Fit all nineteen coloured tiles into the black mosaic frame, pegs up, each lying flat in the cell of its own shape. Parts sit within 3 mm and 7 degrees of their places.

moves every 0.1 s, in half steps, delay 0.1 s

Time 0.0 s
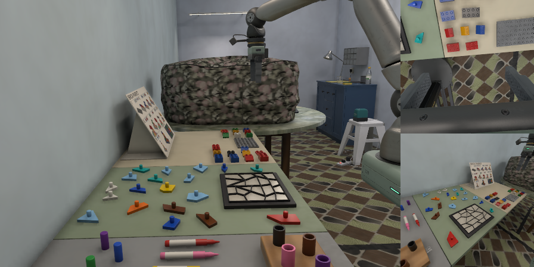C513 R554521566500600500501500600110e617447502

hold
R494500496500498500500
R484502490500496500491
R471506480500494500500
R457510472500490500484
R451518465500488500500
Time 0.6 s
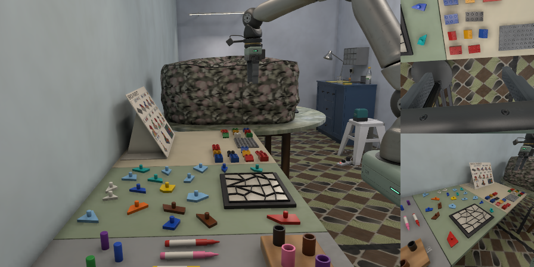C513 R550522563500600500497500600092e615447502

R449524464500488500491
R449530464500488500500
R449536464500488500491
R449542464500488500500
R449546466500488500490
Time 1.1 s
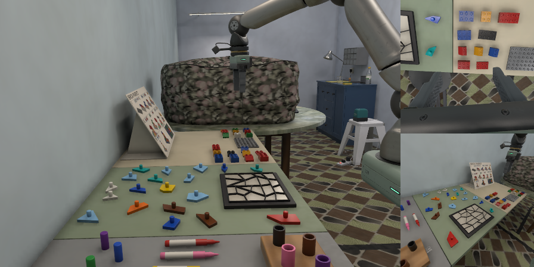C513 R536530553500600500485500599074e608450502

R447552465501488502500
R447556465500488500491
R449562464500488500500
R449568464500488500491
R450572463500488500500
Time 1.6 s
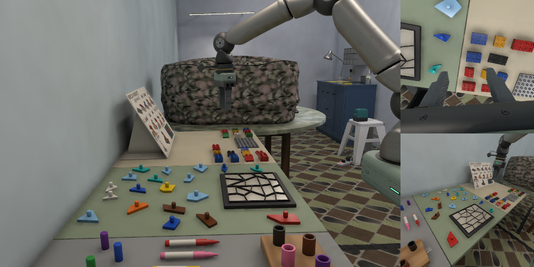C513 R521545543500600500474500597046e598456503

R449574466501488502491
R449580464501488502500
R447584465500488500491
R447592466500488500500
R449598466501488502500
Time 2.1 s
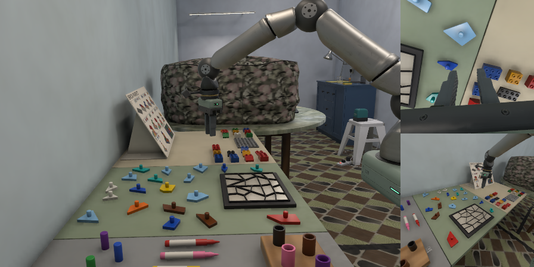C513 R507567533501600500463500593028e585468505

R459588469501490502500
R470568478500494500500
R484540488500496500500
R492516496
hold
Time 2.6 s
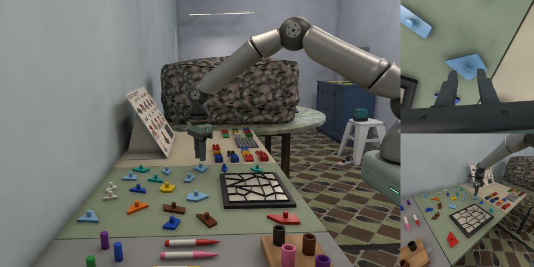C513 R498586527501600500456500590028e573481505

hold
R501514502
R501528504
R501532504
R501524502
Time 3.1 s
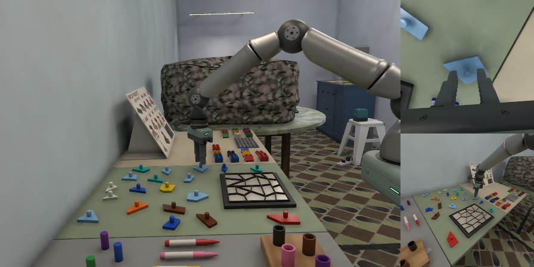C513 R498590527500600500457500590028e572483505

R500516500
hold
R499500498
R500500500501500502472
hold
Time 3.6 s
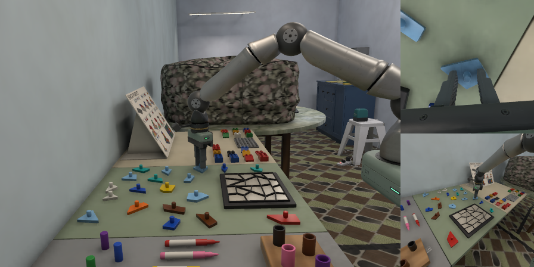C513 R498593527500600500456500590023e571485506

R500500500
hold
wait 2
R500478500
R503456497498498501500
R519446479500488500500
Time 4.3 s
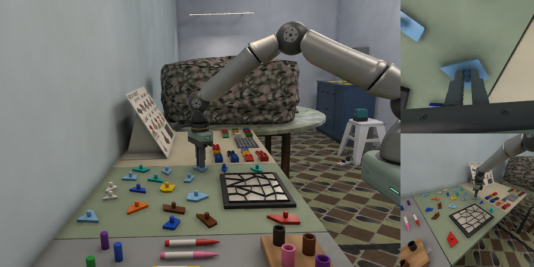C513 R498591527500600500456499590010e572484505

R537450459499474498500
R558466433499458498500
R574488415500446500500
R581500407500442500500
R578500410500444500500
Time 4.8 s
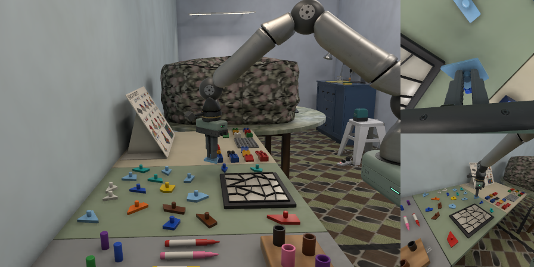C513 R510581513499600500432499573010e582468501

R560500430499456498500
R540500454499472498500
R520500477498486501500
Re506498506
hold
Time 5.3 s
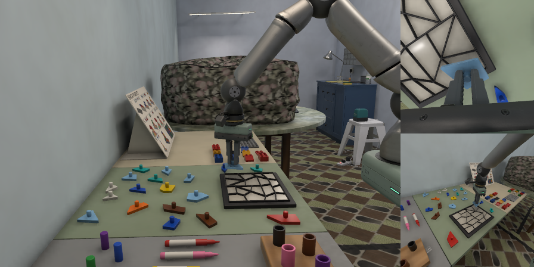C513 R525581497499600500410499544010e590459497

hold
R500514500501500497500
R501528502
R498534501
R500532500
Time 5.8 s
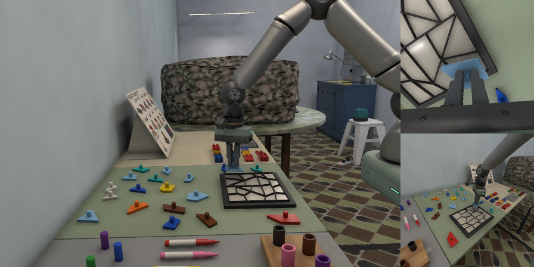C513 R525584497500600500410500544010e588461497

R500526500
R500518500
R500508500
hold
hold
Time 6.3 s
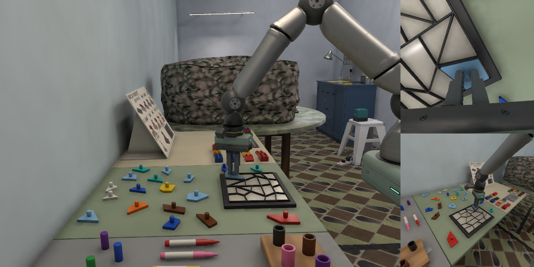C513 R525590497500600500410500544010e585463498

R500502500500500500510
R500502500500500500509
hold
hold
R500488500
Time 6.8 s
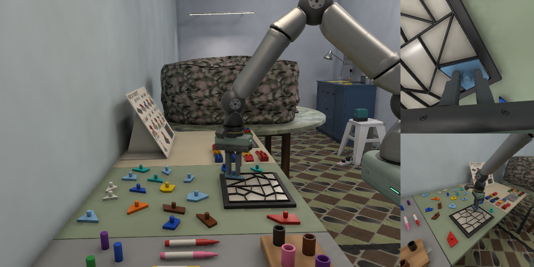C513 R525590497500600500410500544019e585464498

R498468501
R487460494502494499500
R471472482507482496500
R445486467513468496509
R422494452517454495500
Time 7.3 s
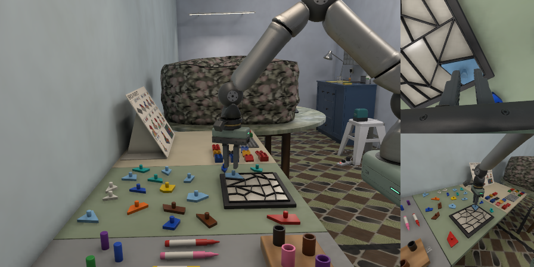C513 R522583495501600502408500539019e586462495

R408498443522446495500
R404502443525442498500
R404500443523442501500
R404500443522444503500
R403500441523444505500
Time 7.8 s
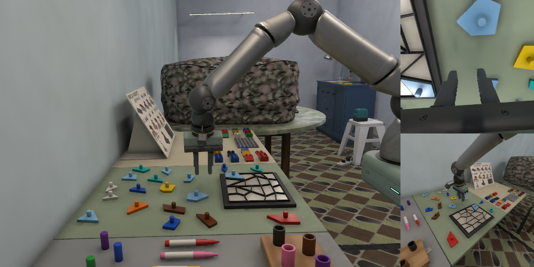C513 R498582481498598522401500490028e571473482

R403500441521442508500
R403500441520442510500
R401500441519442515500
R401498439518442515500
R401498439516442518500
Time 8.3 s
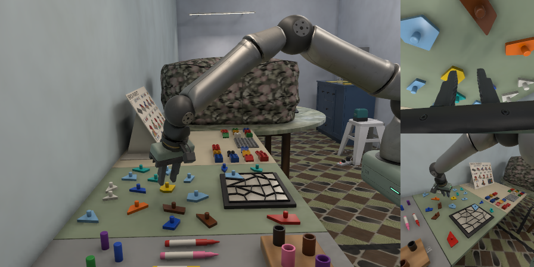C513 R471582464475591534420500440028e561485468

R401500439514442519500
R403500439511442520500
R401502441509442522500
R403504439507442523500
R415508445504450520500
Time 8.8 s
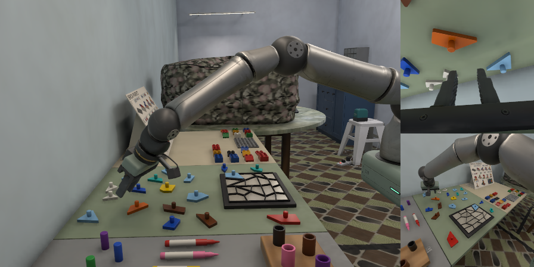C513 R442582446441578520468501405028e554503461

R438508463501464516500
R464506480499478511500
R485502492
R496500499499498503500
hold
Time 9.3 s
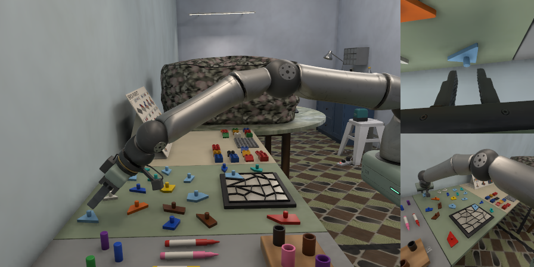C513 R430584438431572506491500400028e552512461

hold
R488514502
R478528503
R477534501
R482524502
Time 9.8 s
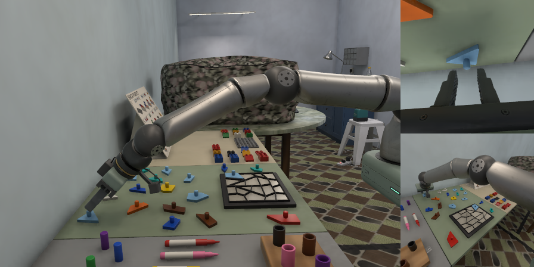C513 R428587439431572506492500400028e551518460

R488516502
hold
hold
R500500500
hold
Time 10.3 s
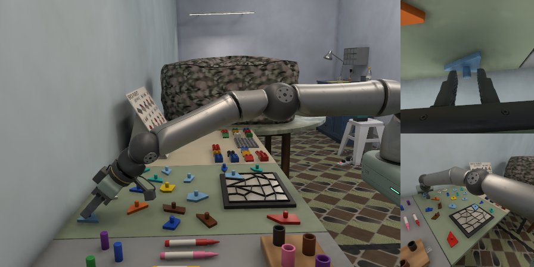C513 R425591439431572506492500400028e550526458

R500500500500498500472
hold
hold
hold
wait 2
R500478500
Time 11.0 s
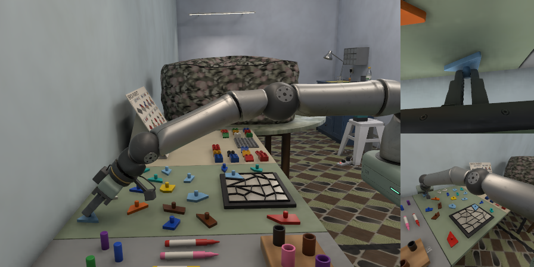C513 R425591439431572505492500400010e550526458

R503456501500502500500
R523444512500510500500
R550450524500522500500e517386522
R580466540500534500500e530372507
R602490549499542498500e539380483
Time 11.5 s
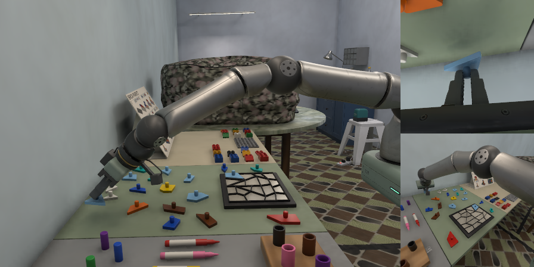C513 R432579443431571513481500402010e552510461

R611500559499548498500e541400470
R614502560499550498500e541420470
R613502558501550497500e536436476
R614500556502550499500e534446481
R614502556502550499500
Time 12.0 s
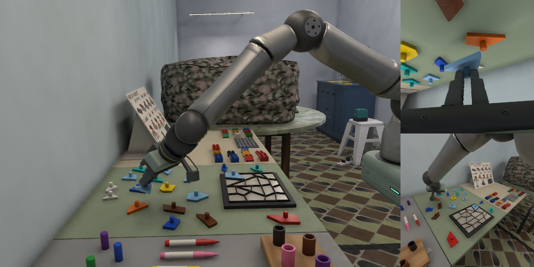C513 R462579458443572541441499419010e563483455

R614502554501550497500
R611502553499548498500
R614502554499548498500
R614502554499550498500
R613502552501550497500
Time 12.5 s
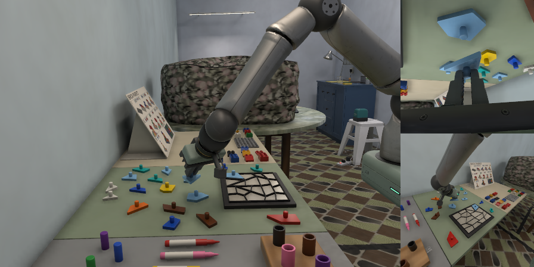C513 R494579474467572562411499454010e572471453

R613504552501548497500
R608508549499546498500
R584510538499536498500
R557508526499526498500
R529506512
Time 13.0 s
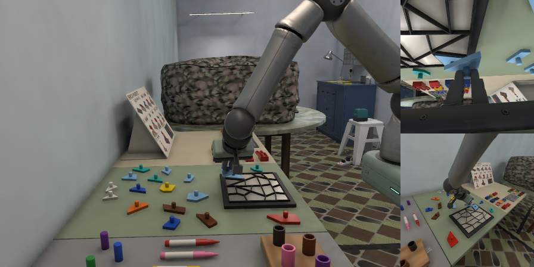C513 R520580487494572569400500491010e577465456

R509502501500504500500
R499502498
hold
hold
hold
R499520498
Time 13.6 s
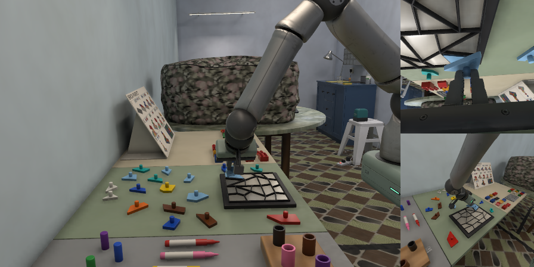C513 R523581488496572570400500495010e577465456

R500540500
R498538501
R500524500
hold
hold
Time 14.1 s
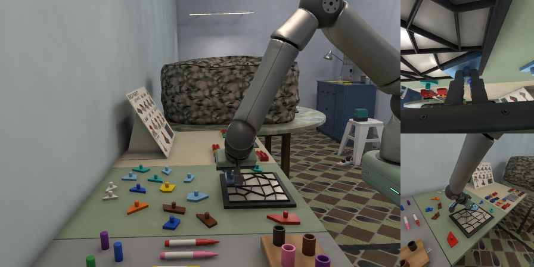C513 R522588488496572570400500495010e573470455

R500502500499500498500
hold
hold
R500500500
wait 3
R500500500500500500510
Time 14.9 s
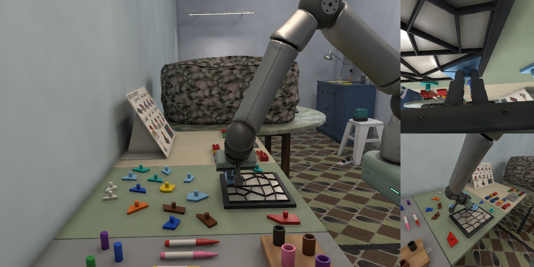C513 R522588488497572570400500495010e573470455

hold
hold
R500484500
R498464501
R479466500500494500500
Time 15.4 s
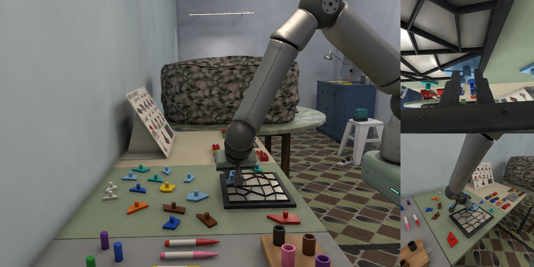C513 R522587488497572570400500495020e574469455

R454482500500484500508
R422496498502474499500
R394500498503466501500
R379500497501462502500
R377500497500462500500
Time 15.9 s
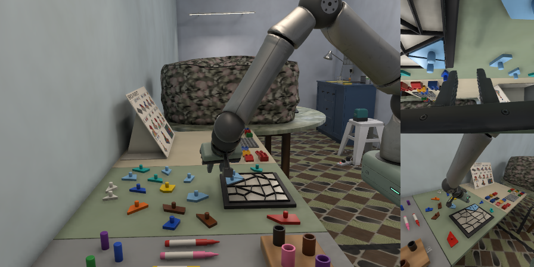C513 R506582488484571568403500478028e572470456

R377500497501460502500
R377500497501460502500
R377498497501460502500
R377500497501460502500
R379500497501460502500
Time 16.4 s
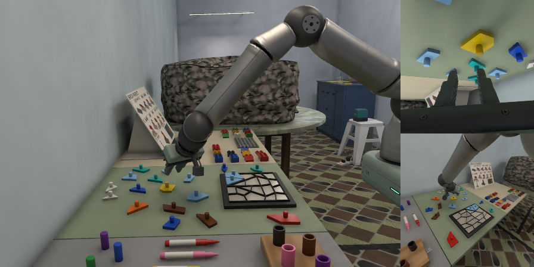C513 R469582487459571557419501441028e562484462

R377500497501460504500
R377504495501460504500
R381508494501460502500
R403508498501468502500
R433508500501478502500
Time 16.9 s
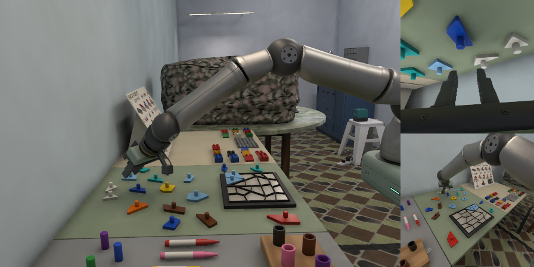C513 R440583485442570541442501418028e555501469

R463506497499488503500
hold
R498500501501498502500
hold
hold
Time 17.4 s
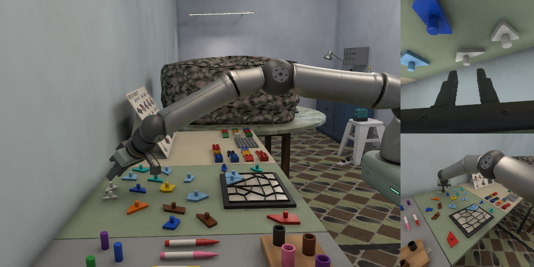C513 R431584485437569535451500413028e552512472

R493512504
R482526510
R480532511
R484526509
R489516506
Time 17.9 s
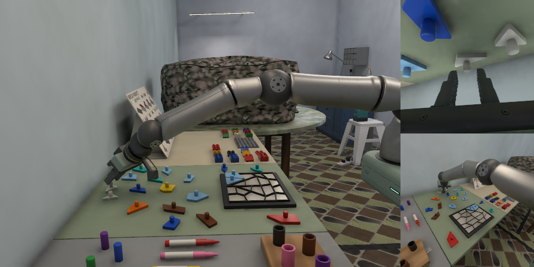C513 R428588487437569535451500413028e551520472

R493510504
hold
hold
R499500498500500500472
hold
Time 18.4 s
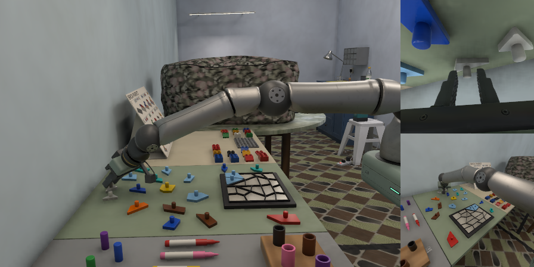C513 R426591488437569535451500413028e550526472

hold
hold
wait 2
R502480499
R506458500
R525442498500506500500
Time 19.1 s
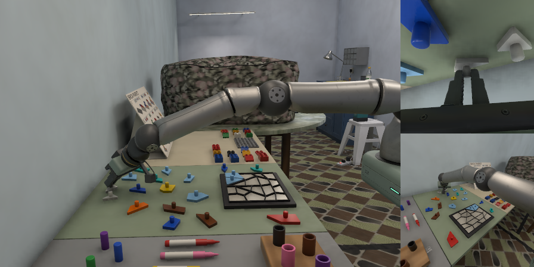C513 R426588488437569535451500413010e551521472

R549446497500514500500
R580466495500522500500e528382489
R606490496499528498500
R616500494499532498500
R618500494499532498500
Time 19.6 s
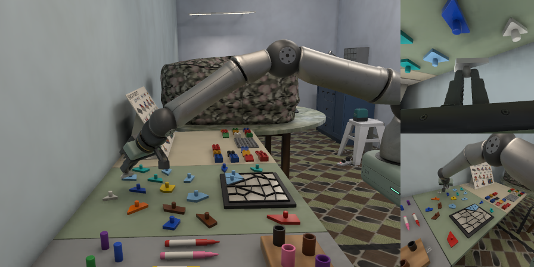C513 R446579487444569545437499423010e558491467

R618502494501532497500
R618502494502532499500
R615500492500532500500
R615500492499534498500
R617502492501534497500e530462482
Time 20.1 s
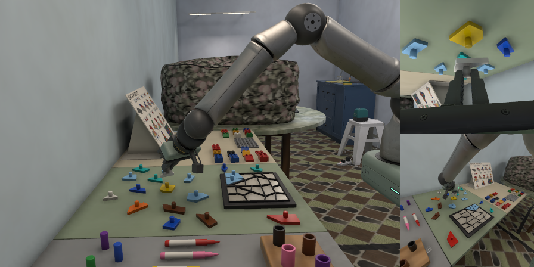C513 R475579486457569559419499442010e567477459

R616502490501532497500
R617502492499532498500
R616502490499532498500
R615504491501532497500
R608508491502530499500
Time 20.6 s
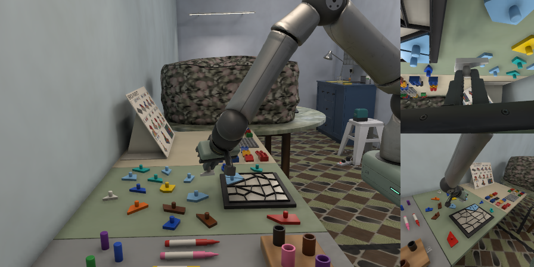C513 R510579484479569569404500472010e577466453

R585508492500524500500
R559508494499516498500
R528506497499508498500
hold
hold
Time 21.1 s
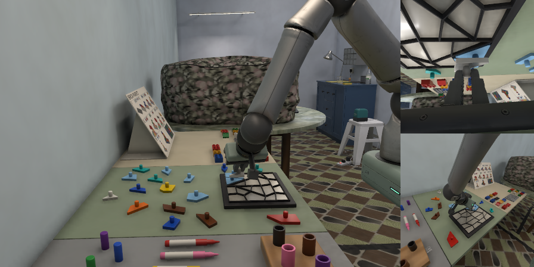C513 R527580483490569572401500487010e580463451

hold
hold
hold
R500522500
R500540500500502500500
R500538500
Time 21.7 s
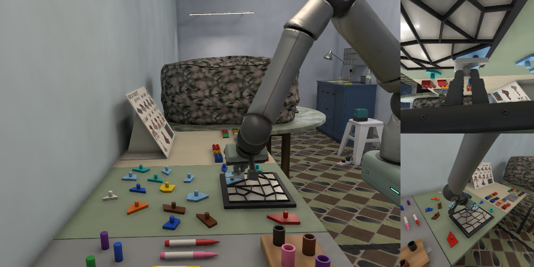C513 R527582483491569572401500487010e579464451

R500522500
R500510500
hold
hold
R500502500500500500510
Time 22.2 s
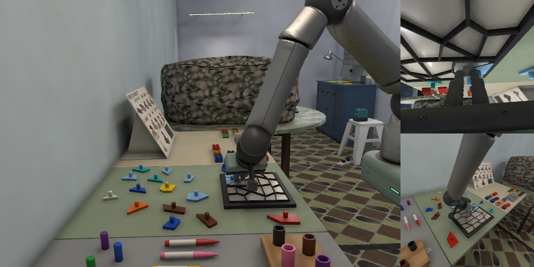C513 R527588483491569572401500488010e575468450

R500502500500500500509
hold
hold
R500488500
R500468500
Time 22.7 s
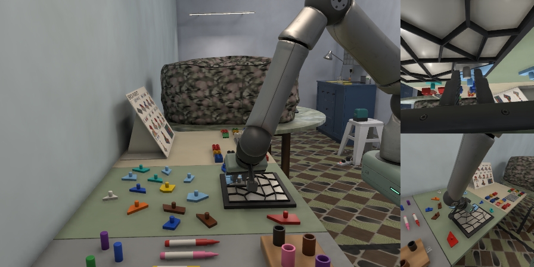C513 R527588483491569572401500488019e575468450

R486464496500496500500
R462478493500490500500
R429492489500482500509
R401498486500474500500
R383500483498470501500
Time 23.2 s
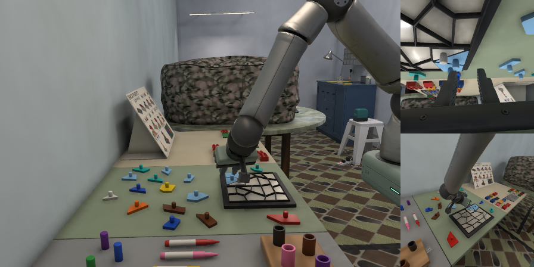C513 R516582481484569571403500478028e577466451

R378500480498470501500
R378500480500470500500
R376502479500468500500
R376502481498468501500
R378500480498468501500
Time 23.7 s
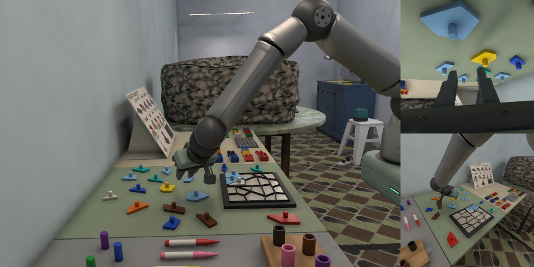C513 R483582475466570563413501451028e568477452

R378500478498468501500
R378500478498468501500
R378502480498468501500
R378506478501468502500
R393510482501472502500
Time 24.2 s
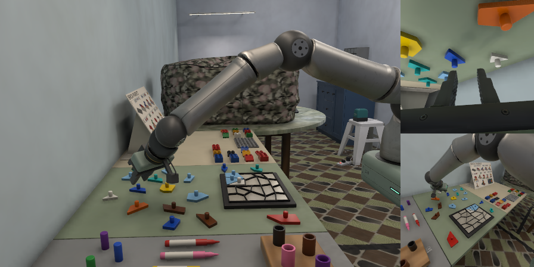C513 R449582470450571550430501428028e558495457

R424512486498480501500
R456506493499488503500
R480504496501494502500
hold
hold
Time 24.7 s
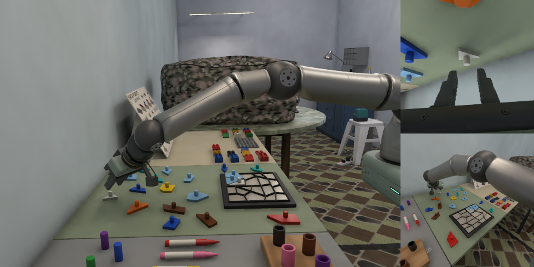C513 R435584467443571543440501420028e552513459

hold
R492514507
R485528513498498501500
R483534514
R485524511
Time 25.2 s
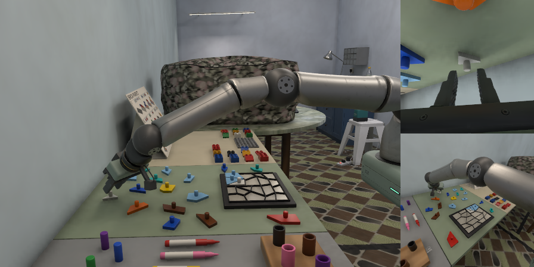C513 R432589469443571542441500419028e551520460

R489518506
R495508504
hold
hold
R500500500500500500472
hold
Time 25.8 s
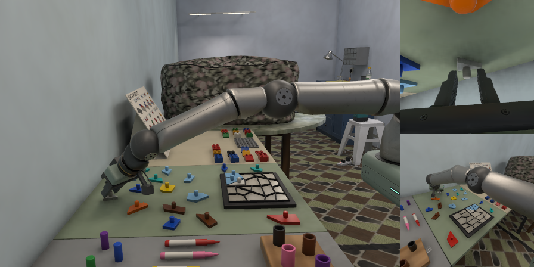C513 R431591470443571541441500419028e550525460

hold
hold
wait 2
R500478500
R506456500500502500500
R530444501500510500500
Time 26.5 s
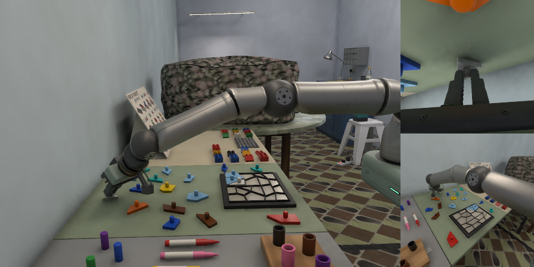C513 R431588470443571542441499419010e551520460

R558450503500518500500e518394505
R594468504500528500500e527386498
R619490506499536498500e537392484
R632500506499540498500e538408475
R635500507499542498500
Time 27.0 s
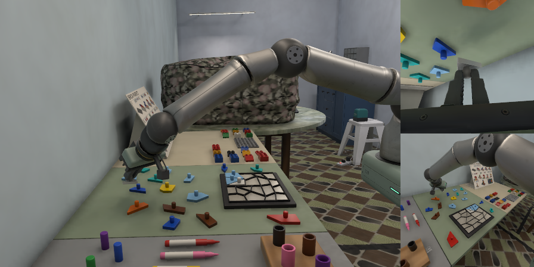C513 R450579471451570552426499432010e557496459

R635502507501542497500
R634502505501540497500
R636502505499540498500
R636500505500542500500
R634502505500542500500
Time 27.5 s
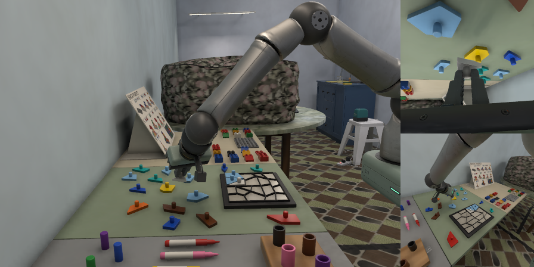C513 R487579473474571566407499464010e567478453

R633502503499542498500
R634504505499542498500
R627508503499540498500e524474503
R599508502499530498500e514482506
R568508501499520498500
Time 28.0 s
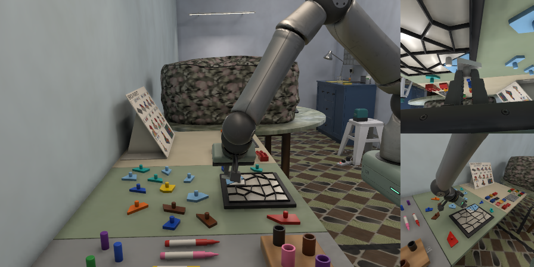C513 R523580475499571571400498501010e576467451

R533506498499512498500
hold
hold
R500500500
R500504500
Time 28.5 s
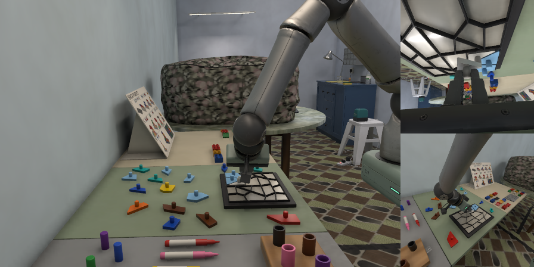C513 R532581475507571570401499511010e577465451

R500522500
R500538500
R500536500
R500524500
hold
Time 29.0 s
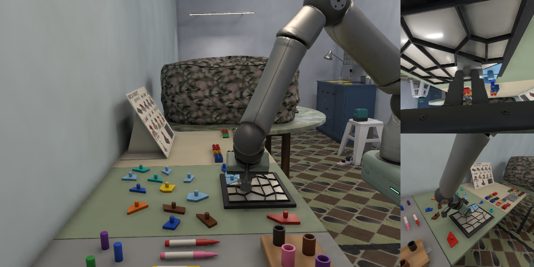C513 R532587475507571570401499511010e574470450

hold
R500502500500500500510
R500502500500500500509
hold
hold
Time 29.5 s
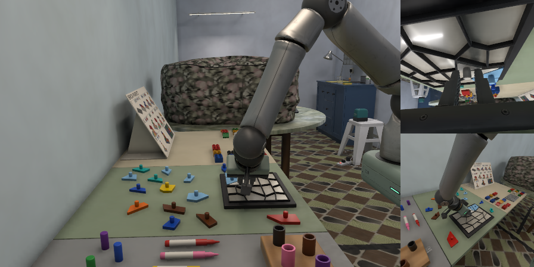C513 R532588475507571570401499511020e573470450

R500496500
R500478500
R494462502
R474468510500494500500
R447486519500486500509
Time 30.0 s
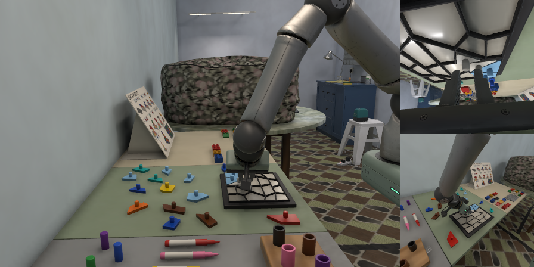C513 R531584475507571570401499511019e575468451

R417496529498476501500
R393500539498470501500
R382500544498468501500
R379500543498468501500
R379500543498466501500
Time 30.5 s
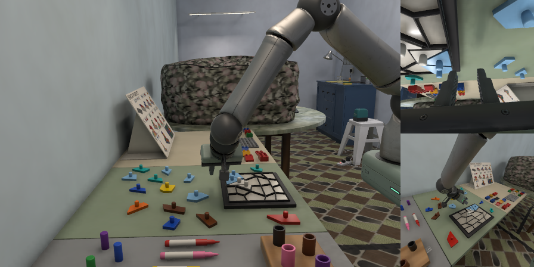C513 R508582483492572569401499489028e571472456

R379500543500466500500
R379500543500466500500
R379502543498466501500
R379500543498466501500
R379500541498466501500
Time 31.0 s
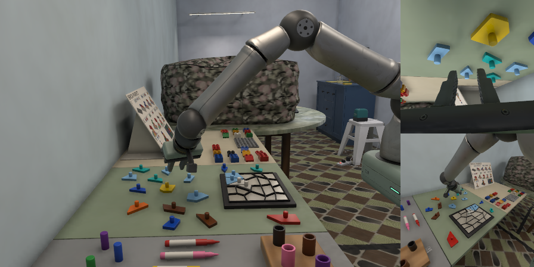C513 R475582495472573563409500459028e562484465

R379504541497466499500
R384510539497468499500
R409512531498474501500
R440510521499482503500
R470504510
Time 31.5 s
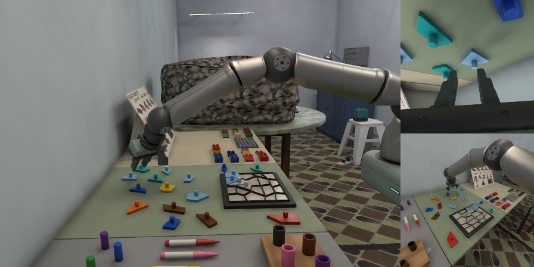C513 R445583505457575551424501435028e554506477

hold
hold
hold
R492516509500498500500
R487530517
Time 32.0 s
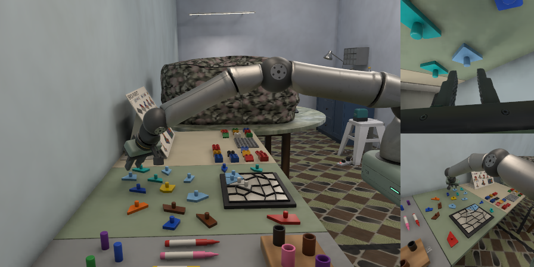C513 R441584507455574549426500433028e553510478

R485534518
R487524513
R492516509
R497508505
R498502501
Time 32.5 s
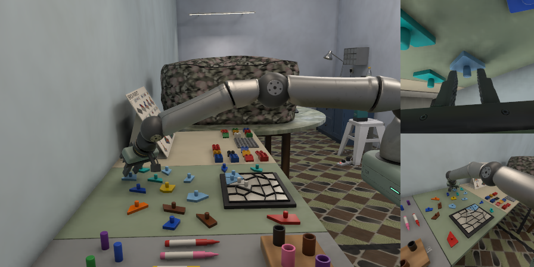C513 R438591510454574549427500432028e551521479

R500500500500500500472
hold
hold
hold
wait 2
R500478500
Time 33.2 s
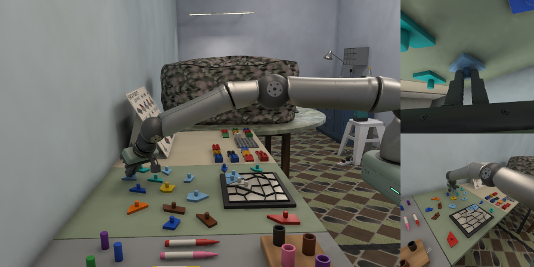C513 R438591510454574549427500432010e551522479

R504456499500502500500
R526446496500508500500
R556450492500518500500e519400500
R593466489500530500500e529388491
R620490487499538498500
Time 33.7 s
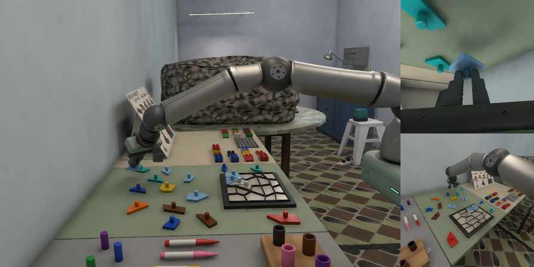C513 R444581510457574552422499437012e554507479

R630500486501540497500
R632502485499542498500
R632502485499544498500
R632502485499544498500
R631500483499542498500
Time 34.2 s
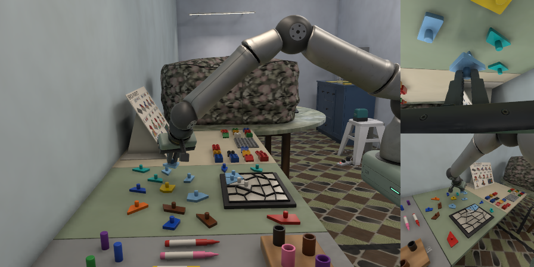C513 R478579506479574564405499469010e563482472

R632500485499542498500
R631502483499542498500
R631502483501544497500e529464493
R631504483501544497500
R625508483499540498500
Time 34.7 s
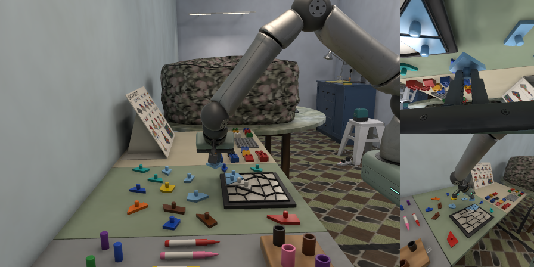C513 R514579502505574567400499508010e572469467

R598508485500532500500
R566506489500522500500
R532506494499512498500
hold
hold
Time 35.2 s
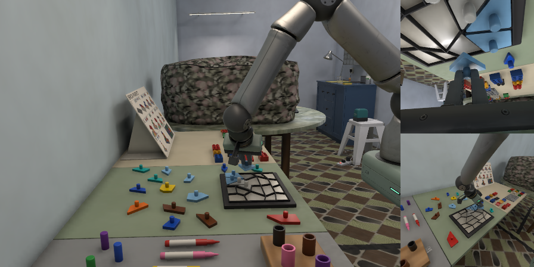C513 R537581499522574563406500533010e577464466

R500500500
R500504500
R500522500
R499538498
R499536498
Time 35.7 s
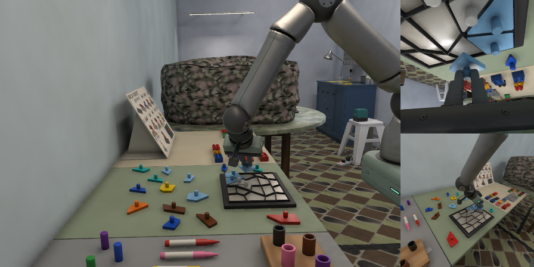C513 R537584499522574563406500533010e574467466

R500522500
R498510501
hold
R500502500
hold
R500502500498500501510
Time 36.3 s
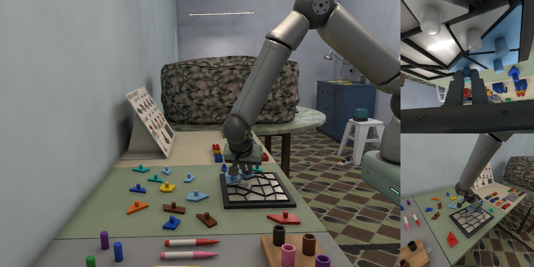C513 R537588499522574563406500533010e573469465

R500502500498500501509
R500496500
R500478500
R501462504498500501500
R509468514487500506500
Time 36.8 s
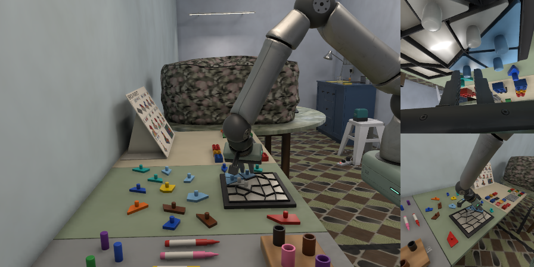C513 R537587499522575563406500533019e574468466

R517486528474502510509
R527498546456504514500
R533504557443504520500
R537508562438504524500
R535512558440504523500e571482610
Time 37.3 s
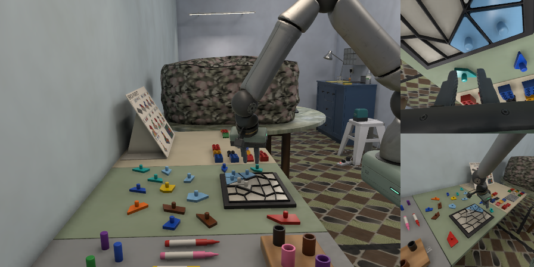C513 R542583509514592536406500535028e588456482

R526514548454504519500e554498590
R516512531469502514500
R509508514483502507500
hold
hold
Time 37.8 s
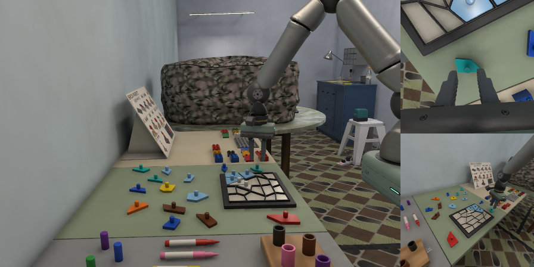C513 R548586519499600500408499538028e601455504

R501500502
R501502502
R500516500
R500528500501498497500
R500530500
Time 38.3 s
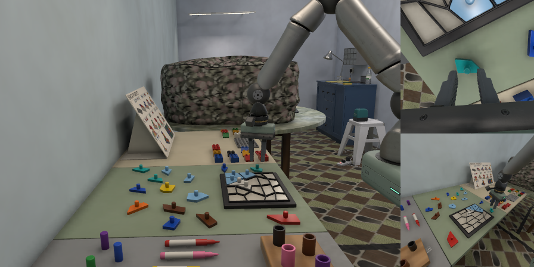C513 R548587519499600500408499538028e600456504

R499526498500500500500
R500516500
hold
R500502500
R500500500500500500472
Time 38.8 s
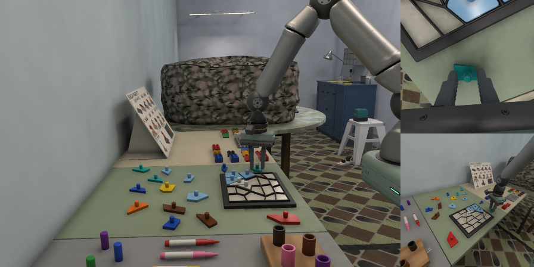C513 R548593519500600500407500538028e597459506

hold
R500500500
hold
hold
hold
R500478500
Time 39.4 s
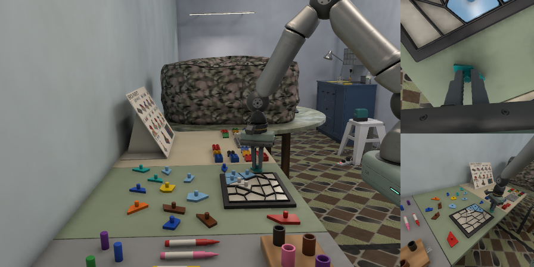C513 R548593519500600500407500538010e597459506

R499456496500502500500
R500446475500516500500
R497450446500530500500
R496468415500546500500
R495490392499562498500
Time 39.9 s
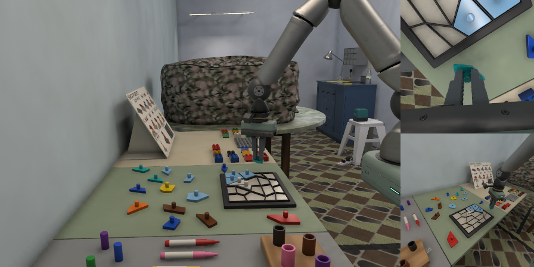C513 R548581508500600500418500557010e602451495

R496500382499568498500
R495500380500568500500
R495500380498568501500
R495500380498568501500
R496504382500568500500
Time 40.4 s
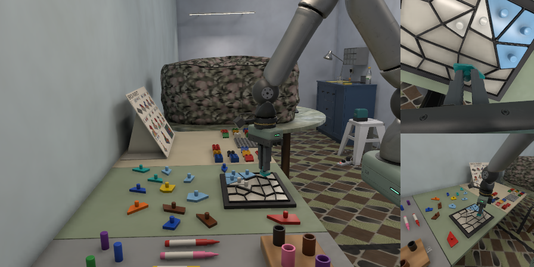C513 R547581479500600500463500593010e599448478

R496506388500566500500
R497508411500552500500
R498506440498534501500
R497504472497518499500
hold
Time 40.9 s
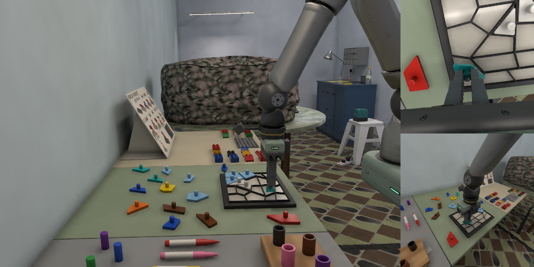C513 R546583455500600500509500600010e597449462

R500500500
hold
R500502500
R500520500501500502500
R500538500
R500536500
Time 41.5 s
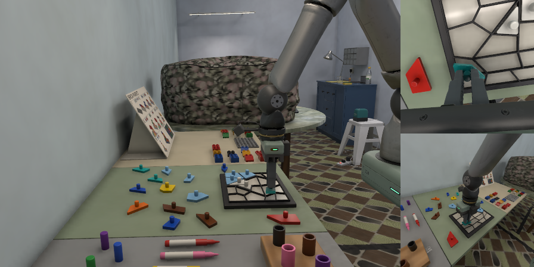C513 R546584454500600499510501600010e595450461

R500524500
hold
R500508500
hold
hold
R500496500
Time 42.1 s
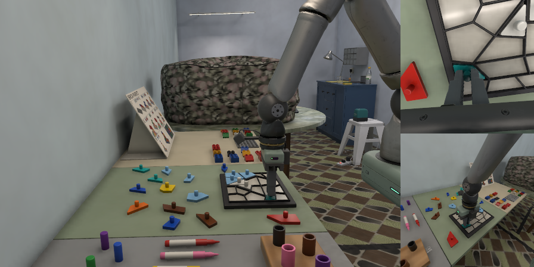C513 R546589454500600500510500600010e591452461

R500486500
R500474500
R500474500
R500484500502500499500
hold
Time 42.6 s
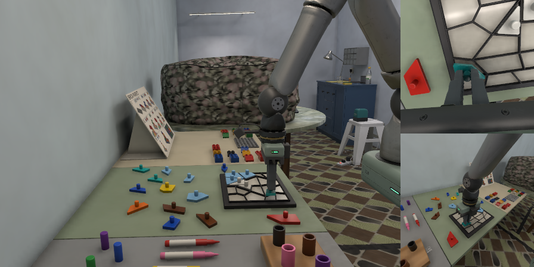C513 R546584455500600500510500600010e595450461

hold
hold
R500488500
R501478504
R502482527
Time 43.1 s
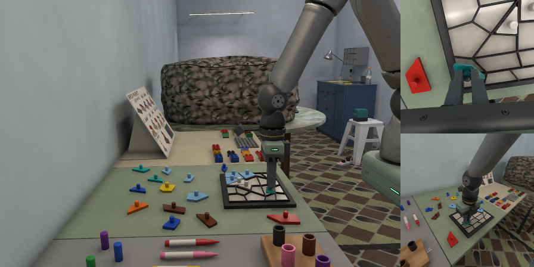C513 R546582455500600500510500600010e596449461

R503494554
R502500585
R503500606
R502500617
R502500619
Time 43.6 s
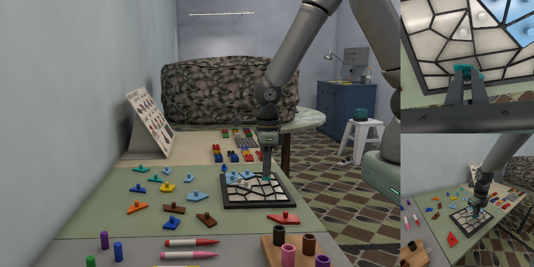C513 R546581475500600500510500600010e598448469

R504502618
R504504618
R504516618
R505530614
R503536587
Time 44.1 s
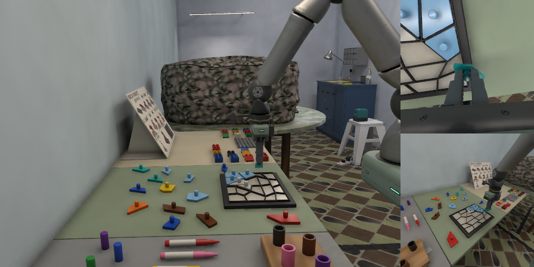C513 R547584511500600500510500600010e596453489

R502534558
R500522527
R501508508
hold
hold
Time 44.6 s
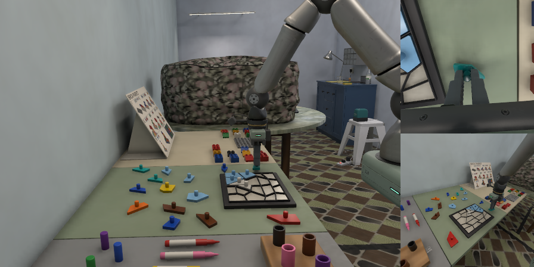C513 R548589519500600500510500600010e593456494

hold
R500504500
R500508500500502500500
R500512500
R499512498
R499512498
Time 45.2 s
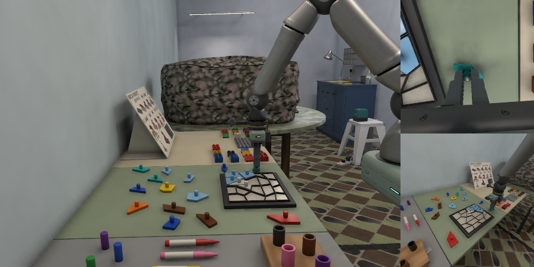C513 R548591519500600500511500599010e592457494

R500510500
R500500500
hold
hold
hold
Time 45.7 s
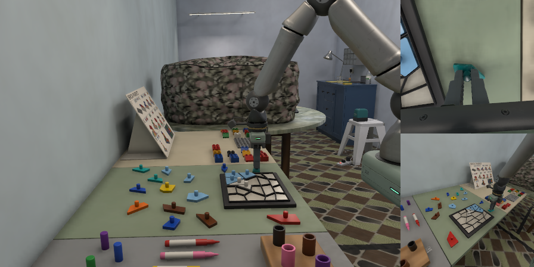C513 R548592519500600500511500599010e591458495

hold
hold
R500500500500500500518
hold
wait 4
R500482500
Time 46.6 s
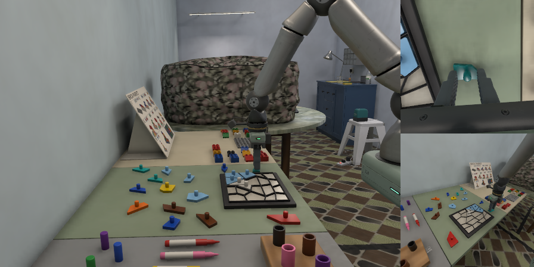C513 R548592519500600500511500599028e591458495

R500466500
R500470500498496501500
R500482500498492501500
R501490502
R500496500500498500500
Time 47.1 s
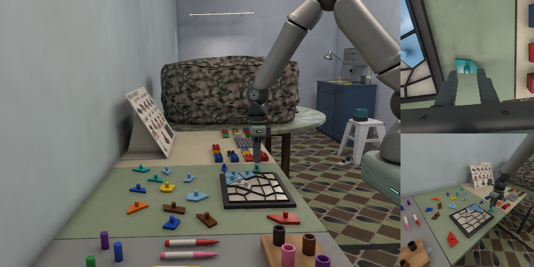C513 R548586519500600500507500600028e595454494

hold
hold
R500516500
R500530500
R500532500
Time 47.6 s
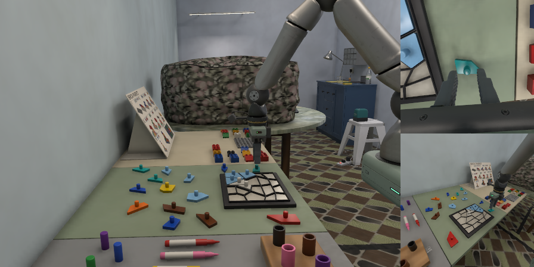C513 R548588519500600500507500600028e595455494

R500526500
R500516500
R500506500
hold
R500502500502500499472
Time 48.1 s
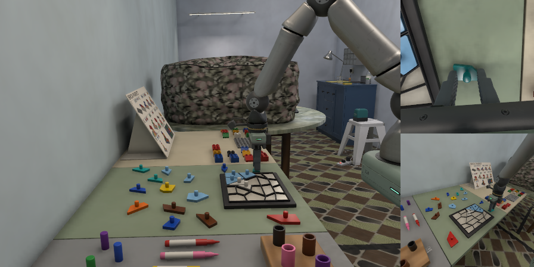C513 R548593519500600500507500600028e591458496

hold
hold
hold
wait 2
R500478500
R501456496
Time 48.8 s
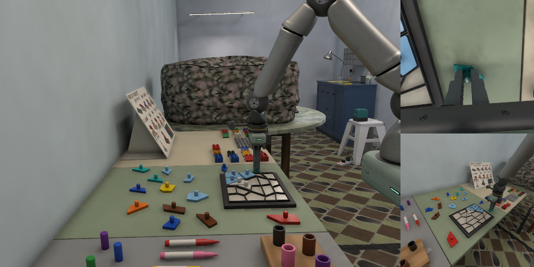C513 R547593519500600500507500600010e591458495

R500446473
R497450446
R497468417499502498500
R496490394
R496500384
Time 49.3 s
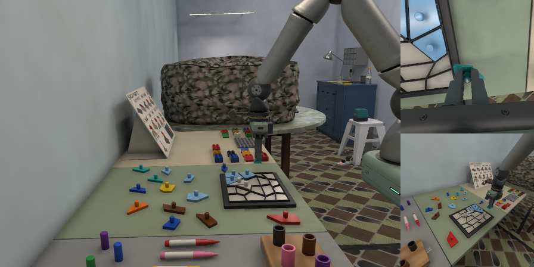C513 R547581508500600500508500600010e598450486

R498500381
R496500382498502501500
R494500382
R496504382500502500500
R498506387
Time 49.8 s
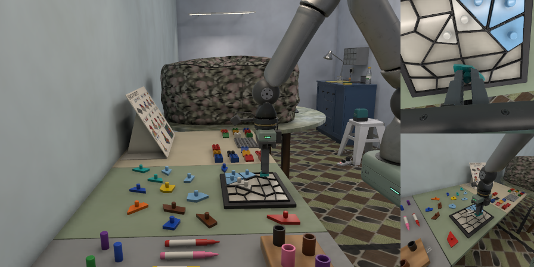C513 R546581475500600500509500600010e598448471

R497508413
R499506444
R499504471
hold
hold
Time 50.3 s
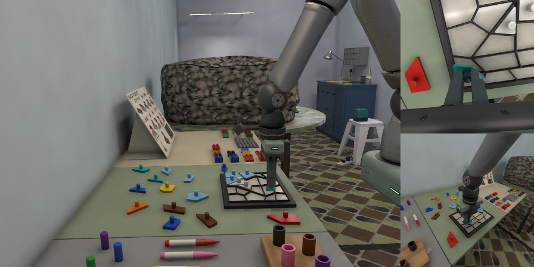C513 R546583455500600501509499600010e596449461

hold
R500520500
R500540500501500502500
R498538501
R501522502
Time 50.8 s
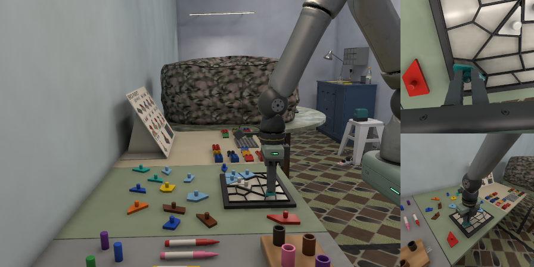C513 R546587454500600500509500600010e593451460

R501510502
hold
hold
R500500500
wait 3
R500500500500500500510
R500500500500500500509
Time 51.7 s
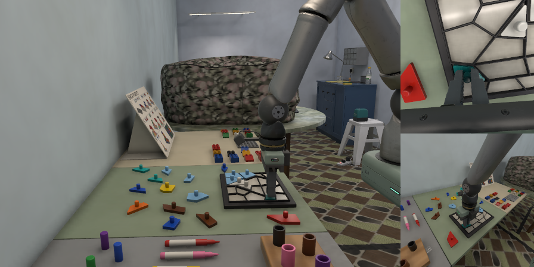C513 R546590455499600500509500600010e591453460

hold
hold
R500492500
R500474500
R502466480
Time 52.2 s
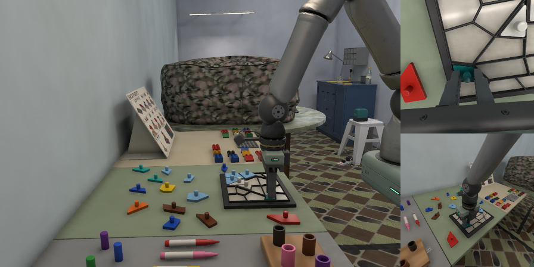C513 R546589455500600501509500600019e592452460

R509478430500496500500
R513496391500494500509
R515506384499494498500
R511508410499496498500
R506504454
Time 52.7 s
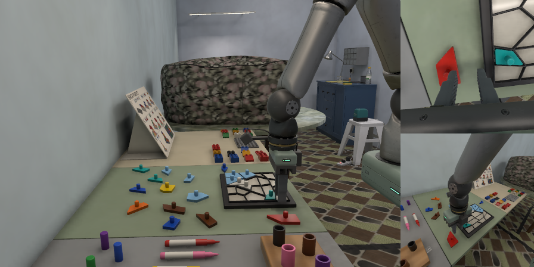C513 R548585435500600500506500600028e596451451

R502502487498498501500
hold
hold
hold
hold
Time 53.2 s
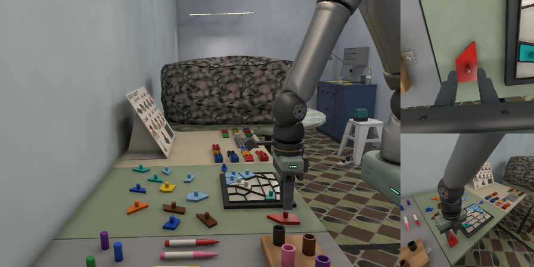C513 R549586429500600500505500600028e596452448

R501514502
R501528502
R500532500
R500526500
R500516500
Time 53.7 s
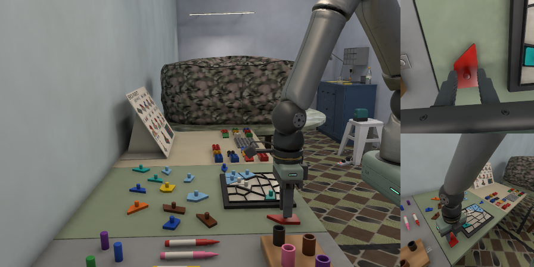C513 R549592429500600500505500600028e591455446

hold
R500502500
R500500500500500500472
hold
hold
hold
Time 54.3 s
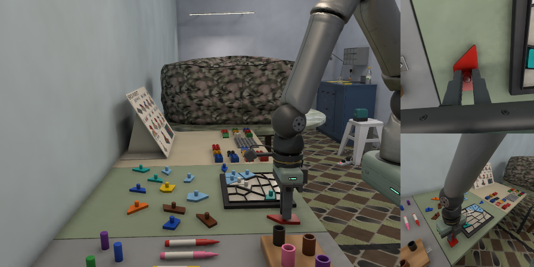C513 R549593429500600500505500600010e591455446

hold
hold
R500478500
R499458504500504500500
R497446522500520500500
R491448545500538500500
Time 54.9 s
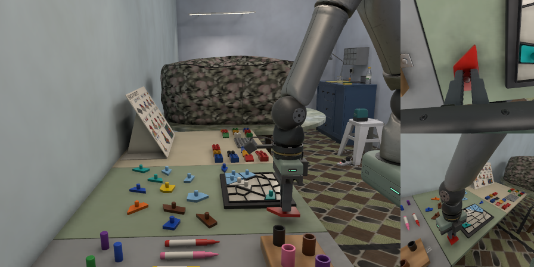C513 R549587430500600500508500600010e594453447

R488468573500558500500
R482490594500576500500
R478500602500584500500
R480500603502584499500
R480500603502584499500
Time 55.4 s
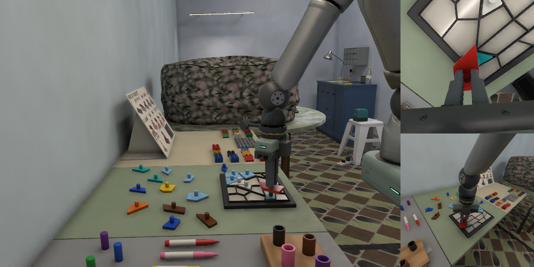C513 R545581453500600500567500575010e598449454

R480500601500584500500
R482504600500584500500
R481506597501580502500
R485506576501562502500
R491506551500540500500
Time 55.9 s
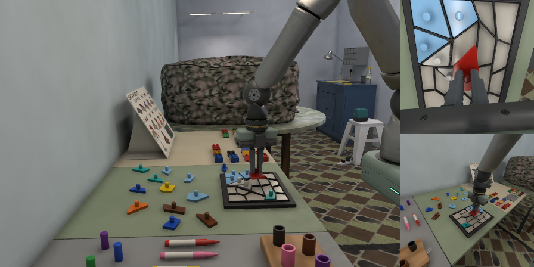C513 R539582480500600500600500506010e593452460

R497504524502520499500
hold
hold
hold
hold
R497520499
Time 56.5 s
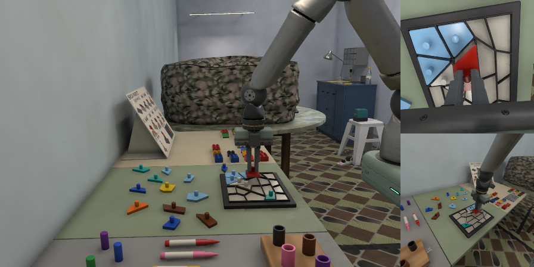C513 R538582485500600501600500493010e590453461

R497540499498500501500
R500538500
R503522501
R502510499
hold
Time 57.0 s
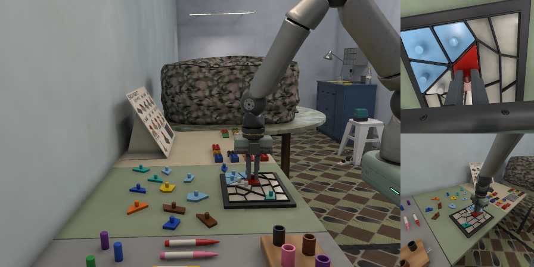C513 R538589484500600500600500493010e586457462

hold
R498502501500500500510
R498502501500500500509
hold
hold
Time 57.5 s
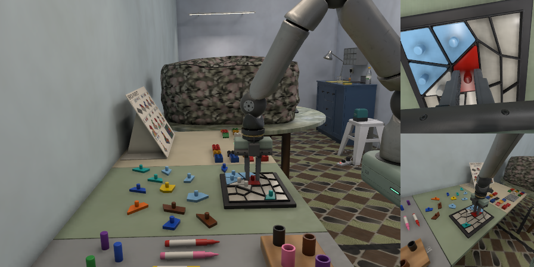C513 R538590485500600500600500493019e585457462

R500488500
R500466500
R489460506498504501500
R467472515494514500500
R440488530488526502509
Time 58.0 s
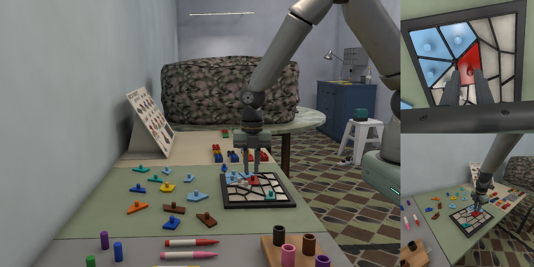C513 R536584485499600499599501490019e588455462

R417496541484536503500
R402498548483544505500
R396500550482546508500
R397500552482544510500
R395500553483546512500
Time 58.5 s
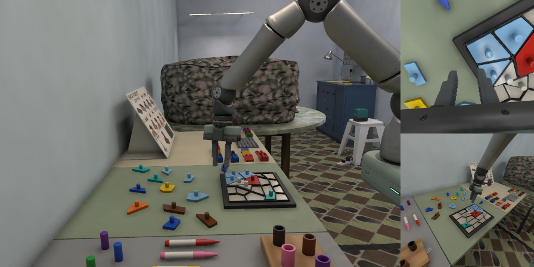C513 R512582497492598485589500454028e577464471

R396500550483546514500
R396500550485546513500
R394500551486546515500
R394500551488546516500
R395500553489546518500
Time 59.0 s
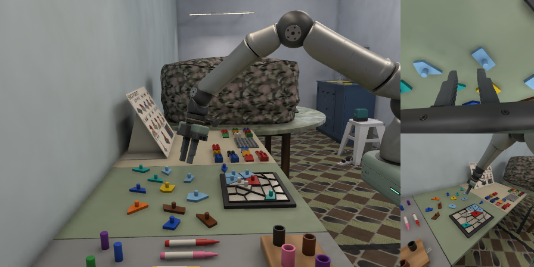C513 R480582513470593479558500418028e565483484

R395500553492546520500
R395502553494546521500
R395504553494546521500
R410508546495540518500
R433510534498530513500
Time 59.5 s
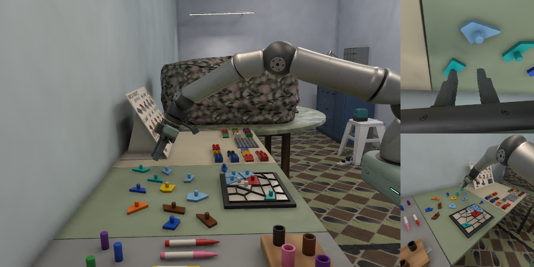C513 R455583525450586488523500403028e558499489

R460506519501518510500
R483504507
R496500501501502502500
hold
hold
R489514499
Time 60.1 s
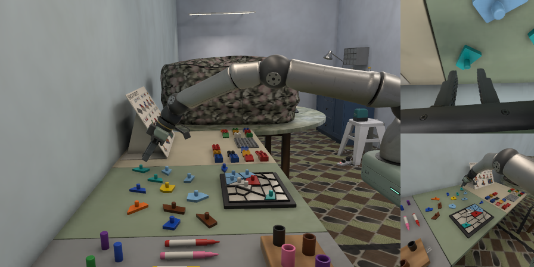C513 R448584529444583494512500401028e556509491

R479530498
R478534497
R484524497
R489514499
R494508502
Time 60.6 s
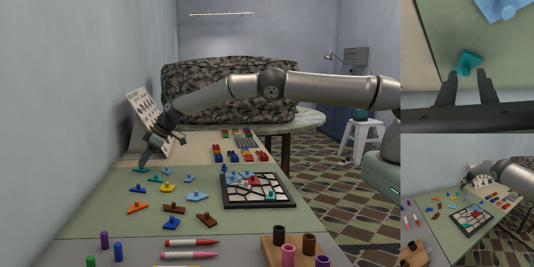C513 R443590528444583494512500401028e554519493

hold
R500500500
R500500500500500500472
hold
hold
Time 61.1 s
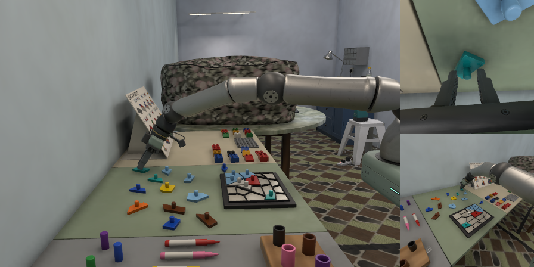C513 R443591528444583494512500401011e554521494

hold
hold
hold
R500478500
R504456499500496500500
R527444491500484500500
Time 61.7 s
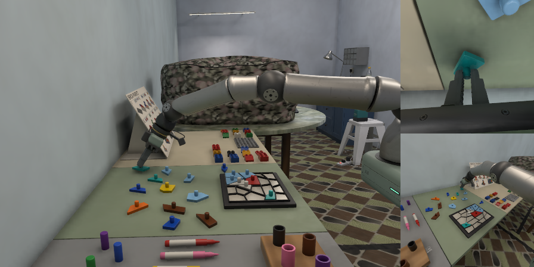C513 R443588528444583493512500401010e555520494

R556450484499470498500
R591466471499452498500
R616490463499436498500
R627500457498428501500
R631502456497428499500
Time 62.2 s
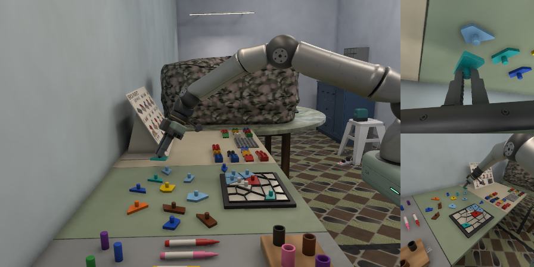C513 R465579522452583472551501414010e562495495

R631502458499428498500e535450516
R630502460499428498500
R631502462499428498500
R631500462499426498500
R631500462499428498500
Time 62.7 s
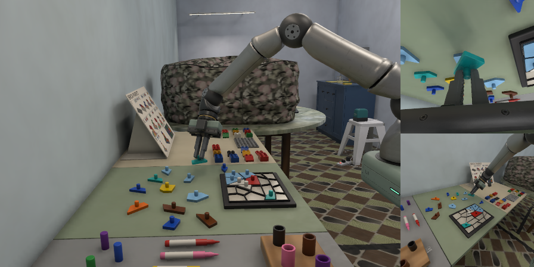C513 R500580511479583448594501465010e572479500

R631502462499428498500
R631502462499428498500
R631502464501428497500
R631504464501428497500
R624506467501430497500
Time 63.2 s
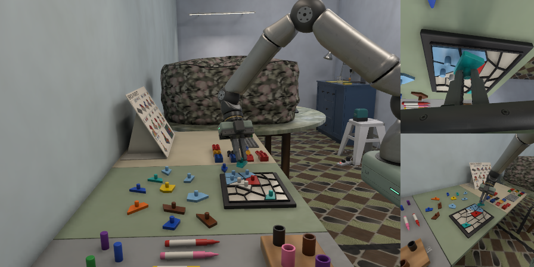C513 R536580500516583447595501531010e580469497

R597506475499446498500
R564506484499464498500
R532506494501480497500
hold
hold
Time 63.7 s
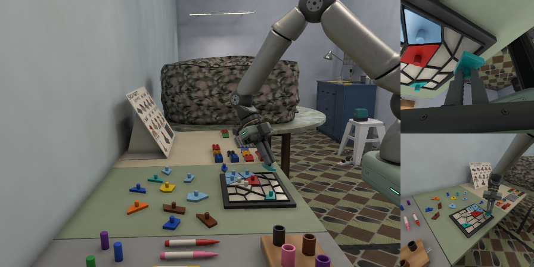C513 R555581495535583457577500563010e584463492

R500500500
R500504500
R500522500
R500538500498502501500
R500534500
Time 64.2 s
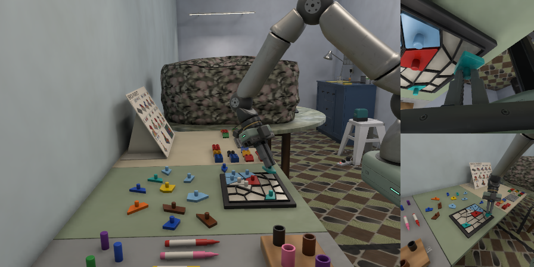C513 R555584495535583456578500563010e583464492

R500522500
R500510500
R500504500
hold
hold
R500500500
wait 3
R500500500500500500510
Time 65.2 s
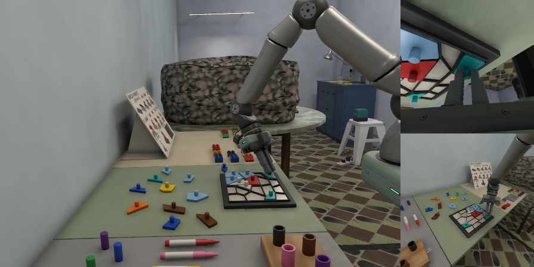C513 R555588495535583456578501563010e580467494

R500500500500500500509
hold
hold
R500492500
R500474500
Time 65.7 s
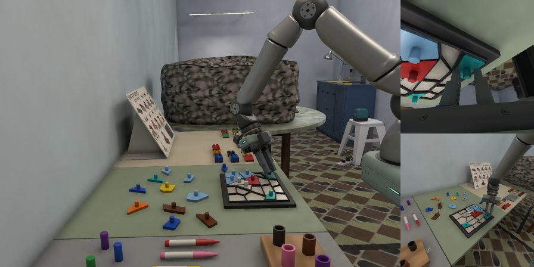C513 R555588495535583456578501563019e580467494

R494464506503496503500
R477474520509488508500
R457490535515478514509
R437498554521466520500
R424500564526458527500
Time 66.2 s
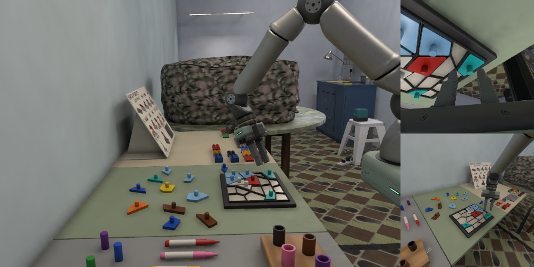C513 R546582503532590470566501575028e582464491

R419502568525456532500
R419504568522456535500
R417510569518454536500
R425512562515458533500
R445514545510470526500
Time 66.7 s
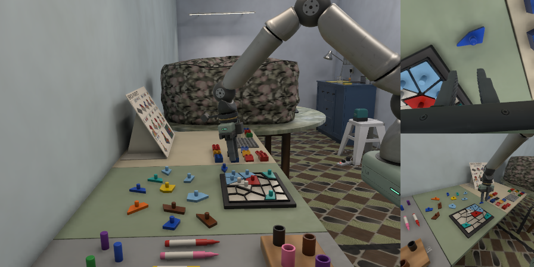C513 R524584521508600497530501595028e580466492

R465512528505482517500
R483508514503492510500
hold
hold
hold
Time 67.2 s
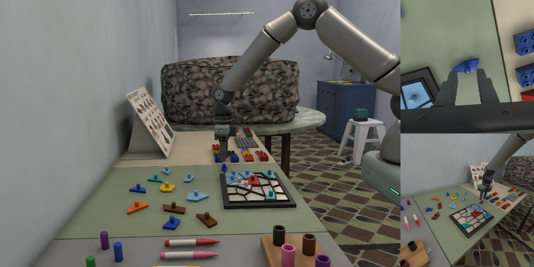C513 R519586524500600500522500598028e580467494

R502516499
R502530499
R500532500
R500524500
R500516500
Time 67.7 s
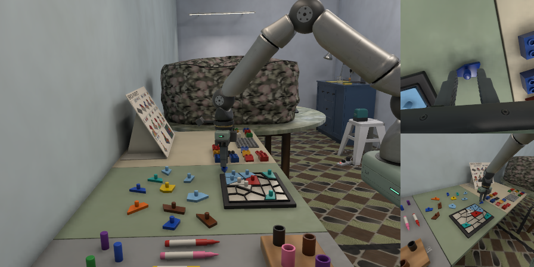C513 R519591524500600500522500598028e578469495

R500508500
hold
R500500500499500498472
hold
hold
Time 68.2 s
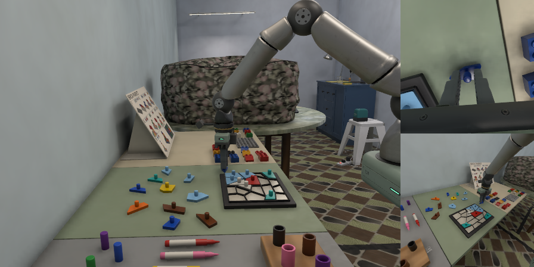C513 R520593524501600500522500598011e577471496

hold
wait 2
R500478500
R503456497500498500500
R519446481500488500500
R536450463500478500500
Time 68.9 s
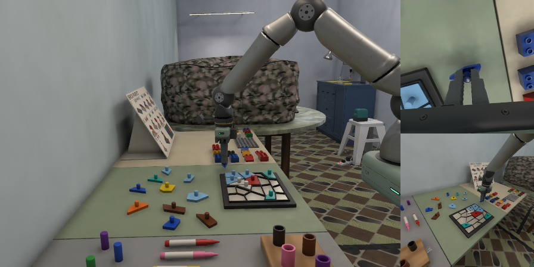C513 R520587524500600500520500598010e579468495

R558468444500466500500
R575490428499456498500
R582502421499454498500
R579506424500456500500
R563508440499464498500
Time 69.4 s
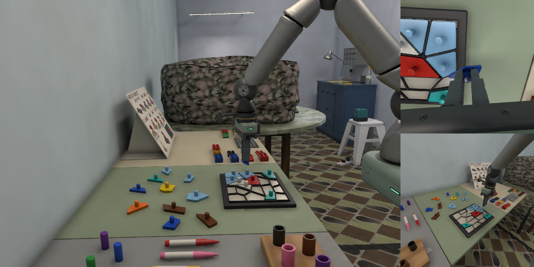C513 R539581506500600500484500599010e592455488

R542506459499476498500
R519504481499488498500
hold
R500500500
hold
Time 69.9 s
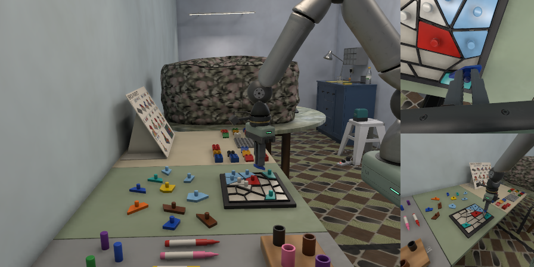C513 R546583499501600500469500595010e597451485

R500502500
R500522500
R500538500499500503500
R498536501
R500522500
R499512498
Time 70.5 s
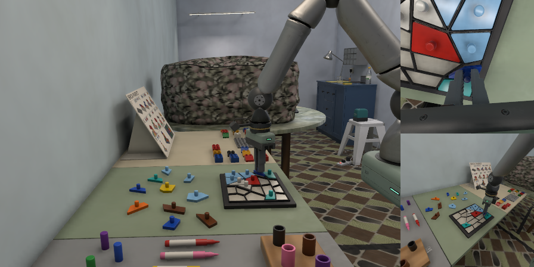C513 R546589499500600500469501595010e593454487

hold
hold
hold
R500502500500500500510
R500502500500500500509
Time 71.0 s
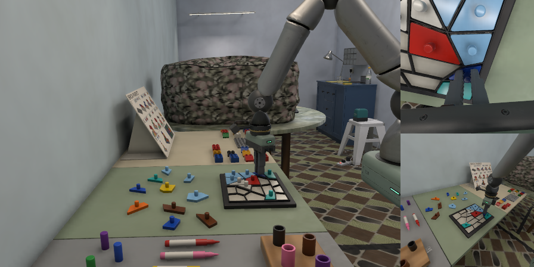C513 R546590499500600500469500595010e592454487

hold
hold
R500486500
R498466501
R487464500500498500500
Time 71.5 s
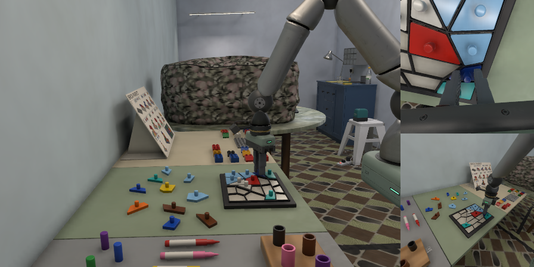C513 R546589499500600500469500595019e593454487

R465478503500492500500
R439492505500484500509
R413498505500478500500
R399500505500474500500
R393500507500472500500
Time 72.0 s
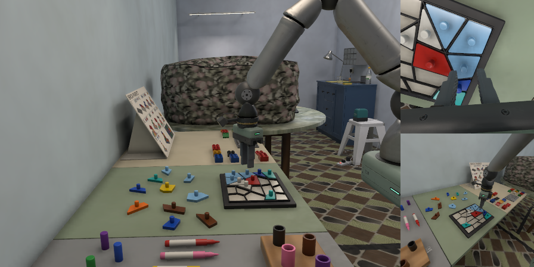C513 R530584499500600500456500590028e588458488

R393500507500474500500
R395500506500474500500
R395502506501472502500
R395506506499472503500
R409510506501478502500
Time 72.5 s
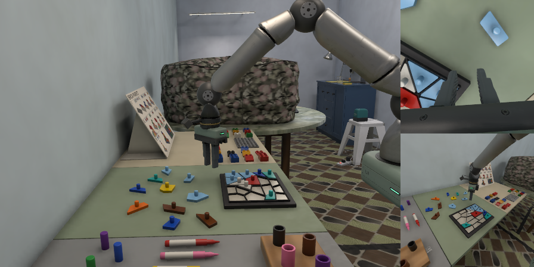C513 R504584501501600500436501577028e576471491

R434510504501484502500
R460506500501490502500
R484504501
hold
hold
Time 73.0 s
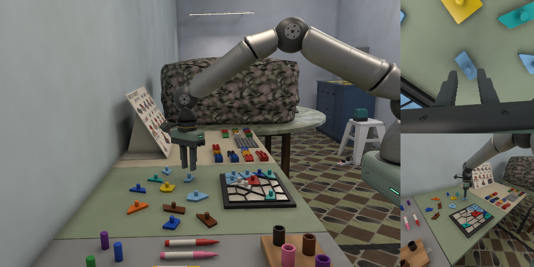C513 R489586502500600500426500568028e567483492

hold
R501514502
R499528503
R498532501
R499526498
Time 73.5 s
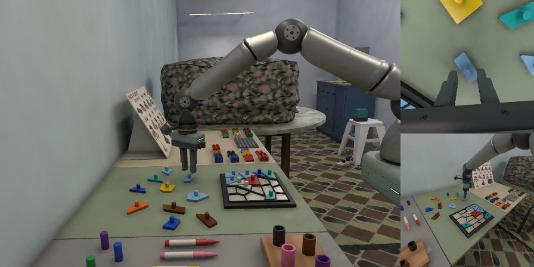C513 R489589502500600500427500568028e566484492

R502516499
hold
R500502500
R500500500500500500472
R500500500
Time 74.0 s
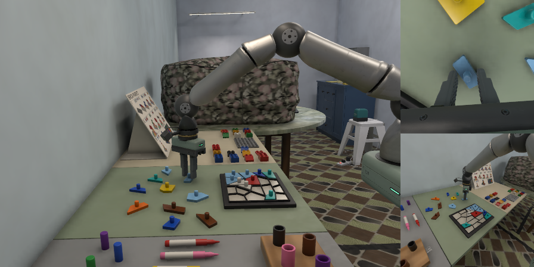C513 R489593502500600500427500568023e565486493

hold
hold
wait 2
R500478500
R503458497
R515446482500496500500
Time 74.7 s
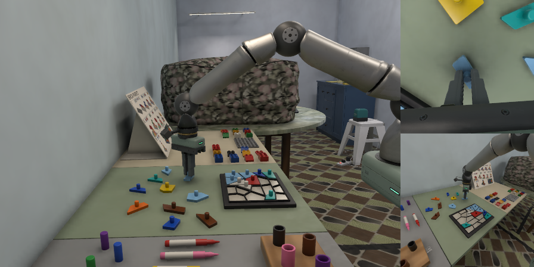C513 R489588502500600500427500568010e567484492

R531448467500492500500
R552464447500488500500
R567488434499484498500
R573500426499482498500
R574502424500482500500
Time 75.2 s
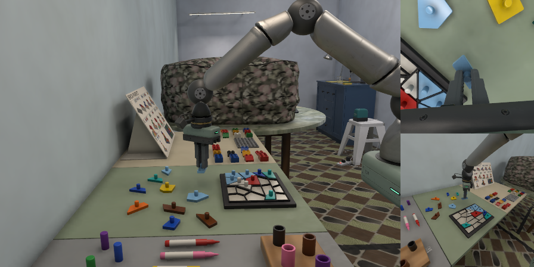C513 R504581487500600500419500558010e576468486

R573502426500482500500
R568504430499482498500
R554506445499486498500
R536506463500492500500
R519504481
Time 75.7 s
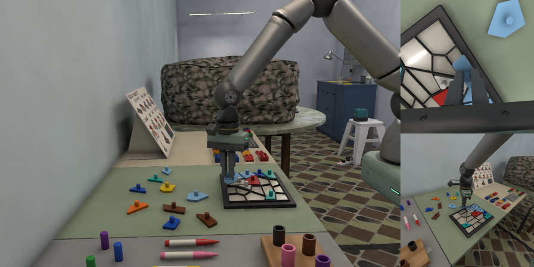C513 R519582471500600500412500547010e583460480

hold
hold
hold
R500522500
R500542500500498500500
R498538501
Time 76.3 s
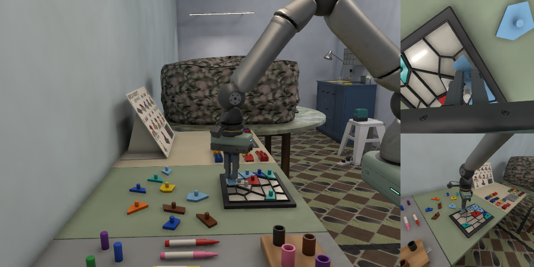C513 R521584470500600500411500546010e583460479

R500522500
R500510500
hold
hold
R500502500500500500510
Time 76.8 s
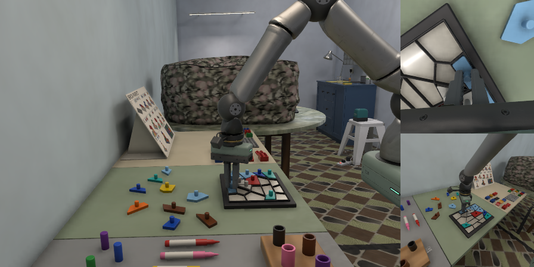C513 R521590470500600500411500546010e580463479

R500502500500500500509
hold
hold
R500488500
R500468500
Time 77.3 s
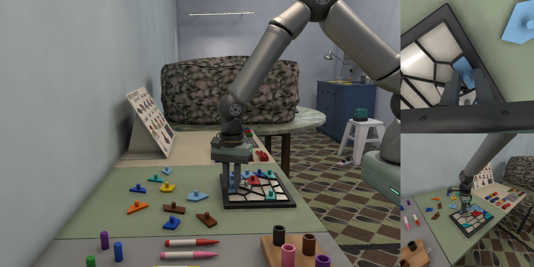C513 R521590470500600500411500546019e580463479

R487462504
R463476510
R435494519499498498509
R407500525500496500500
R392500530500494500500
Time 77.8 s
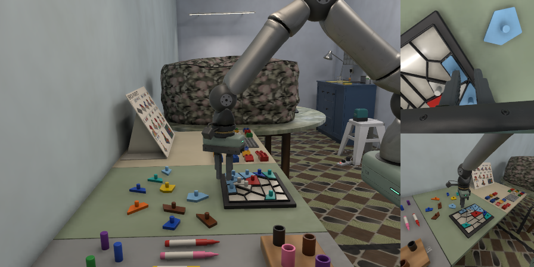C513 R513584472500600500411500545021e579464481

R388500532
R388504532500496500500
R388508532501496502500
R402510527501496502500
R428510519
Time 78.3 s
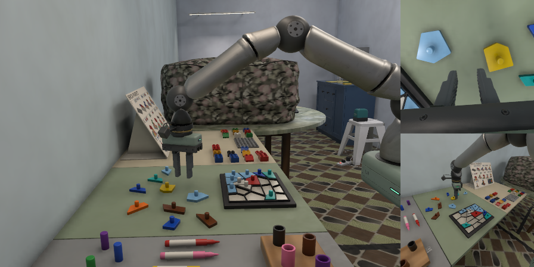C513 R482584480501600500409501541028e563486484

R459506509501498502500
R482502504
hold
hold
hold
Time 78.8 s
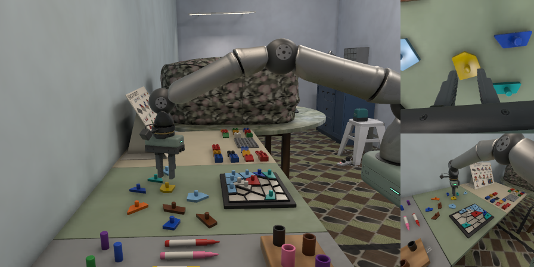C513 R472586483500600500408500540028e557498483

R500516500
R501530502
R501532502
R500524500
R500516500
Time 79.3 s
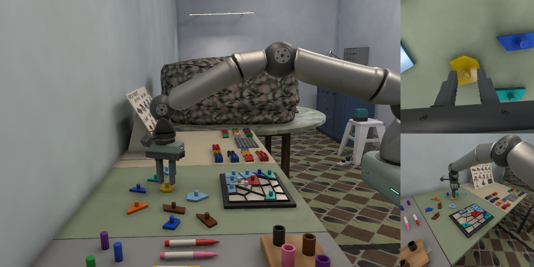C513 R472591483500600500408500540028e557500483

R500508500
hold
R500500500500500500472
hold
hold
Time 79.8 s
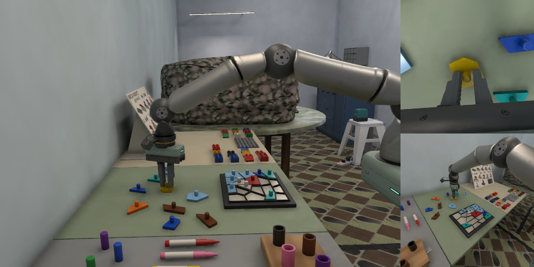C513 R472593483500600500408500540011e556501483

hold
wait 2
R500478500
R504456499500504500500
R512446492500522500500
R525450486500542500500
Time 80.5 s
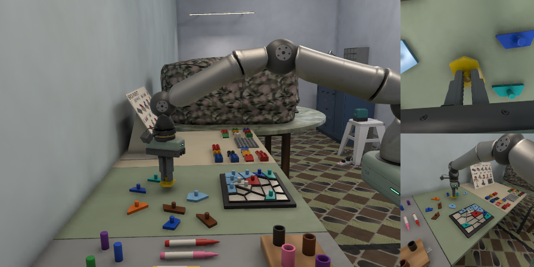C513 R473587483500600500410500543010e557498483

R541468476500566500500
R552488471500588500500
R557500467499596498500
R559500468499598498500
R557498469500598500500
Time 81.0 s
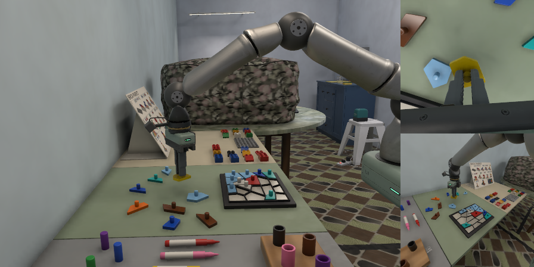C513 R485581476500600500462500593010e565481477

R557498469500598500500
R557500469500598500500
R557500469500598500500
R559500468499598498500
R559500468499596498500
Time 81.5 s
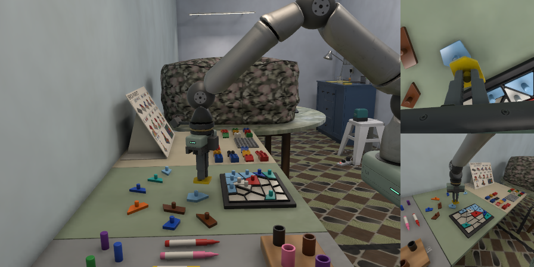C513 R503581467500600500560500580010e575467462

R557500469500596500500
R557500467500598500500
R557502467500598500500
R553506470500592500500
R541506478500572500500
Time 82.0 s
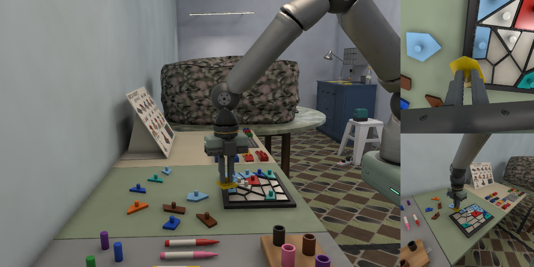C513 R517581459500600500600500510010e582461451

R529506485499548498500
R515504493499524498500
R504502499500508500500
hold
hold
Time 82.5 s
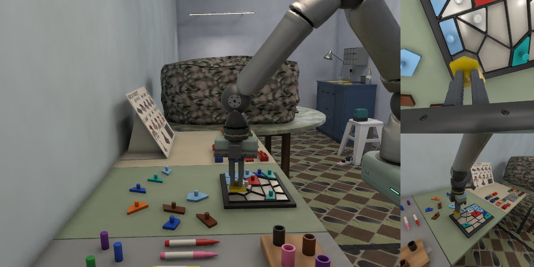C513 R523583456500600500598500478010e586460446

R500520500
R500540500500498500500
R500538500
R500522500
R499510498
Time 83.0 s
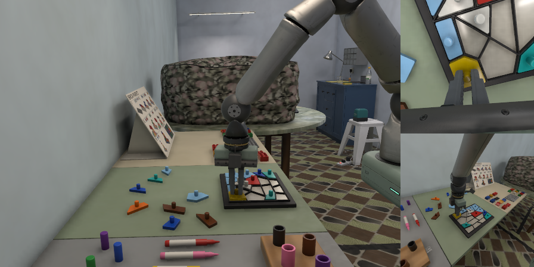C513 R523589456500600500598500479010e582463446

hold
hold
R500502500500500500510
R500502500500500500509
hold
hold
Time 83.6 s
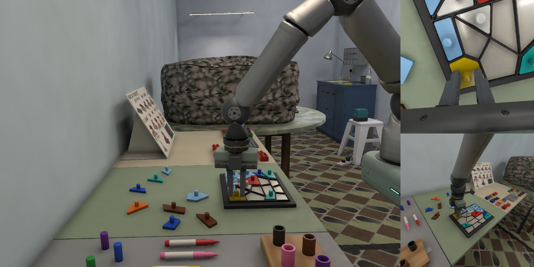C513 R522590456500600500598500479019e581463446

R500488500
R500466500
R490462503500496500500
R473478509500492500500
R449492518500484500509
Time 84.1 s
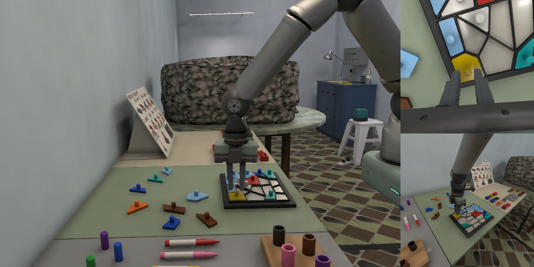C513 R522585456500600500598500480019e584461446

R428498525500476500500
R417502529500472500500
R413508530500470500500
R424510526500474500500
R447510519501482502500
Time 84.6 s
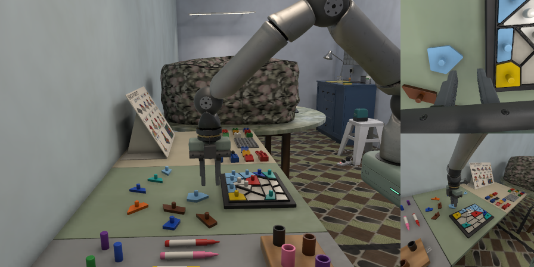C513 R502584463500600500600500503028e573470451

R470506512501490502500
R487502504
hold
hold
hold
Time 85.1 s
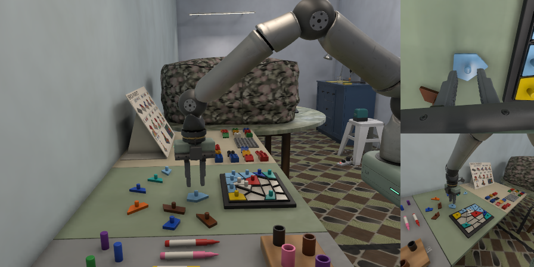C513 R494586465500600500599500511028e568476454

R502516499
R502530499
R500534500
R500526500
R500516500
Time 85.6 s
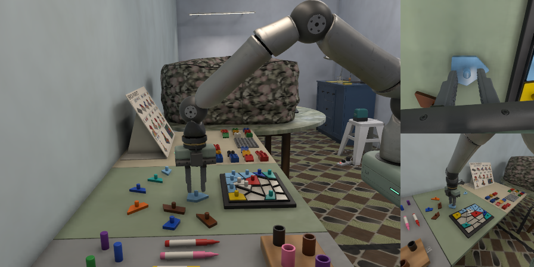C513 R495591465500600500599500511028e567478454

hold
hold
R500500500500500500472
hold
hold
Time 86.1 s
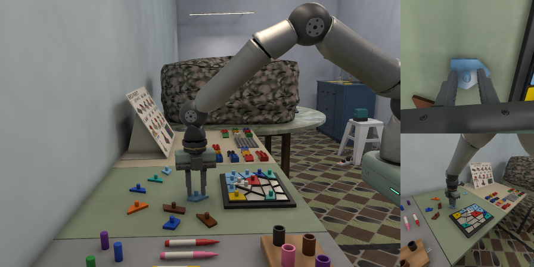C513 R495593465500600500599500511026e566480454

hold
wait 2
R500478500
R502456499500496500500
R516446497500480500500
R534450493500462500500
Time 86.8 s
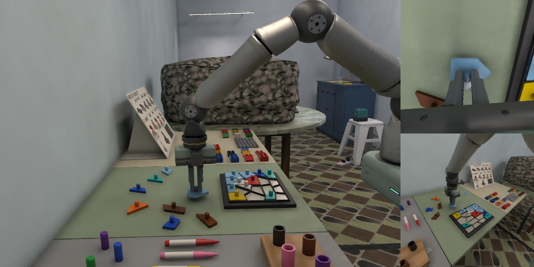C513 R495588465500600500599500513010e568477454

R553468489500440500500
R567488485499422498500
R572500483499414498500
R574500483500414500500
R577500484500414500500
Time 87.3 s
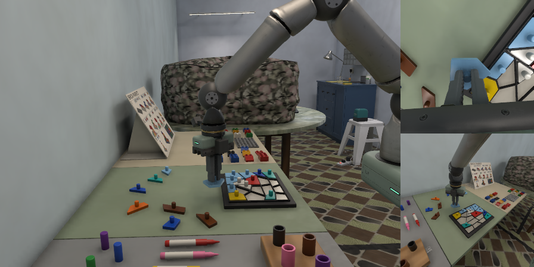C513 R510581462500600500575500567010e578464458

R576500482499412498500
R574502483501414497500
R568504484502418499500
R555506487500436500500
R537508492499456498500
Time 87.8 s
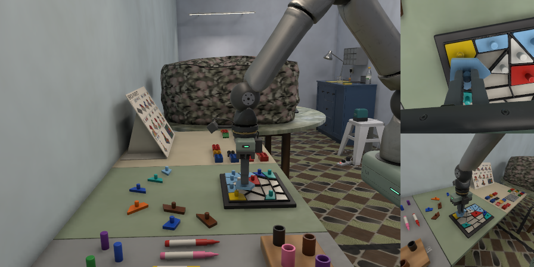C513 R530582457500600501502499600010e589454463

R518504496499478498500
hold
R500500500500500500500
hold
R500504500
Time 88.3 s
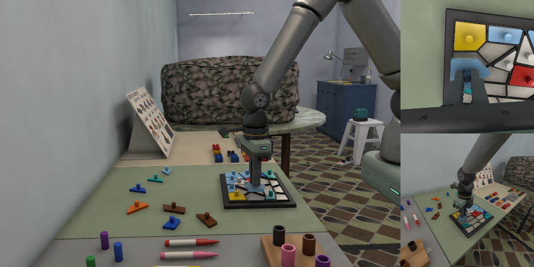C513 R535583456500600500482500598010e591453465

R500522500
R500538500
R500536500501500502500
R500522500
R500510500
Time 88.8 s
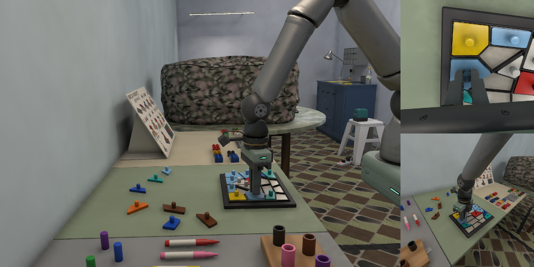C513 R535590456499600501482499598010e586456464

hold
hold
R500500500
hold
hold
hold
R500500500500500500510
R500500500500500500509
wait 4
R500492500
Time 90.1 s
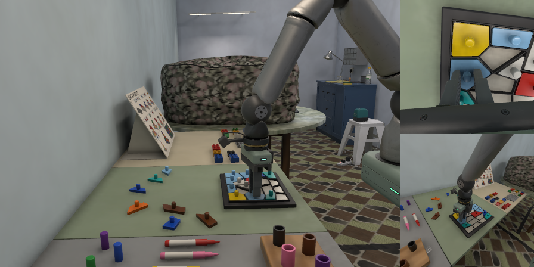C513 R535590456499600501482499598019e586456464

R500474500
R492464496
R472474486
R445490472499498498509
R420498459
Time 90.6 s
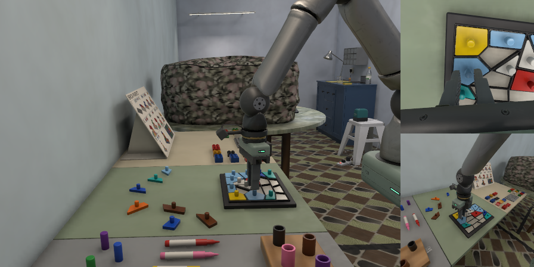C513 R532584455499600500482499598019e589454464

R404500449500498500500
R399500446501496502500
R399500446
R399500446498498501500
R399502446498496501500
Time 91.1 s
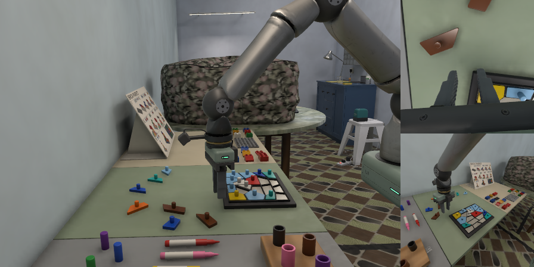C513 R507584442500600501479499598028e575467457

R399506448
R409510451501498502500
R432510465501498502500
R458508480
R480504490
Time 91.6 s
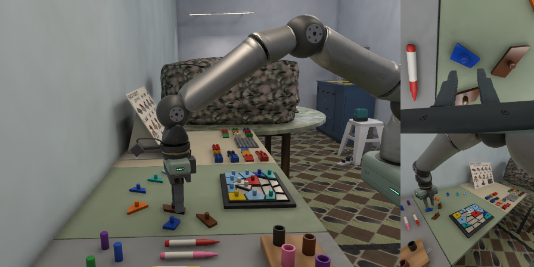C513 R483585429500600500477500597028e562488450

hold
hold
hold
R499514503
R499528503
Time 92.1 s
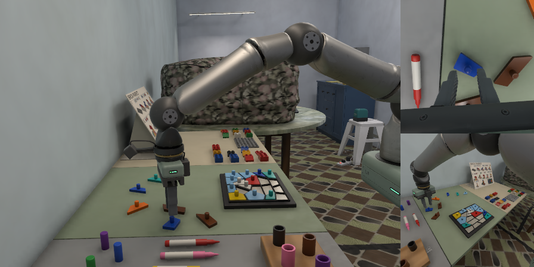C513 R480586427500600500477500597028e561491449

R499532503
R500526500
R500514500
R500506500
hold
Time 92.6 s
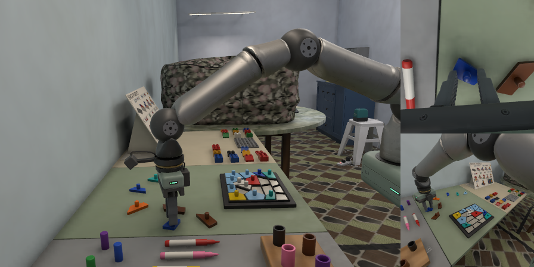C513 R480592427500600500477500597028e559494449

R500502500499500498472
hold
hold
hold
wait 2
R502478499
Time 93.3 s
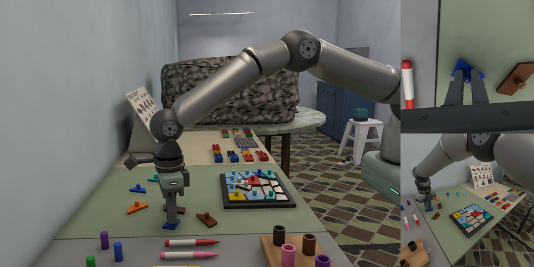C513 R480593428500600500477500597010e559495449

R504458501
R524446509500496500500
R550448518500494500500
R579464529500490500500
R600488537500488500500
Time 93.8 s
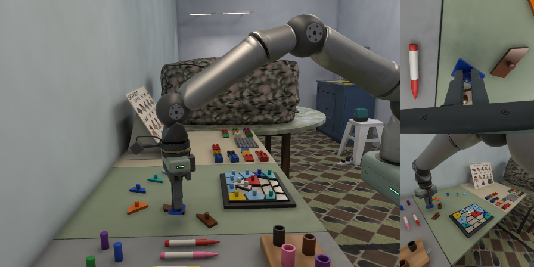C513 R486582430500600500475500597010e564484451

R612500542499488498500
R615500543499488498500
R614500541499486498500
R614500541501486497500
R612500542501486497500
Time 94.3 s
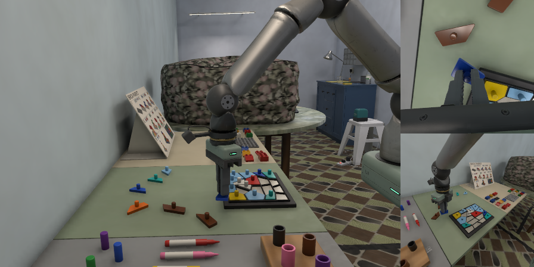C513 R515581441500600499463501593010e580462459

R612500542499486498500
R613504544499488498500
R607506539500488500500
R583506530502490499500
R555506520501494497500
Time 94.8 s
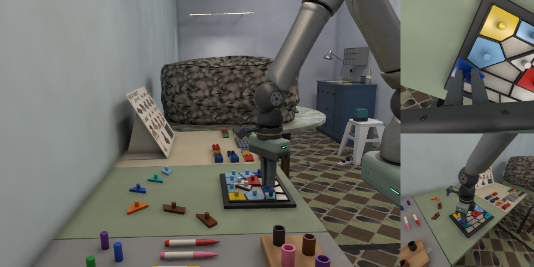C513 R546582452500600499452500588010e597449465

R526506510
hold
hold
hold
R500520500
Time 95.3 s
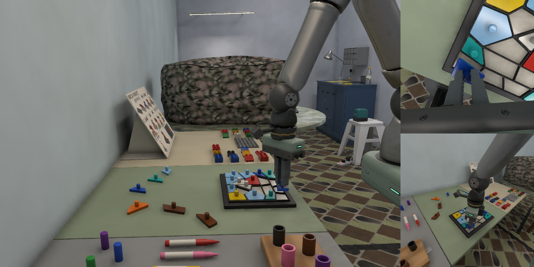C513 R553582455501600500449501586010e600447466

R499540498
R499538498501498502500
R500522500
R501510502
hold
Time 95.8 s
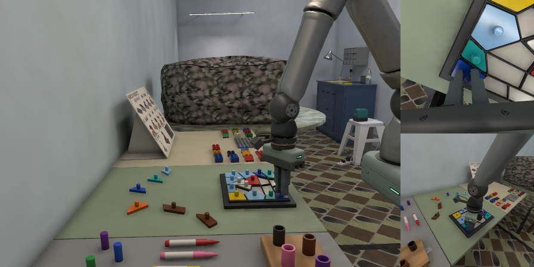C513 R553589455500600500449500586010e594451465

R500502500
hold
R500500500
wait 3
R500500500500500500510
R500500500500500500509
hold
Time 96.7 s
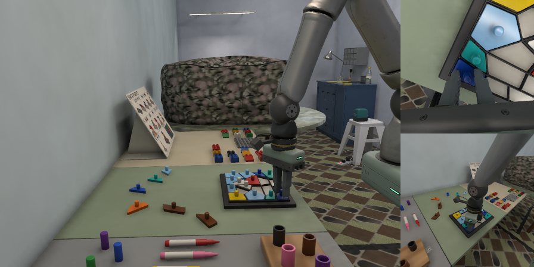C513 R553590455500600500449500586020e594451465

R500484500
R497464499
R483466493500502500500
R463482482500502500509
R436496470500502500500
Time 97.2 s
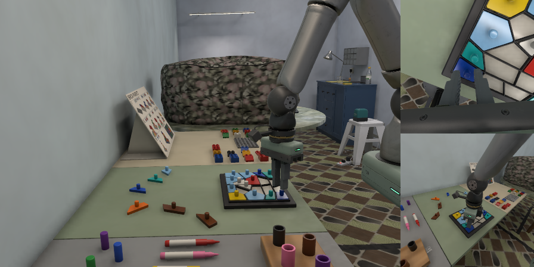C513 R551584454500600500449500586019e598448466

R416500462500504500500
R404500457500504500500
R404500455500504500500
R404500455500504500500
R404502455498504501500
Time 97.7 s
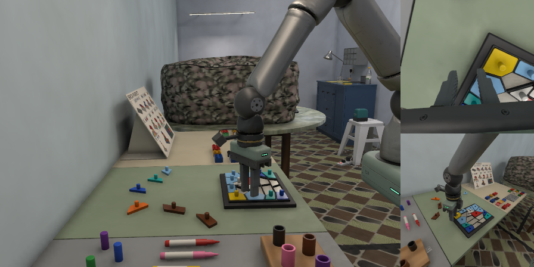C513 R527584443501600500452500588028e586456461

R404504457499504503500
R407508458501504502500
R425510463501504502500
R448510475
R473504488
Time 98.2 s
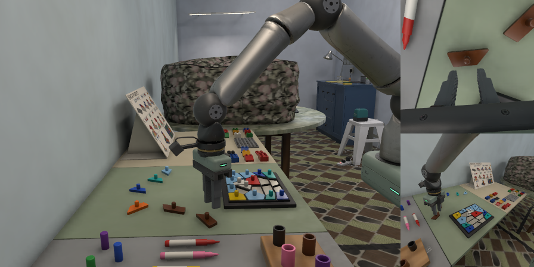C513 R504585432500600500456500590028e573471455

hold
hold
R498514501500502500500
R498530501
R500532500
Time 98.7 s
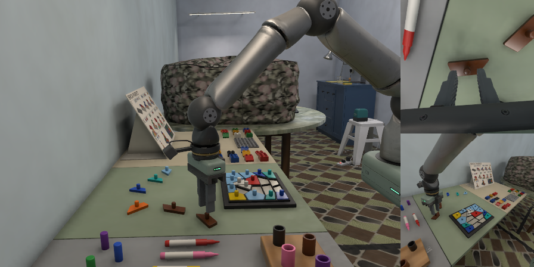C513 R501588431500600500456500590028e570474453

R503524501
R500516500
hold
R500502500
R501500502500500500472
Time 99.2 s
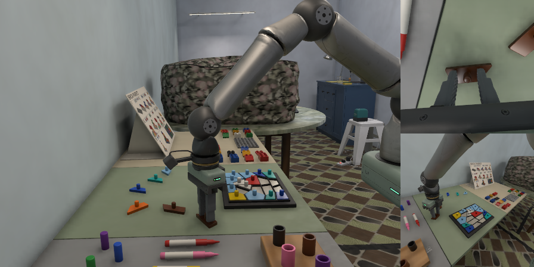C513 R501593431500600500456500590028e568477453

hold
R500500500
hold
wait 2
R500478500
R503456503
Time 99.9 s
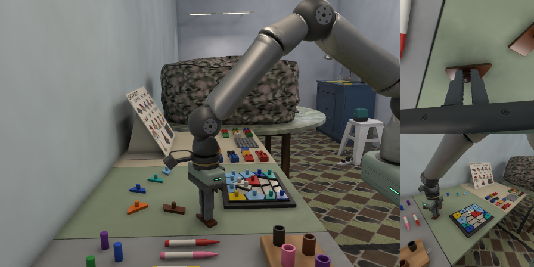C513 R501592431500600500456500590010e568477453

R514446519500504500500
R531448536500510500500
R551468559500516500500
R564490576500520500500
R569500583499522498500
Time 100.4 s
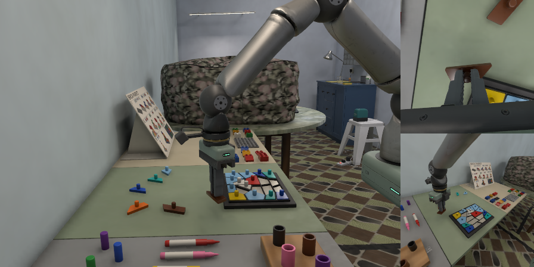C513 R510581441499600500465500594010e576466457

R571498582499522498500
R571500582500522500500
R571500582500522500500
R571500582499522498500
R570500582501520497500
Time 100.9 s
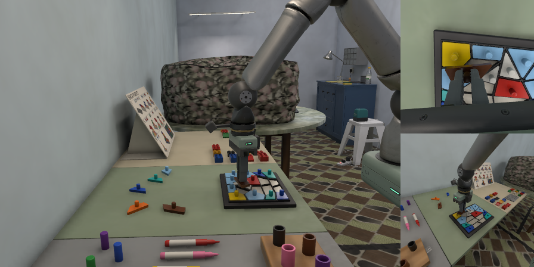C513 R529581464499600499485500599010e588455467

R569502583502520499500
R565506578500520500500
R553508561500516500500
R536506541500512500500
R517502520
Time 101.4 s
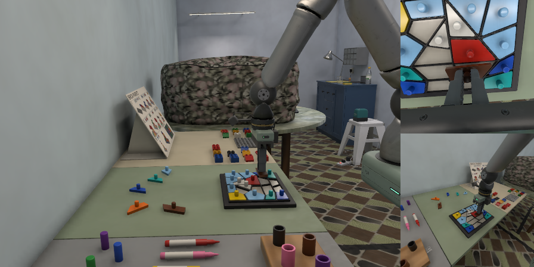C513 R546582484499600500503500600010e597449475

R504500507
hold
hold
R500522500501500497500
R500542500
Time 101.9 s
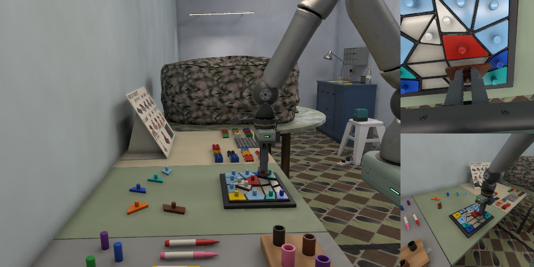C513 R547583485500600500504500600010e598449476

R497538499
R500522500
R500510500
hold
hold
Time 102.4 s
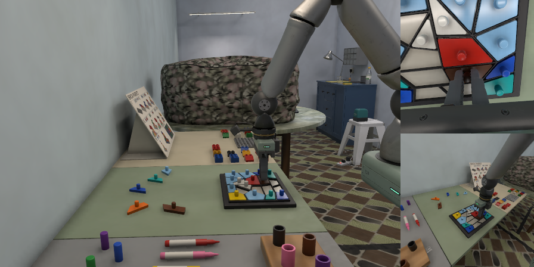C513 R547590485501600500504500600010e592453477

R500502500500500500510
R500502500500500500509
hold
hold
R500488500
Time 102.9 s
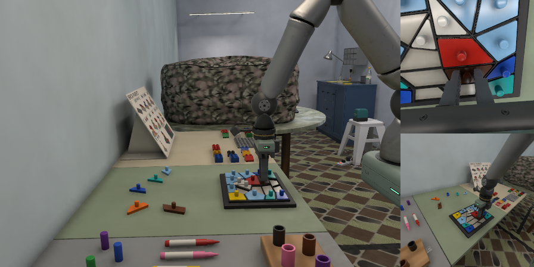C513 R547590485501600500504500600019e591453477

R500468500
R489462506500498500500
R468476517501498502500
R438492528501496502509
R416498539501494502500
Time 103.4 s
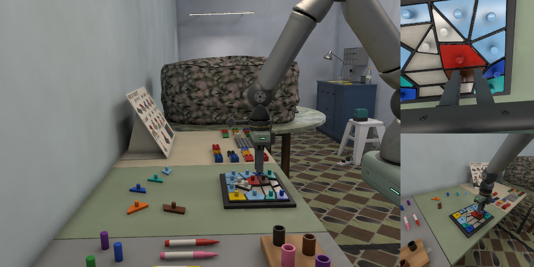C513 R542584488500600501503499600022e595451477

R401500546499494503500
R396500550499494503500
R396500548501494504500
R398500548501494504500
R398500548499494504500
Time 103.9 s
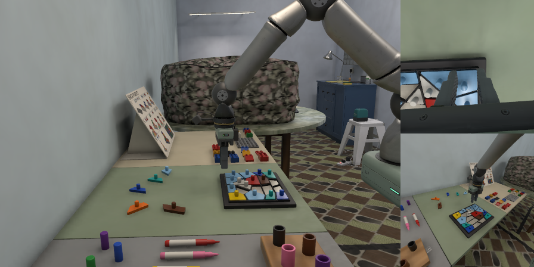C513 R512583501498600500496500600028e579465485

R396502550499496504500
R398500547501496504500
R398500548501494504500
R398502548499494504500
R401506546499494504500
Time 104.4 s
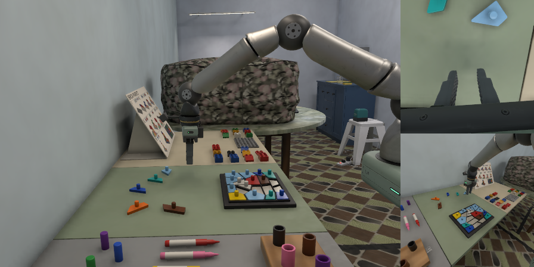C513 R486583513495600500492500600028e568481491

R414508540501494504500
R434508530
R456506518
R480504509
hold
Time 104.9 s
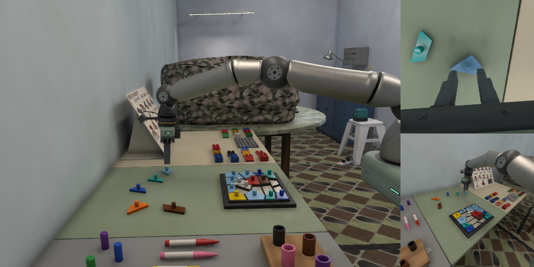C513 R468586522494600500489500599028e557511496

R498498501
hold
hold
R500514500498498501500
R500528500
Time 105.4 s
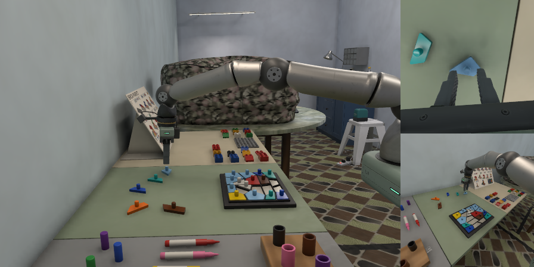C513 R468587522493600499488500599028e557511496

R500532500
R499526498
R500516500
R500506500
hold
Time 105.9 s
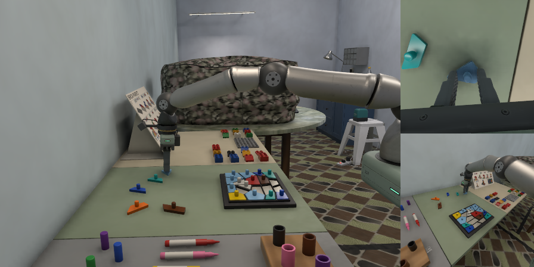C513 R468592522493600499488500599028e556514496

R500502500501500502472
hold
R500498500500500500500
hold
hold
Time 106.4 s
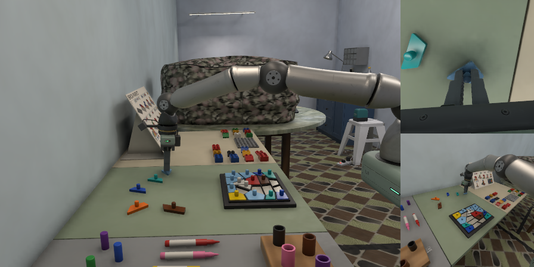C513 R468592522493600499488500599010e556513496

hold
R500478500
R501458497500504500500
R515446487500522500500
R531450471500544500500
R549464455500568500500
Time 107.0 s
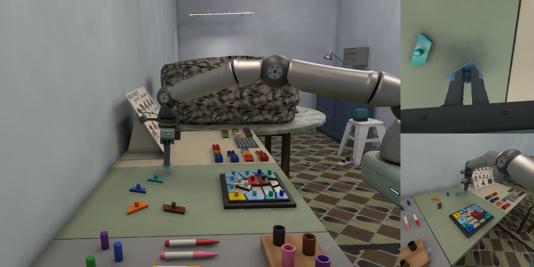C513 R469585520493600500495500600010e558506495

R562488444499588498500
R567500439499596498500
R568500438500598500500
R570500438500600500500
R570500438499600498500
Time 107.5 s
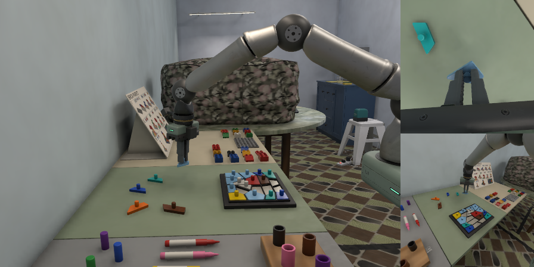C513 R485581506494600505568500573010e566480480

R568502436499600498500
R568500436500598500500
R568500436500598500500
R568500438500600500500
R568500438499600498500
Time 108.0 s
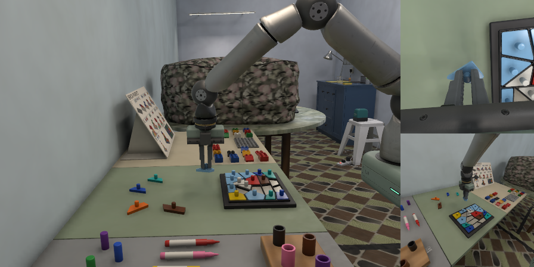C513 R505581488500600507599501487010e573469459

R568500436499598498500
R568504436500598500500
R565506439500594500500
R551506454500574500500
R532506469500550500500
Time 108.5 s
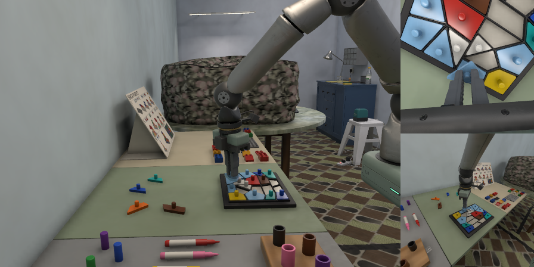C513 R523581471506600504549500413010e583463442

R516504484499524498500
hold
R500500500500500500500
hold
R500504500
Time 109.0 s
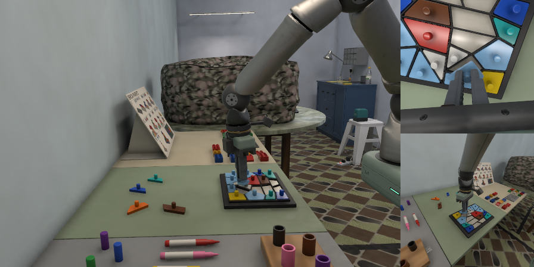C513 R528582467507600502527500404010e585463439

R498522501500500500500
R500538500
R500536500
R501522502
R500510500
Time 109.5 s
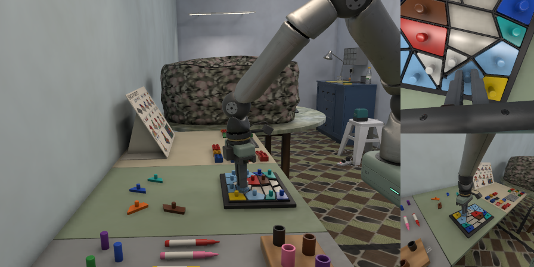C513 R528588467507600502527500404010e582466439

hold
hold
R500500500500500500510
R500500500500500500509
hold
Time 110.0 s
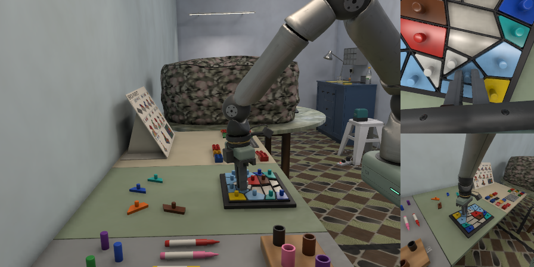C513 R528590467507600502527500404020e581466439

hold
R500498500
R500480500
R496462499
R477466495499494503500
R451482491498488507509
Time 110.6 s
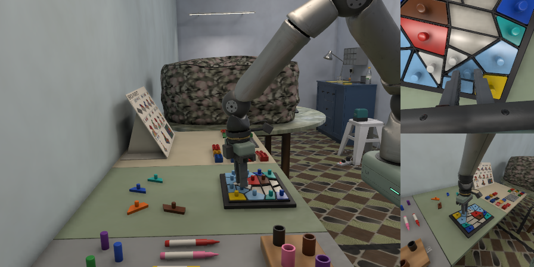C513 R527585467507600502527500404019e583464439

R422494485497480509500
R399498480495474512500
R388502477494472513500
R388500477494472513500
R388500477494472513500
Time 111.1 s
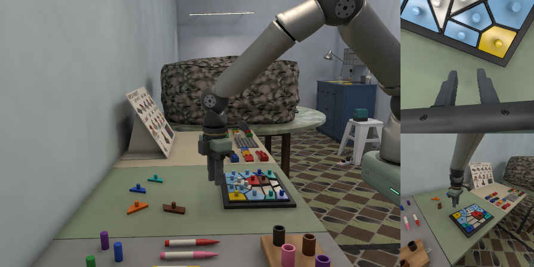C513 R505583462498600499546500411028e576471441

R388500477492472513500
R388502477490472514500
R388502477489472512500
R388504477491472511500
R392508478491472511500
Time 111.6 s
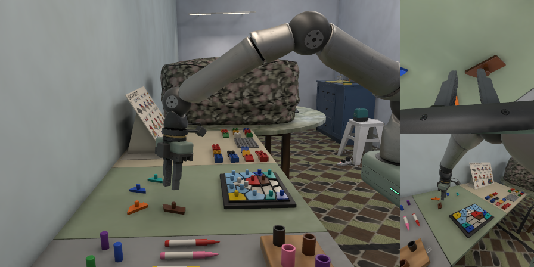C513 R475583456489599489568500426028e562487449

R417510483490478509500
R444510489493486504500
R473504494497492503500
hold
hold
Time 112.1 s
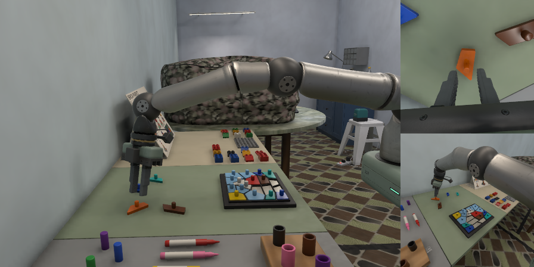C513 R455585452486597481580500439028e553511458

hold
R497516497
R494530494
R494534494
R496526495
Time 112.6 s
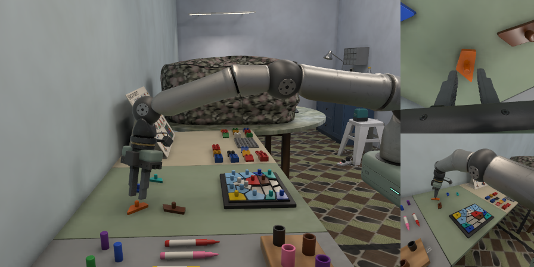C513 R455589451485597481580500440028e552515458

R497516499
R498508501
hold
R499500498498502501472
hold
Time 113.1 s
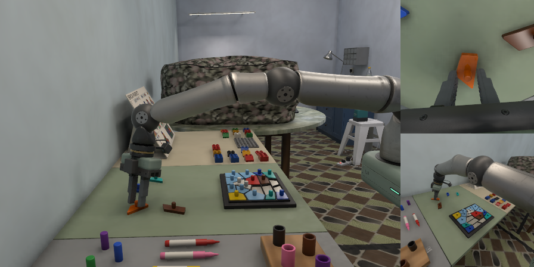C513 R454592451485597481580500439028e551517458

R500500500500500500500
hold
hold
hold
R500478500
R504456501500498500500
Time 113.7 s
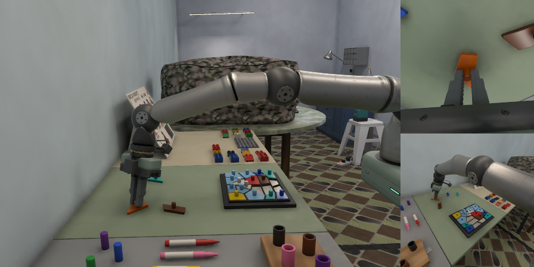C513 R454592450485597481579500439010e551517458

R525444505500494500500
R550450511500488500500
R579466517500480500500
R601490520499472498500
R614500520501470497500
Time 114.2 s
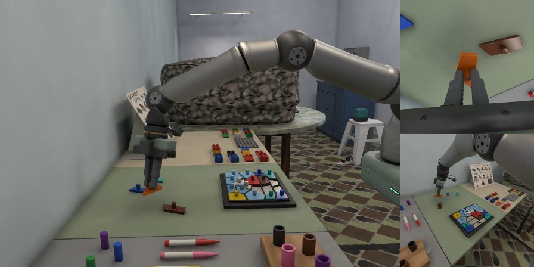C513 R470580454487597478588500452010e561489456

R614502522501470497500
R614502522499470498500
R613502525499470498500
R612500523499470498500
R612500521499470498500
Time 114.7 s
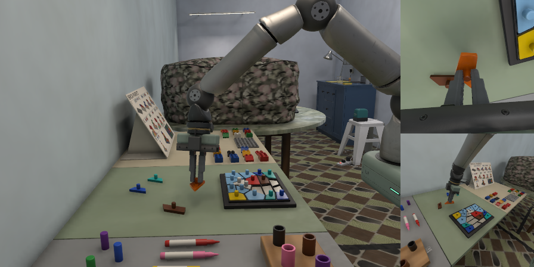C513 R498580459493597476597501476010e572471460

R613502525501470497500
R613502525501470497500
R610504523499470498500
R605506521499472498500
R583508517500478500500
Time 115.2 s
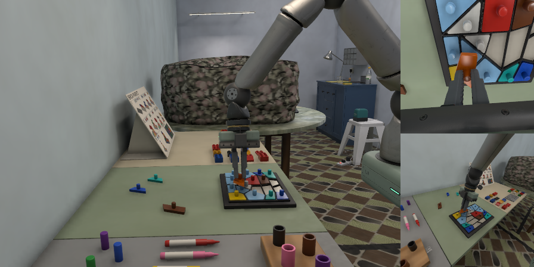C513 R532581466501597475600500506010e588455468

R556506511500486500500
R527504506499492498500
hold
hold
hold
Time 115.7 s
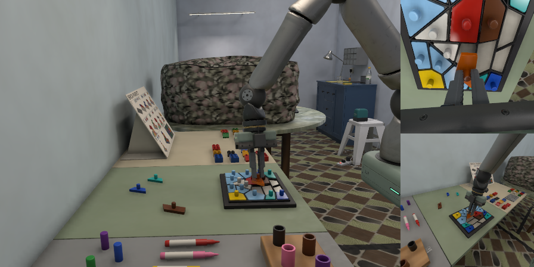C513 R539582468503597475599500514010e591453470

R500522500
R500540500502502499500
R498538501
R500522500
R500510500
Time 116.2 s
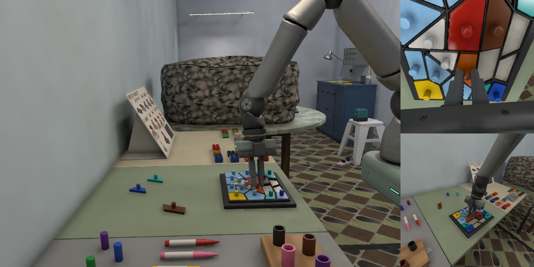C513 R539589468504597476599500513010e586456470

hold
hold
hold
R500502500500500500510
R500502500500500500509
hold
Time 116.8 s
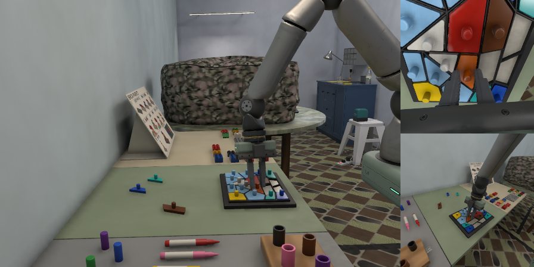C513 R539590468504597476599500513020e585457470

hold
R500488500
R500466500
R489462506500502500500
R468476517498506501500
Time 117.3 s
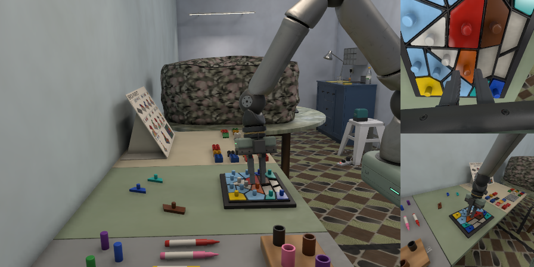C513 R539585468503597476599500513019e588455470

R442490529496514499509
R416496539496520499500
R403500544496524501500
R400502547496524501500
R398500549496524501500
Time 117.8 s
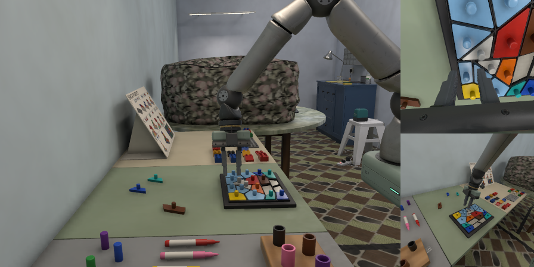C513 R519583477499596472600500496028e581461473

R398500548496524501500
R400500547496524501500
R400500547496524501500
R398500548494526502500
R398500549495526504500
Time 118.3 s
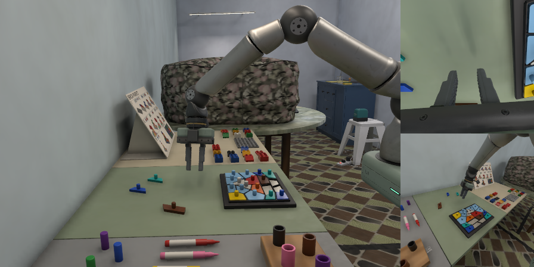C513 R491583490493595470596499474028e568477479

R398502547497524503500
R400506547497524503500
R412510541497522503500
R436510531497516503500
R461508517499508503500
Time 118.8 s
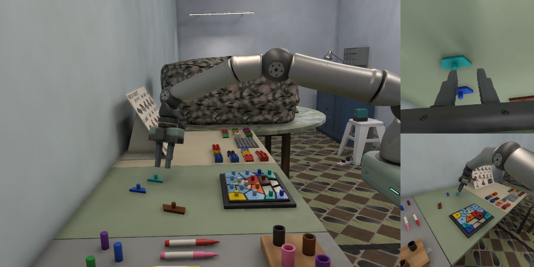C513 R465584502485594469589499454028e556504488

hold
R496500501501502502500
hold
hold
R496516493
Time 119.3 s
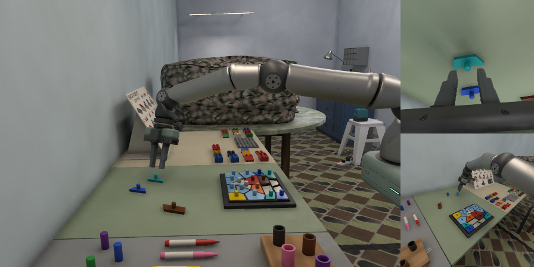C513 R462585504483593469587500451028e555512491

R494530489500498500500
R494534489
R495524491
R496514495
R499508498
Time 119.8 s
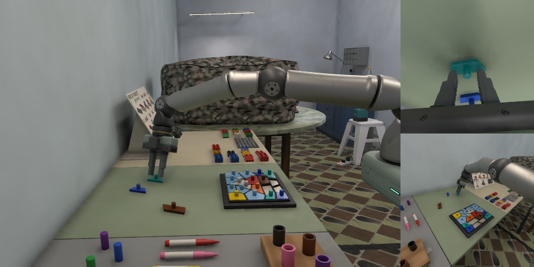C513 R461591501483593469588500452028e554517490

R500504500
hold
hold
R500500500500500500472
hold
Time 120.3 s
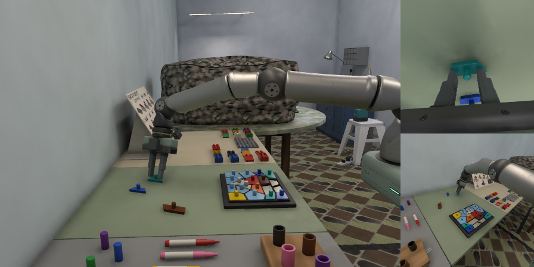C513 R460592501483593469588500452028e554518490

hold
hold
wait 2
R500478500
R504456499500498500500
R525446492500486500500
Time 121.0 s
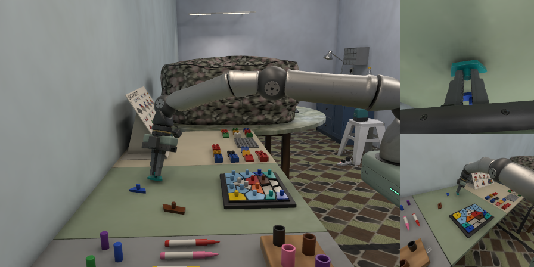C513 R460589501483593469588500452010e554517490

R549450482500470500500
R577466471500454500500
R600488464500442500500
R609498461499436498500
R611500458499432498500
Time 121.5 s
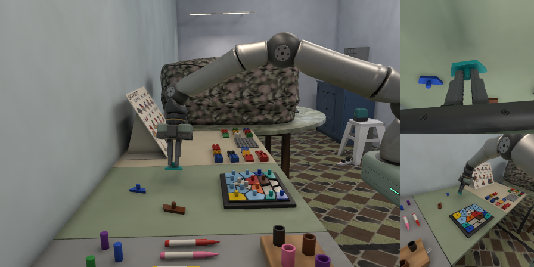C513 R480580495495593465599501489010e560494486

R609502459499432498500e529438474
R609500461499434498500
R610500463501434497500
R610500463501432497500
R609500461499432498500
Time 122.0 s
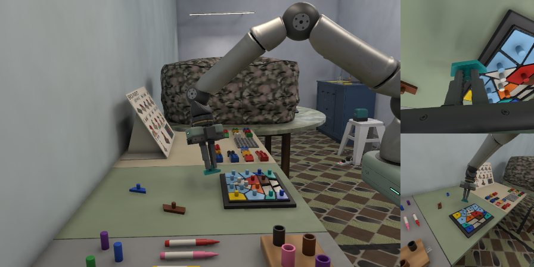C513 R510580484517594469587500550010e569475480

R609500461500434500500
R609500461502434499500
R608500463501434497500
R606504464499434498500
R600506466500438500500
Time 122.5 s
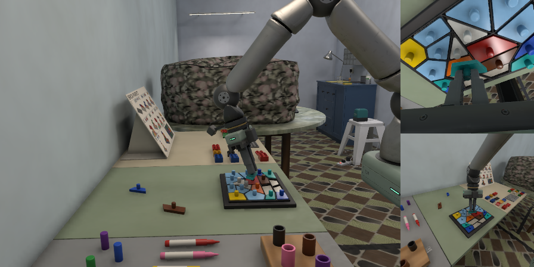C513 R543581473533593487535500594010e583459471

R579506471502452499500
R553506481502468499500
R525504492499484498500
R508500498499494498500
hold
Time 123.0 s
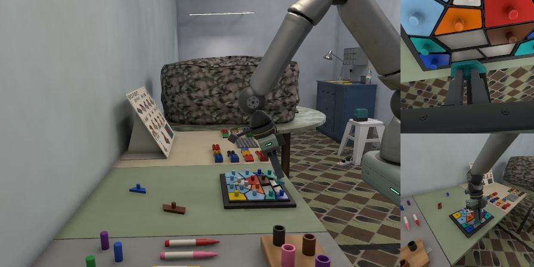C513 R556582468536593497508500600010e589454467

hold
R500522500
R500542500
R499538498
R499522498
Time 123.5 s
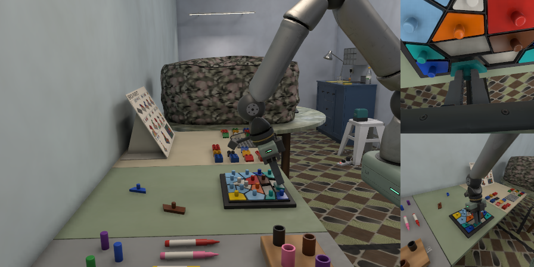C513 R556587468536593497508500600010e586457467

R500510500
hold
hold
R500500500
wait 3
R500500500500500500510
R500500500500500500509
hold
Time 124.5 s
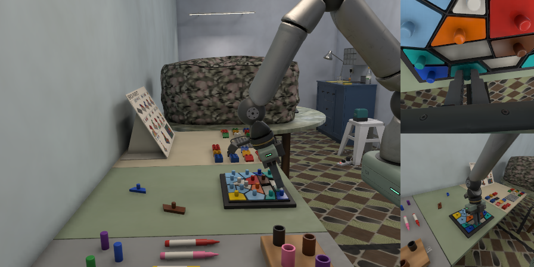C513 R556589468536593497508500600018e584458467

hold
R500492500
R500474500
R491464497499502503500
R468474491500504506500
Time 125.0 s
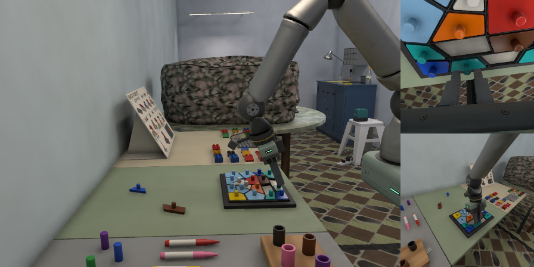C513 R555585468535593497509500600019e586457467

R438490484501504508509
R410498474502506512500
R390500470502510514500
R383500468503510516500
R383502468503510516500
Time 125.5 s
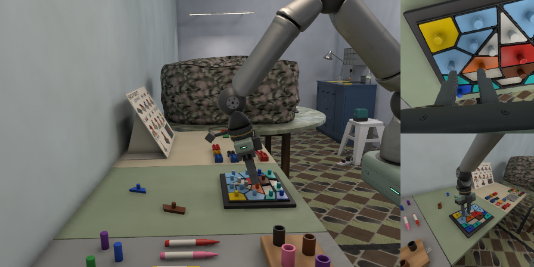C513 R533583462526597496515500599028e582460465

R385502468503510516500
R385502468504510518500
R383500470504508518500
R383502470504508518500
R383508470504510518500
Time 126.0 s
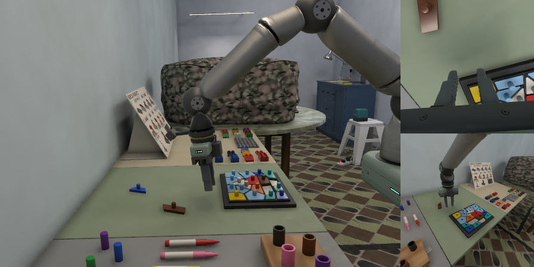C513 R501583453511599498524500597028e571472459

R394512471503508516500
R422514479502506512500
R452512488502504508500
R478506497
hold
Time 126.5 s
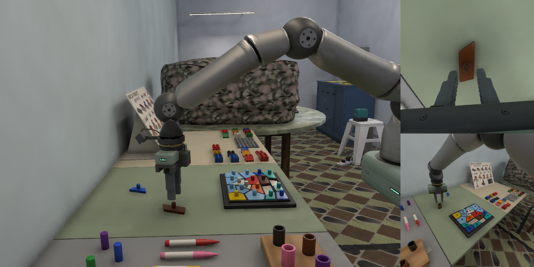C513 R480586447501600500530500596028e561487454

hold
R500500500
R500506500
R500520500
R500530500
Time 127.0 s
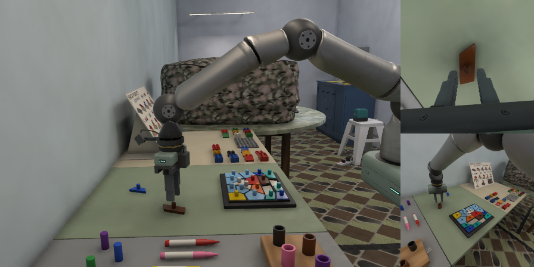C513 R480588447500600500530500596028e561489454

R500530500
R501522502
R498512501
R500506500
R500502500
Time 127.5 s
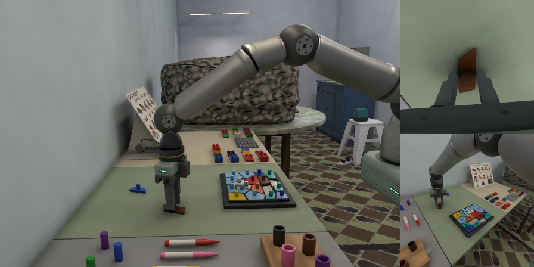C513 R480593447500600500530500596028e559492454

R500500500
hold
R500500500500500500472
hold
hold
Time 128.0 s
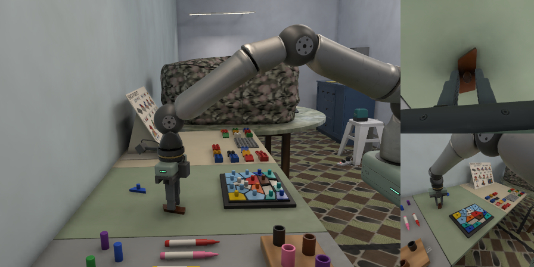C513 R480593447500600500530500596011e559492454

hold
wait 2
R500478500
R504456501500498500500
R523446507501482502500
R547450514500462500500
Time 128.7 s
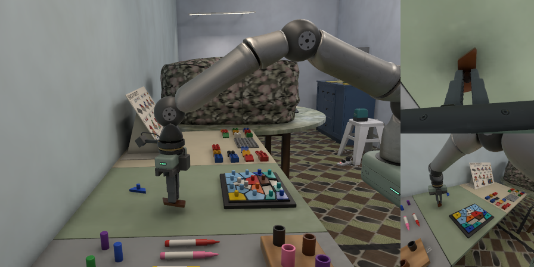C513 R481587447500600500527500596010e561489454

R572466523499440498500
R593490529499424498500
R603500532500416500500
R603500532500414500500
R603500532499414498500
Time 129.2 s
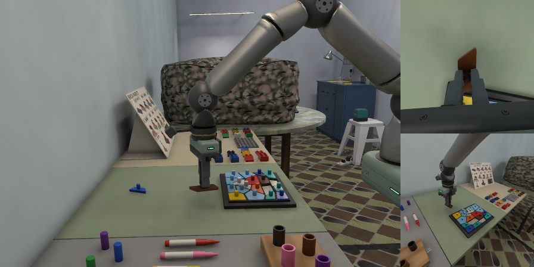C513 R503581455499600500463500593010e573469463

R605500532501414497500
R605500532501414497500
R603500532499414498500
R601502535500416500500
R596504530500420500500
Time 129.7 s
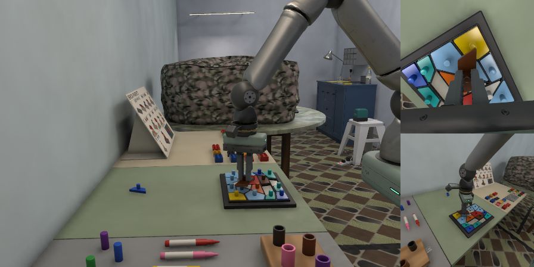C513 R532581464500600500407500536010e588455475

R576506522499436498500
R552508517499456498500
R526504509500478500500
hold
hold
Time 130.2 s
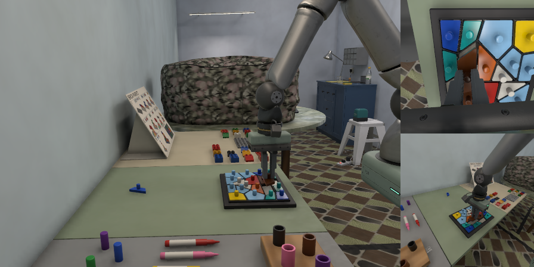C513 R547582469500600500400500493010e598450481

hold
R500522500
R500542500502500499500
R498538501
R498522501
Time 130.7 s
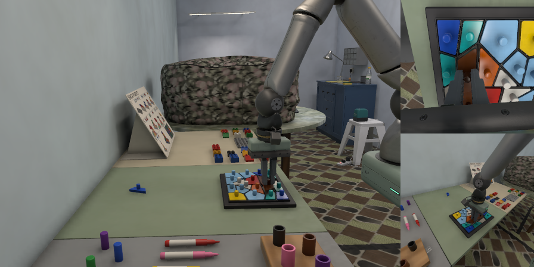C513 R547589469501600500400501493010e592453481

R500510500
hold
hold
R500500500
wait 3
R500500500500500500510
R500500500500500500509
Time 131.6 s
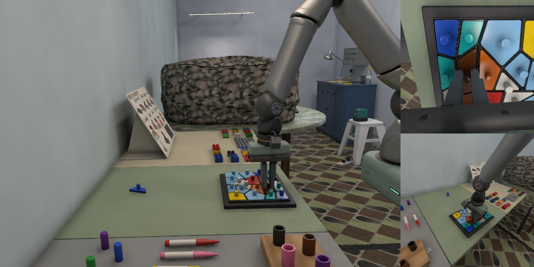C513 R547590469500600500400500493010e592453481

hold
hold
R500492500
R500474500
R490464501
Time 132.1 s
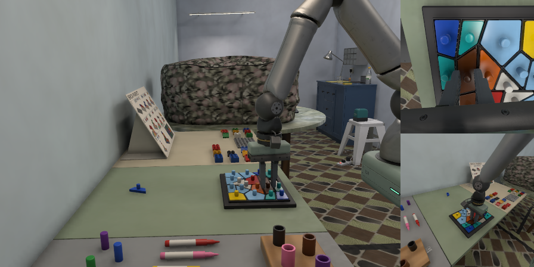C513 R547589469500600500400500493019e592453481

R466472505504494501500
R433484509508488499509
R403494512511482501500
R383500514513480502500
R375500515514478504500
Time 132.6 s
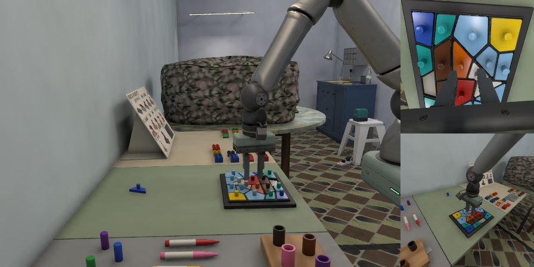C513 R533583470500600506401501485028e590455480

R375500515514478504500
R375500517514478506500
R373502517514478506500
R375500515514476506500
R375500515513476508500
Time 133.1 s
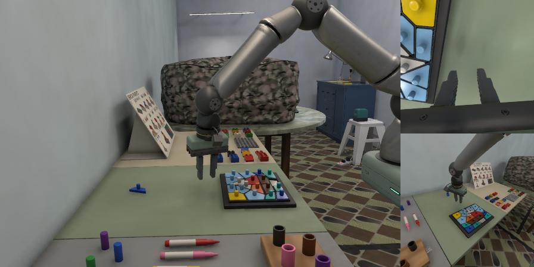C513 R499583475494598518406501465028e573470479

R372500514513478508500
R373502516513478508500
R373506516513478508500
R385508514511480509500
R415510508509484508500
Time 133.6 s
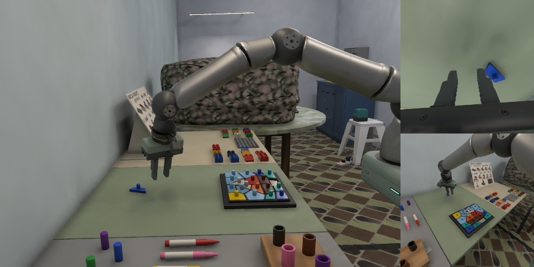C513 R461583479483594528417501445028e555501473

R447508506506490506500
R476504504
R492502501501498502500
hold
hold
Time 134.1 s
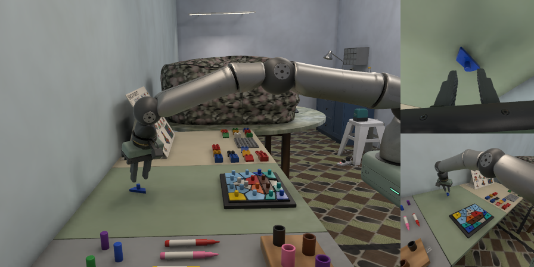C513 R451585480478593530420500440028e552511471

R497514503
R492528509
R492534509
R494526508
R496516506
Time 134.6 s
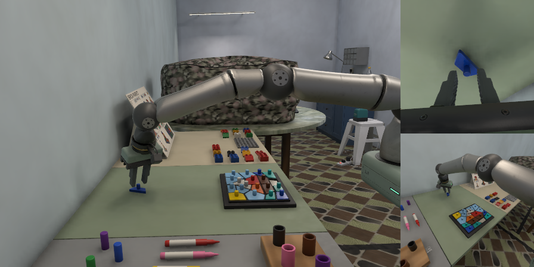C513 R450590482478593530420500439028e551515471

hold
R500502500501498502500
R500500500501498502472
R500500500500500500500
R500500500
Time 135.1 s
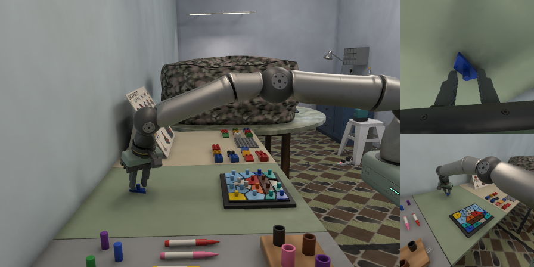C513 R450592482477593530421500439026e551517471

hold
hold
hold
R500480500
R504458501500502500500
R525444500500510500500
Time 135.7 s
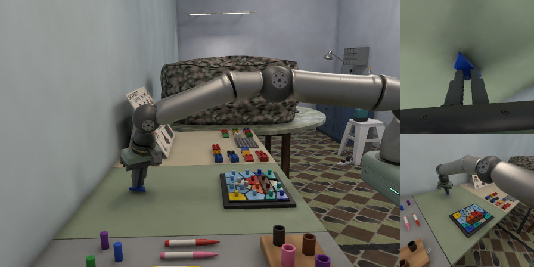C513 R450589482477593530421500439010e551516471

R552448500500518500500
R586466500500528500500
R611488500499536498500
R620500501499540498500
R622502501499540498500
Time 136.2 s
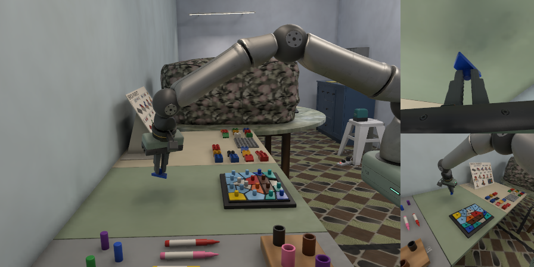C513 R470580482484592535408499460010e560490472

R621500499499540498500
R621500499499542498500
R621502499499542498500
R621502499499540498500
R621500499499540498500
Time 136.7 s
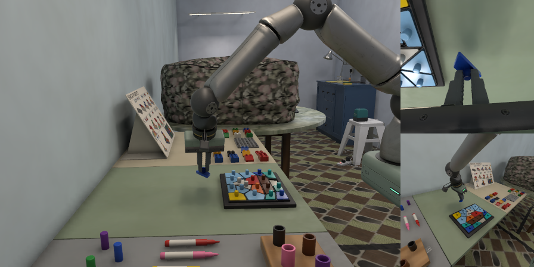C513 R504580483498593537400499497010e573469469

R621500497501542497500
R619500498501542497500
R619502498499540498500
R619504498500540500500
R615506499500538500500
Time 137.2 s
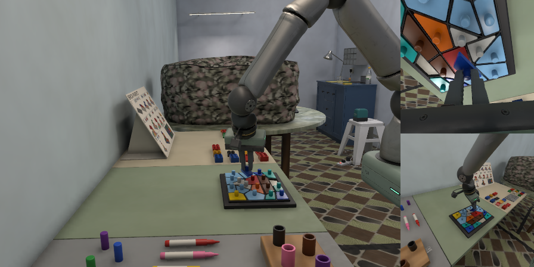C513 R540580483514593535408499539010e588455466

R590508499499530498500
R558508498499520498500
R527504498499510498500
R508500499
hold
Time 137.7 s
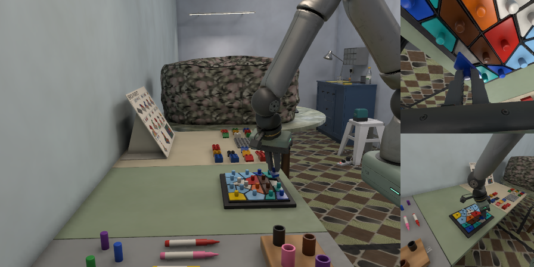C513 R555581483520593532416500554010e593451465

hold
R500522500
R500542500
R500538500
R500522500
R500510500
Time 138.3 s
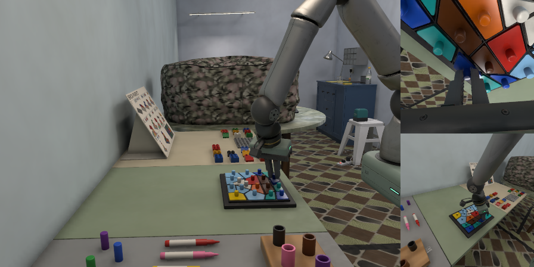C513 R555588483520593532415500553010e588455465

hold
hold
R500500500
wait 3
R500500500500500500510
R500500500500500500509
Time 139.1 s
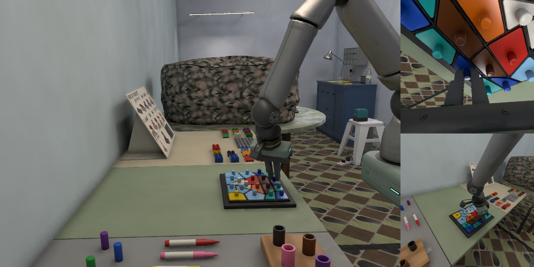C513 R555589482520593532415500553015e587455465

hold
hold
R500494500
R500478500
R499456503498500501500
R495430510493500504500
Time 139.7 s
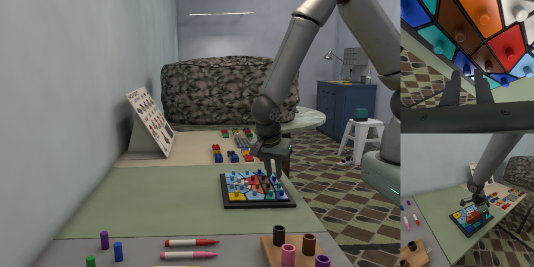C513 R555584483520593532415500553019e591452466

R492412520486500509540
R489404531477500514500
R485402538472500517540
R484402543470500518540
R484414537474500517540
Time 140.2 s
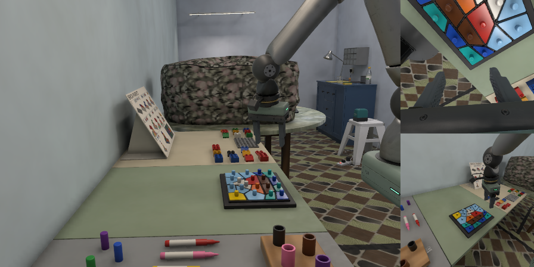C513 R552560490509599514415500553080e611442473

R488436529479500513516
R493460517488500508500
R496482508495500504500
hold
hold
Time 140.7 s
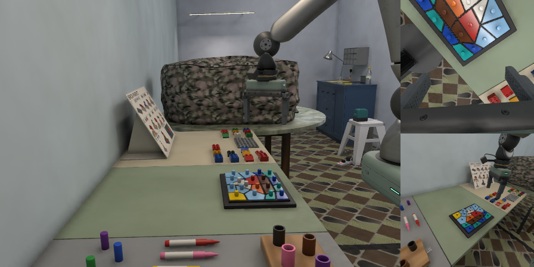C513 R550548495500600500415500553110e622439475

hold
hold
hold
hold
hold
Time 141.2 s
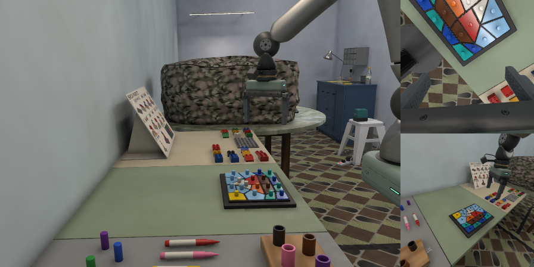C513 R550548495500600500415500553110e622439475

hold
hold
hold
hold
hold
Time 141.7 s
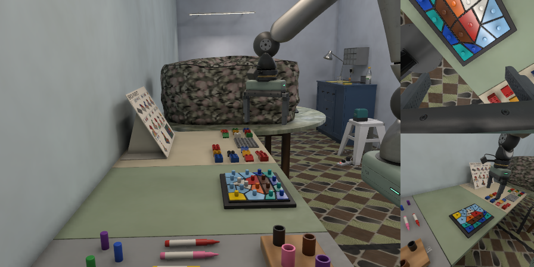C513 R550548495500600500415500553110e622439475

done
